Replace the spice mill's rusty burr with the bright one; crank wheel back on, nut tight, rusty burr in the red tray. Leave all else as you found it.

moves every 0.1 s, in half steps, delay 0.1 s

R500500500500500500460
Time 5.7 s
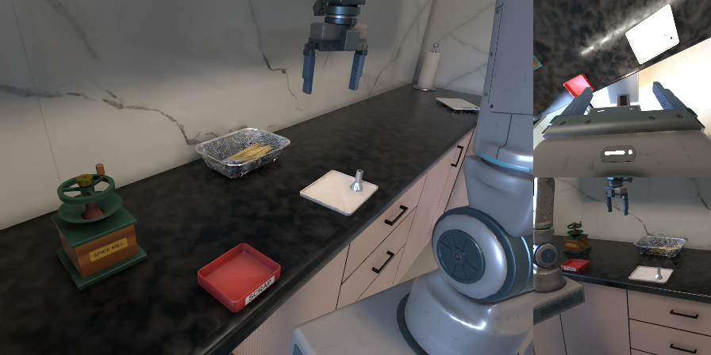C529 R539547429500600500590500544110e570477349

R482502494500510500460
R457508484500526500460
R424514470500544500472
R397520459500560500500
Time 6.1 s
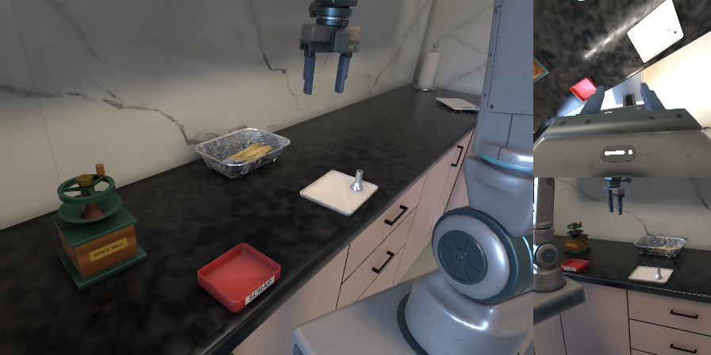C529 R530549426500600501596500527046e569478349

R384522454500570500500
R381524454500574500500
R381524454500574500500
R379524453500572500500
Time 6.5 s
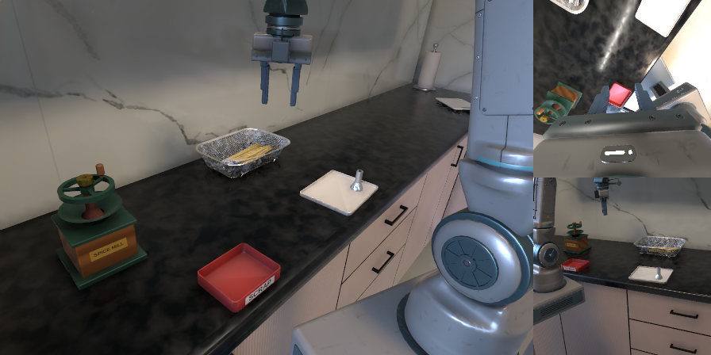C529 R505554417501600501597499475046e561479352

R379522453500572500500
R379522453500574500500
R381524454500574503500
R381524454502574501500
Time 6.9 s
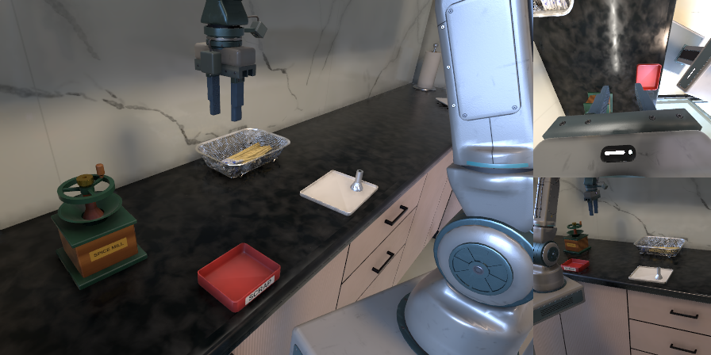C529 R478559407501600500570500429046e548484357

R381524454500574500500
R381524454500572500500
R381526454502572501500
R382528452502572501500
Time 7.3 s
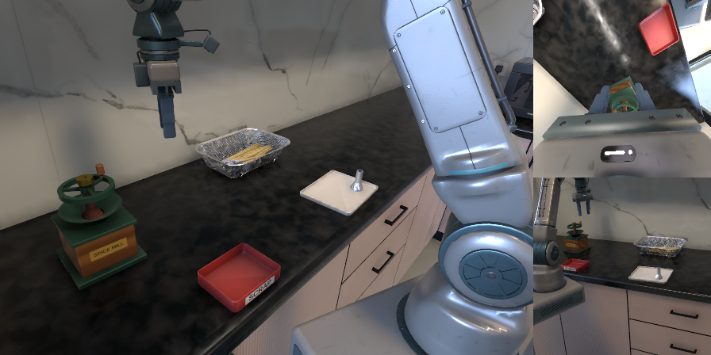C529 R455563398501600500530499404046e534490359

R401528460502562501500
R431522474502544501500
R454514481502532501500
R458512485500528503500
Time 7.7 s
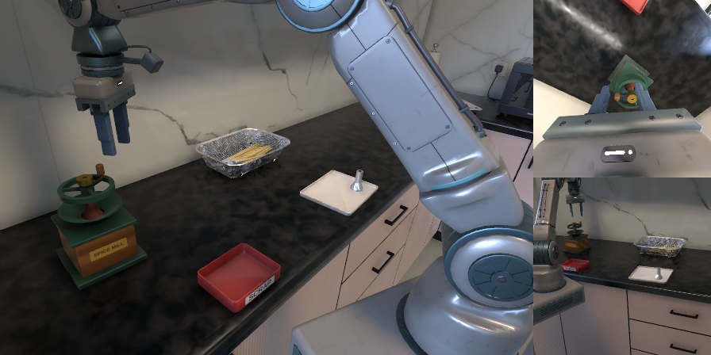C529 R436568390501600500487500401046e516502357

R454516484499528502500e458534482
R457518486500528500500e445540456
R460516483500526500500e440546437
R462512483500524500500e440556434
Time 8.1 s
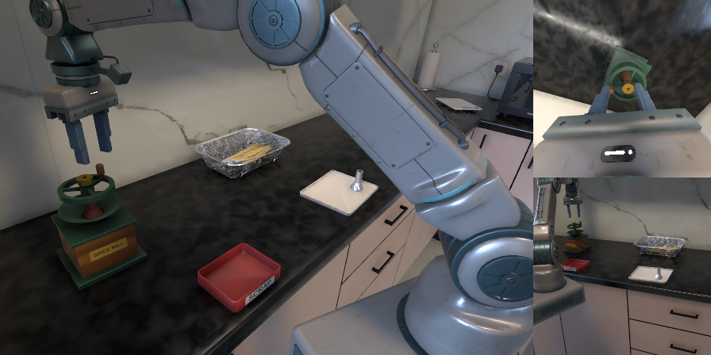C529 R426572387501600499466500406046e505511349

R469506488502518501500e454550448
R484502495e477526474
hold
hold
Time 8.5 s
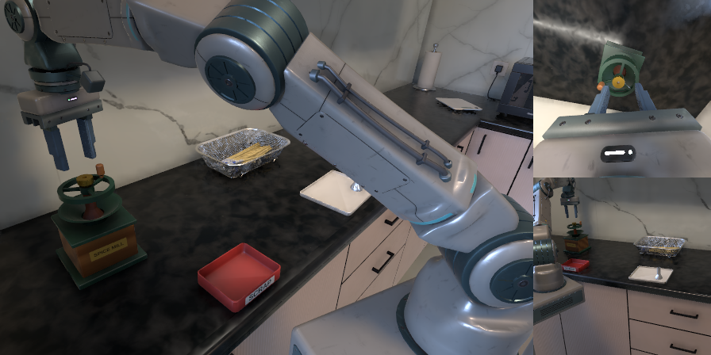C529 R422573385500600500459500409046e498517342

hold
hold
hold
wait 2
R502518507500500500494
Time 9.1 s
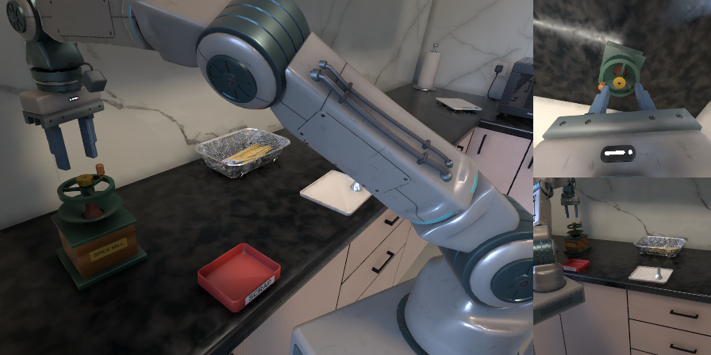C529 R422573385500600500459500409046e498517342

R503538512
R501552511
R501554506
R500534500
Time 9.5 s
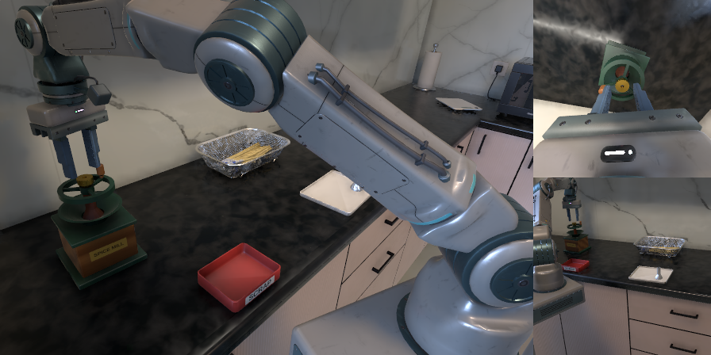C529 R422582387500600500459500409040e497519342

R501512498
hold
R500498500500500500460
hold
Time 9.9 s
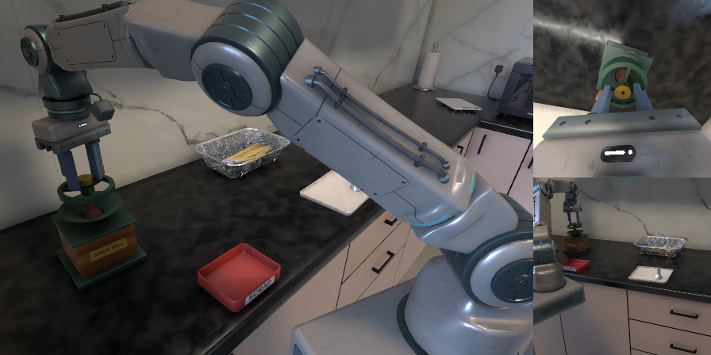C529 R422585387500600500459500409039e497519342

hold
hold
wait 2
R502500501500452500500
R502500501500404500500
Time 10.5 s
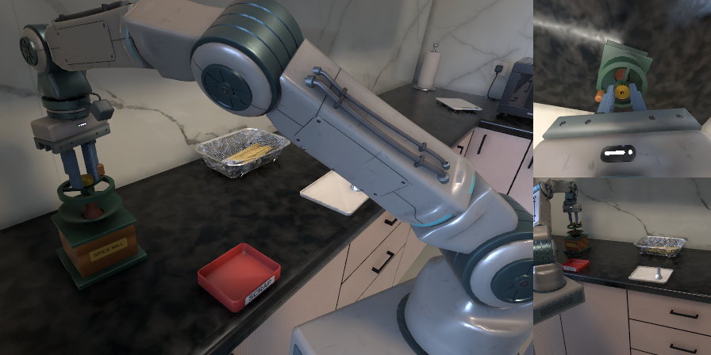C529 R422584387500600500463500407025e497519342

R502500501500384500500
R502500501500384500500
R502500501500384500500
R502500501500384500500
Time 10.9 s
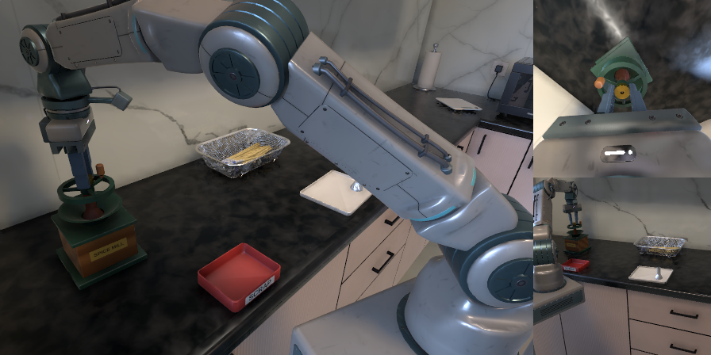C529 R422584387500600500545500410025e499517346

R502500501498384499500
R502500501498384499500
R502500501500382500500
R502500501500382500500
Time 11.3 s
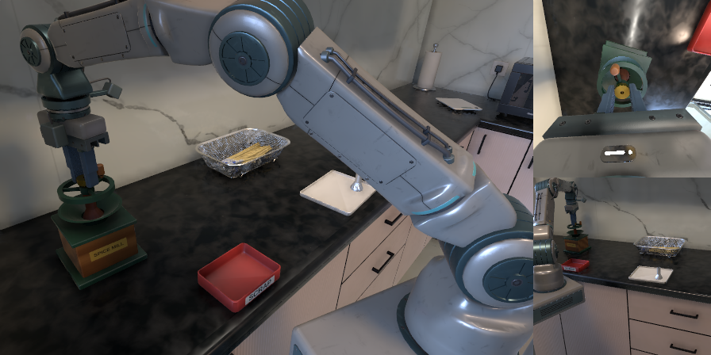C529 R422584387500600500597500476025e501515350

R502502501498384499500
R502502501498384499500
R502502501498384499500
R502502501498384499500
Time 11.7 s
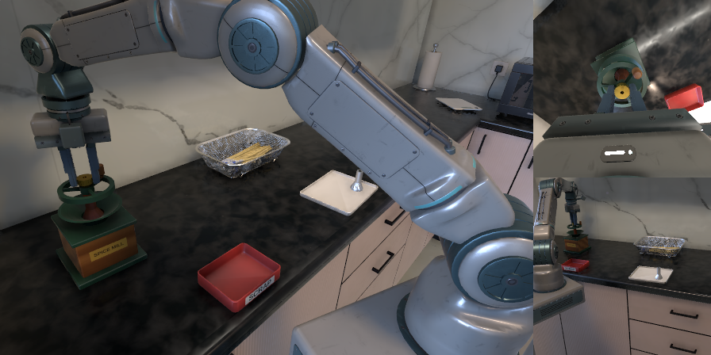C529 R422584387499600500581500559025e503515355

R502502501500384500500e504500514
R502502501500384500500
R502502501498384499500
R502502501498384499500
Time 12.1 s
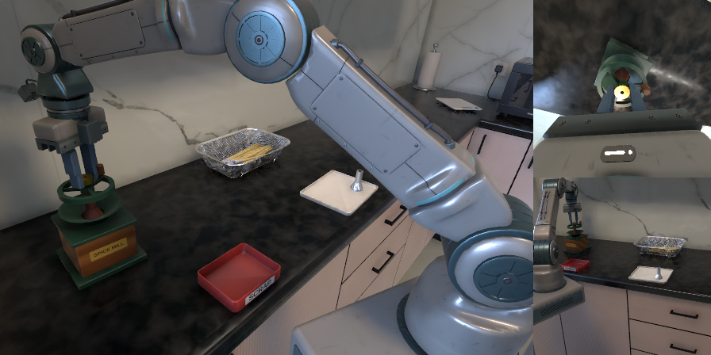C529 R422584387499600500518500598025e504515357

R502502501500384500500
R502502501500384500500
R502502501498384499500
R502502501498384499500
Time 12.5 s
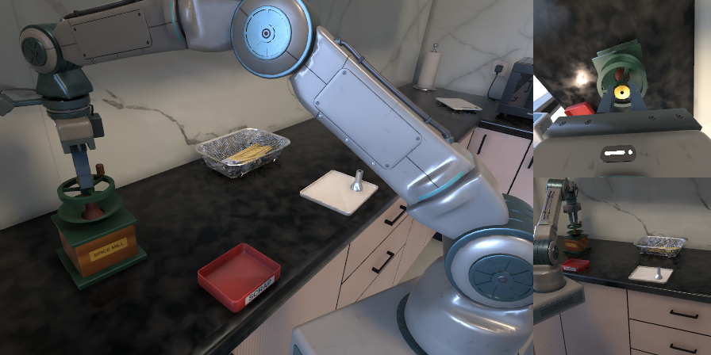C529 R422584387500600500429500570025e506516363

R502502501498382499500
R502502501498382499500
R502502501498384499500
R502502501500384500500
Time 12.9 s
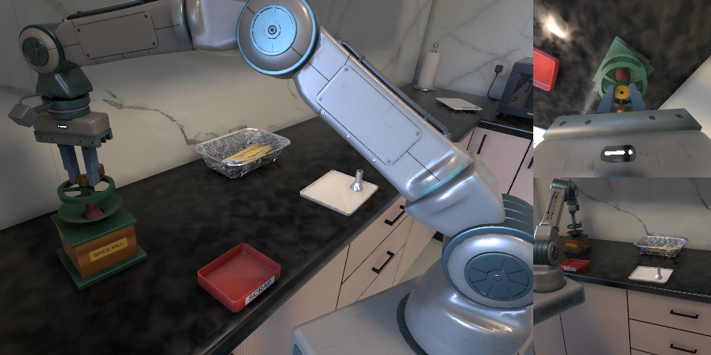C529 R422584387500600500400500491025e507517367

R502502501500384500500
R502502501498388499500
R502502501498414499500
R502502501500444500500
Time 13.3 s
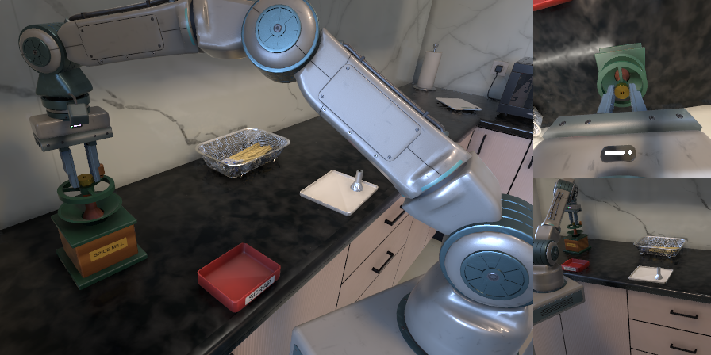C529 R422584387500600500439500420025e508518371

R502502501500458500500
R502502501500460500500
R502504501498460499500
R502504501498466499500e506516525
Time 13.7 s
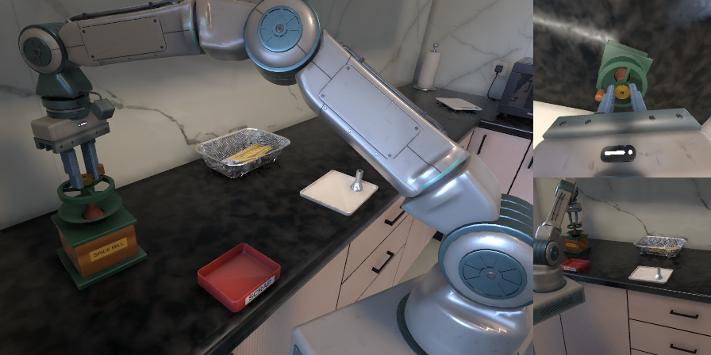C529 R422584387500600501469501405025e508519373

R502502501500482500500
hold
R502502501500500500500
hold
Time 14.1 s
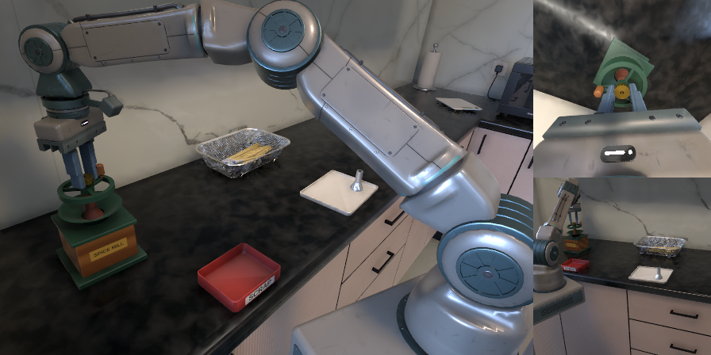C529 R422584387500600500481500402025e509520375

R502502501500500500510
hold
hold
hold
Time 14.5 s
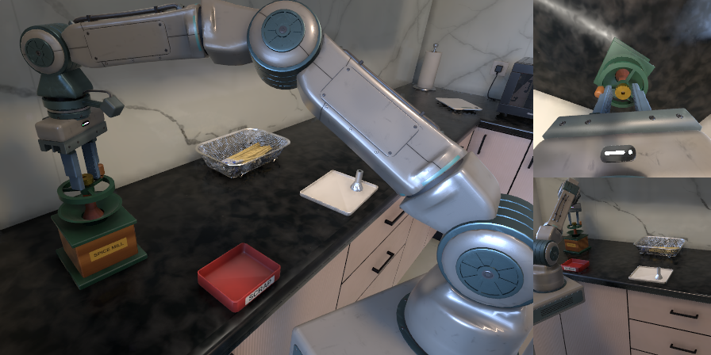C529 R422584387500600500481501402035e509520376

R500500497500520500500
R500500497500564500500
R500500500500600500500
R500498500500614500500
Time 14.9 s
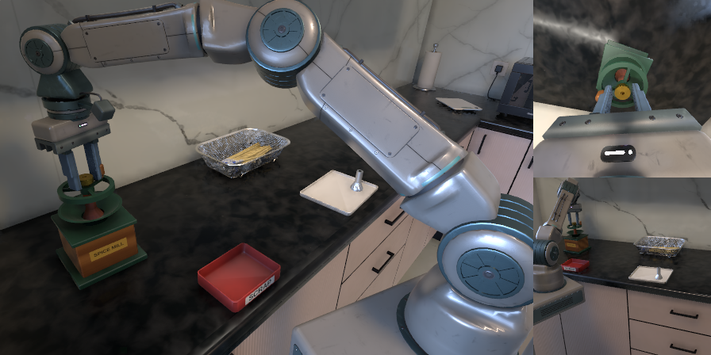C529 R422584387500600500443500418035e508519374

R500498500500616500500
R500498500500616500500
R500500500501616498500
R500500500501616498500
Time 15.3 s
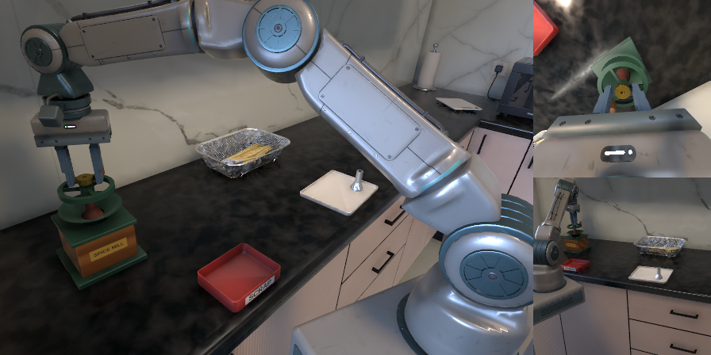C529 R422584387500600500400500491035e507518370

R500500500500616500500
R502498501500616500500
R502498501501616498500
R500500500501616498500
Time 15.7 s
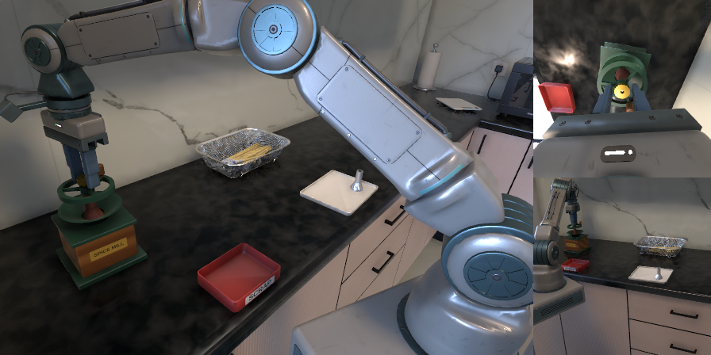C529 R422584387500600499428500570035e506516365

R500500500501616498500
R502500501500616500500
R500500500502616501500
R501500498503616500500
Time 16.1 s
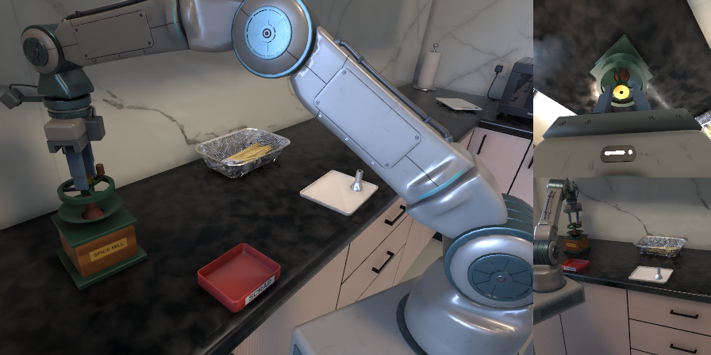C529 R422584387500600500507500600035e505515361

R500500500501616498500
R500500500500616500500
R500500500500618500500
R502498501500618500500
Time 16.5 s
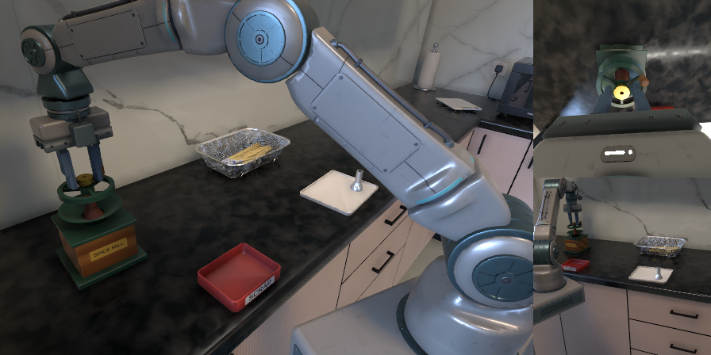C529 R422584387500600500581500559035e504515357

R500500500500616500500
R502500501502616501500
R500498500503616500500
R500498500500616500500
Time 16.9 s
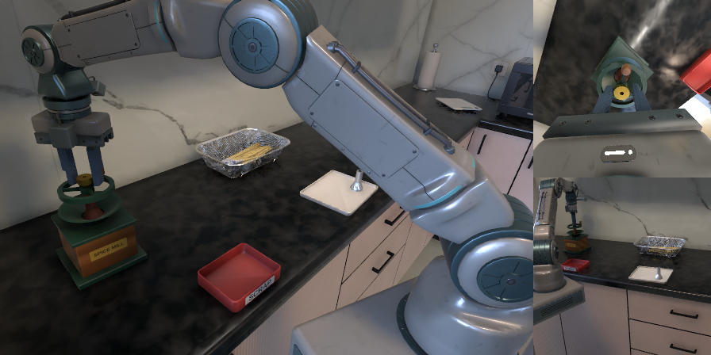C529 R422584387500600500597500476035e502515352

R500500500500616500500
R502500501500616500500
R500500500502616501500
R500500500502616501500
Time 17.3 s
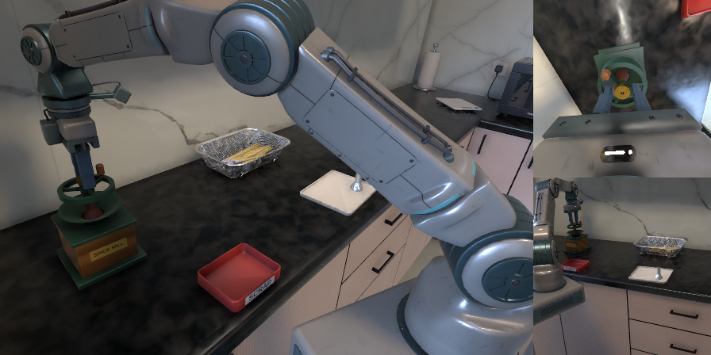C529 R422584387500600500554500416035e501516350

R501500498500614500500
R502500501500608500500
R500500500500596500500
R500498500500560500500e492508484
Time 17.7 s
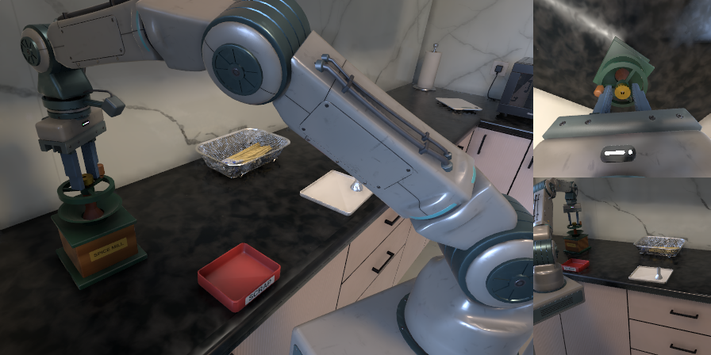C529 R422584387500600500468500405035e499517345

R500498500500522500464
hold
hold
hold
R502500501501490498500
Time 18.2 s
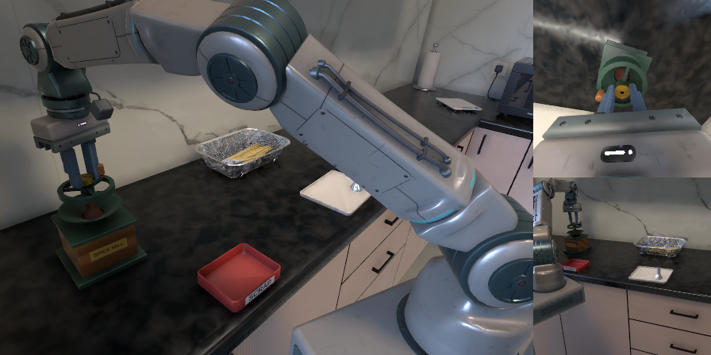C529 R422584387500600500458500409025e498518344

R502500501501450498500
R502500501500408500500
R502500501500388500500
R502500501500386500500
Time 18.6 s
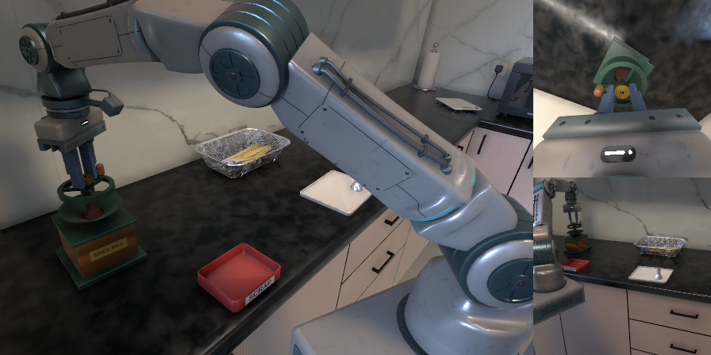C529 R422584387500600500503500400025e499517346

R502500501500384500500
R502500501500384500500
R502500501498384499500
R502500501498384499500
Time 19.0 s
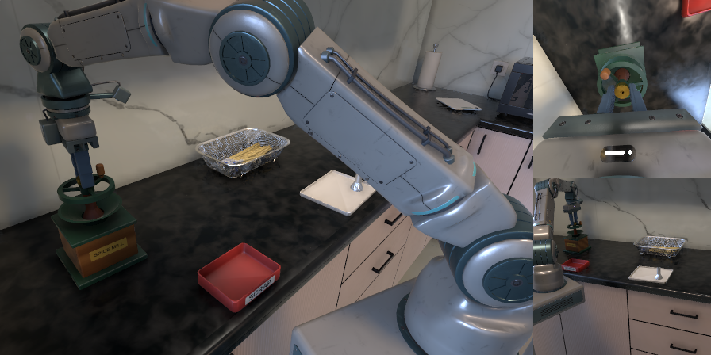C529 R422584387500600500571500429025e501516349

R502500501500384500500
R502500501500384500500
R502502501498382499500
R502502501498382499500
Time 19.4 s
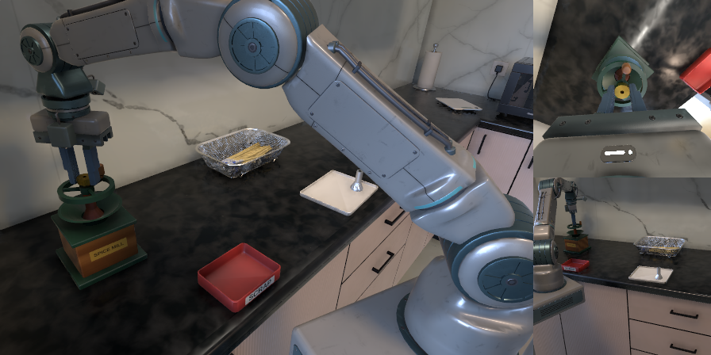C529 R422584387499600500598501519025e503515355

R502502501498384499500
R502502501500384500500
R502502501500384500500
R502502501500384500500
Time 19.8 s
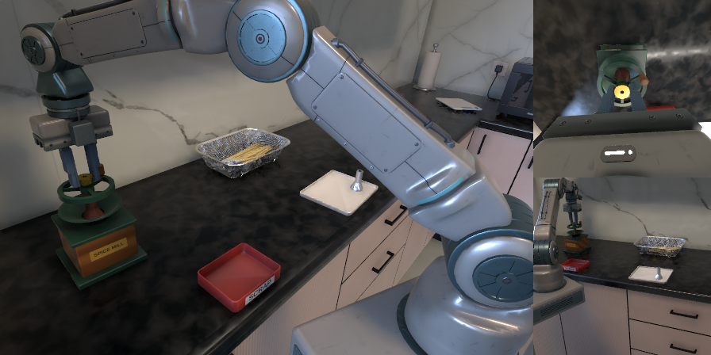C529 R422584387499600500549500587025e505515359

R502502501500384500500
R502502501498384499500
R502502501498384499500
R502502501500382500500
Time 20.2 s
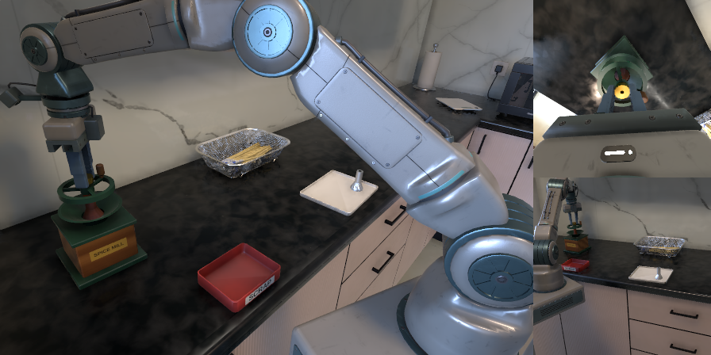C529 R422584387500600500465500594025e506516364

R502502501500382500500
R502502501498384499500
R502502501498384499500
R502502501498384499500
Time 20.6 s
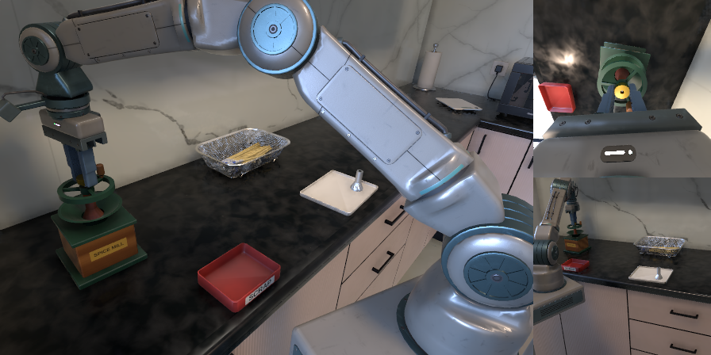C529 R422584387500600500406500534025e507517368

R502502501498384499500
R502502501498384499500
R502502501498384499500
R502502501498384499500
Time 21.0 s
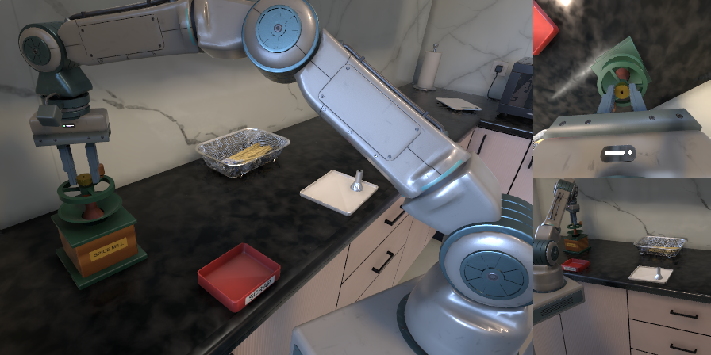C529 R422584387500600500413500450025e508519372

R503502500500392500500
R503502500499400502500
R503502500498428499500
R503502500498466499500
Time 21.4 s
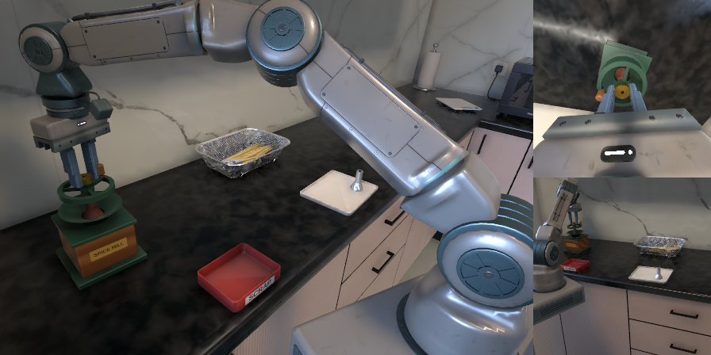C529 R422584387500600501473500404025e509520375

hold
hold
R503502500498500499510
hold
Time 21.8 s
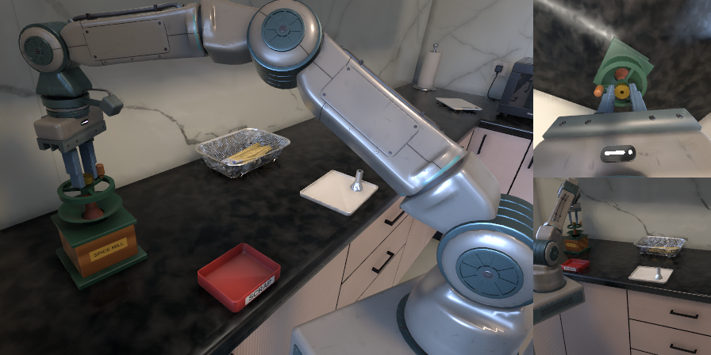C529 R422584387500600500481500402025e509520375

R500500500500502500500
hold
R498500499500512500500
R500500500500552500500
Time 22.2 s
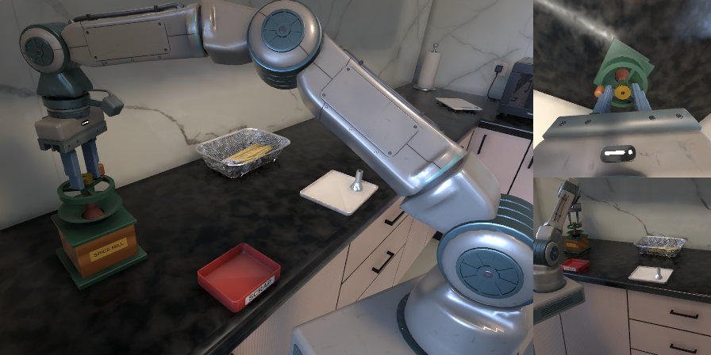C529 R422584387500600500479500402035e509520375

R500500500500594500500
R501498498500614500500
R500500500500616500500
R500500500501616498500
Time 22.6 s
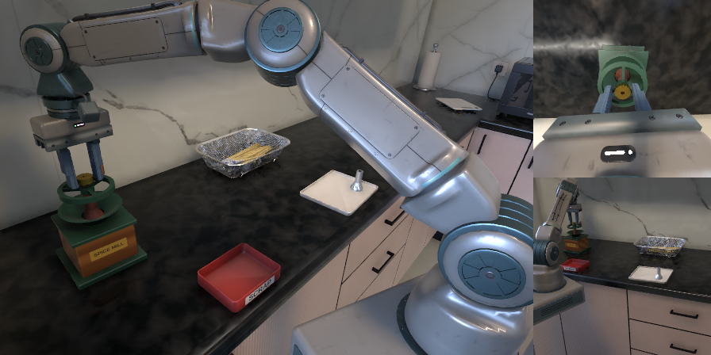C529 R422584387500600500422500437035e508518372

R500500500501616498500
R500498500500616500500
R502498501500616500500
R502500501501618498500
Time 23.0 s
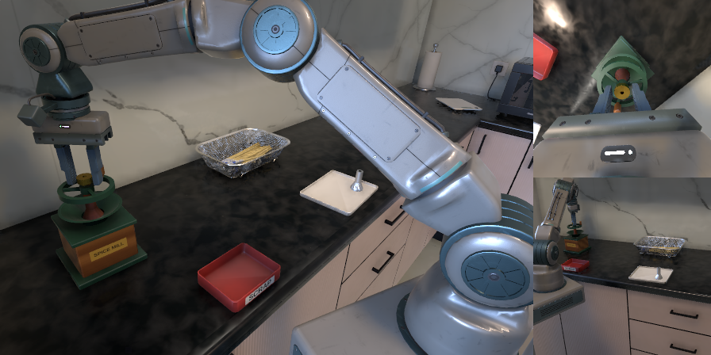C529 R422584387500600499402500518035e507517368

R501500498501616498500
R500500500503616500500
R500500500502616501500
R500500500500616500500
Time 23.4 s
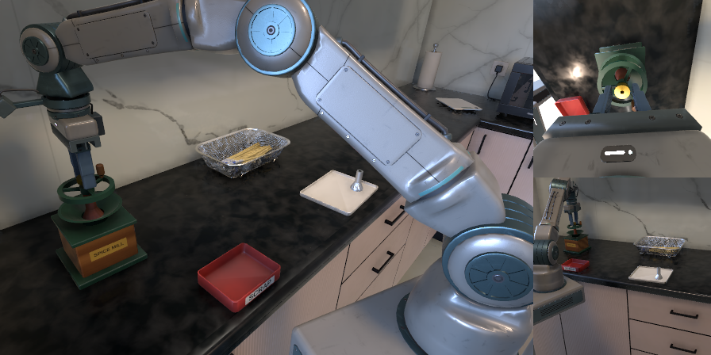C529 R422584387500600500442500581035e506516364

R500498500500616500500
R500498500500616500500
R502500501500616500500
R502500501500616500500
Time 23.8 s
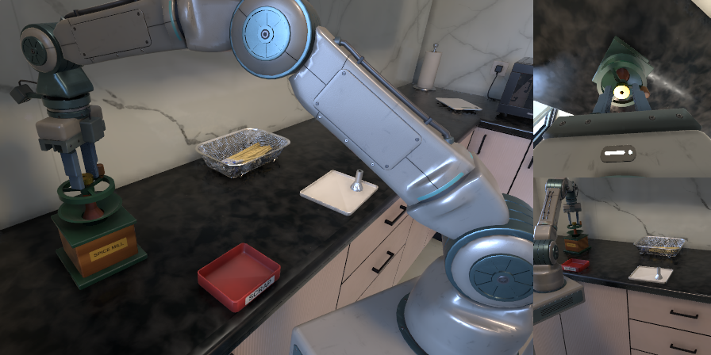C529 R422584387500600500534500594035e505515359

R500500500500616500500
R501500498501618498500
R500500500501618498500
R500500500500616500500
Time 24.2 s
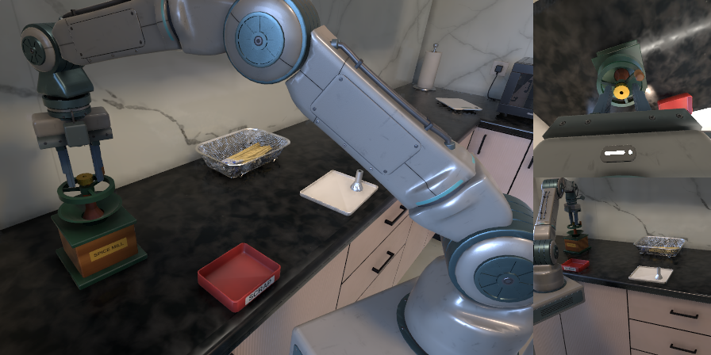C529 R422584387500600500594500534035e503515355

R500498500502616501500
R502498501502616501500
R500500500500616500500
R500500500500616500500
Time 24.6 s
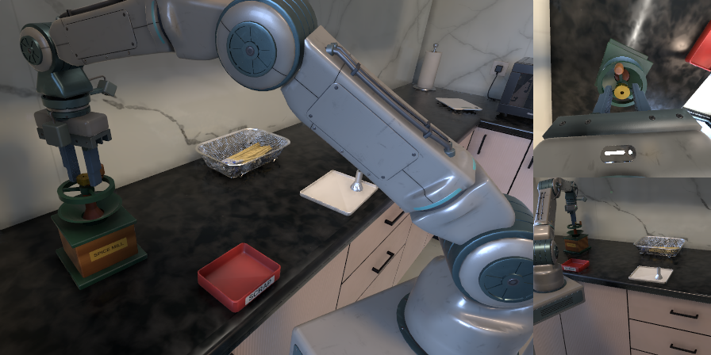C529 R422584387500600500587500450035e501516351

R502500501500616500500
R501500498500616500500
R500500500501614498500
R500500500503604500500
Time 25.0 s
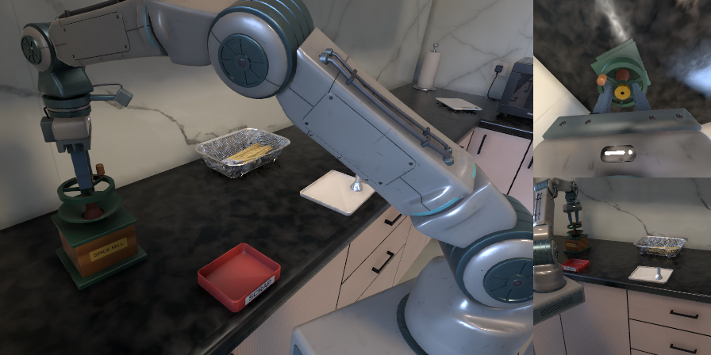C529 R422584387500600500518500402035e500517347

R500500500502594501500
R502498501500570500500e492508484
R500498500500534500500
R498500499500508500464
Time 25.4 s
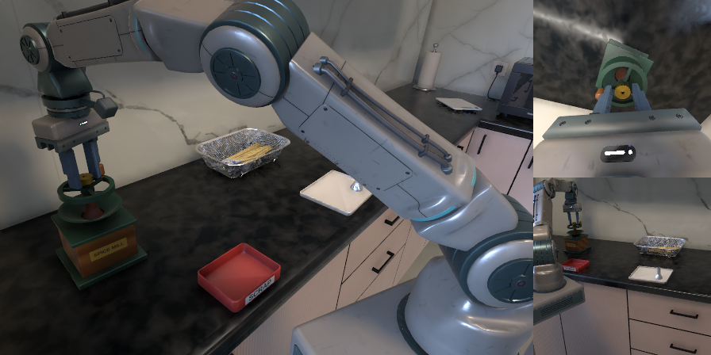C529 R422584387500600500460500409035e498518344

hold
hold
hold
R502500501500474500500
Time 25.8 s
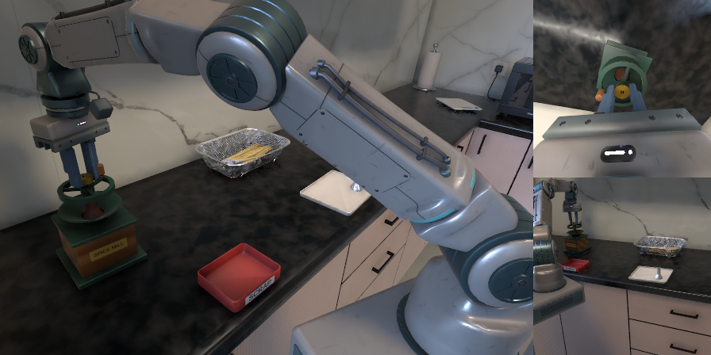C529 R422584387500600500459500409026e498518344

R502500501500428500500
R502500501500396500500
R502500501500386500500
R502500501498384499500
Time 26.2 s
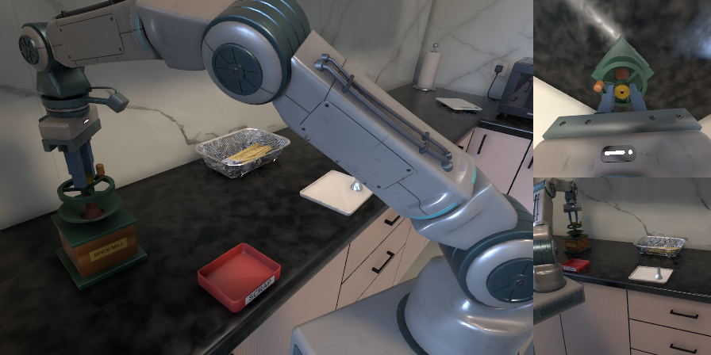C529 R422584387500600500524500403026e500517347

R502500501498382499500
R502500501500382500500
R502500501498384499500
R502502501498384499500
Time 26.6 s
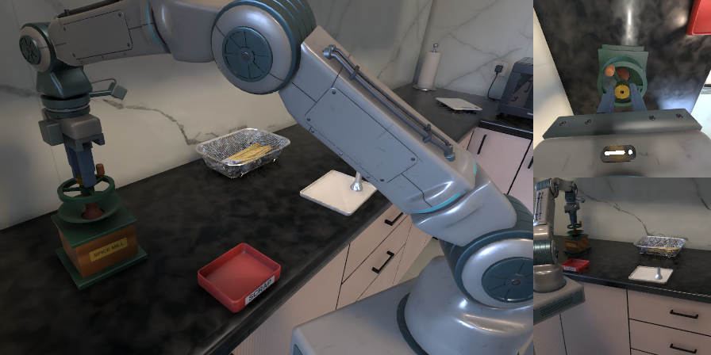C529 R422584387500600500590500456026e502515351

R502502501500384500500
R502502501498384499500
R502502501498384499500
R502502501500384500500
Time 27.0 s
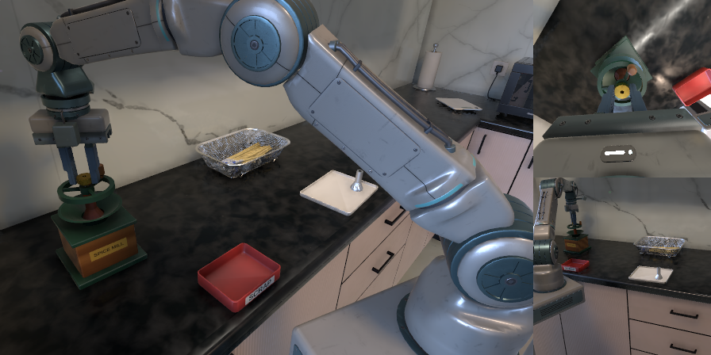C529 R422584387500600500592500540026e503515355

R502502501500384500500
R502502501498384499500
R500502500498384499500
R500502500500384500500
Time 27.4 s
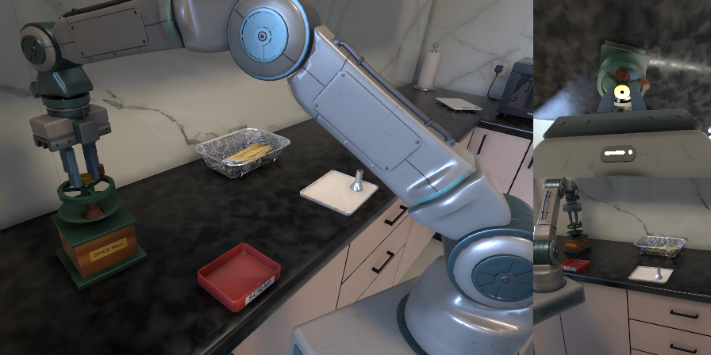C529 R422583387500600500529500596026e505515360

R500502500500382500500
R502502501498382499500
R502502501498384499500
R502502501498384499500
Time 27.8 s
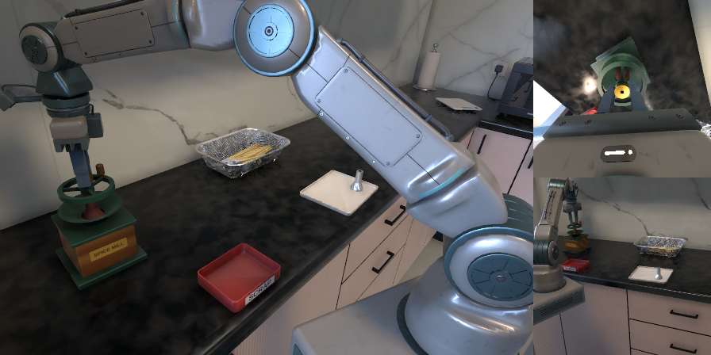C529 R422583387500600500446500584026e506516364

R502502501498384499500
R500502500498384499500
R500502500498384499500e503506512
R500502500498384499500
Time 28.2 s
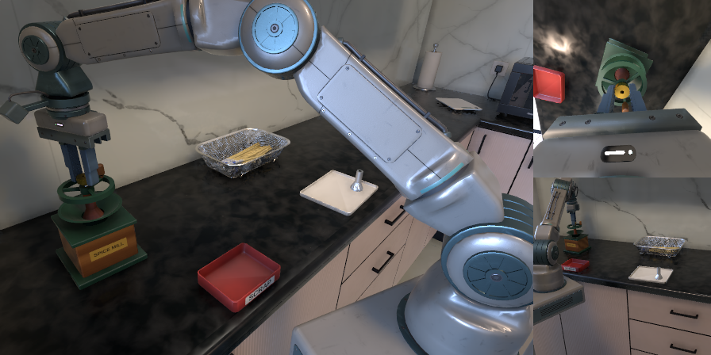C529 R422583387500600500401500513026e507517368

R500502500498382499500
R500502500498382499500
R502502501498384499500
R502502501499392502500
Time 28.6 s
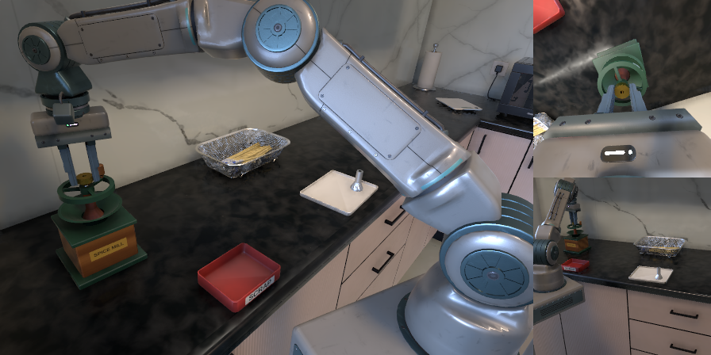C529 R422583387500600500426500432026e508518372

R502502501499404502500
R501502498498414499500
R501498498498442499500e502516520
R501494498500474500500
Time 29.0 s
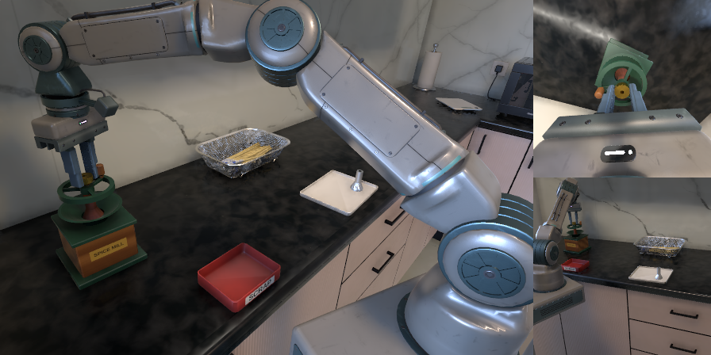C529 R422583387500600500478501403026e509520375

R500492500
hold
hold
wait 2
R502492501500500500510
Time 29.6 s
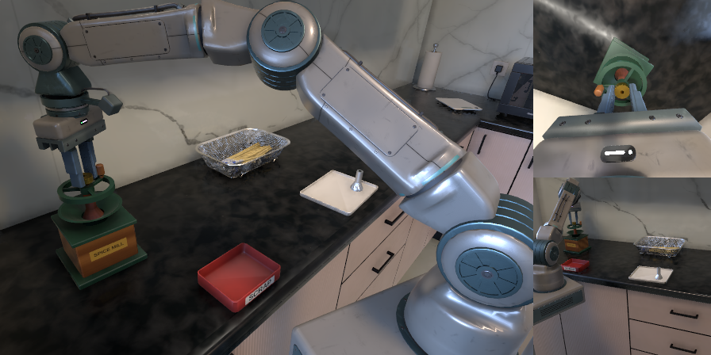C529 R422583387500600501481501402026e509521376

R502492501500500500509
hold
hold
R501502498500516500500
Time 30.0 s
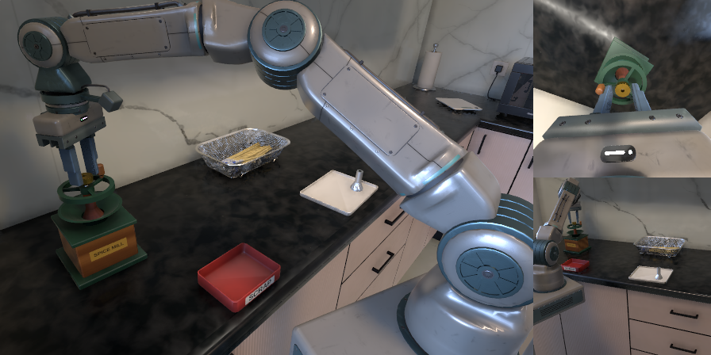C529 R422582387500600501481501402035e509520376

R501500498500558500500
R501500498500596500500
R500500500500614500500
R500500500500616500500
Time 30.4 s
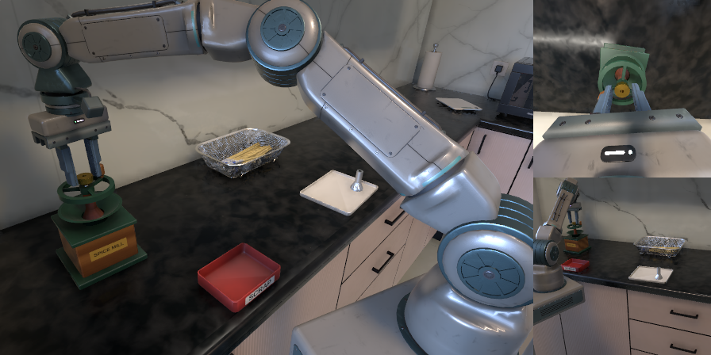C529 R422582387500600500428500431035e508519373

R500500500500616500500
R500500500501616498500
R500500500501618498500
R500500500500618500500
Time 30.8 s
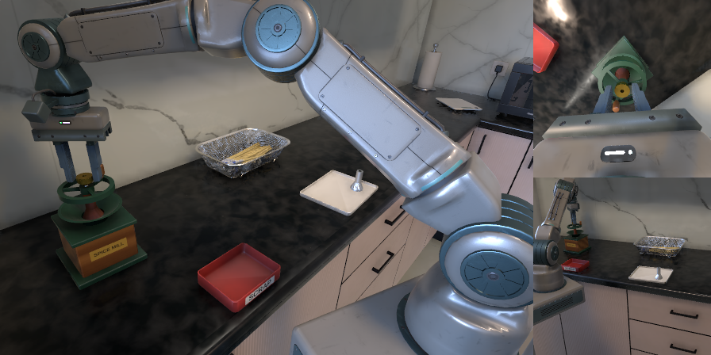C529 R422582387500600500401500510035e507517369

R502498501500616500500
R502498501501616498500
R500500500501616498500
R500500500500616500500
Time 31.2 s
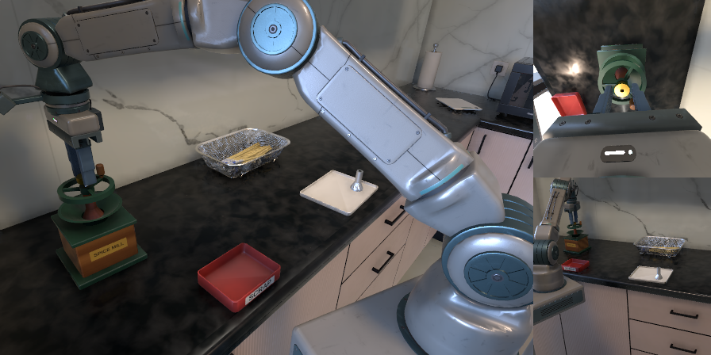C529 R422582387500600500435500576035e507516366

R502500501500616500500
R502500501501616498500
R500500500501616498500
R500498500502616501500
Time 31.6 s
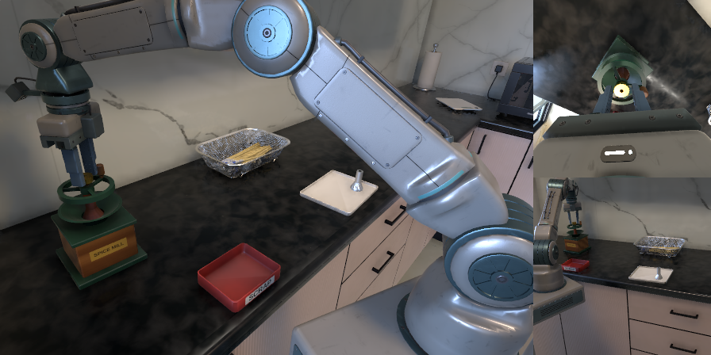C529 R422582387500600500526500596035e505515361

R502498501502616501500
R500498500500616500500
R500500500500616500500
R500500500501616498500
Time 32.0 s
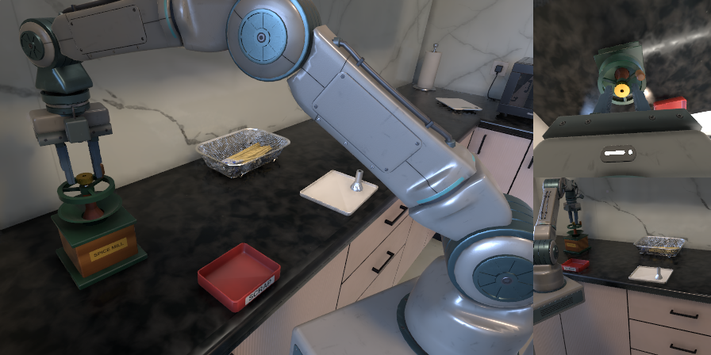C529 R422582387500600500591500542035e504514357

R501500498500616500500
R500500500500616500500
R502500501500616500500
R500500500500616500500
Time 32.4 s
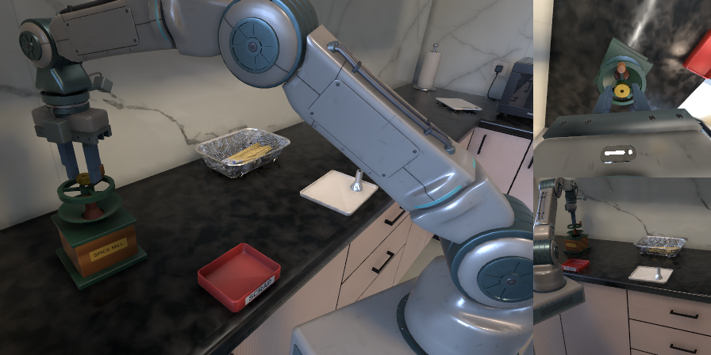C529 R422582387500600500591500458035e502515353

R500500500503618500500
R500498500503616500500
R500498500500616500500
R502500501500610500500
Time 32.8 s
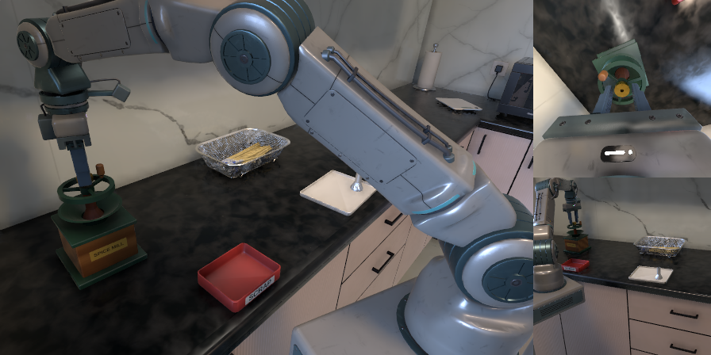C529 R422582387500600500527500404035e500516349

R502502501500588500500
R500500500502568501500
R502498501502558501500
R502500501500550500500e491510480
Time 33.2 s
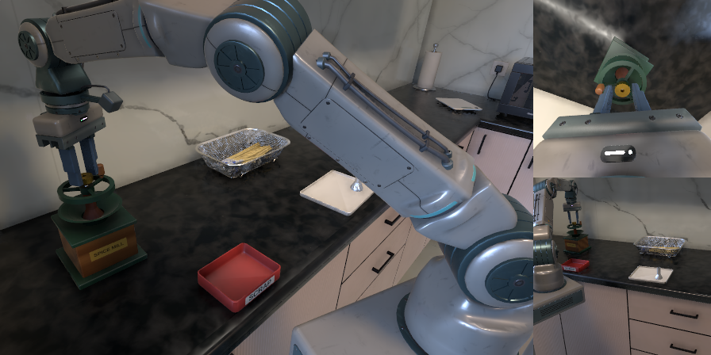C529 R422582387500600500471500404035e500517346

R500506500500528500500
R498510499500508500465
hold
hold
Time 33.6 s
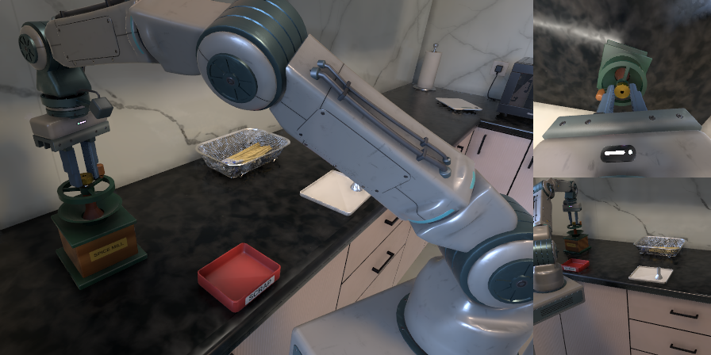C529 R422583387500600500459500409025e498518344

hold
R502500501500486500500
R502500501500442500500
R502500501500402500500
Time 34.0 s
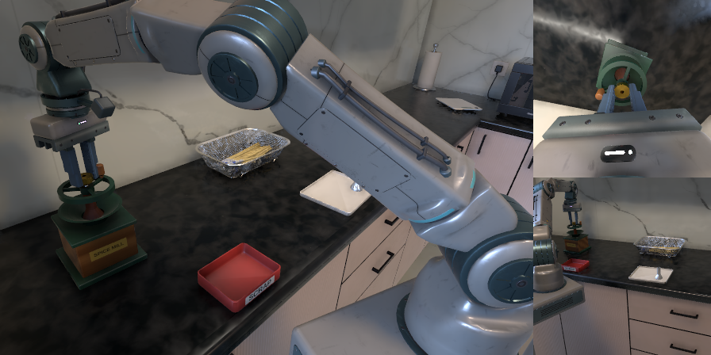C529 R422583387500600500476500403025e499518345

R502502501500386500500
R502502501500384500500
R502502501498384499500
R502502501498384499500
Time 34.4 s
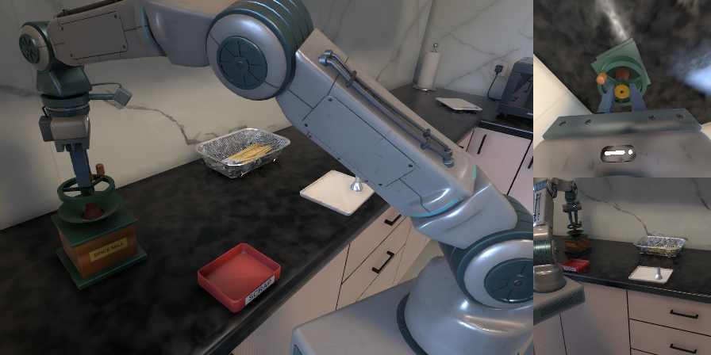C529 R422583387500600500558500418025e501516349

R502502501500384500500
R502502501500384500500
R502502501498384499500
R502502501498384499500
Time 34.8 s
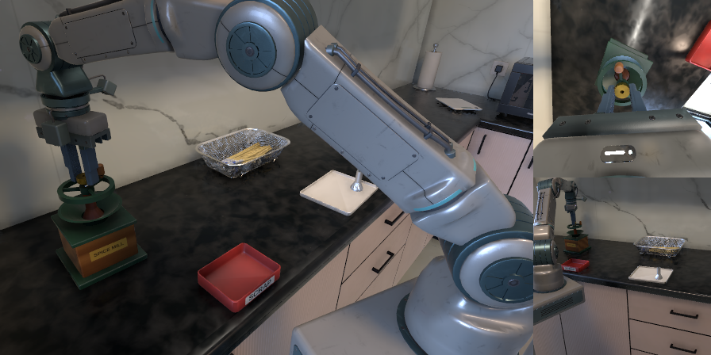C529 R422583387500600500600500491025e502515353

R502502501500382500500
R502502501500382500500
R502502501498384499500e502502514
R502502501498384499500
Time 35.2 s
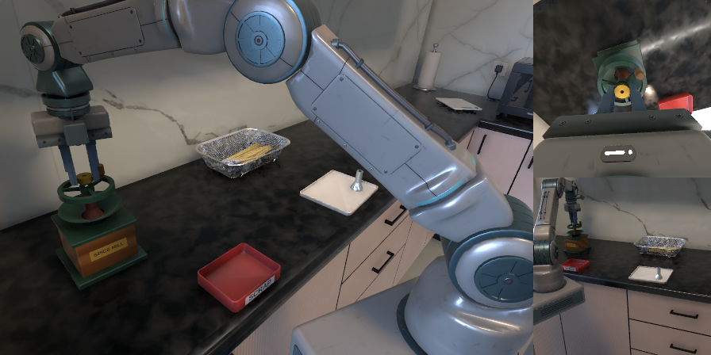C529 R422583387499600500571501570025e504515357

R502502501500384500500
R502502501500384500500
R500502500500384500500
R500502500500382500500
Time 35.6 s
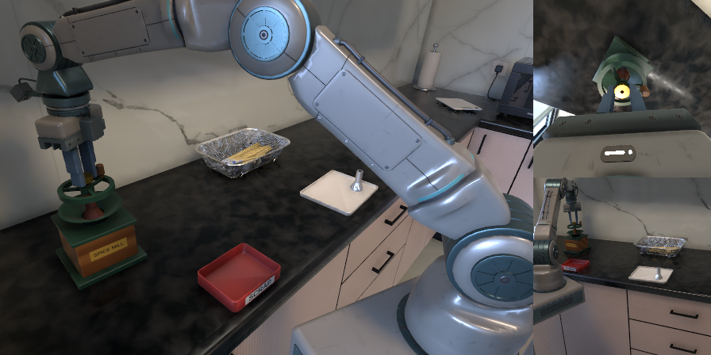C529 R422583387500600500493500600025e505515360

R500502500500382500500
R500502500498384499500
R500502500498384499500
R500502500499384502500
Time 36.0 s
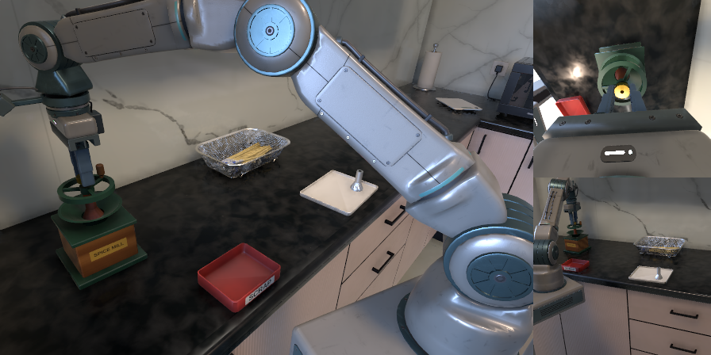C529 R422583387500600500419500559025e506516365

R500502500497384500500
R500502500498384499500
R500502500500384500500
R500502500500382500500
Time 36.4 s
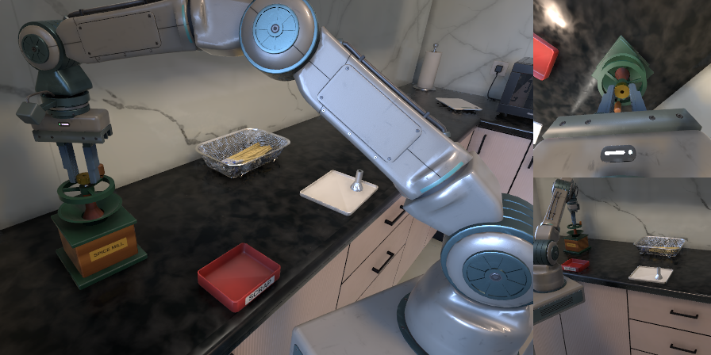C529 R422583387500600500401500487025e507517368

R500502500498382499500
R500502500497390500500
R501502498499406502500
R501504498500420500500
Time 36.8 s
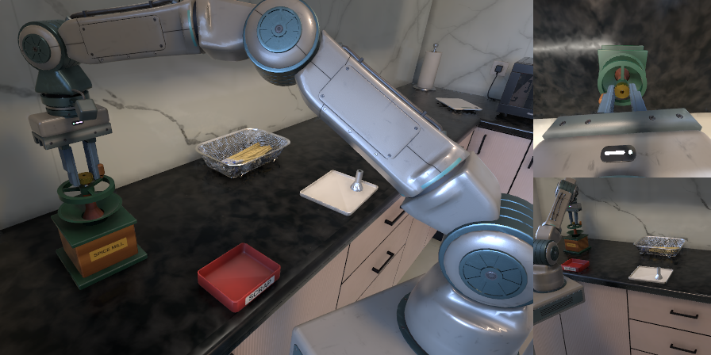C529 R422583387500600500449500414025e508519373

R500504500500430500500e504512518
R500500500498458499500
R500498500498486499500
R501498498500498500500
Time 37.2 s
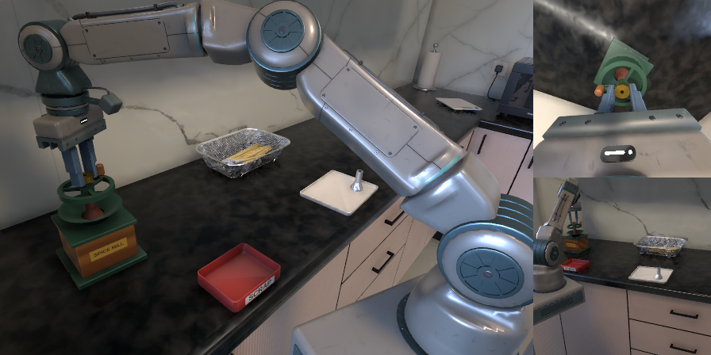C529 R422583387501600500480500402025e508521375

hold
hold
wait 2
R500500500500500500510
hold
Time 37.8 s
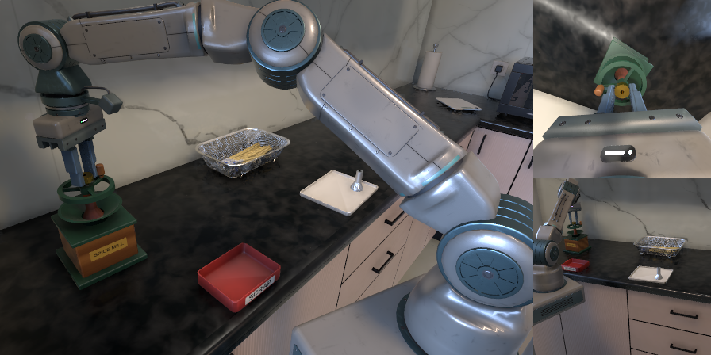C529 R422583387500600500480500402025e509520375

hold
hold
R502498501500526500500
R502498501500572500500
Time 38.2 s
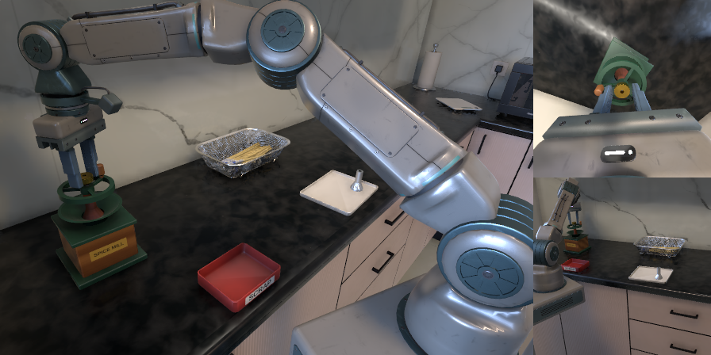C529 R422583387500600500478500402035e509520375

R500500500500604500500
R500500500500616500500
R501498498501616498500
R501498498501616498500
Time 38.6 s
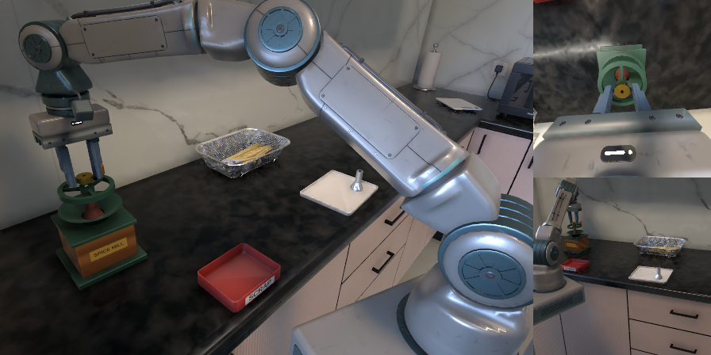C529 R422583387500600500417500444035e508518371

R500500500500616500500
R500500503500616500500
R502500501501616498500
R500500500501616498500
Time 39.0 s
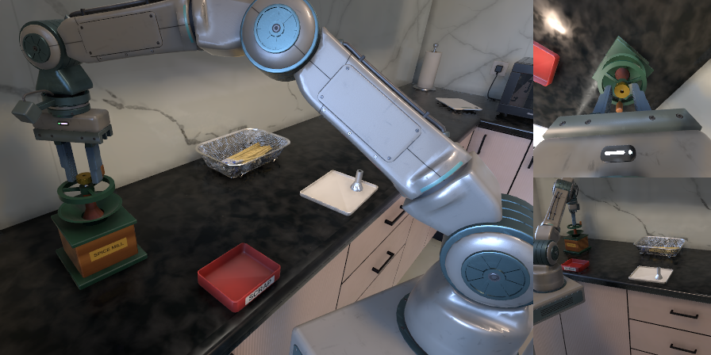C529 R422583387500600499404500527035e507517367

R498500499501616498500
R500498500500616500500
R500500500502616501500
R502500501503618500500
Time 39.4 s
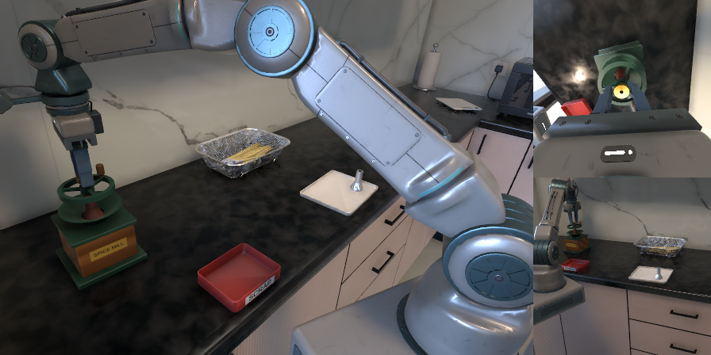C529 R422583387500600499458500591035e506515363

R502498501501618498500
R500498500500616500500
R500500500500616500500
R501500498500616500500
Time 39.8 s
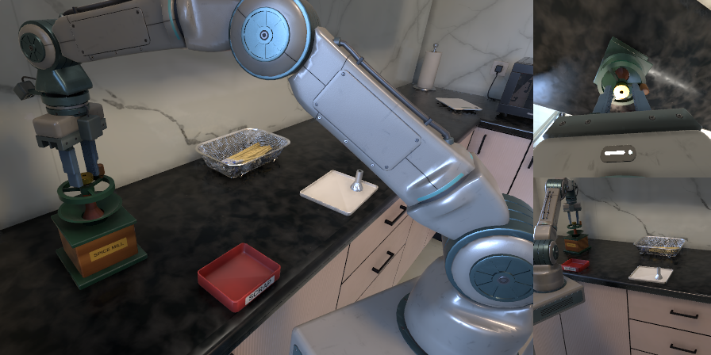C529 R422583387500600500543500590035e504515359

R500500500500616500500
R502498501500616500500
R502500501500616500500
R502500501501616498500
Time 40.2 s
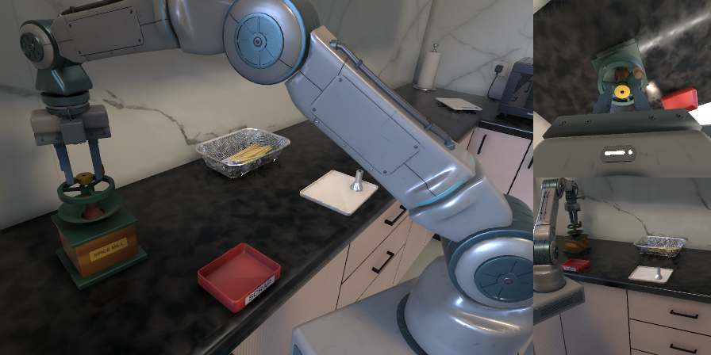C529 R422583387500600500597500526035e503515355

R500500500501616498500
R500500500502616501500
R500500500502616501500
R500498500500616500500
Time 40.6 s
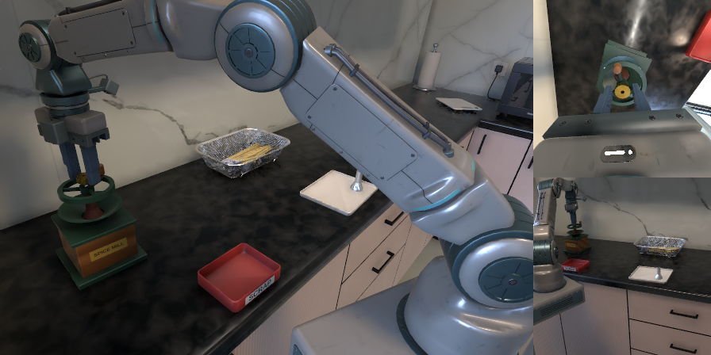C529 R422583387500600500582500443035e501515351

R500500500500616500500
R502500501503616500500
R502500501503604500500
R500500500500584500500
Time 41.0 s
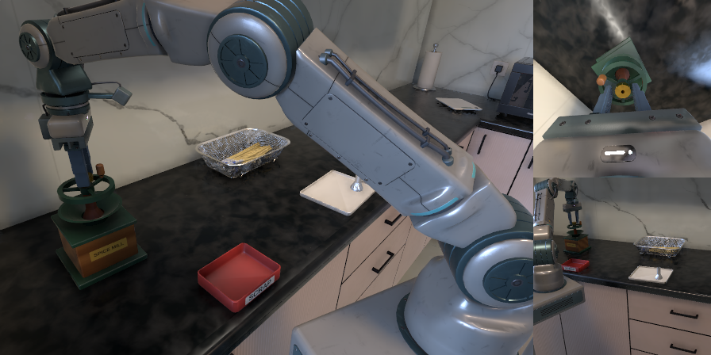C529 R422583387500600500521500402035e500516348

R500500500500570500500
R500498500500562500500
R500502500500540500500e492508484
R500506500500516500465
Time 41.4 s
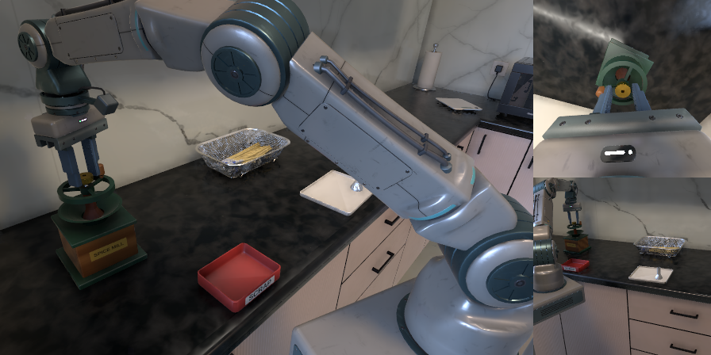C529 R422583387500600500461500408035e498518344

hold
hold
hold
R502500501500494500500
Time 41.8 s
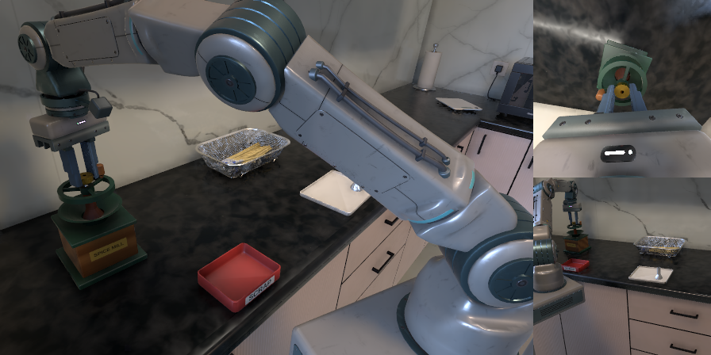C529 R422583387500600500458500409026e498519344

R502500501500456500500
R502500501500412500500
R502500501500388500500
R502500501500384500500
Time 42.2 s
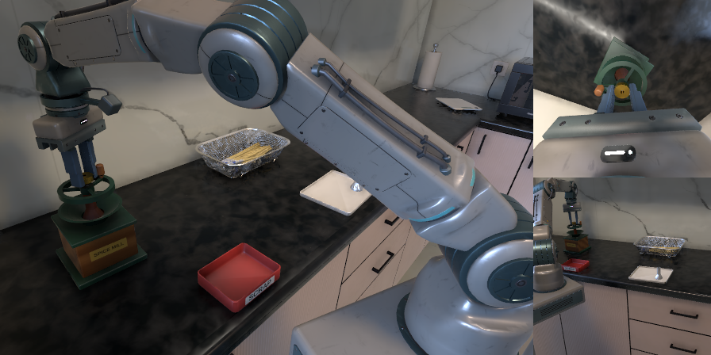C529 R422583387500600500501500400026e499517346

R502500501500384500500
R502500501498384499500
R502500501498384499500
R502500501500384500500
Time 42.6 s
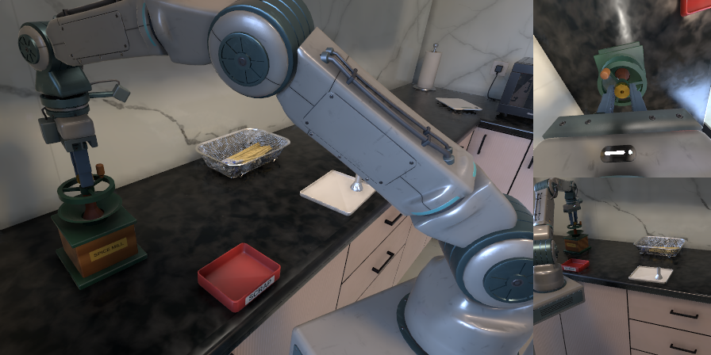C529 R422583387500600500577500436026e501516350

R502500501500384500500
R502500501498384499500
R500500503498384499500
R500500503500384500500
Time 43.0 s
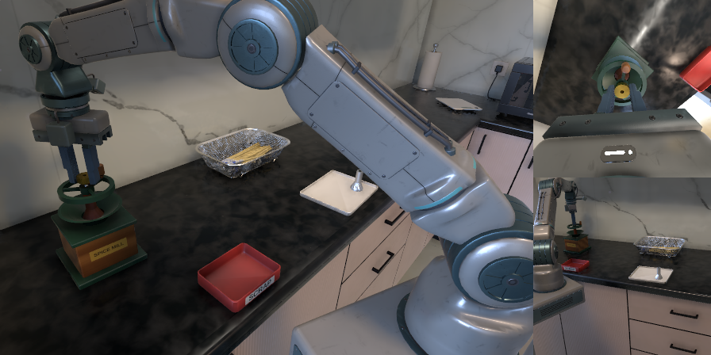C529 R422583387500600500599500517026e503515354

R500500503500384500500
R499500502500384500500
R499500502498384499500
R500500500499384502500
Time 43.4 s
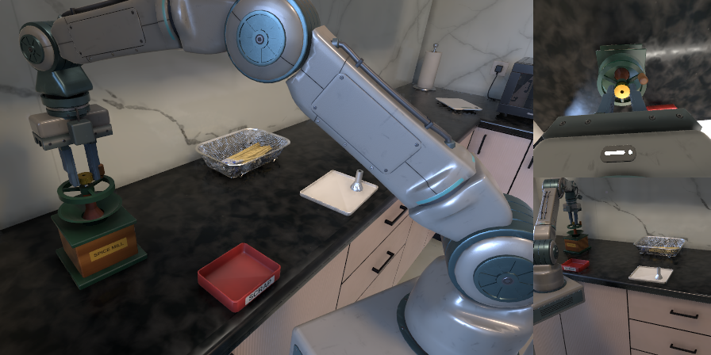C529 R422583387500600500551500586026e504515359

R500500500499384502500
R500500500500382500500
R500502500500382500500
R500500500500384500500
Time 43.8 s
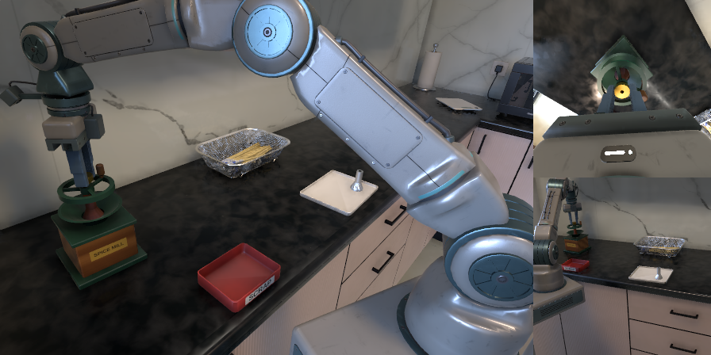C529 R422583387500600500467500594026e506515363

R500500500500384500500
R500500500500384500500e503504512
R500500500498384499500
R500500500498384499500
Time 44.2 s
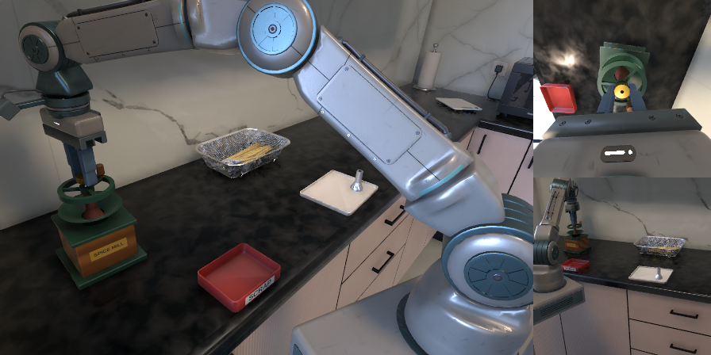C529 R422583387500600500407500536026e507517367

R500500500499384502500
R501500498499384502500
R501500498499384502500
R501500498500386500500
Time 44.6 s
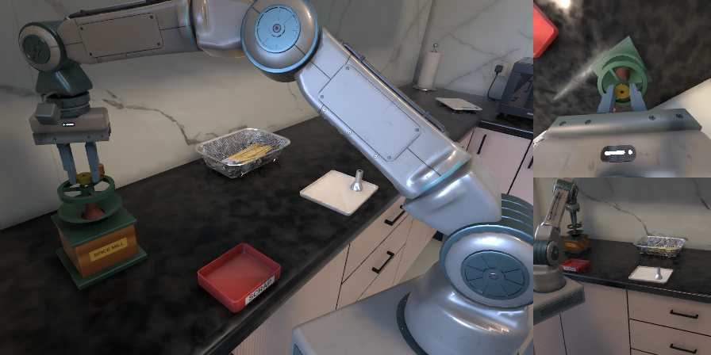C529 R422583387500600500412500452026e508518371

R503500500500400500500
R501500498498416499500
R501500498498426499500
R503498500500448500500e504510521
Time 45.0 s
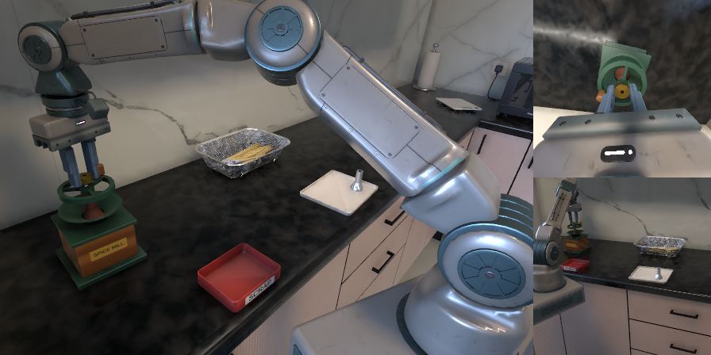C529 R422583387500600500465500406026e508520374

R503494500
hold
hold
hold
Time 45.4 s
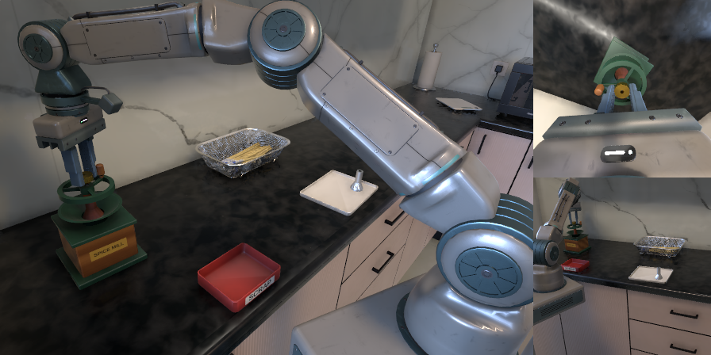C529 R422583387500600501481501402026e509520376

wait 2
R500478500
R504458498498508499500
R515448491500542500500e515478494
R529454482500580500500
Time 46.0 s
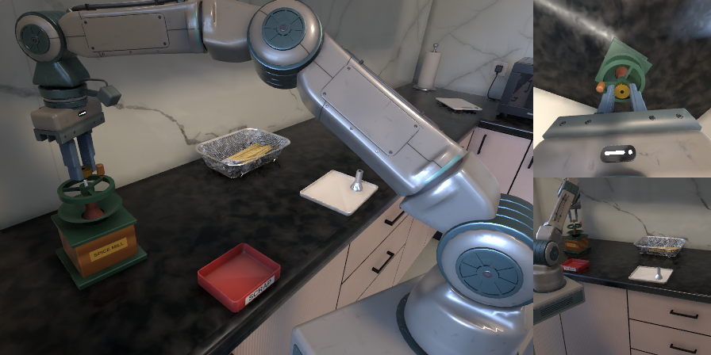C529 R423577387500600500475500403026e510518375

R551470471500598500500
R568490462500602500500
R575502457500602500500
R572508458498602499500
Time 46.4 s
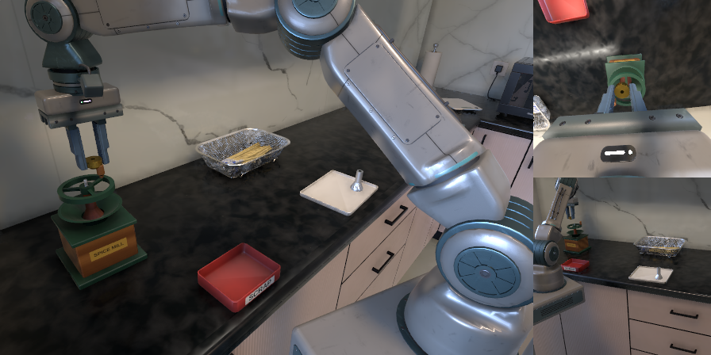C529 R434573380500600500417500444026e523503370

R564520461500602497500
R556532468500602497500
R547544473501602498500
R537554479500602500500
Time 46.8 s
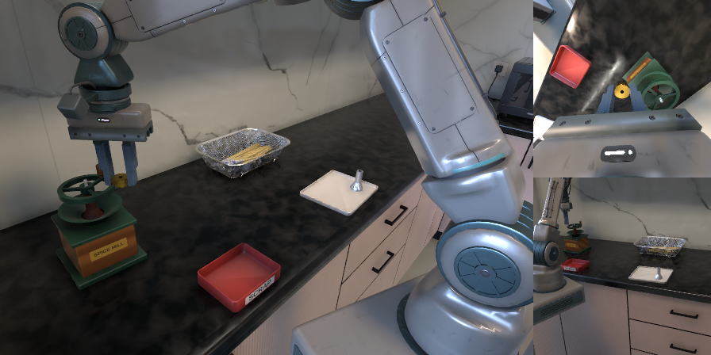C529 R447578372500600500401500516026e531493362

R529568482500602500500
R523578487501602498500
R519582489501602498500
R519584489500602500500
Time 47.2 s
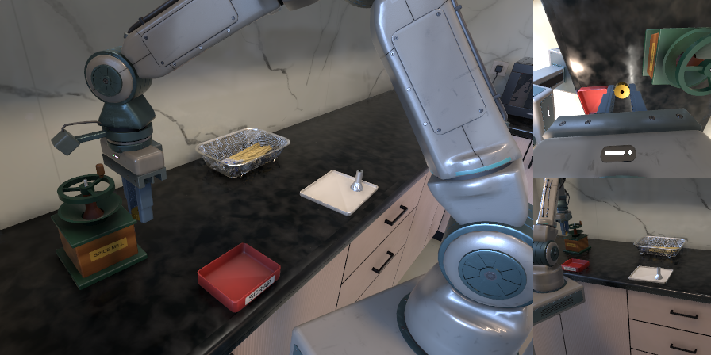C529 R453593368500600500440500580026e528493358

R517586491500602500500
R517582491500600500500
R515572491500588500500
R512556494502570501500
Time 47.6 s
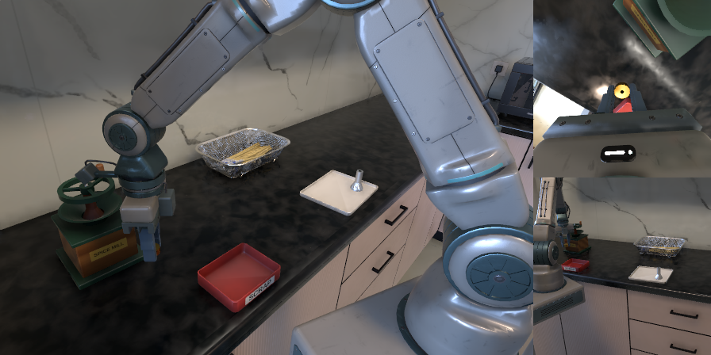C529 R457612366500600500510500599026e521497354

R507530498500540500500
hold
hold
hold
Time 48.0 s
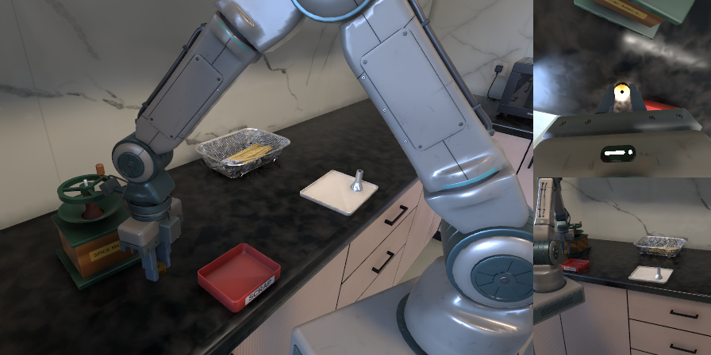C529 R458618365500600499534501594026e519498353

hold
R501518498
R501538498
R501546498
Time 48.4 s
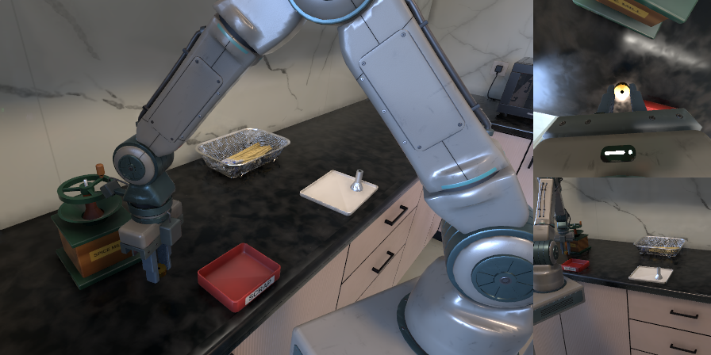C529 R458621365500600499534501594026e517500354

R501542498
R503530500502500501500
R502516501
hold
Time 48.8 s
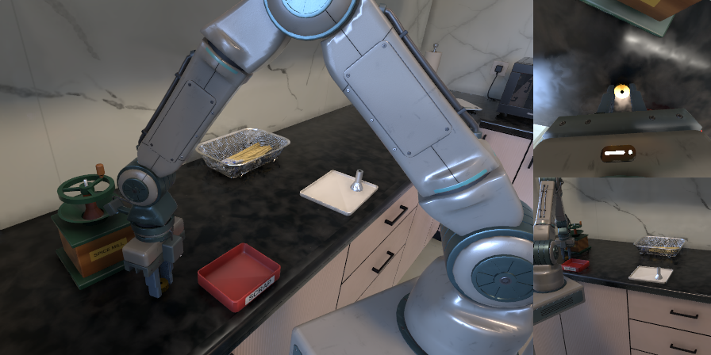C529 R458628365499600500534500594026e514503354

hold
R500500500500500500510
hold
hold
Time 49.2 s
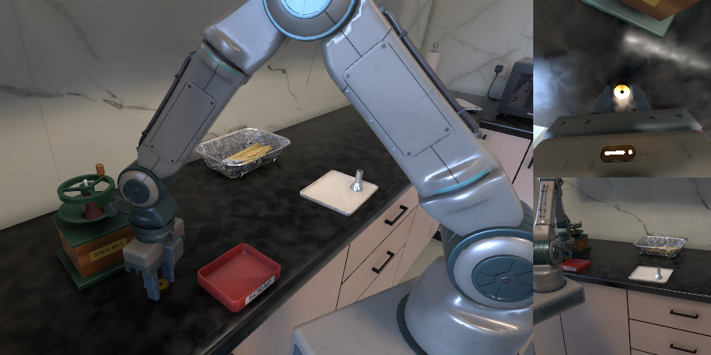C529 R458628365499600500534500594036e514503354

hold
R500500500
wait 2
R500470500
R500436500
R496400502500504500500
R492380504500510500540
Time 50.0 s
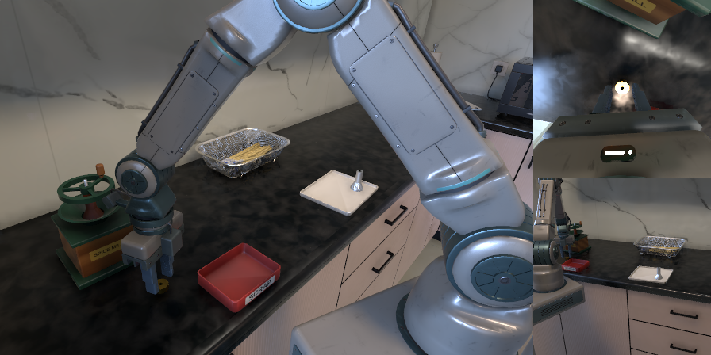C529 R458619365499600500534500594036e520497352

R487370507500516500540
R483372512498520499540
R474376517500526497540
R460382525501532498534
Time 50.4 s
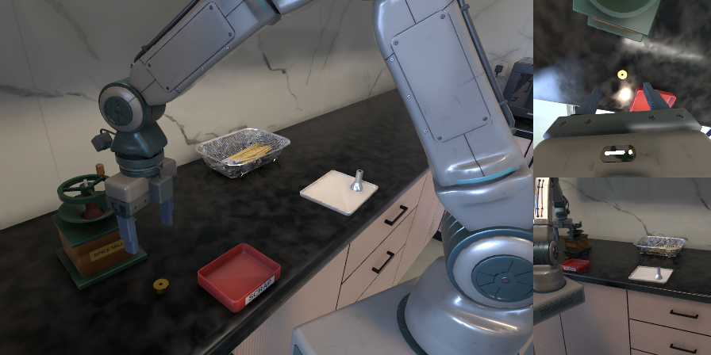C529 R455591367500600500546500589090e530490349

R435406537500534500500
R412436553500536500500
R395472565500534500500
R391496564500530500500
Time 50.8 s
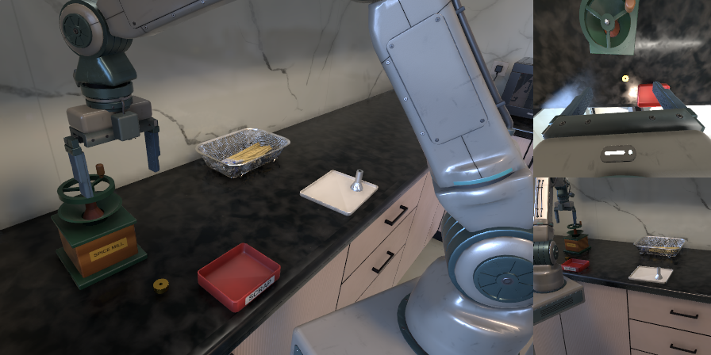C529 R440573376500600500567500574110e519498352

R408508555500524500500
R434512542500518500500
R467508522
R489504507
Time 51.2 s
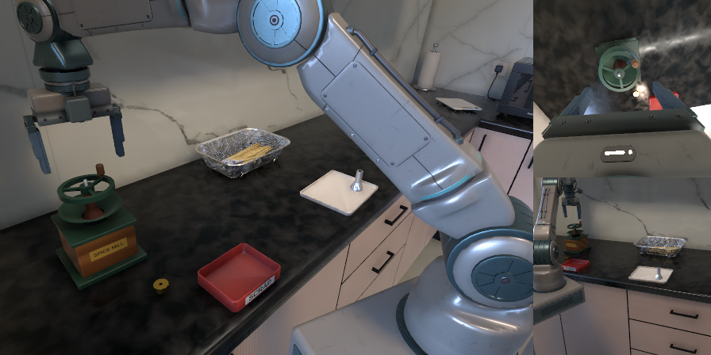C529 R423573387500600500578500562110e505514358

hold
hold
hold
R499528502
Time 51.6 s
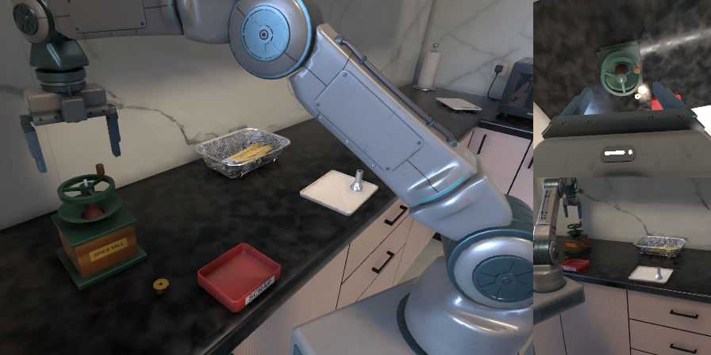C529 R422574387500600500578500562110e505514358

R499558502
R497572500
R498562499
R501536498
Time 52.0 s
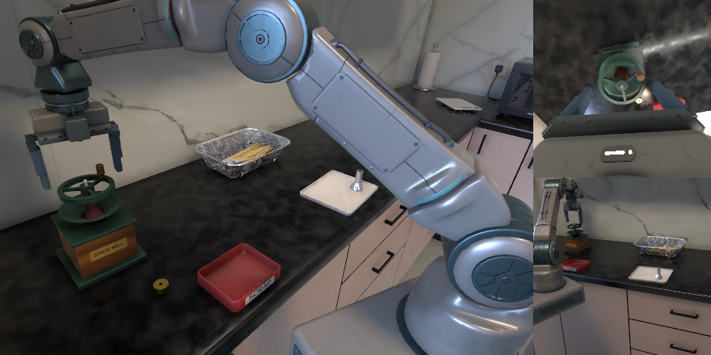C529 R422585387500600500578500562110e504516358

hold
hold
R500500500500502500460
R500500500500502500460
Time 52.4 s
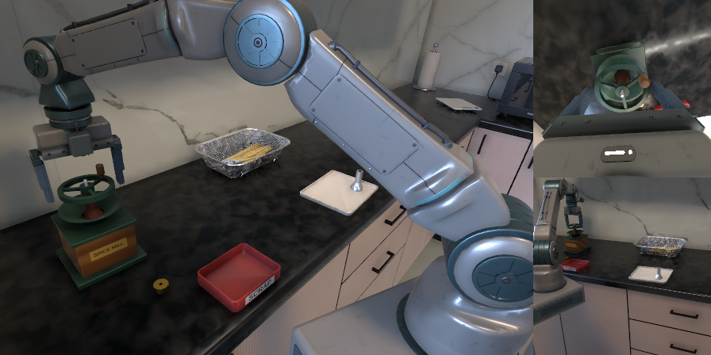C529 R422588387500600500578500562105e503516358

R500500500500500500460
R500500500500500500490
R500500500500500500490
R500500500500500500490
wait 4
R500468500
R505438504500498500500
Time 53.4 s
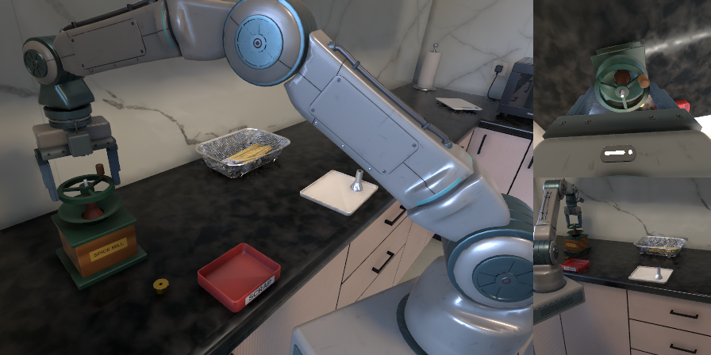C529 R422588387500600500579500562095e504516358

R529430521500496500500
R557444540500492500500
R582470560500490500500
R596492569500490500500
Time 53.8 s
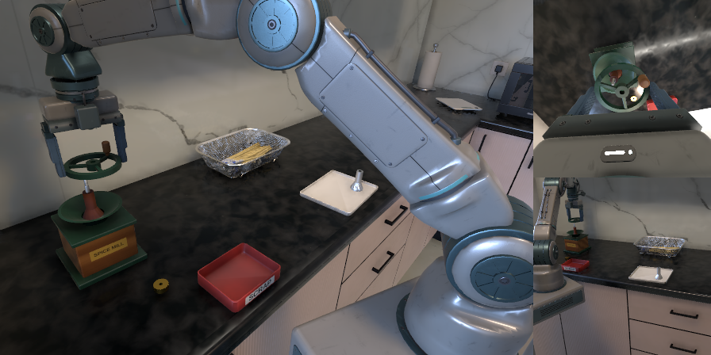C529 R430575392500600500576500565095e513506360

R601514570500490500500
R597530567500490500500
R580560556500490500500
R562590544500490500500
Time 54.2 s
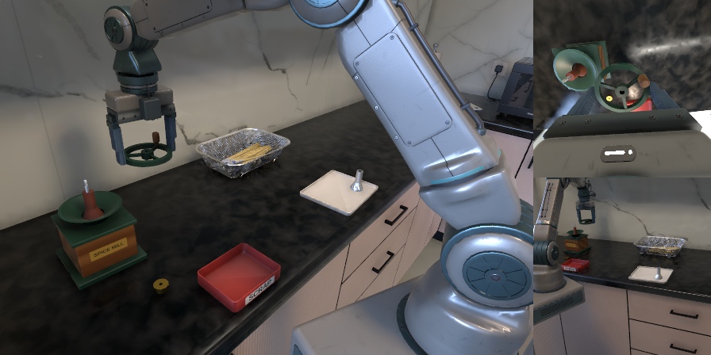C529 R449579406500600500571500570095e523499364

R546610532500490500500
R535610523500490500500
R526590516500492500500
R515566510
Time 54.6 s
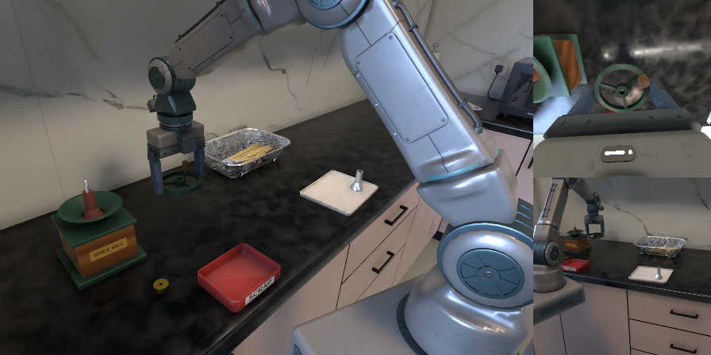C529 R460603414500600500565501576095e524503372

R508532503501498498500
hold
R500498500
hold
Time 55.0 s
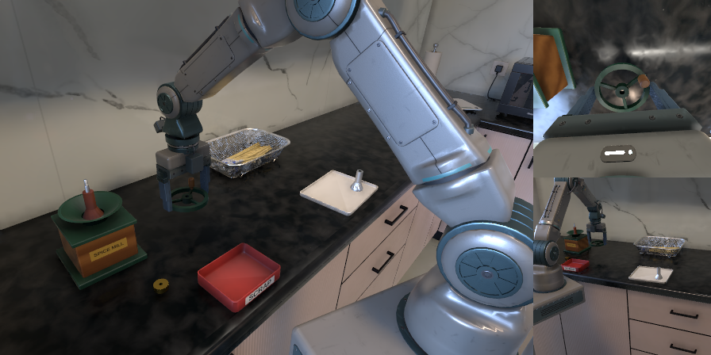C529 R462609414500600500564500577095e522504373

hold
hold
hold
R500518500e490506500
R500540500e483516505
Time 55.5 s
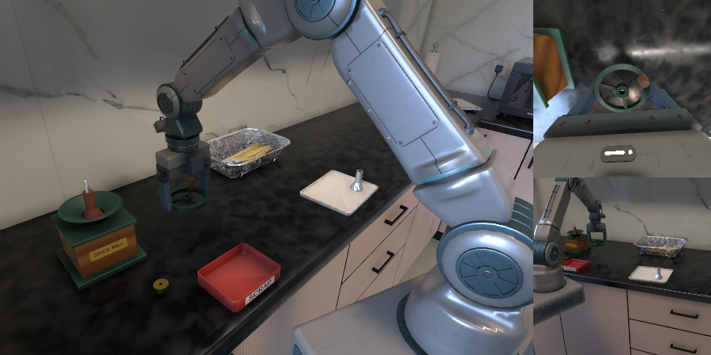C529 R462611415500600500564500577095e522505373

R500556500e480524509
R502562501
R501558498
R501550498
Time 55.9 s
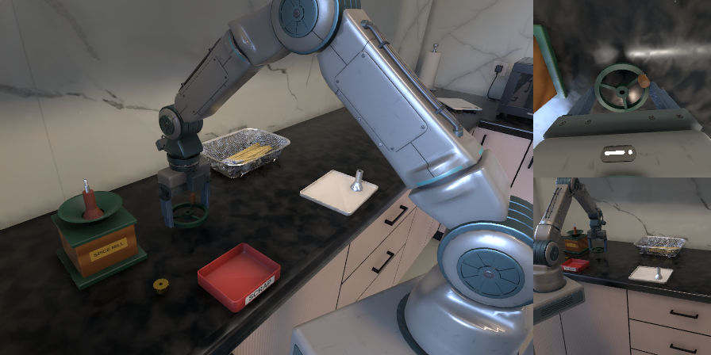C529 R462624414500600500564500577095e517510375

R500532500
R502516501
hold
hold
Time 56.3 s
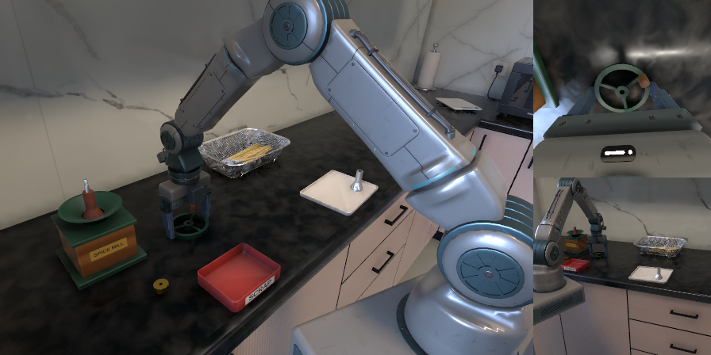C529 R461628415500600500564500577095e516513376

hold
R500500500500500500511
hold
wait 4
R500474500
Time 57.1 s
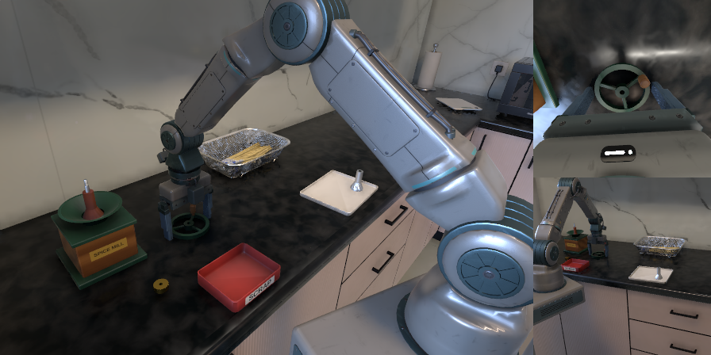C529 R462628415500600500564500577106e516513376

R500446500
R497414498499498502500
R492394494500496500460
R486384492500494500460
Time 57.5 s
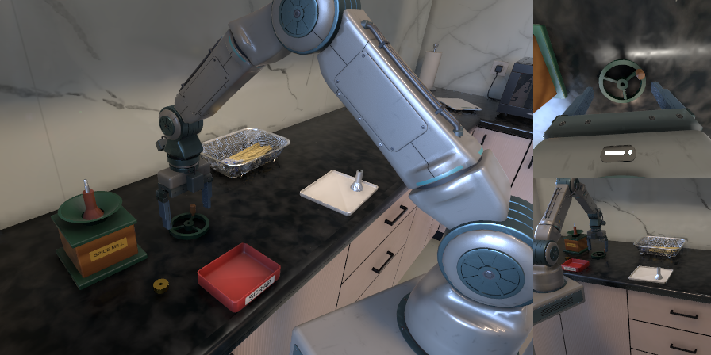C529 R461618414500600500564500577106e519508374

R480384487500492500460
R474388482500490500474
R466392475500488500500
R451402466498486499500
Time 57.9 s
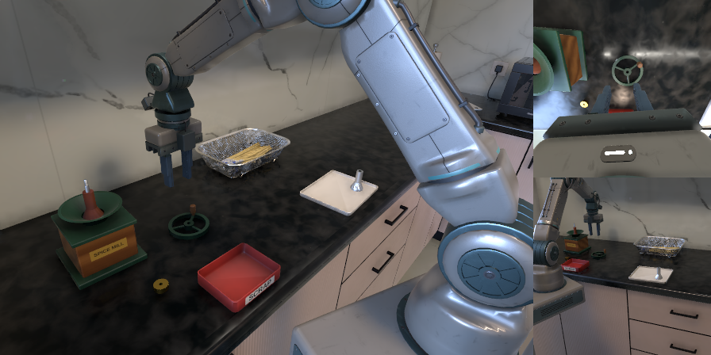C529 R457590411500600500558500581039e525499367

R437418457498484499500
R421446445500484500500
R411474435500486500500
R404494431500486500500
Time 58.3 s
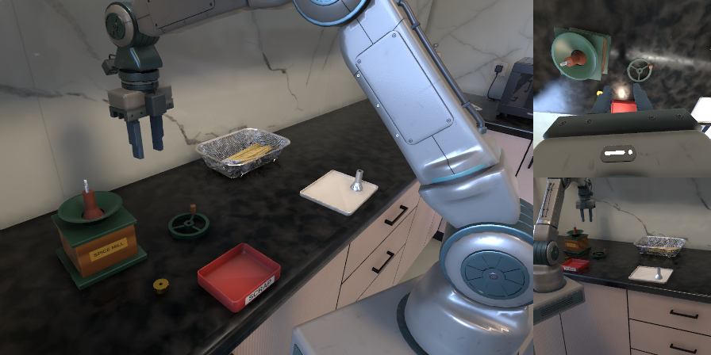C529 R442574401500600500548500587039e518503363

R407504434500488500500
R425506446500490500500
R449504462500492500500
R475502483
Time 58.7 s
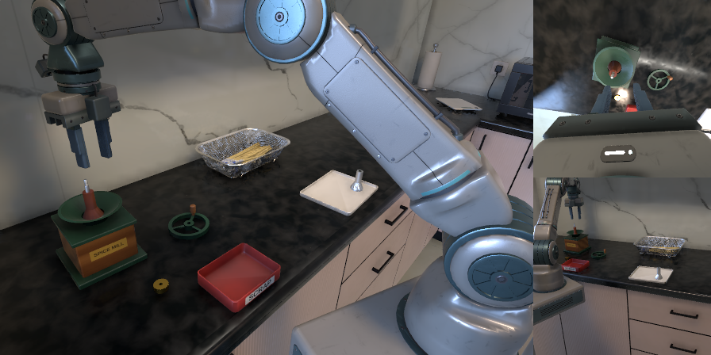C529 R424575388501600500541500591039e506514360

R492502494
hold
R502500501
hold
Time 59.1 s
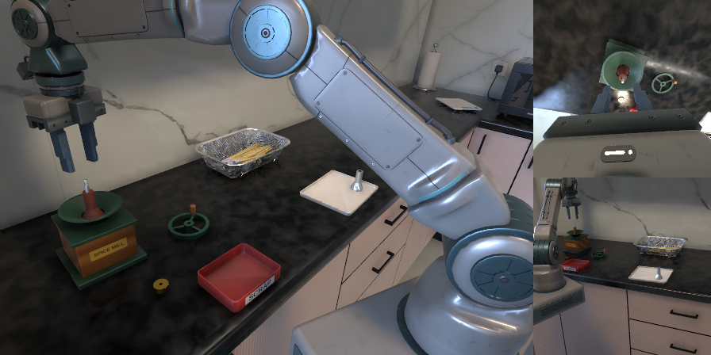C529 R422575386500600500540500592039e505514360

hold
hold
hold
R500522500500500500494
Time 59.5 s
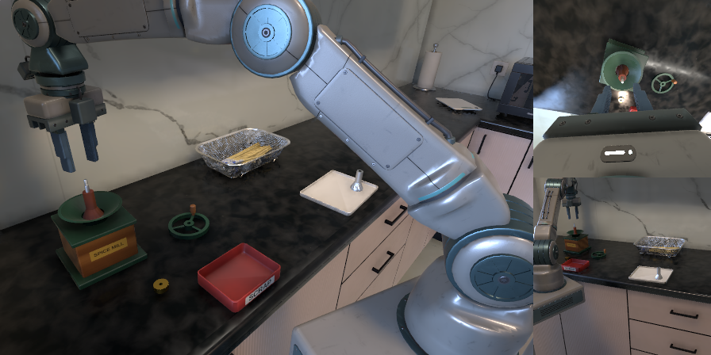C529 R422575387500600500540500592039e505514360

R502544501
R500562503
R502566501
R502560501
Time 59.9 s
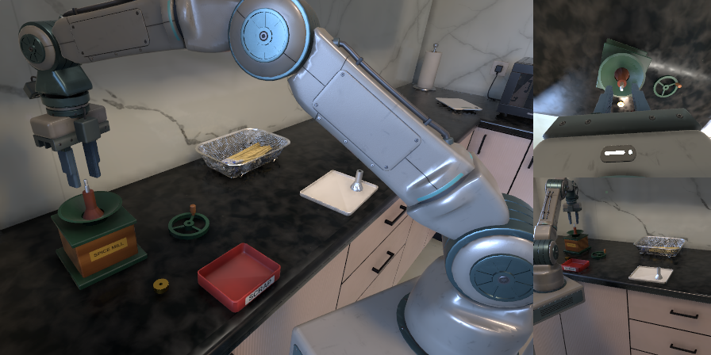C529 R422587387500600500540500592033e504516361

R502548501
R502528501
hold
hold
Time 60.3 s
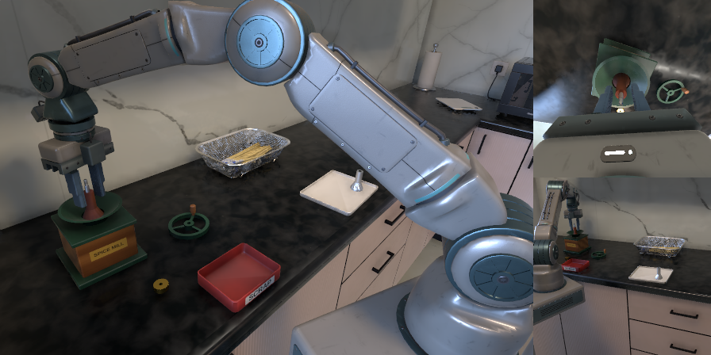C529 R422594387500600500540500592033e504517361

R500498500500500500466
R500500500
hold
hold
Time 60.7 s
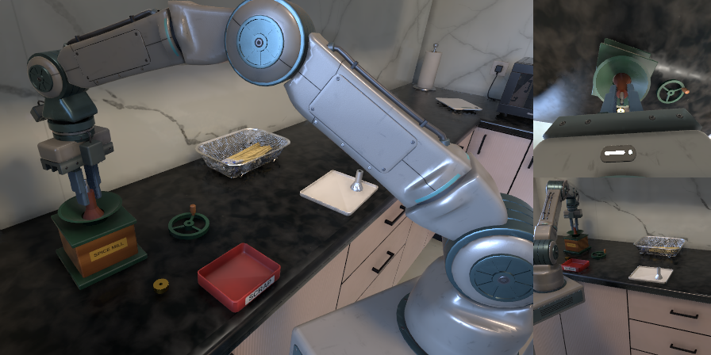C529 R422594387500600500540500592018e504517361

hold
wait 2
R500476500
R500450500
R500430500
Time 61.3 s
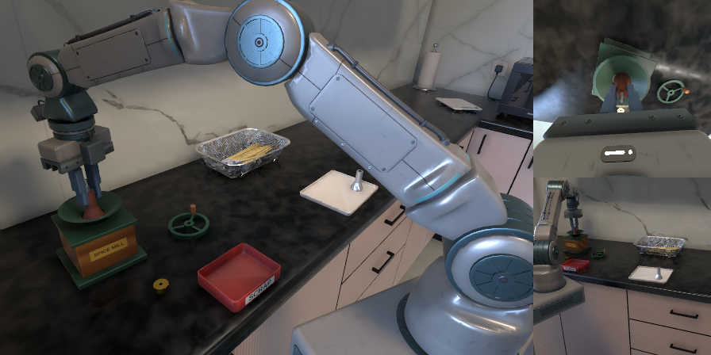C529 R422591387501600500540500592018e504516361

R500426500
R499422502
R506424499
R538434494502502501500
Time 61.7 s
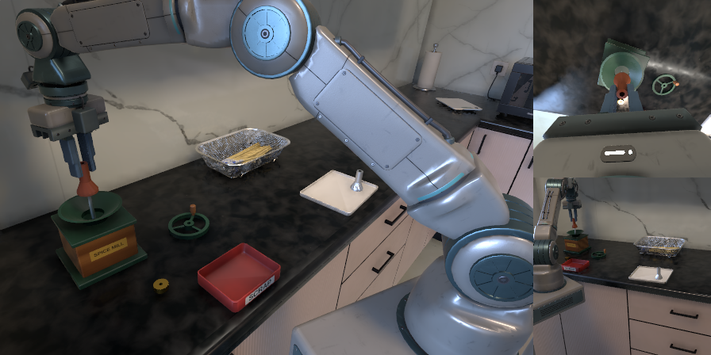C529 R422575387500600500540500592018e506514360

R574448487500504500500
R609472482500506500500
R624504479500506500500
R627530478498506499500
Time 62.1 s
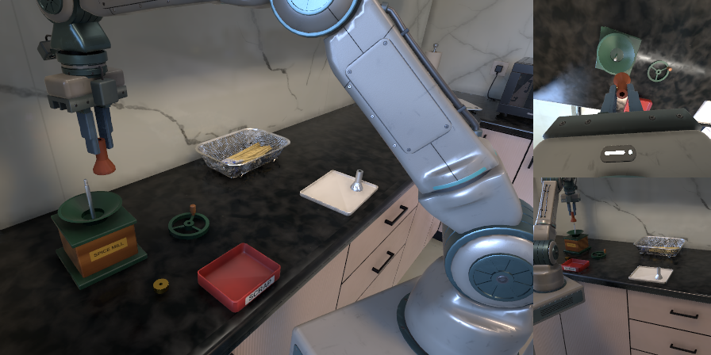C529 R440567384500600500543500590018e525494355

R624546476498506499500
R620558478498506499500
R617564478
R616566480500504497500
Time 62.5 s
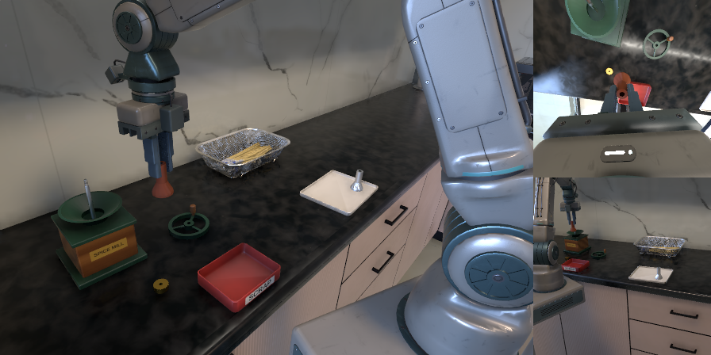C529 R466578379499600500547500588018e543484349

R614566478500506497500
R607574481500506500500
R595584483500506500500
R566580488
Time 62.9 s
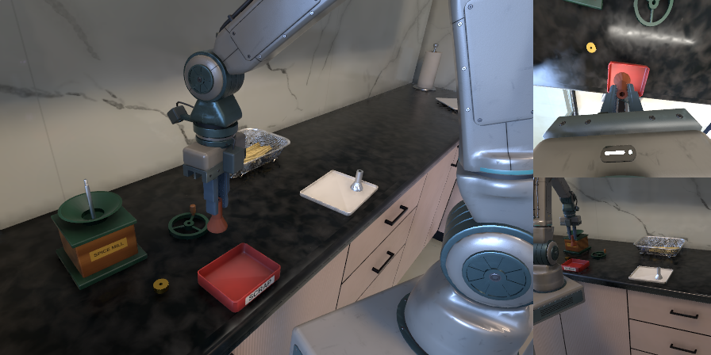C529 R489594374499600500550500587018e551480346

R536564493500504497500
R514536498
R504512498500500500500
hold
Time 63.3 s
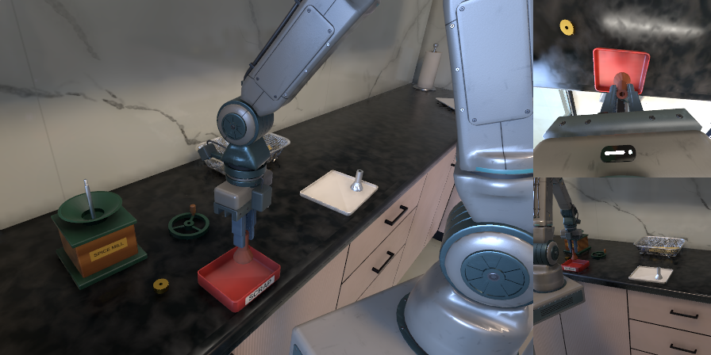C529 R496605373500600500552500585018e548481348

R500496500
hold
hold
hold
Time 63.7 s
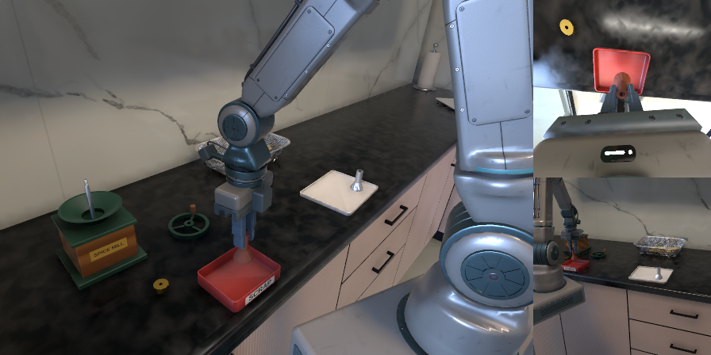C529 R496605373500600500552500586018e549481348

R500522500
R500544500
R500556500
R500552500
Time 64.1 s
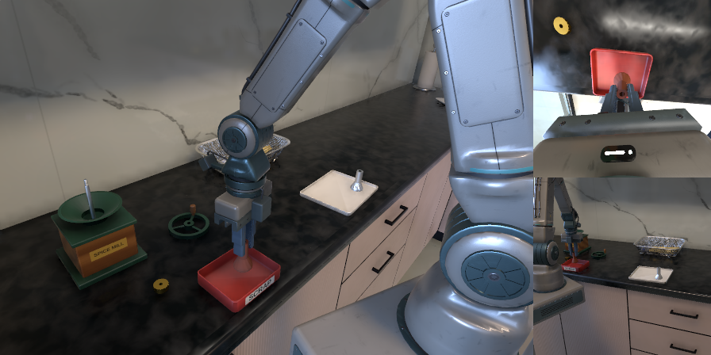C529 R496613373500600500552500586018e543484351

R503534500
R500516500
R500504500
hold
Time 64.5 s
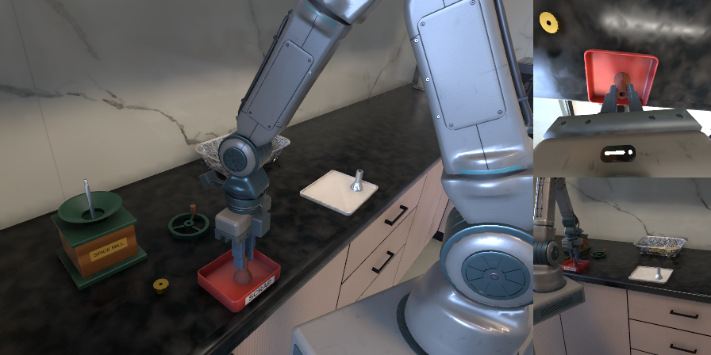C529 R496618373500600500552500586018e539486353

hold
R501500498500500500520
R500500500
hold
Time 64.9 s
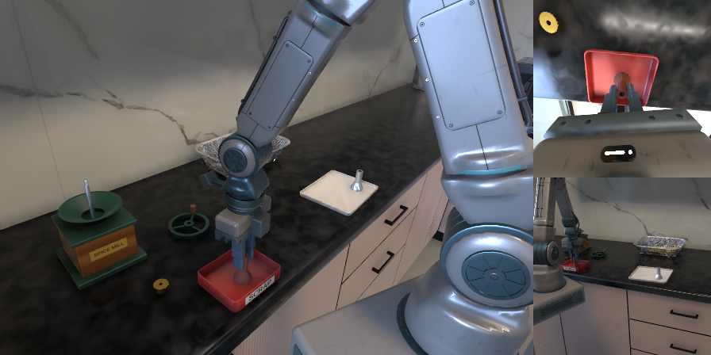C529 R496618373500600500552500586038e539486353

hold
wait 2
R502470501
R507438508500502500500
R528418530500510500500
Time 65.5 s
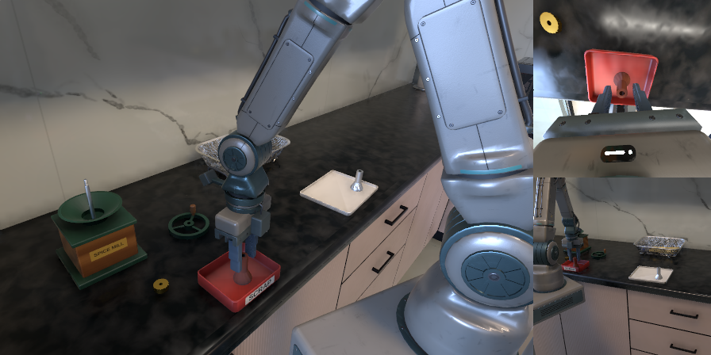C529 R496616373500600500552500586038e541485353

R548420556500518500500
R566444581500524500500
R578472595500528500500
R583490601500530500500
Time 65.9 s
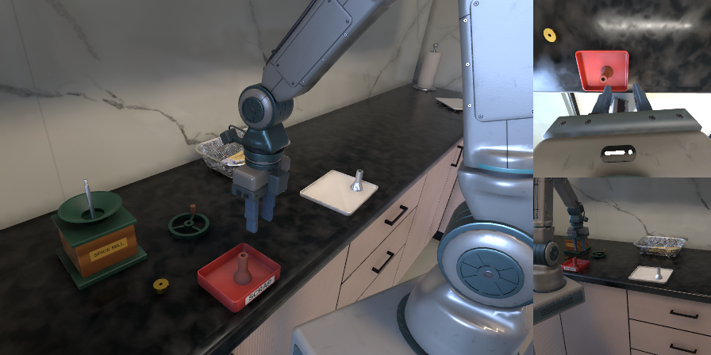C529 R508600387500600500563500577038e557479349

R583494601500532500500
R584494600501532498500
R586494601501530498500
R584494603500530500500
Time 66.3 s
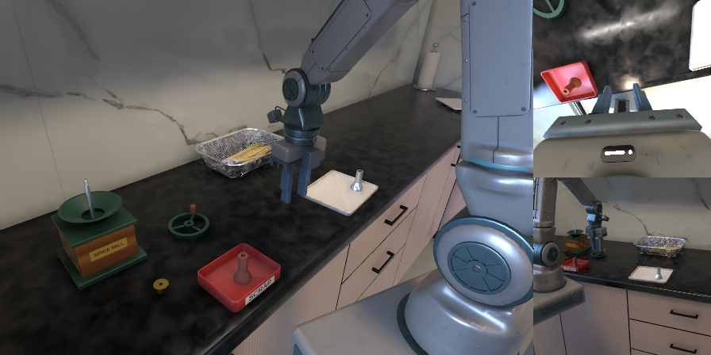C529 R526598408500600500580500560038e560480355

R586494601500532500500e496514543
R583494601501532498500e496516547
R581492600501530498500
R586494601501530498500
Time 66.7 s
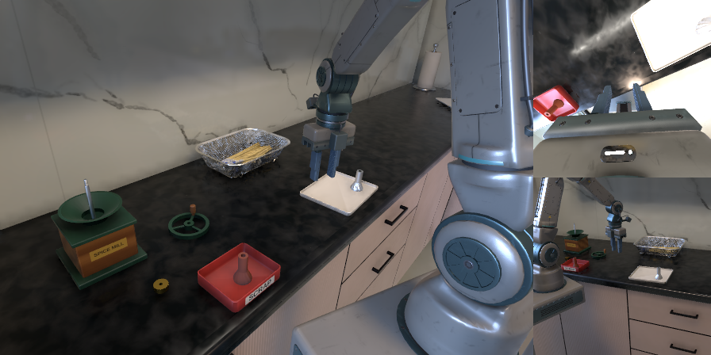C529 R544597430500600500592501540038e560484366

R586494601501530498500
R584494600500530500500
R584496600500532500500
R581512597501534498500
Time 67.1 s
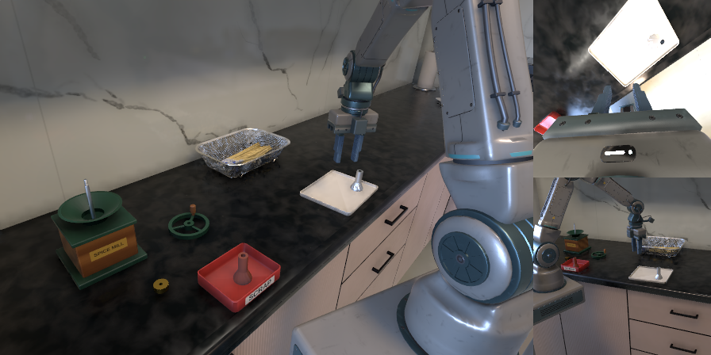C529 R563595452500600499598501518038e562490381

R573530588501534498500
R550548563500528500500
R528554532502520501500
R510534510503510500500
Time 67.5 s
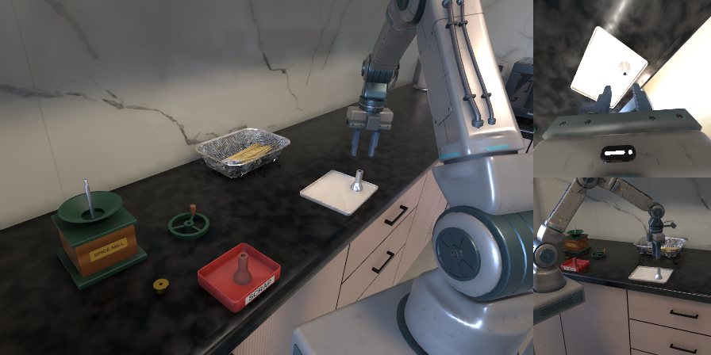C529 R576603468500600499600500496038e564501395

R502510501
R500500500
hold
hold
R498524499
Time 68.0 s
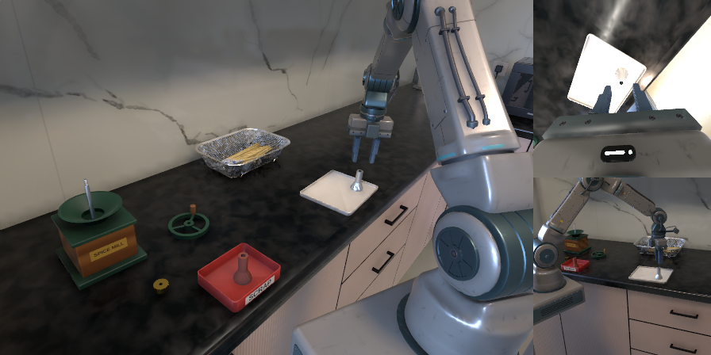C529 R577605469500600500600500493038e564501395

R498550499
R498560499
R498554496
R497532498
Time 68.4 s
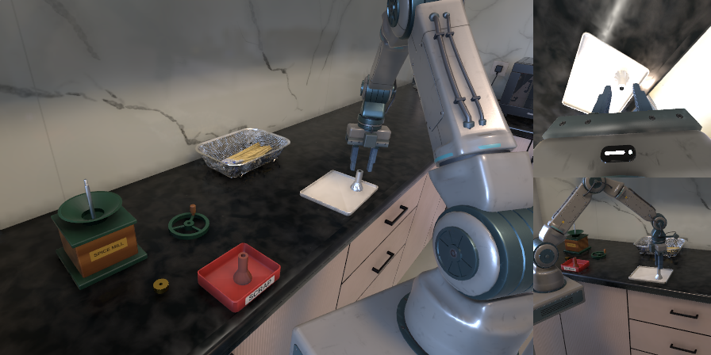C529 R577615469500600500600500493038e564505400

hold
R500500500
R501500498500500500462
R500500500
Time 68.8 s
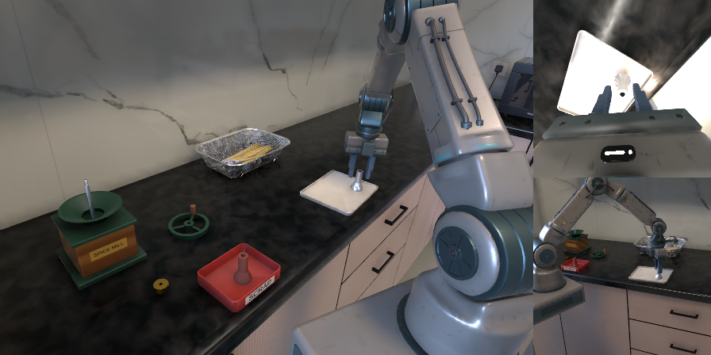C529 R576618468500600500600500493038e564506400

hold
hold
hold
hold
R500470500
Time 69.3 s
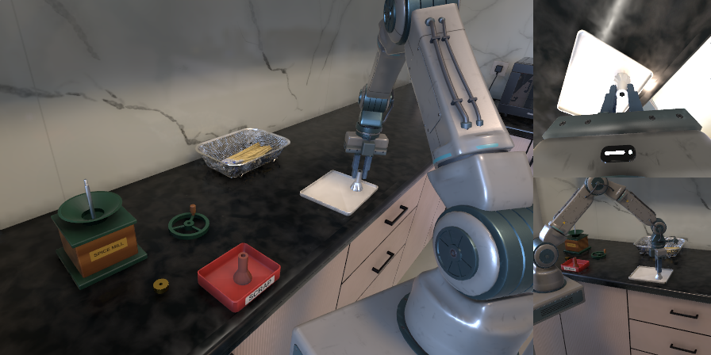C529 R576618468500600500600500493018e564506400

R496440499
R480410489500496500500
R457400476500490500500
R429416461500484500500
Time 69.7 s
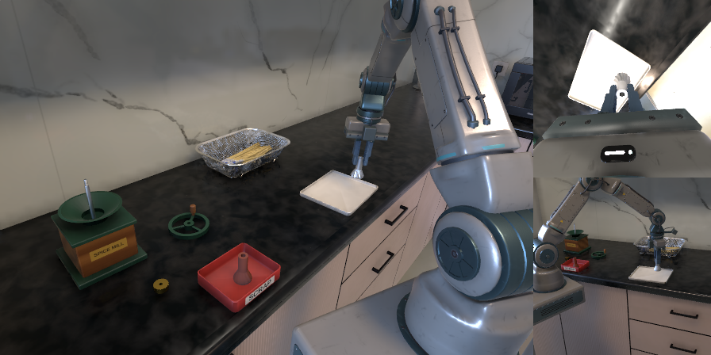C529 R574604467500600500600500495018e563501395

R406442451500478500500
R394462444500476500500
R391470441500476500500
R389472440499474502500
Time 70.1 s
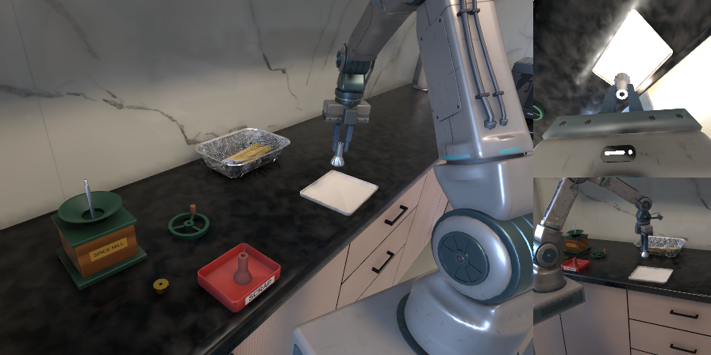C529 R550592455500600501599500513018e557490378

R390474443497474500500
R391474441498476499500
R389472440500474500500e472488458
R391472441500474500500
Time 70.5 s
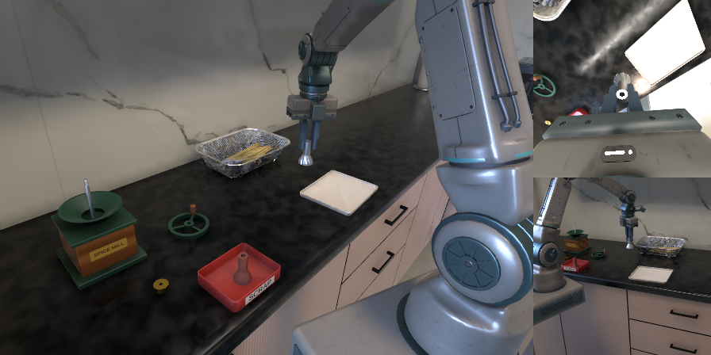C529 R526586442500600500595500532018e552487369

R391474441500476500500
R391474441499476502500
R391472441499474502500
R391472441500474500500
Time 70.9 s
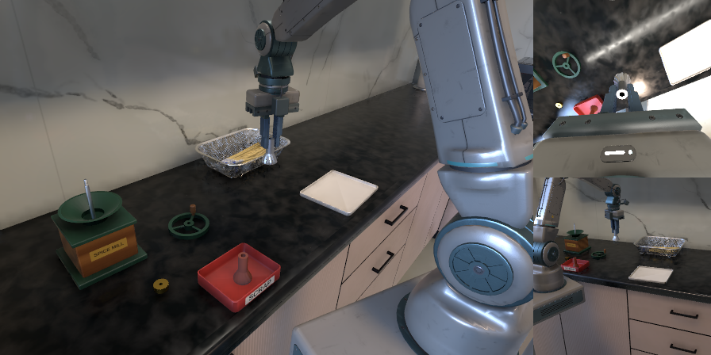C529 R502580429500600500587500550018e547486363

R390474443500474500500
R389474440499476502500
R391474441499476502500
R391472441502474501500
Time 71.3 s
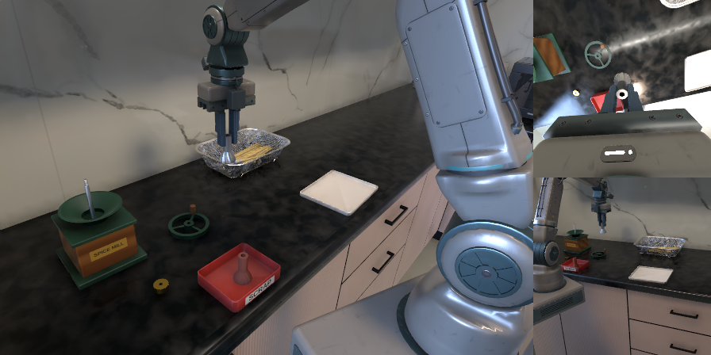C529 R479574417500600500576500565018e539488361

R391472441502474501500
R389474440499474502500
R391478441499474502500
R389482440500474500500
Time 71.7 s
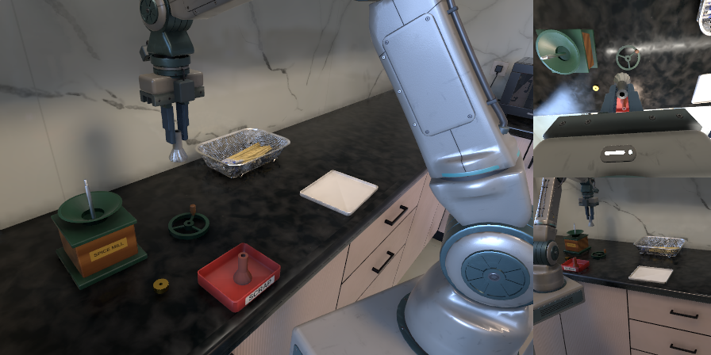C529 R458569406500600500564500577018e531492360

R388488439500474500500
R388496442500476500500
R394502444500476500500
R413504452500480503500
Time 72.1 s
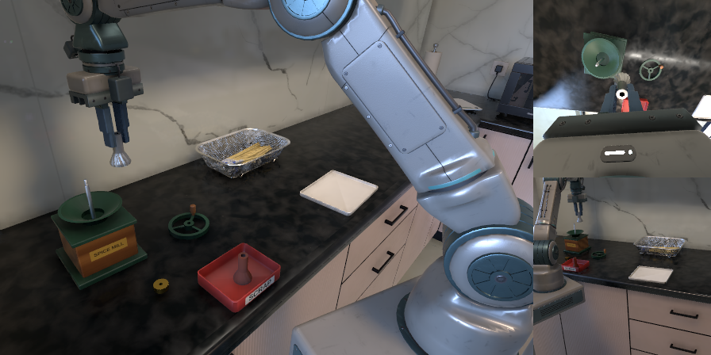C529 R431567392501600500546500589018e512507359

R438504466500486503500
R470500484
R491500495500498500500
hold
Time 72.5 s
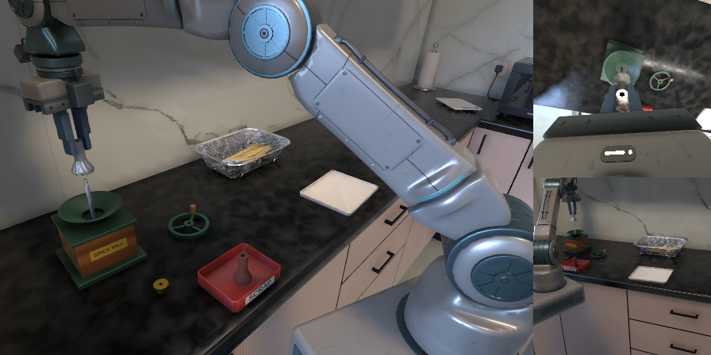C529 R422568387500600500540500591018e505514358

hold
hold
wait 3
R500510500
R500522500
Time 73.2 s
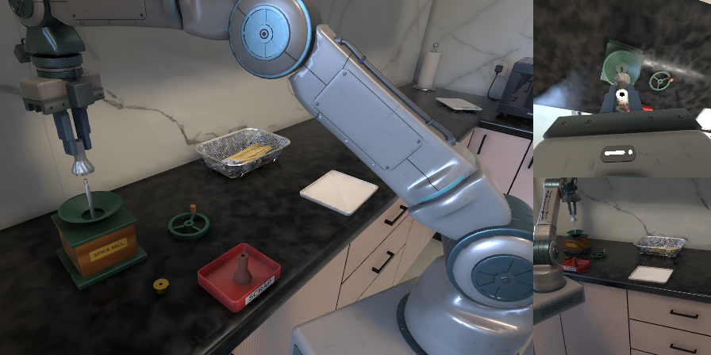C529 R422568387500600500540500591018e505514358

R502530501
R502534501
R502542501
R500550500
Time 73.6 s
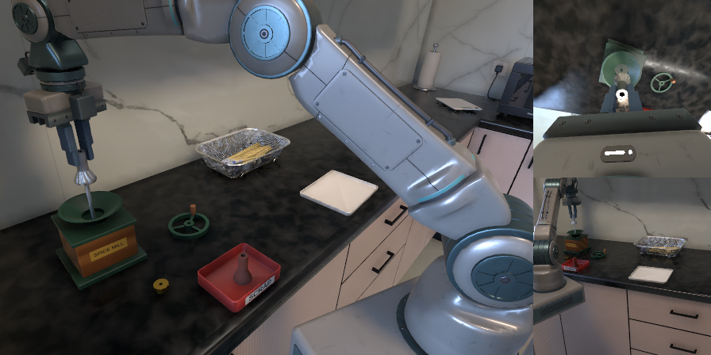C529 R422575387500600500540500591018e505514359

R502558501
R502558501
R502552501
R502546501
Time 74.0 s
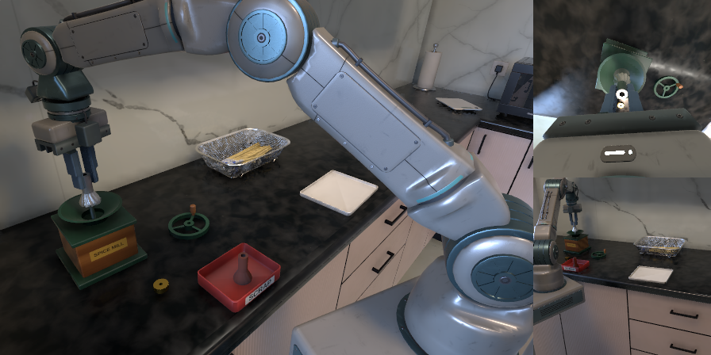C529 R422588387500600500540500592018e504516359

R502530501
R502516501
hold
hold
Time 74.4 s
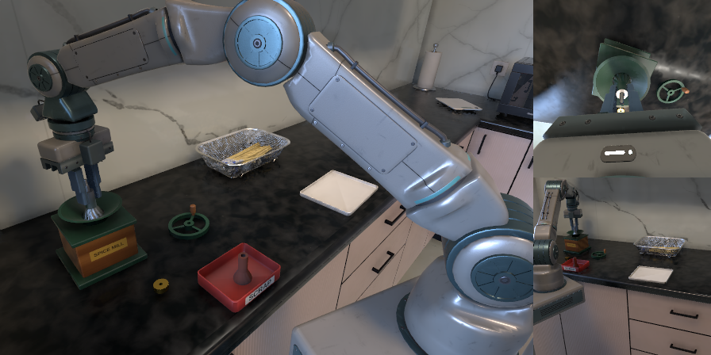C529 R422594387500600500540500592018e503517360

hold
R500500500500500500516
hold
hold
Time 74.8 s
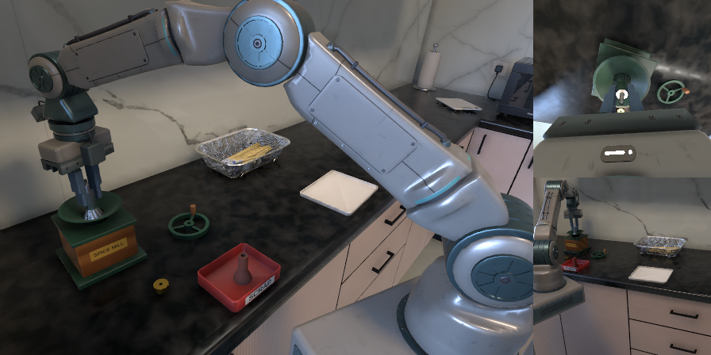C529 R422594387500600500540500591034e503517360

hold
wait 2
R500478500
R500456500
R500440500
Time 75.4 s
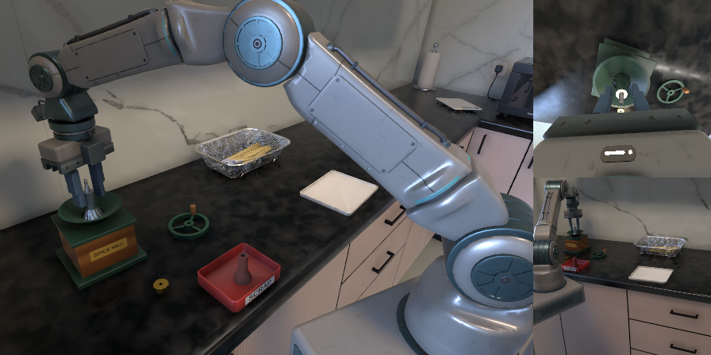C529 R422591387500600500540500591034e504516359

R505438504500500500540
R529440521500506500540
R560450543500512500540
R588470562500514500536
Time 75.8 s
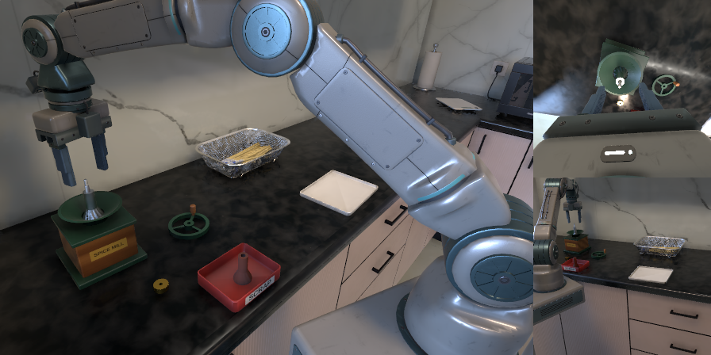C529 R426578390500600500543500590085e510509360

R599496571500512500500
R601520572498514499500e558456513
R596542566498514499500
R577574554500514500500
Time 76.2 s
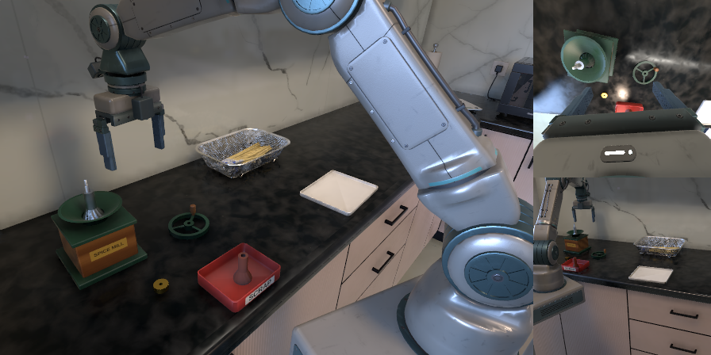C529 R445578403500600500551500586110e520501363

R557600540500514500500
R540618530501514498500
R531618522501512498500
R524598514500510500500
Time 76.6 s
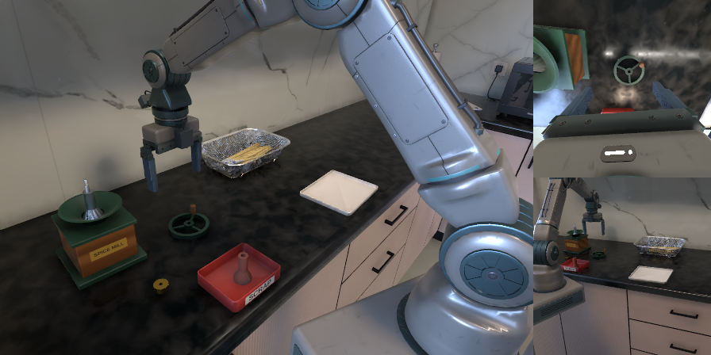C529 R459601413500600500560500580110e521503369

R517570511500508500500
R509536505
hold
R500498500
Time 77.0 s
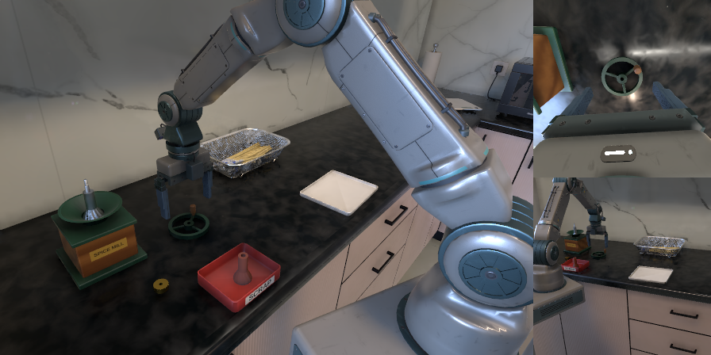C529 R462614414500600500564500577110e519506371

hold
hold
hold
R500526500500500500497
R500554500
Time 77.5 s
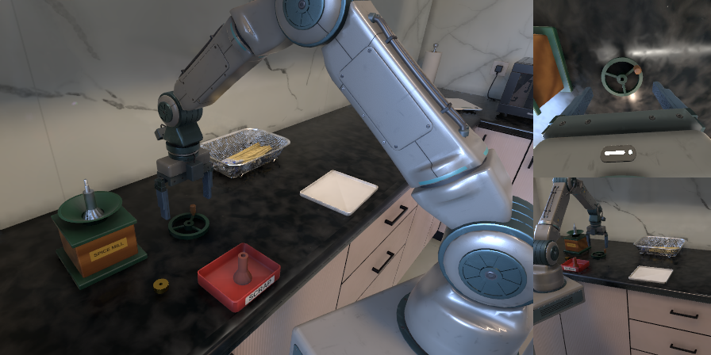C529 R462614414500600500564500577109e519507372

R500568500
R500560500
R503538500
hold
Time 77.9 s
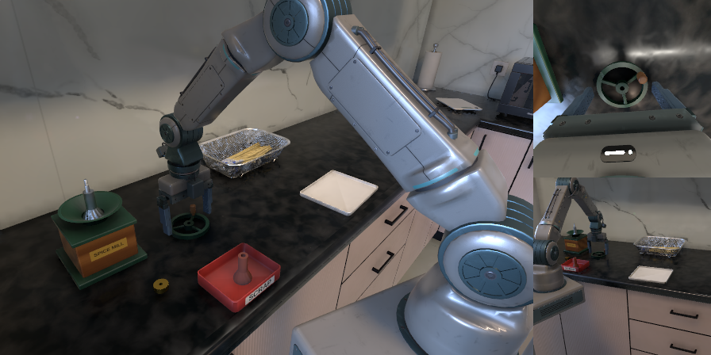C529 R462627414501600500564500577107e515513375

R500500500
R500498500502500501460
R500498500500500500460
R500498500500500500460
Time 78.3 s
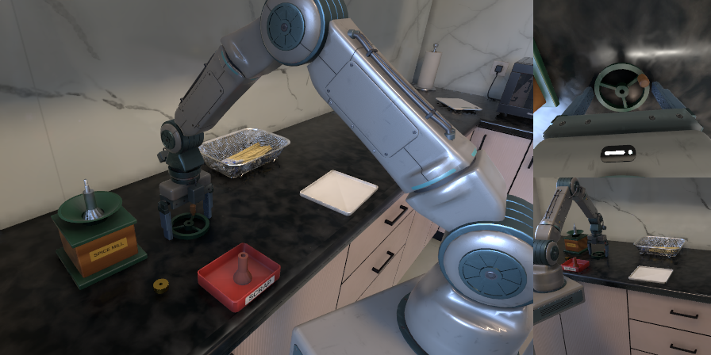C529 R462628414500600500564500577095e515513375

R500500500500500500490
R500498500500500500490
R500498500500500500490
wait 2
R500468500
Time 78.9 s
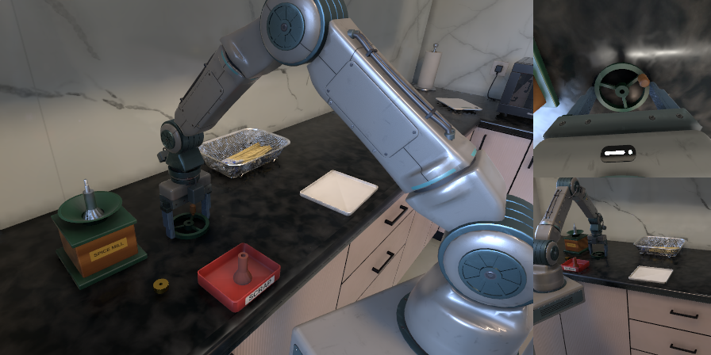C529 R462628415500600500564500577095e515513375

R498434499
R495400496500502500500
R488380493500504500500
R480370487500506500500
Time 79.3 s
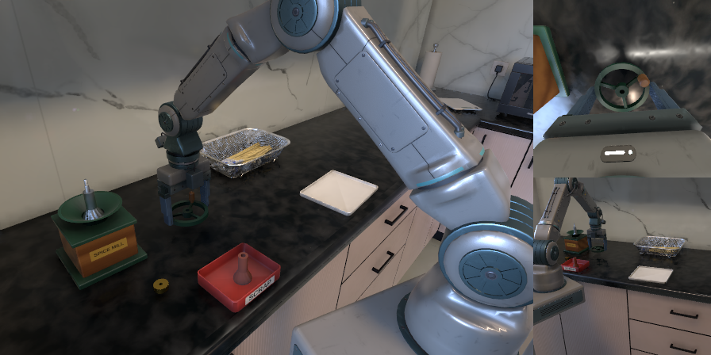C529 R461612414500600500565500576095e520504370

R472370480500508500500
R458380472500510500500
R443392462500512500500
R423420446500512500500
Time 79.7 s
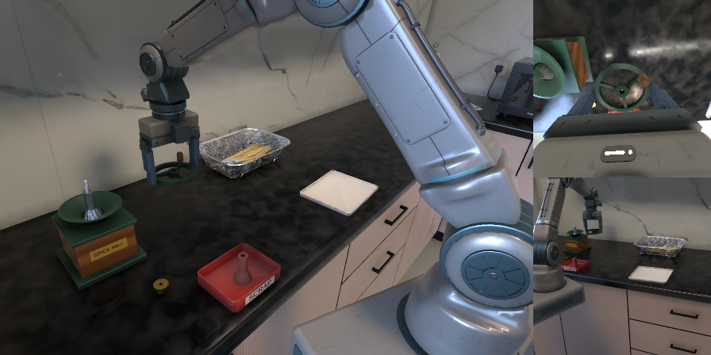C529 R454585409500600500570500572095e523499363

R407450434500512500500
R396482425500512500500
R396500425500512500500
R415506440499508502500
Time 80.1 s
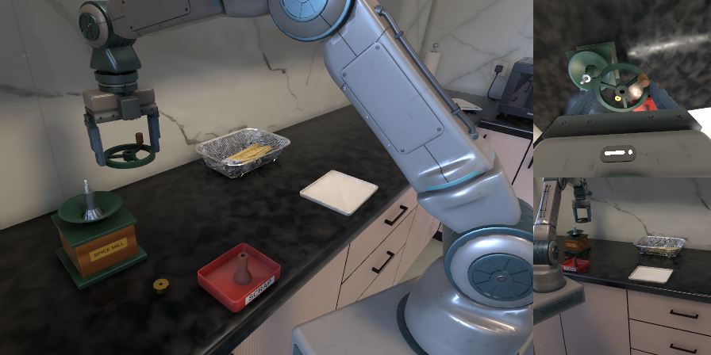C529 R433576395500600500576500565095e510508358

R440504457499506502500
R469500478
hold
hold
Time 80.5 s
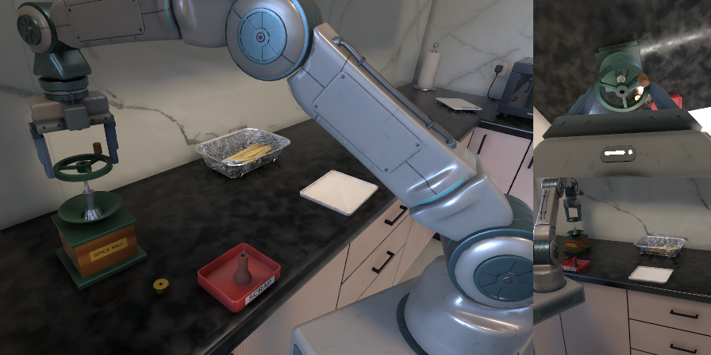C529 R422577387500600500579500562095e504514356

hold
hold
R501500498
hold
hold
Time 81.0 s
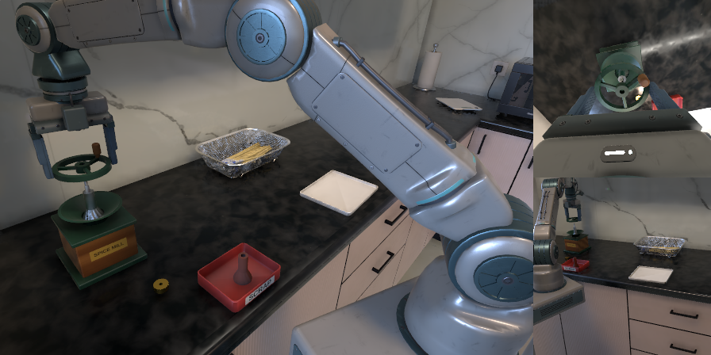C529 R422577387500600499579500562095e504514356

hold
R500512500
R500524500
R500530500
R500530500
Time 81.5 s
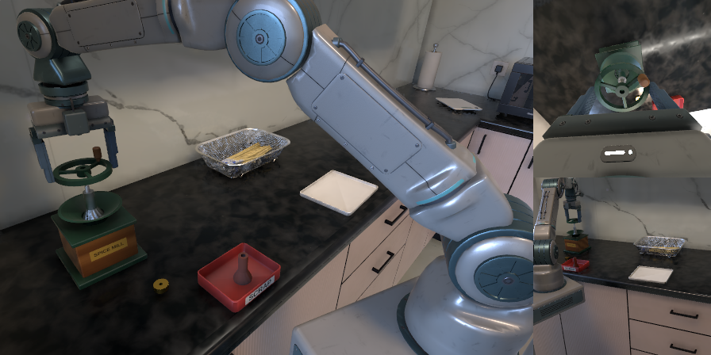C529 R422581387500600499579500562095e504515357

R502530501
R502526501
R502518501
R501510498
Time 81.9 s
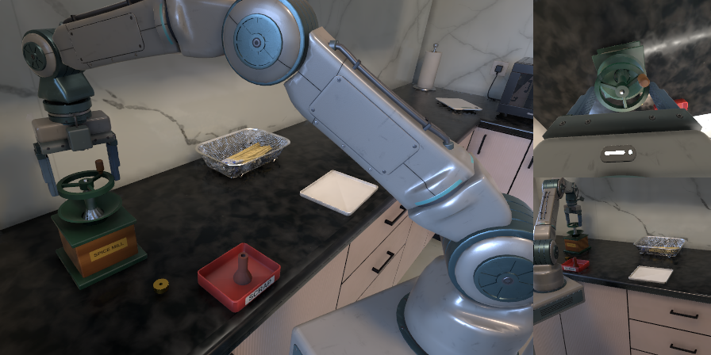C529 R422587387500600499578500562095e503515357

R500504500
hold
hold
R500500500500500500513
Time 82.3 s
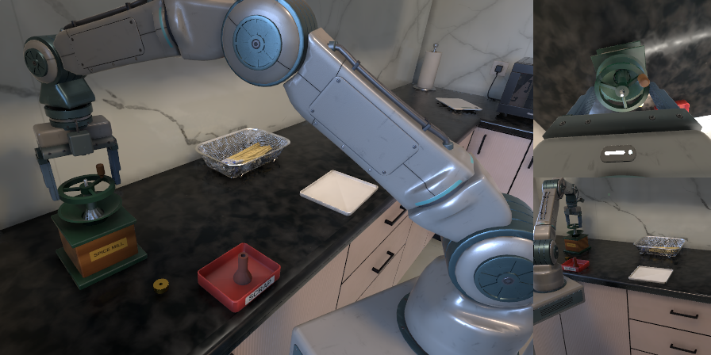C529 R422588387500600500578500562095e503516357

hold
hold
hold
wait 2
R502484501
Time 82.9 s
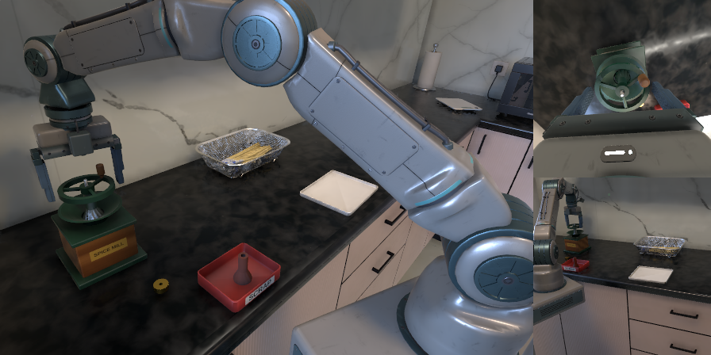C529 R422588387500600500578500562108e503516357

R502468501
R500454500
R505448497500498500460
R532448482500490500460
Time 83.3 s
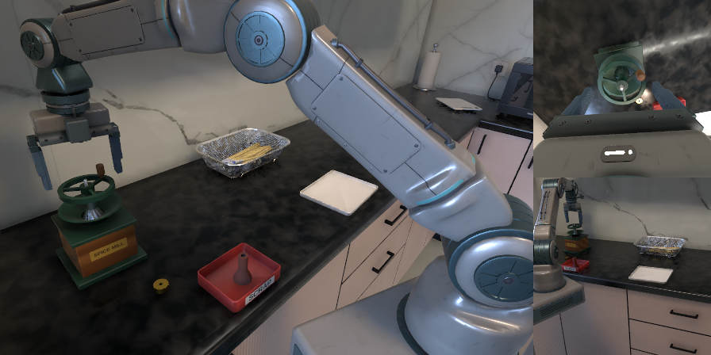C529 R422579387500600500578500562093e504514356

R565454463500480500460
R592472445500474500472
R604500437500472500500
R600536442500472500500
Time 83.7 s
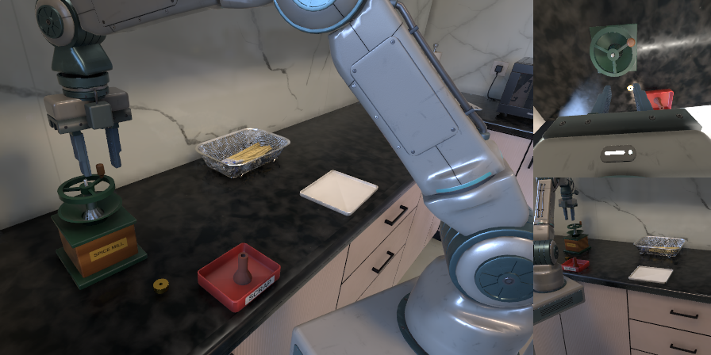C529 R440574376499600500566500575039e521496350

R589566448498470499500e555458472
R563598463500470497500
R539618477500474497500
R526628487498476499500
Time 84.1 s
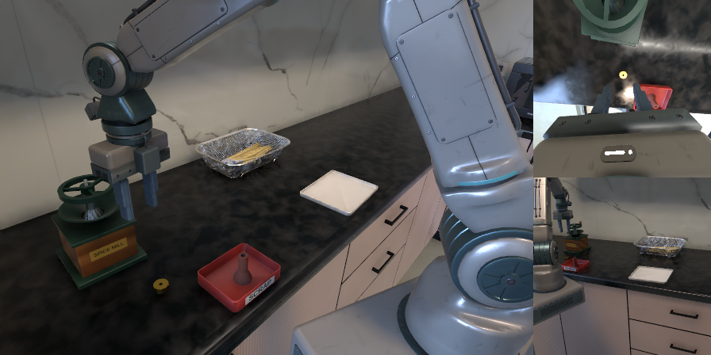C529 R453590368500600500550500586039e528490346

R522624489500476500500
R519602489500480500500
R513572493500486500500
R508536496500492500500
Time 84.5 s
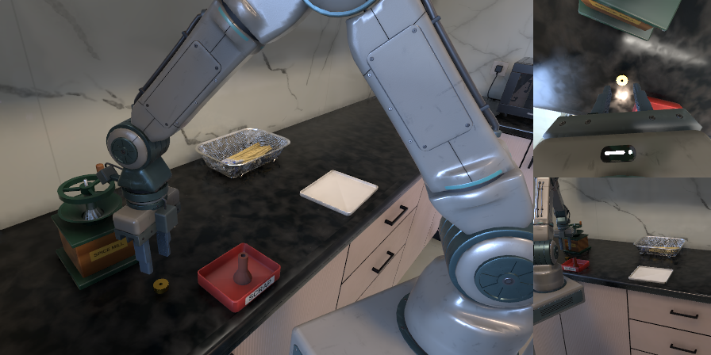C529 R457616366500600500535500594039e519497350

hold
R500500500
hold
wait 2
R502520501500500500497
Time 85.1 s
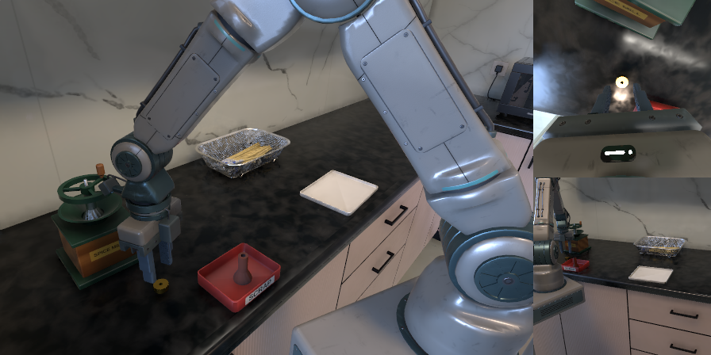C529 R458617365500600500534500594039e518498350

R503542500
R503552500
R501546498
R500528500
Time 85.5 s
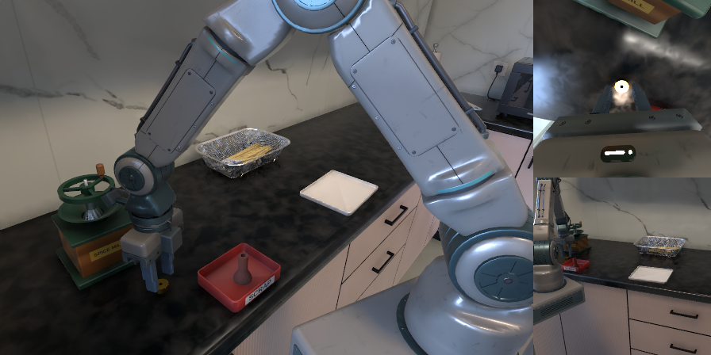C529 R458626365500600500534500594036e514502352

hold
hold
R502498501500500500463
hold
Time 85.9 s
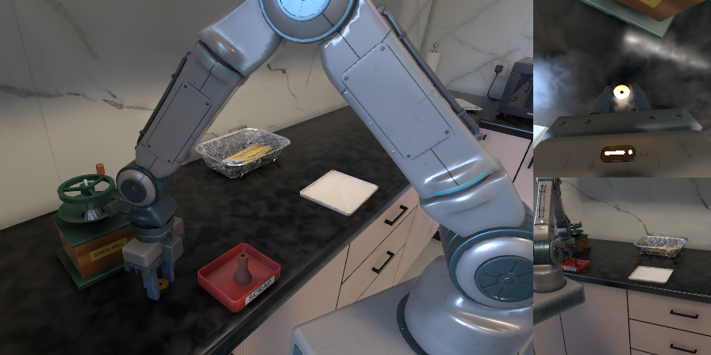C529 R458628365500600500534500594035e513503352

hold
hold
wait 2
R498472499
R498440499500496500500
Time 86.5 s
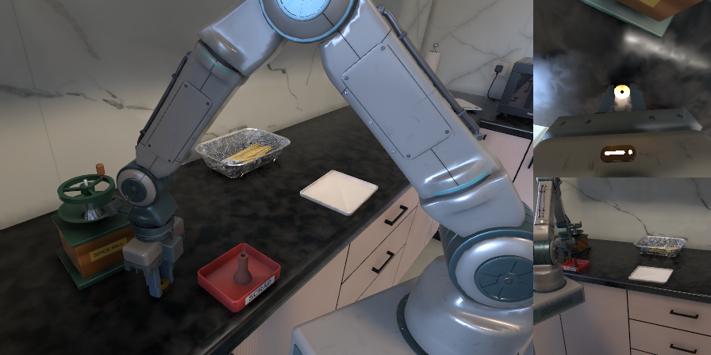C529 R458626365500600500534500594026e514502352

R496404502500478500500
R493386505500456500500
R488384508499430502500
R484394510499410502500
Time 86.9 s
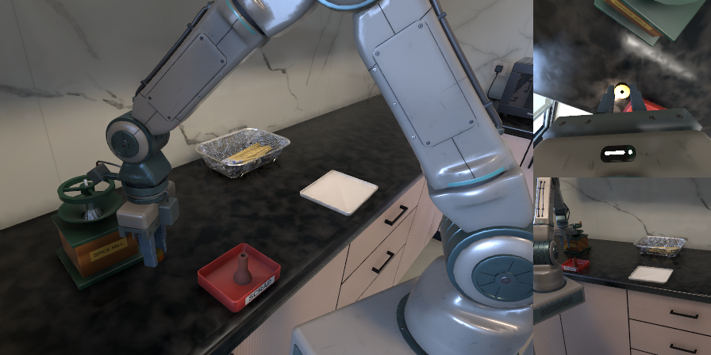C529 R457606366500600500511500599026e522495351

R483406509498400499500
R481416511500396500500
R478426511500394500500
R476432514500394500500
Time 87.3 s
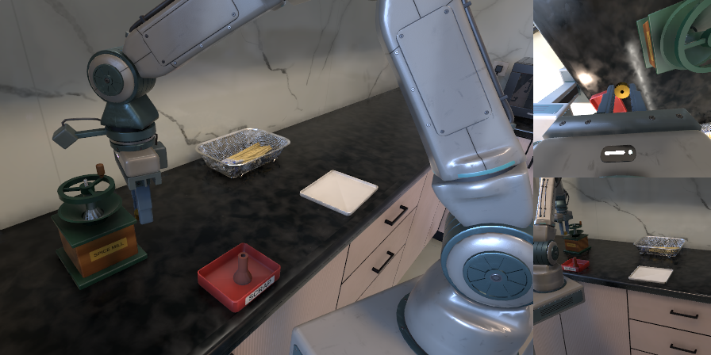C529 R453585368500600500433500574026e531491356

R471442518500394500500
R465452521499396502500e487514523
R457462525499396502500
R450470527500394500500
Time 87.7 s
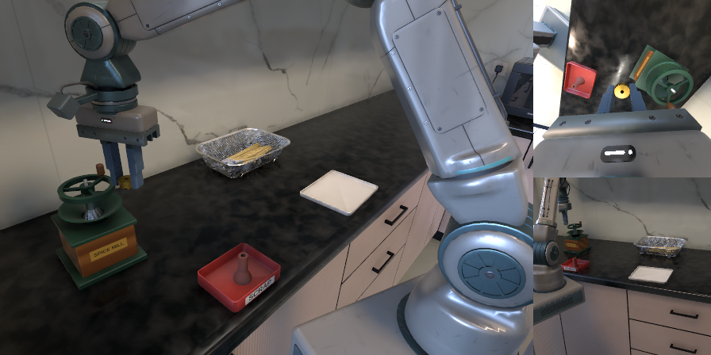C529 R445573373500600500400500505026e529494361

R445484533500394500500
R441492535499394502500
R435500537499394502500
R433504539500396500500
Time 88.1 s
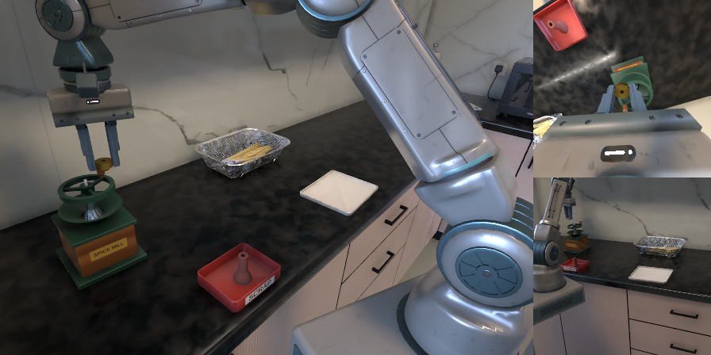C529 R433571381500600500426500432026e519505370

R439506536500408500500
R450504527500426503500
R473502514500456503500
hold
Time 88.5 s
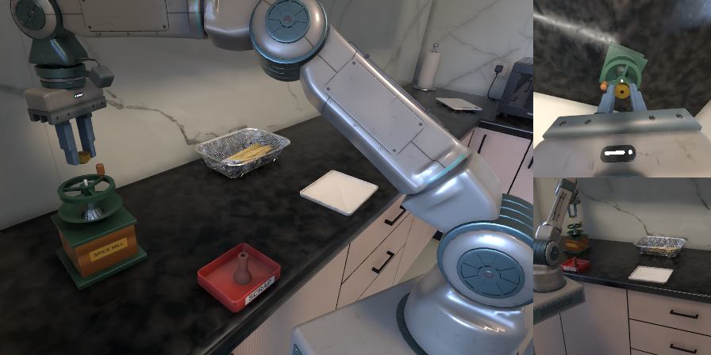C529 R423572387500600500470500405026e510517372

R500498500
hold
hold
hold
hold
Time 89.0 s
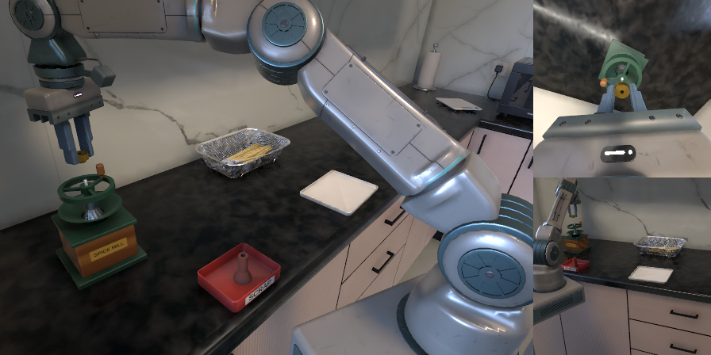C529 R422572387500600500472500404026e509518373

R500514500
R500530500
R500540500
R500540500
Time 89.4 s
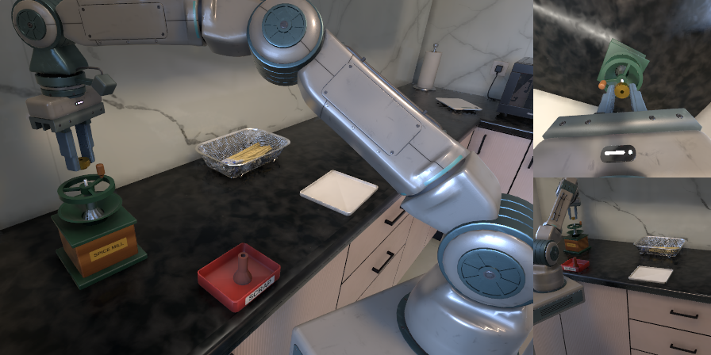C529 R422577387500600500472500404026e509519374

R502534501
R502526501
R502516501
R500510500
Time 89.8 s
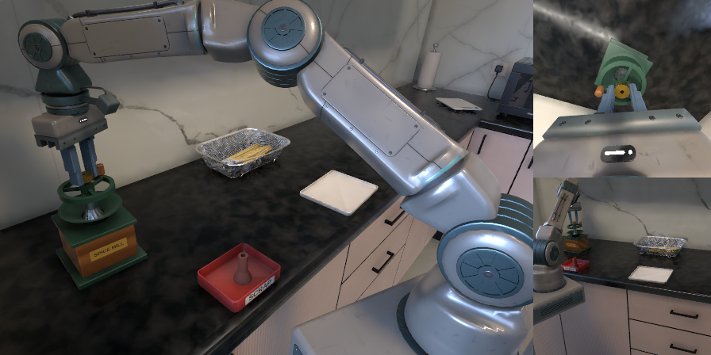C529 R422583387500600500472500404026e509520375

hold
R501508498
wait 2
R501508498500546500500
R503508500500594500500
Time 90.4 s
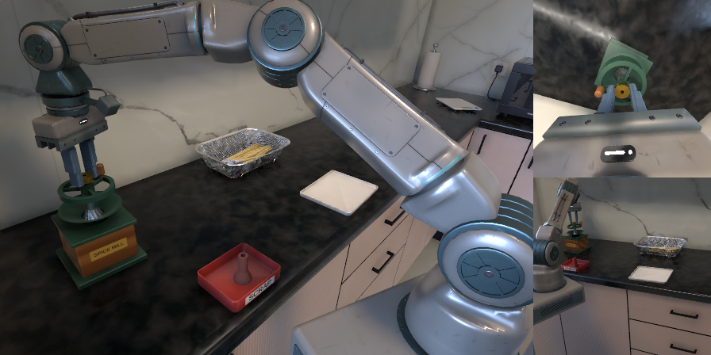C529 R422583387499600500460500408026e509519374

R503508500500614497500
R501506498500616497500
R501506498500616497500
R501506498501616498500
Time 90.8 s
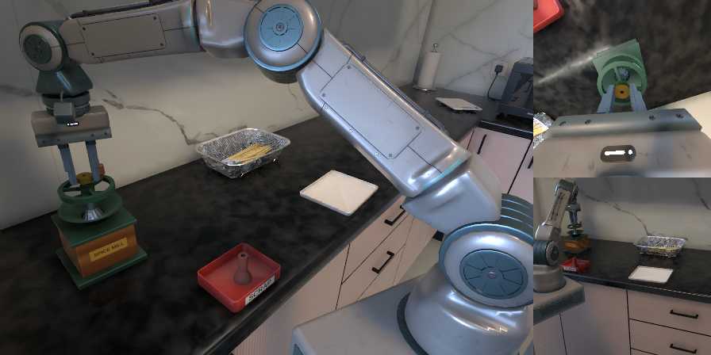C529 R422583387500600500405500469026e508517370

R501506498501618498500
R501506498500618497500
R501506498498616499500
R501506498501616498500
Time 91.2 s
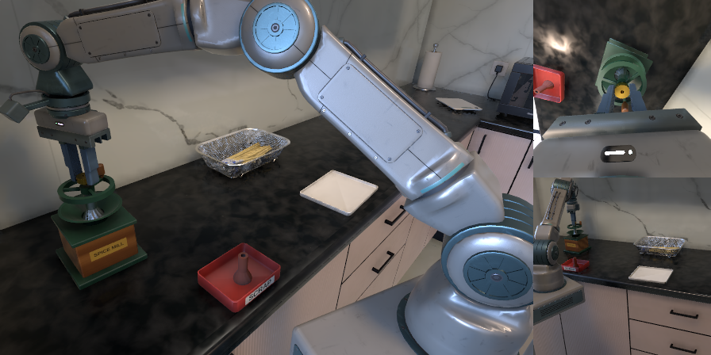C529 R422583387499600500414499552026e507516366

R500506500500616497500
R500506500498616499500
R500506500500616500500
R500506500501616498500
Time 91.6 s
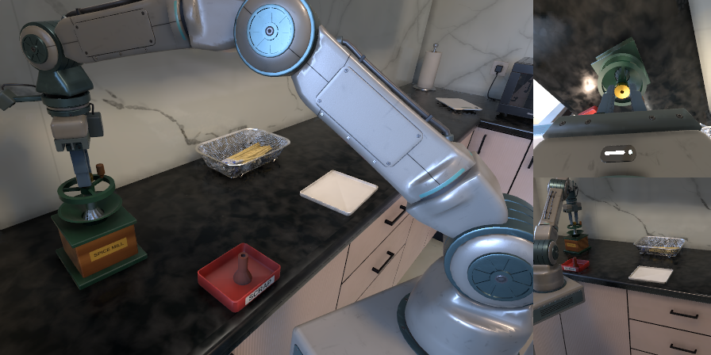C529 R422583387499600500483500599026e506515362

R500506500501616498500
R500506500500616500500
R500506500500618500500
R500506500501618498500
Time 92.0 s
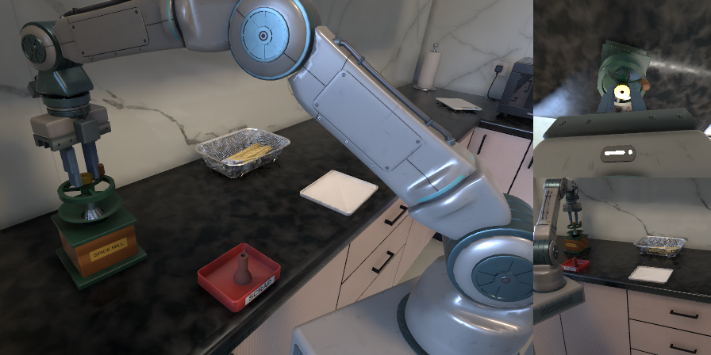C529 R422583387499600500563500577026e504515358

R500504500501616498500
R500504500500616500500
R500504500500616500500
R500504500501616498500
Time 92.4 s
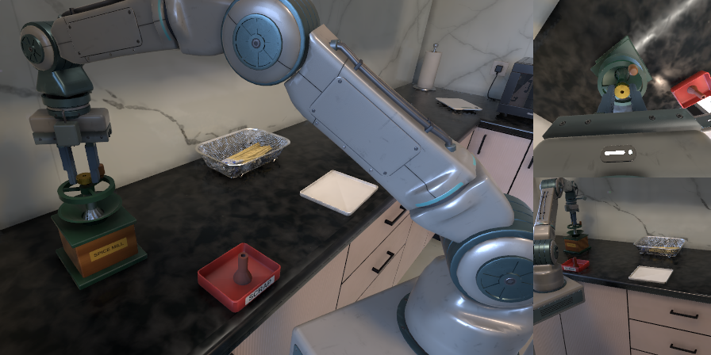C529 R422583387499600500600501503026e503515354

R502504501501616498500
R502504501500616500500
R502504501500616500500
R502504501501618498500
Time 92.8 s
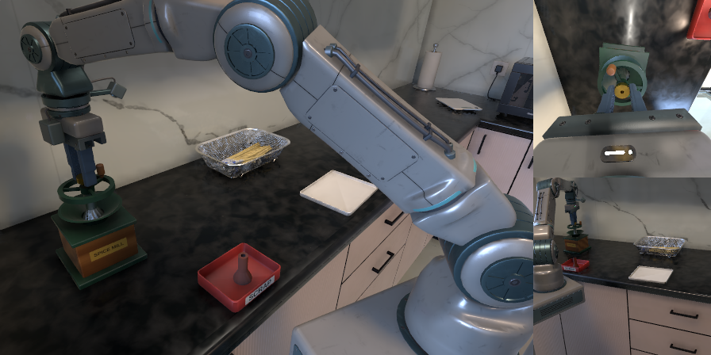C529 R422583387499600500568500426026e501515350

R502504501501618498500
R502504501501616498500
R502504501501616498500
R502504501501608498500e489512476
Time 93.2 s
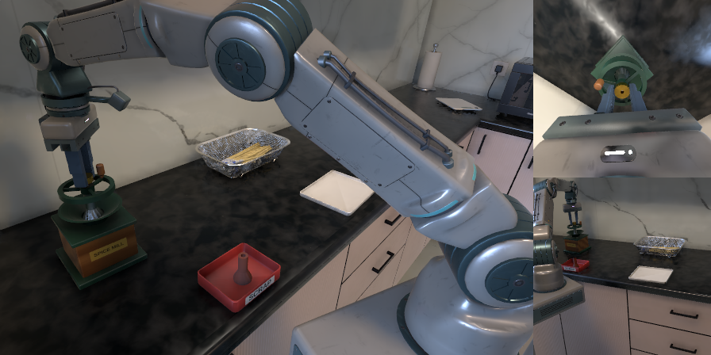C529 R422583387500600500488500401026e499517346

R500502500500568500500
R500502500501526498500
hold
hold
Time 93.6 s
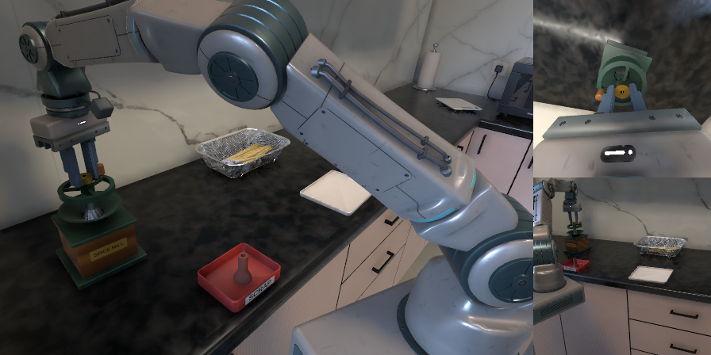C529 R422584387500600500459500409026e498518344

R502502501500500500510
R502502501500500500509
R500502500
hold
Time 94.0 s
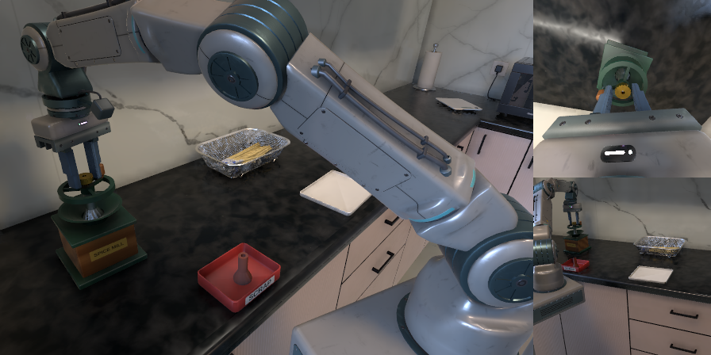C529 R422584387500600500459500409035e498518344

R500500500500492500500
R502500501500452500500
R502500501500410500500
R500500500500390500500
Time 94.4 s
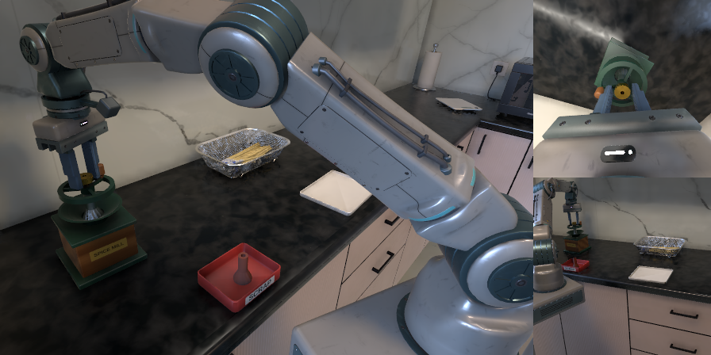C529 R422584387500600500492500400035e499517345

R500500500500386500500
R500498500500386500500
R501498498498386499500
R500500500498384499500
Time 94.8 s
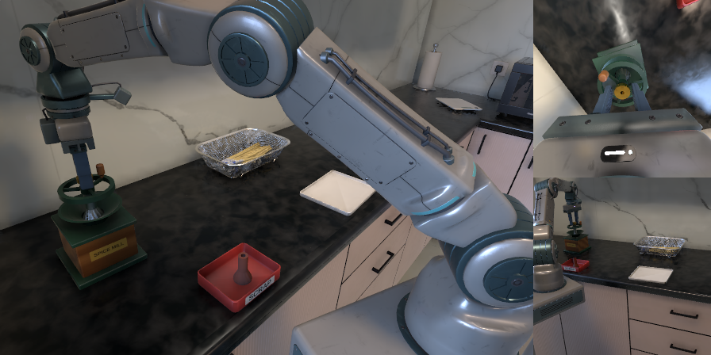C529 R422584387500600500570500428035e501516349

R500500500499384502500
R502500501499386502500
R503500500500386500500
R500500500500386500500
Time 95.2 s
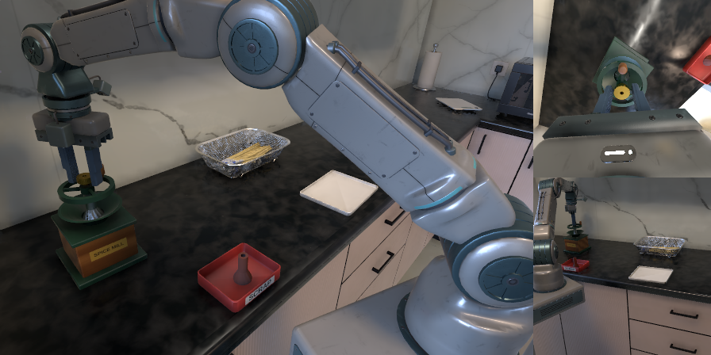C529 R422584387500600500600500506035e503515354

R500500500498386499500
R500500500498384499500
R500500500500384500500
R500500500500386500500
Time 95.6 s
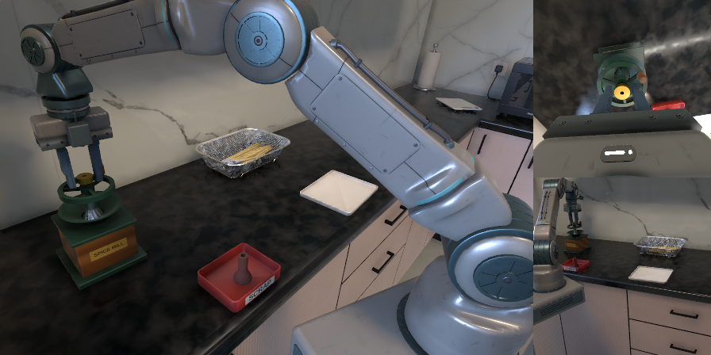C529 R422584387500600500561500580035e504515358

R501500498500386500500
R500500500500386500500
R502498501500386500500e504502514
R502500501498384499500
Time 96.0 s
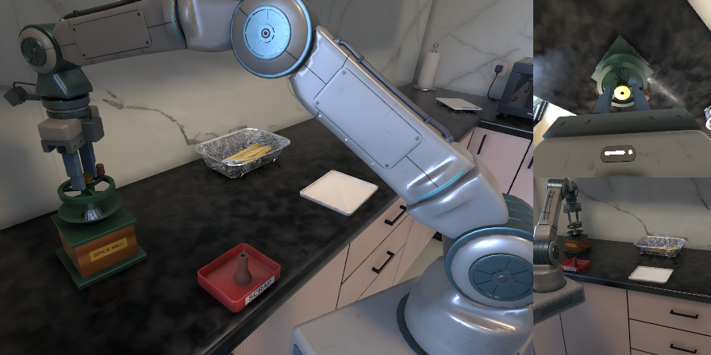C529 R422584387500600500480500598035e505515362

R500500500498384499500
R500500500499386502500
R500500500499386502500
R501500498500384500500
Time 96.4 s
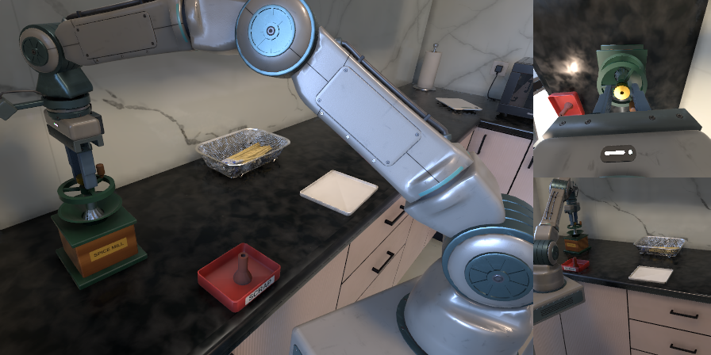C529 R422584387500600500413500549035e507516366

R500502500500384500500
R500500500500386500500
R500498500499386502500
R500500500497386500500
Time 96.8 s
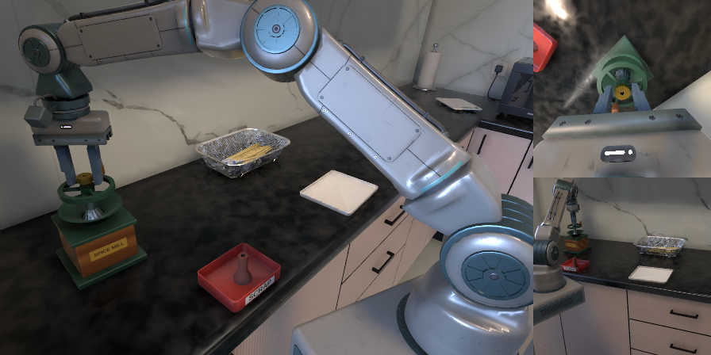C529 R422584387500600500406500466035e508518370

R502500501500386500500
R502500501500384500500
R501498498500392500500
R500498500500432500500
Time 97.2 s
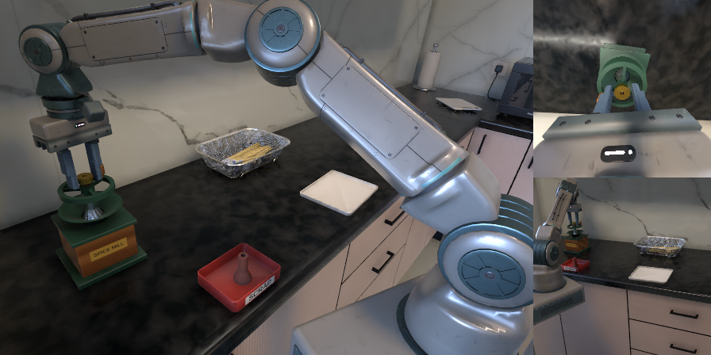C529 R422584387500600500462501407035e508520374

R500496500500476500465
hold
hold
R500498500
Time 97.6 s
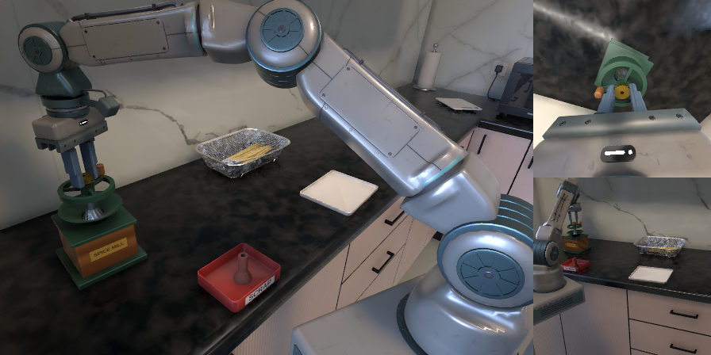C529 R422583387500600501472501404025e508520374

R500498500500508500500
R500498500500548500500
R500498500500590500500
R500498500500610500500
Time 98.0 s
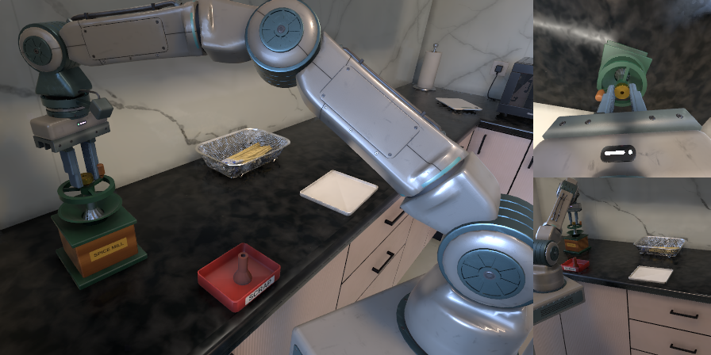C529 R422584387500600500442500419025e508519373

R500498500500614500500
R500498500500616500500
R500498500501616498500
R500498500501616498500
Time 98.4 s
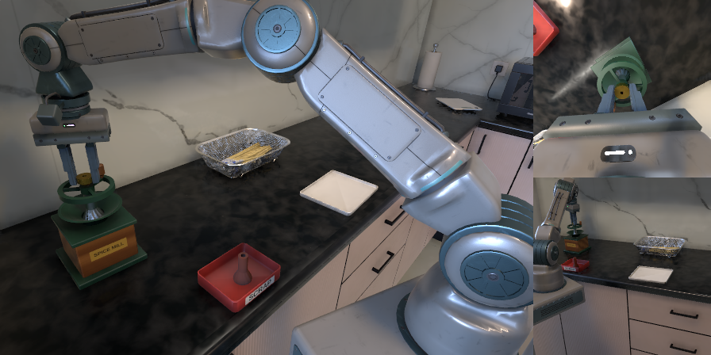C529 R422584387500600500400500491025e507517369

R500498500501614498500
R502498501501614498500
R502498501501614498500
R502498501501616498500
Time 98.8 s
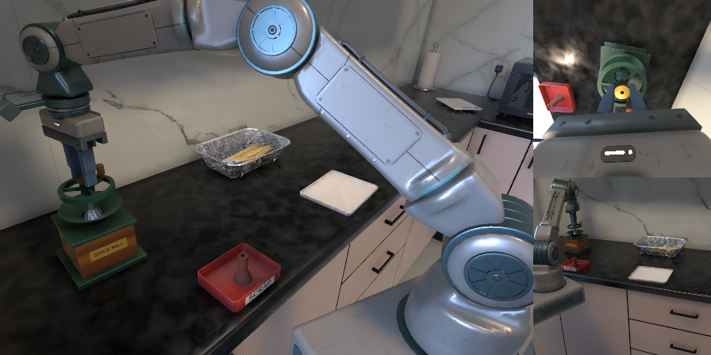C529 R422584387500600500421500561025e507516366

R502498501501616498500
R502498501501614498500
R502498501501614498500
R500498500501616498500
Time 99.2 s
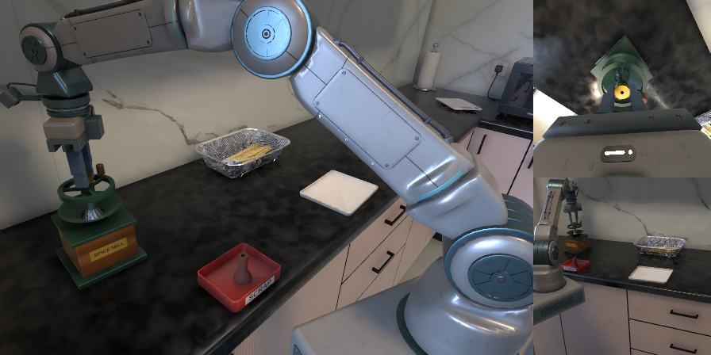C529 R422584387500600500505500600025e505515361

R500498500501616498500
R500496500503614500500
R500496500503614500500
R502496501502616501500
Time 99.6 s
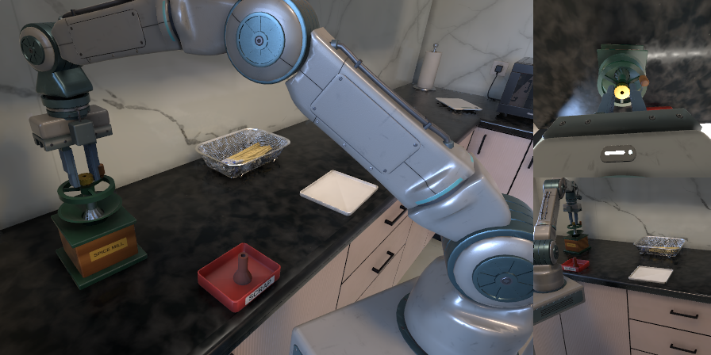C529 R422584387500600500579500562025e504515357

R502496501502616501500
R502496501501614498500
R500496500501614498500
R500496500503616500500
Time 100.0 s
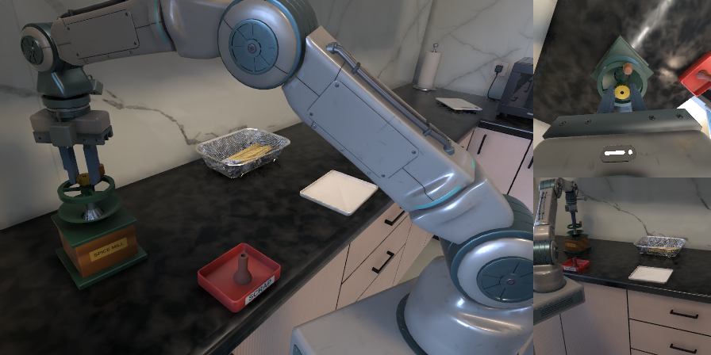C529 R422584387500600500598500481025e502515353

R500496500502616501500
R500496500502614501500
R500496500502614501500
R500496500502614501500
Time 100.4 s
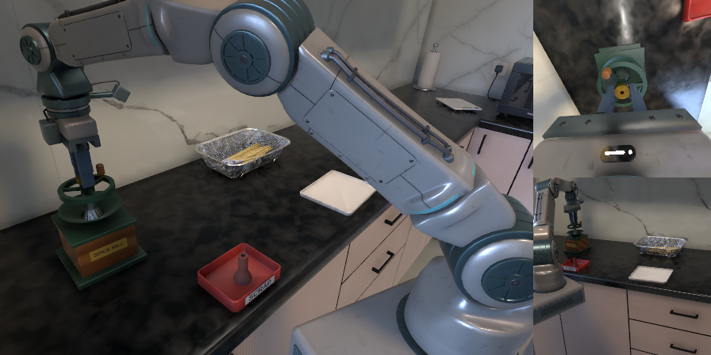C529 R422584387500600500550500413025e501516349

R500496500502616501500
R500496500502616501500
R500496500503606500500e489510476
R500496500503566500500
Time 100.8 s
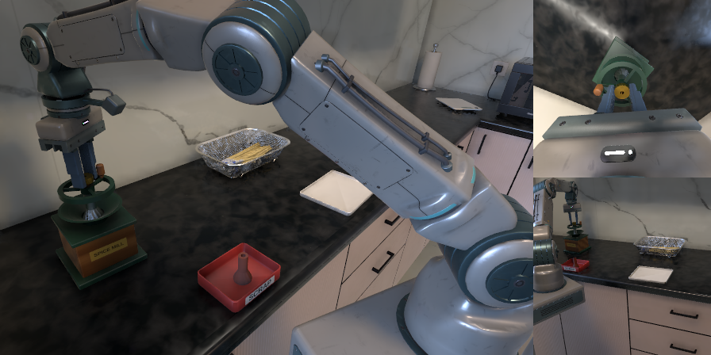C529 R422584387500600500469500405025e499518344

R500496500502524501500
R500496500500504500500
hold
hold
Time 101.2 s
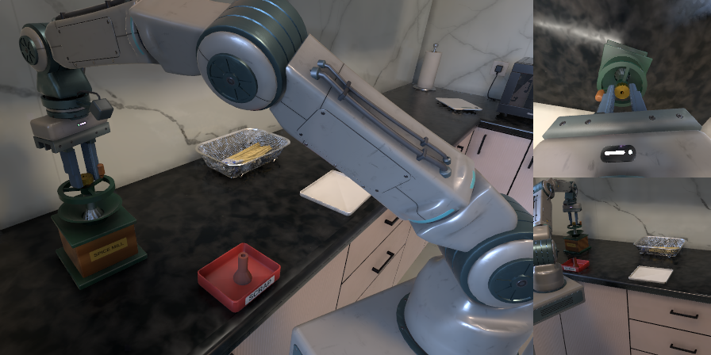C529 R422584387500600500458500409025e498518344

R500496500500500500510
hold
hold
hold
R502502501500492500500
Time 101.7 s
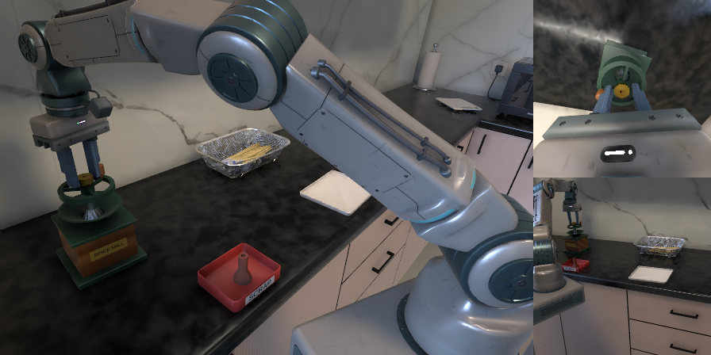C529 R422583387500600500458500409035e498518344

R502500501500452500500
R502500501500410500500
R502500501500388500500
R500500500500384500500
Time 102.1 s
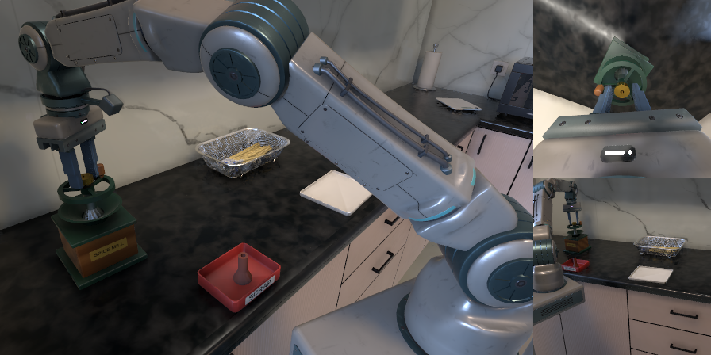C529 R422584387500600500502500400035e500517346

R500498500500386500500
R500500500498386499500
R502500501498386499500
R500500500500384500500
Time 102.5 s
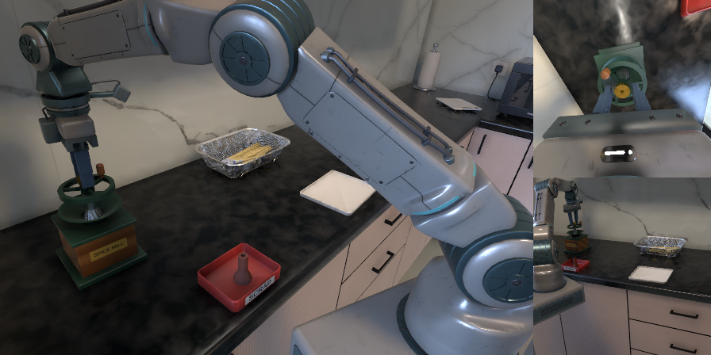C529 R422584387500600500577500436035e501516350

R501500498500384500500
R501500498498386499500
R500500500498386499500
R502500501497386500500
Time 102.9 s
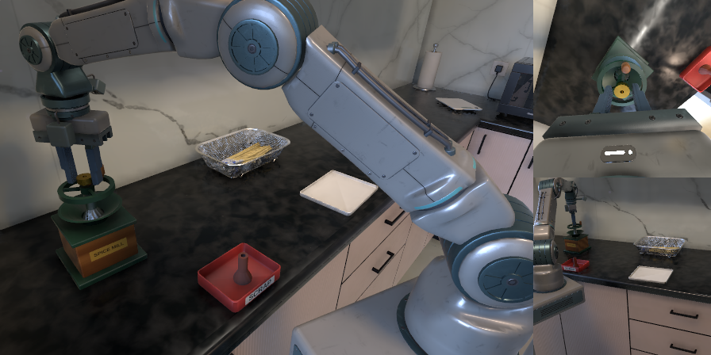C529 R422584387500600500599500516035e503515355

R500498500499386502500
R500498500500384500500
R500500500500384500500
R500502500498386499500
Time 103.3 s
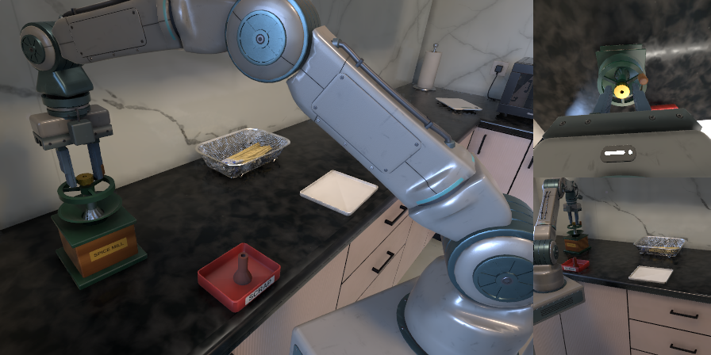C529 R422583387500600500552500586035e505515359

R502500501500386500500
R500500500500386500500
R501498498500384500500
R502500501498384499500
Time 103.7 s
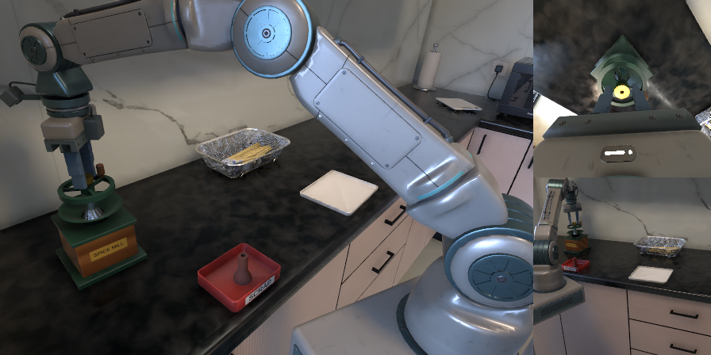C529 R422583387500600500470500595035e506516363

R502500501498386499500e503504512
R500500500499386502500
R500500497499386502500
R502500501500386500500
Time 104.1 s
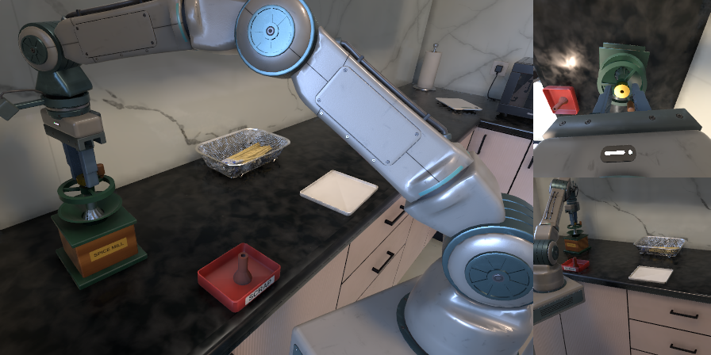C529 R422583387500600500408500539035e507516367

R500500500500384500500
R500500500499384502500
R500500500499386502500
R500500500500386500500
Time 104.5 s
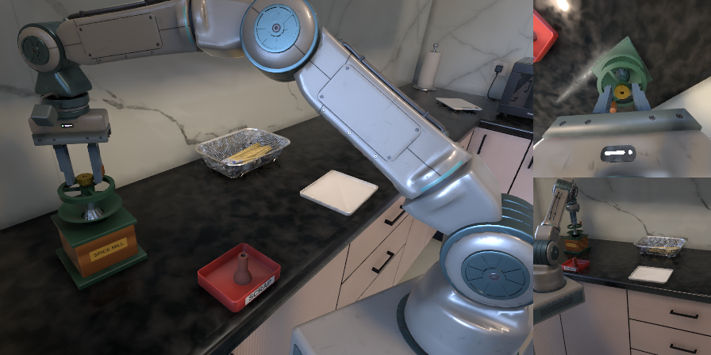C529 R422583387500600500410500456035e508518371

R500500500500384500500
R500500500500392500500
R502500501500434500500
R501500498498476499464
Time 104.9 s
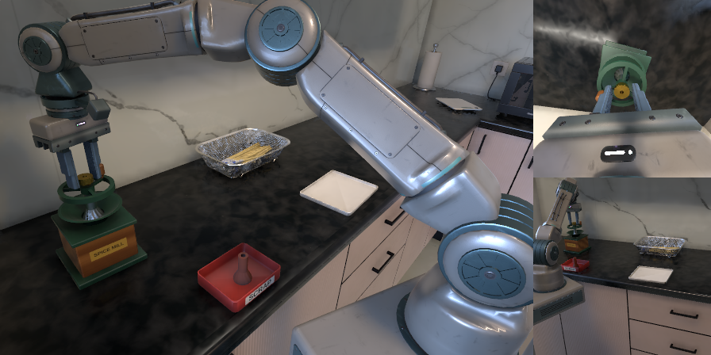C529 R422584387500600501468501405035e508519374

hold
hold
hold
R500500500500508500500
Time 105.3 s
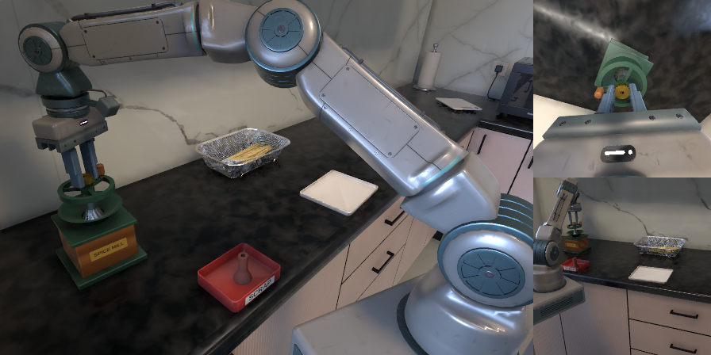C529 R422584387501600500473500404025e508520374

R500500500500548500500
R500500500502592501500
R500500500502612501500
R500500500500614500500
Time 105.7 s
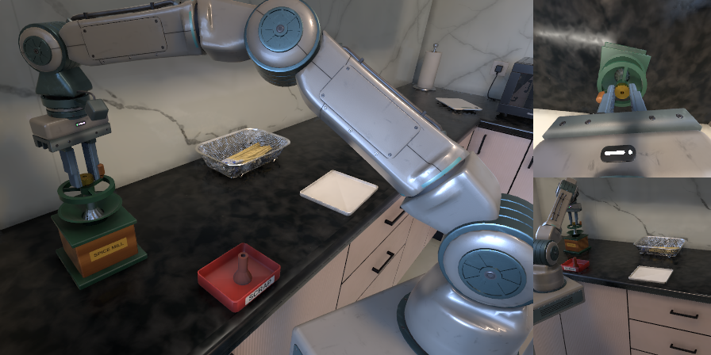C529 R422584387500600500441500419025e508519372

R500500500501614498500
R500500500501614498500
R502500501501616498500
R502500501501616498500
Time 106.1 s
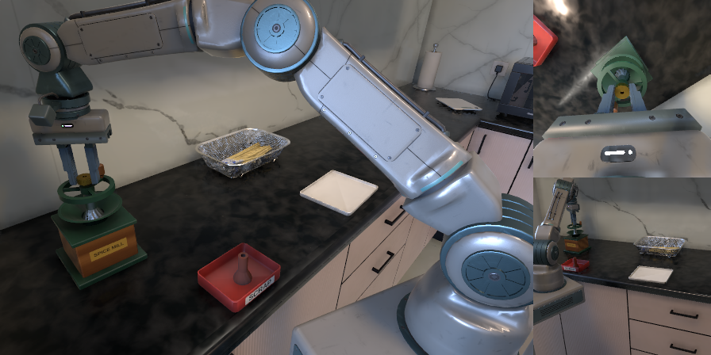C529 R422584387500600500400500501025e507517368

R502500501501614498500
R502500501501614498500
R502498501501616498500
R502498501501616498500
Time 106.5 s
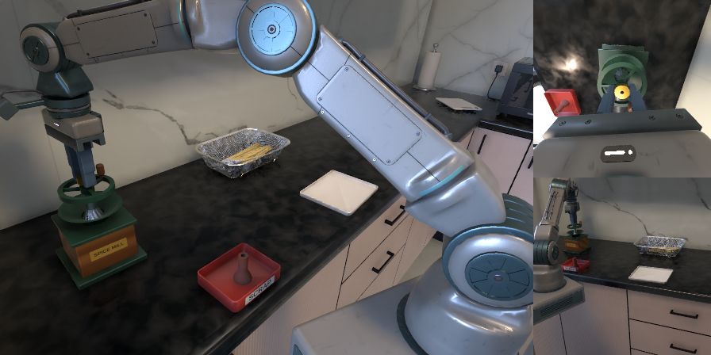C529 R422584387499600500436500577025e506515363

R502498501501614498500
R503498500501614498500
R503498500500616500500
R503498500500616500500
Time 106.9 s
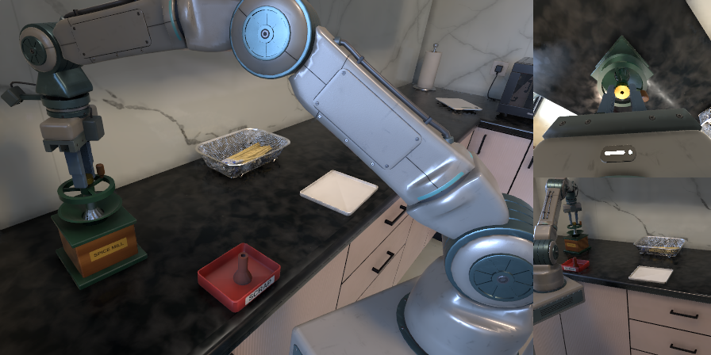C529 R422584387500600500516500599025e505515359

R503498500501614498500
R503498500500614500500
R503498500500616500500
R501498498501616498500
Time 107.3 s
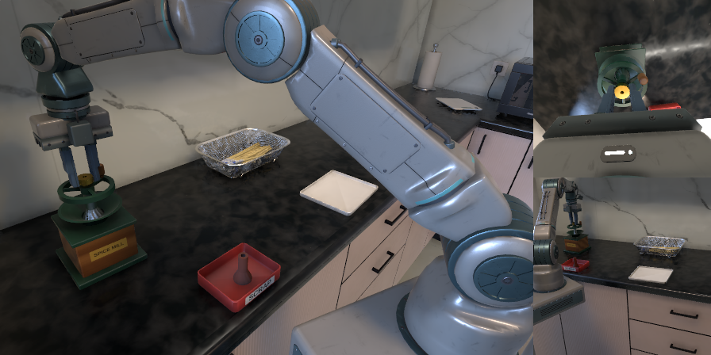C529 R422584387499600500585501553025e503515355

R500498500500614500500
R500498500500614500500
R500498500500616500500
R500498500500616500500
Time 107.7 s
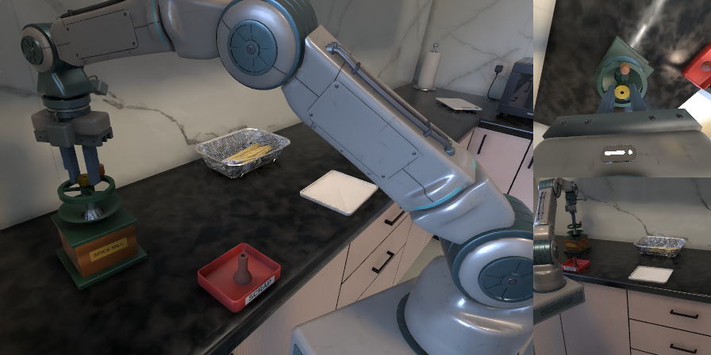C529 R422584387500600500595500470025e502515351

R500498500500614500500
R500498500501614498500
R500498500501614498500
R500498500502616501500
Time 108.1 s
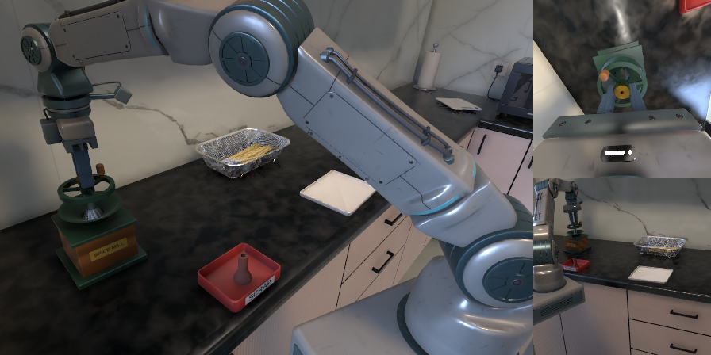C529 R422584387500600500540500408025e500517347

R500498500502616501500
R500498500502606501500
R499498502502566501500
R499496502500526500500
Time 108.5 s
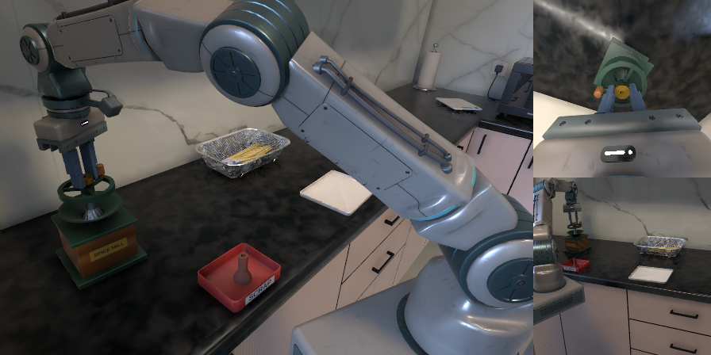C529 R422584387500600500463500407025e499518344

hold
hold
R499496502502498501510
hold
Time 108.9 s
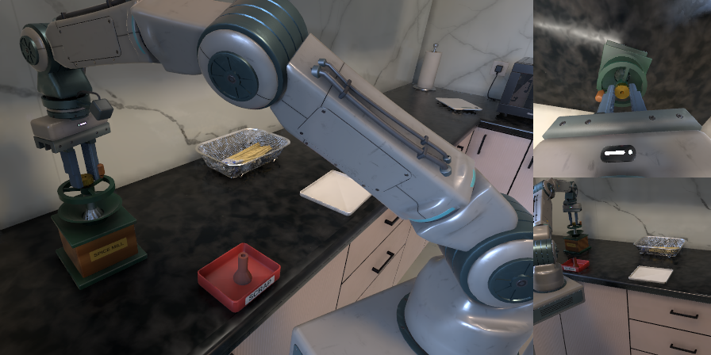C529 R422584387500600500458500409025e498518344

hold
R503502500
R503502500501492498500
R500500500500452500500
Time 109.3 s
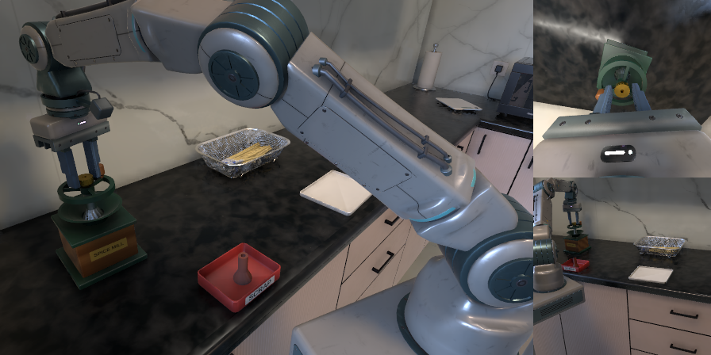C529 R422584387500600500459500409035e499518344

R500500500498410499500
R502500501498390499500
R500500500500384500500e506496512
R500500500500384500500
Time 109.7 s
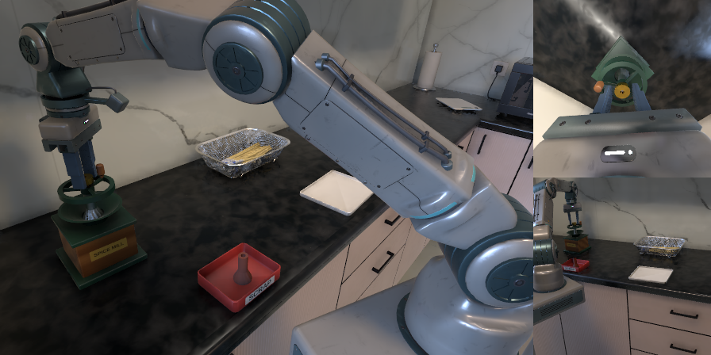C529 R422584387500600500523500403035e500517347

R500500500500386500500
R502498501498386499500
R503500500498384499500
R500500500497384500500
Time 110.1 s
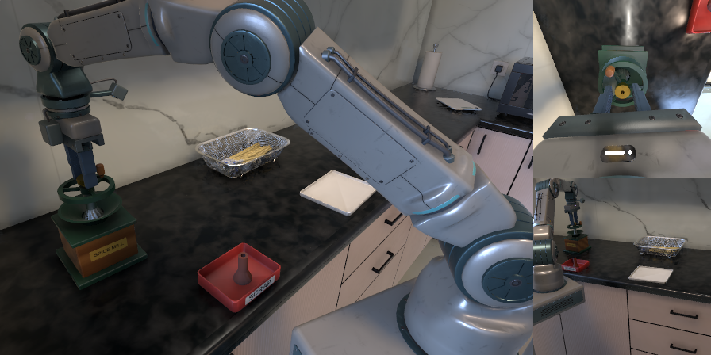C529 R422584387500600500589500454035e502516351

R500500500499386502500
R502500501500386500500
R501500498500386500500
R500500500498386499500
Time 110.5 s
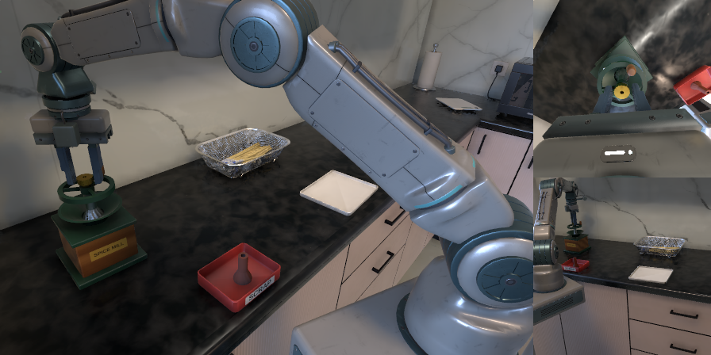C529 R422584387500600500593500537035e503515355

R500500500500386500500
R500500500500384500500
R501498498500384500500
R502500501498386499500
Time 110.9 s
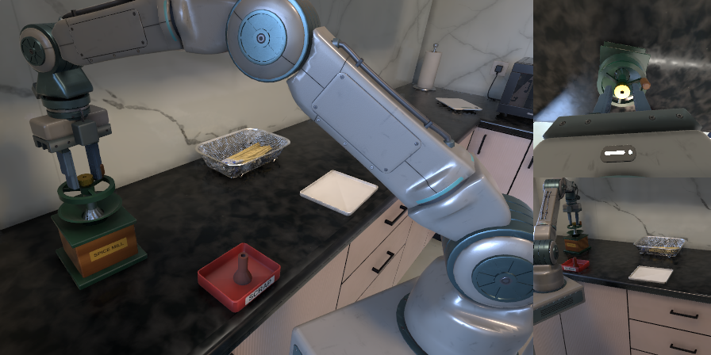C529 R422584387500600500532500595035e505515360

R500500500498386499500
R500500500499386502500
R500500500499384502500
R500498500500384500500
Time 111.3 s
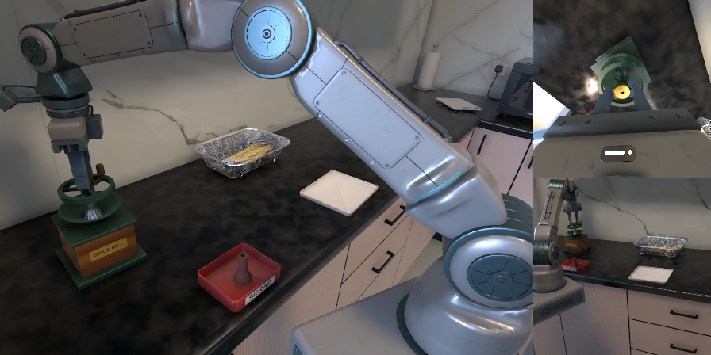C529 R422584387500600500450500587035e506516364

R500500500500386500500
R500500500500386500500
R502500501500386500500
R500500500500386500500
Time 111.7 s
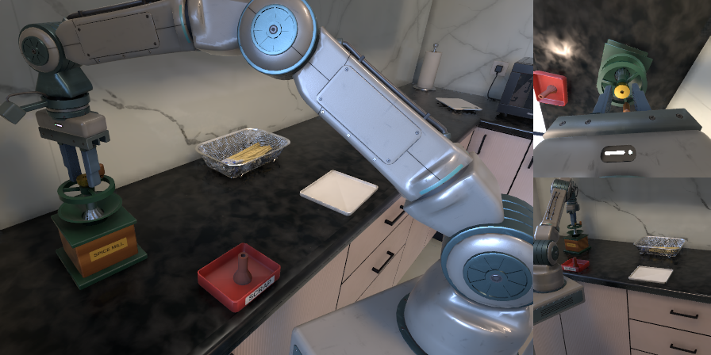C529 R422584387500600500402500519035e507517368

R501500498497384500500
R502500501497384500500
R502500501500386500500
R500500500500386500500
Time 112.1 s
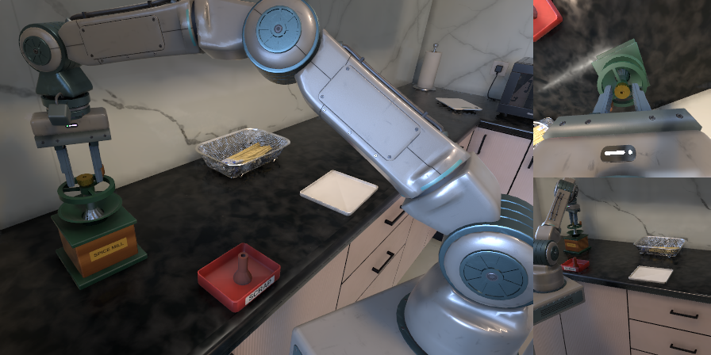C529 R422584387500600500422500438035e508519372

R500500497499392502500
R500500500499432502500
R500500500500476500465
R500500500
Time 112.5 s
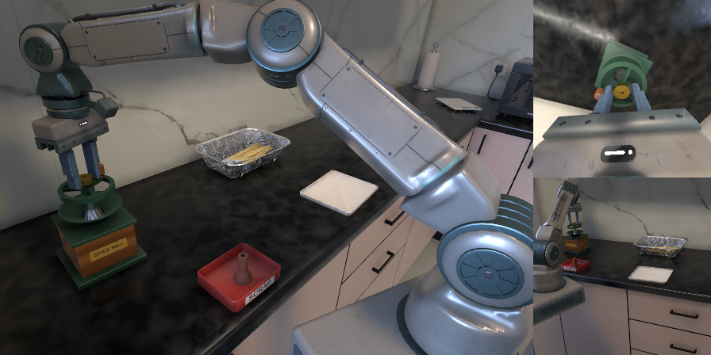C529 R422584387500600500472500404035e508520375

hold
hold
R500500500500508500500
R500500500500548500500
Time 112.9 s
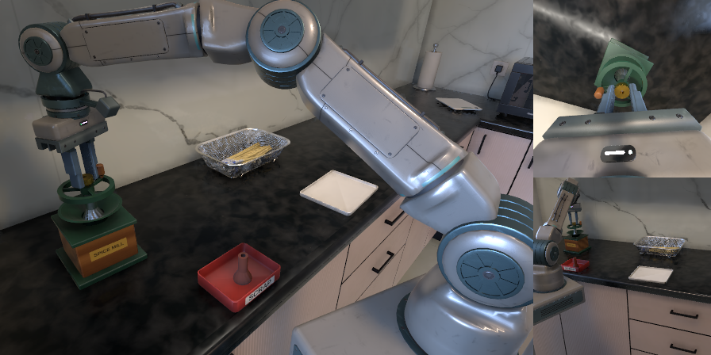C529 R422584387500600500472500404026e508520374

R500500500500590500500
R500500500500610500500
R500500500501614498500
R500500500501616498500
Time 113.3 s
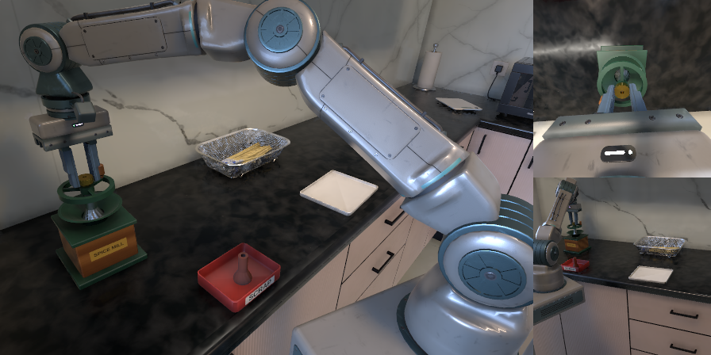C529 R422584387500600500419500441026e508518371

R500500500503616500500
R500500500501614498500
R502500501501614498500
R502500501501616498500
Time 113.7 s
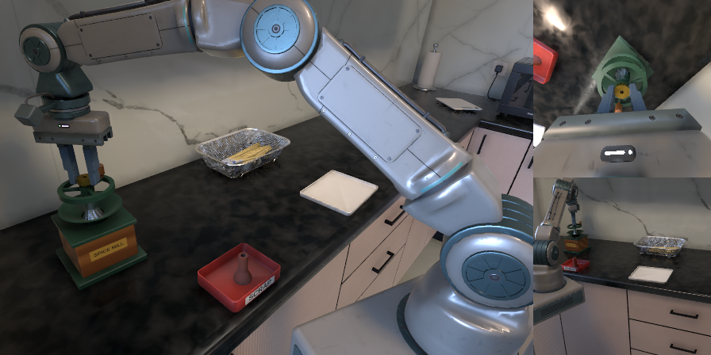C529 R422584387500600500403500523026e507517367

R502500501501616498500
R502500501501614498500
R500500500501614498500
R500500500501616498500
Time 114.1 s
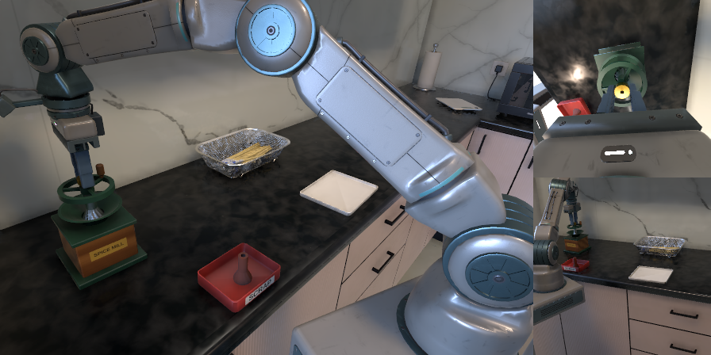C529 R422584387500600500453500588026e506516363

R500500500501616498500
R500500500500614500500
R502500501500614500500
R502500501500614500500
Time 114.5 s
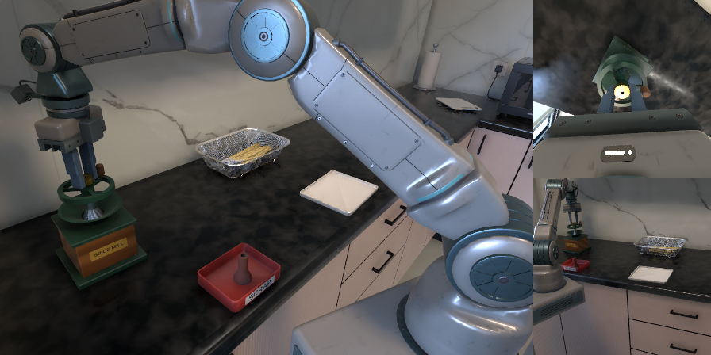C529 R422584387500600500536500593026e504515359

R502500501501616498500
R500500500501616498500
R500500500502614501500
R500498500503614500500
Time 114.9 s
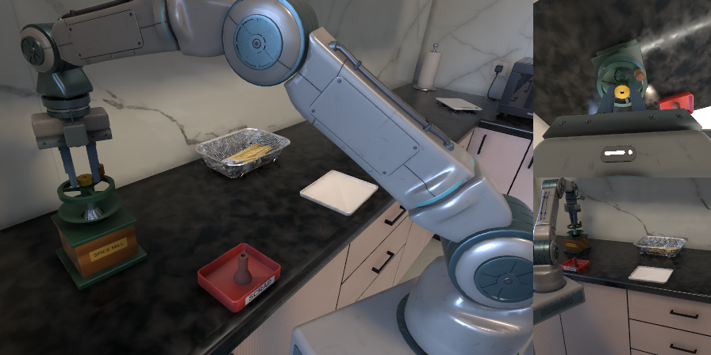C529 R422584387500600499594500533026e503515355

R500498500501616498500e490504474
R500498500500616500500
R500498500500614500500
R502498501501614498500
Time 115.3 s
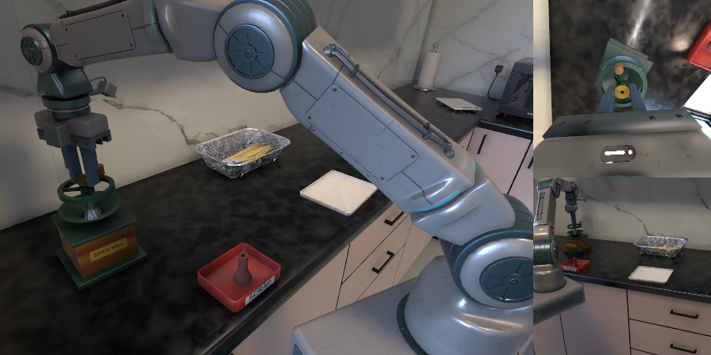C529 R422584387500600500587500450026e501516350

R502498501503614500500
R500498500503616500500
R500498500500616500500
R500498500502616501500
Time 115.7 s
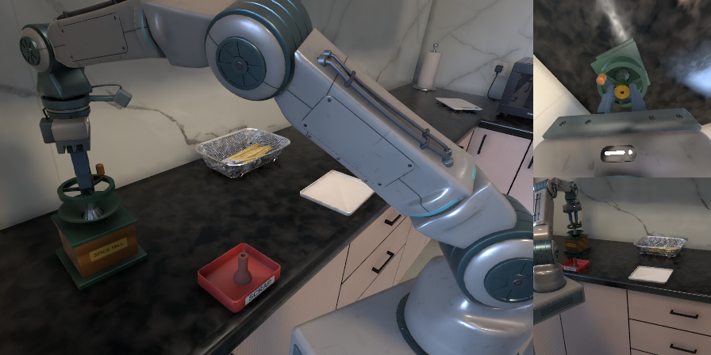C529 R422584387500600500520500402026e499517346

R502498501502608501500
R502498501500570500500
hold
hold
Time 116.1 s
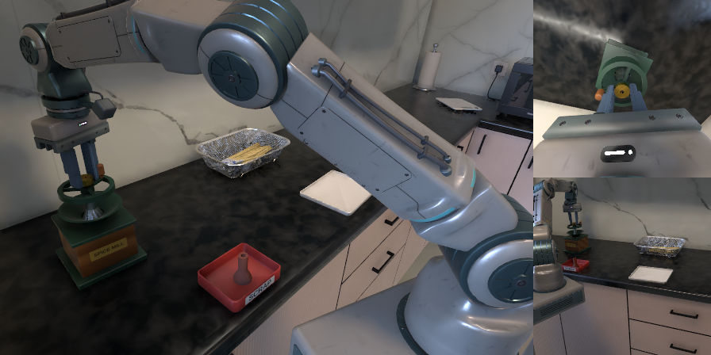C529 R422584387500600500460500409026e498518344

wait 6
R502498501
hold
hold
R502498501502502501512
hold
R503498500500500500500
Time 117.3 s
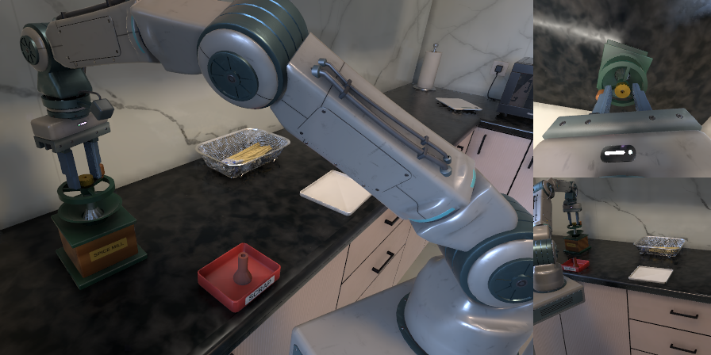C529 R422584387499600500458500409037e499518344

hold
hold
R500500500
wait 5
R498500499
hold
hold
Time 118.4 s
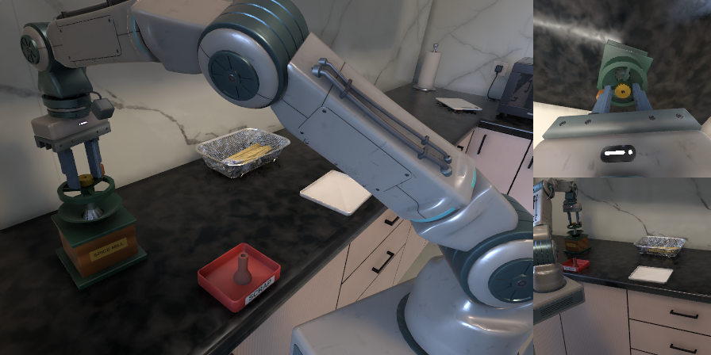C529 R422584387500600500459500409037e498518344

hold
R501474498
R503446500500494500500e502496497
R510426497500462500500e511484499
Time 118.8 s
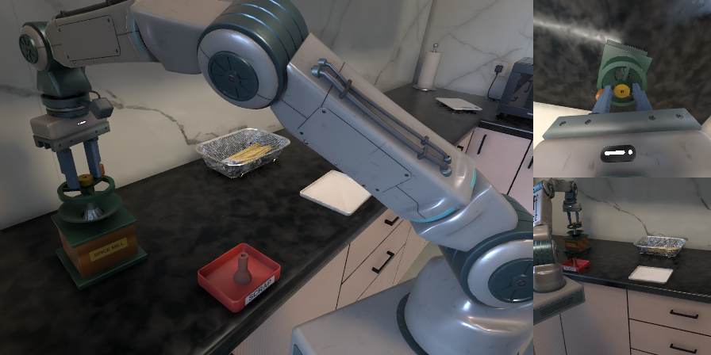C529 R422580387500600500459500409037e499517344

R519426492500430500540
R543438488500412500540
R566456478500408500531
R583470469498406499500
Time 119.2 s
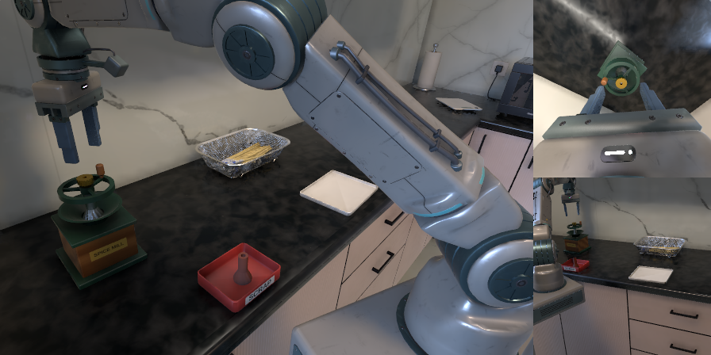C529 R429567385500600500510500401080e508505342

R590480470498408499500
R578488475500424500500
R556492481501444498500
R527496488501470498500
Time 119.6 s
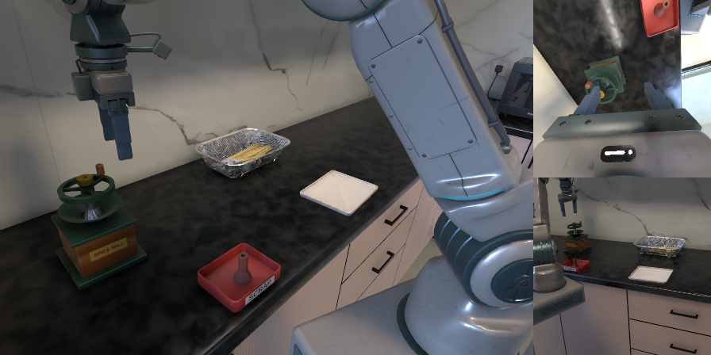C529 R446563378499600500566501425080e524492338

R508498496
R502500501498500499500
hold
hold
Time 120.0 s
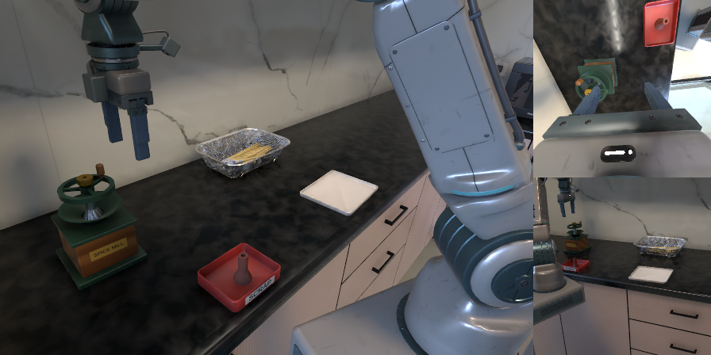C529 R448562378500600500572500430080e525491338

hold
hold
hold
hold
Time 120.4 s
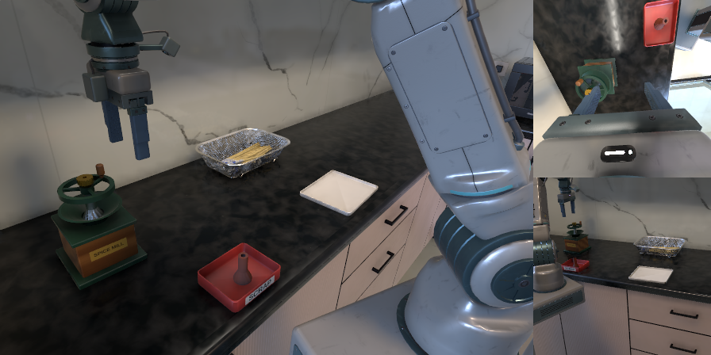C529 R448562378500600500572500430080e525491338

hold
hold
hold
hold
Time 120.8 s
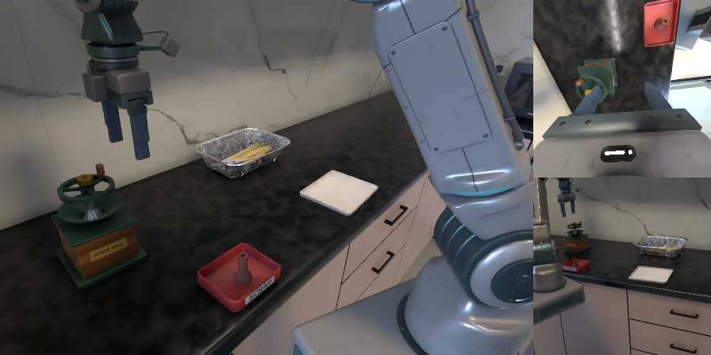C529 R448562378500600500572500430080e525491338

done
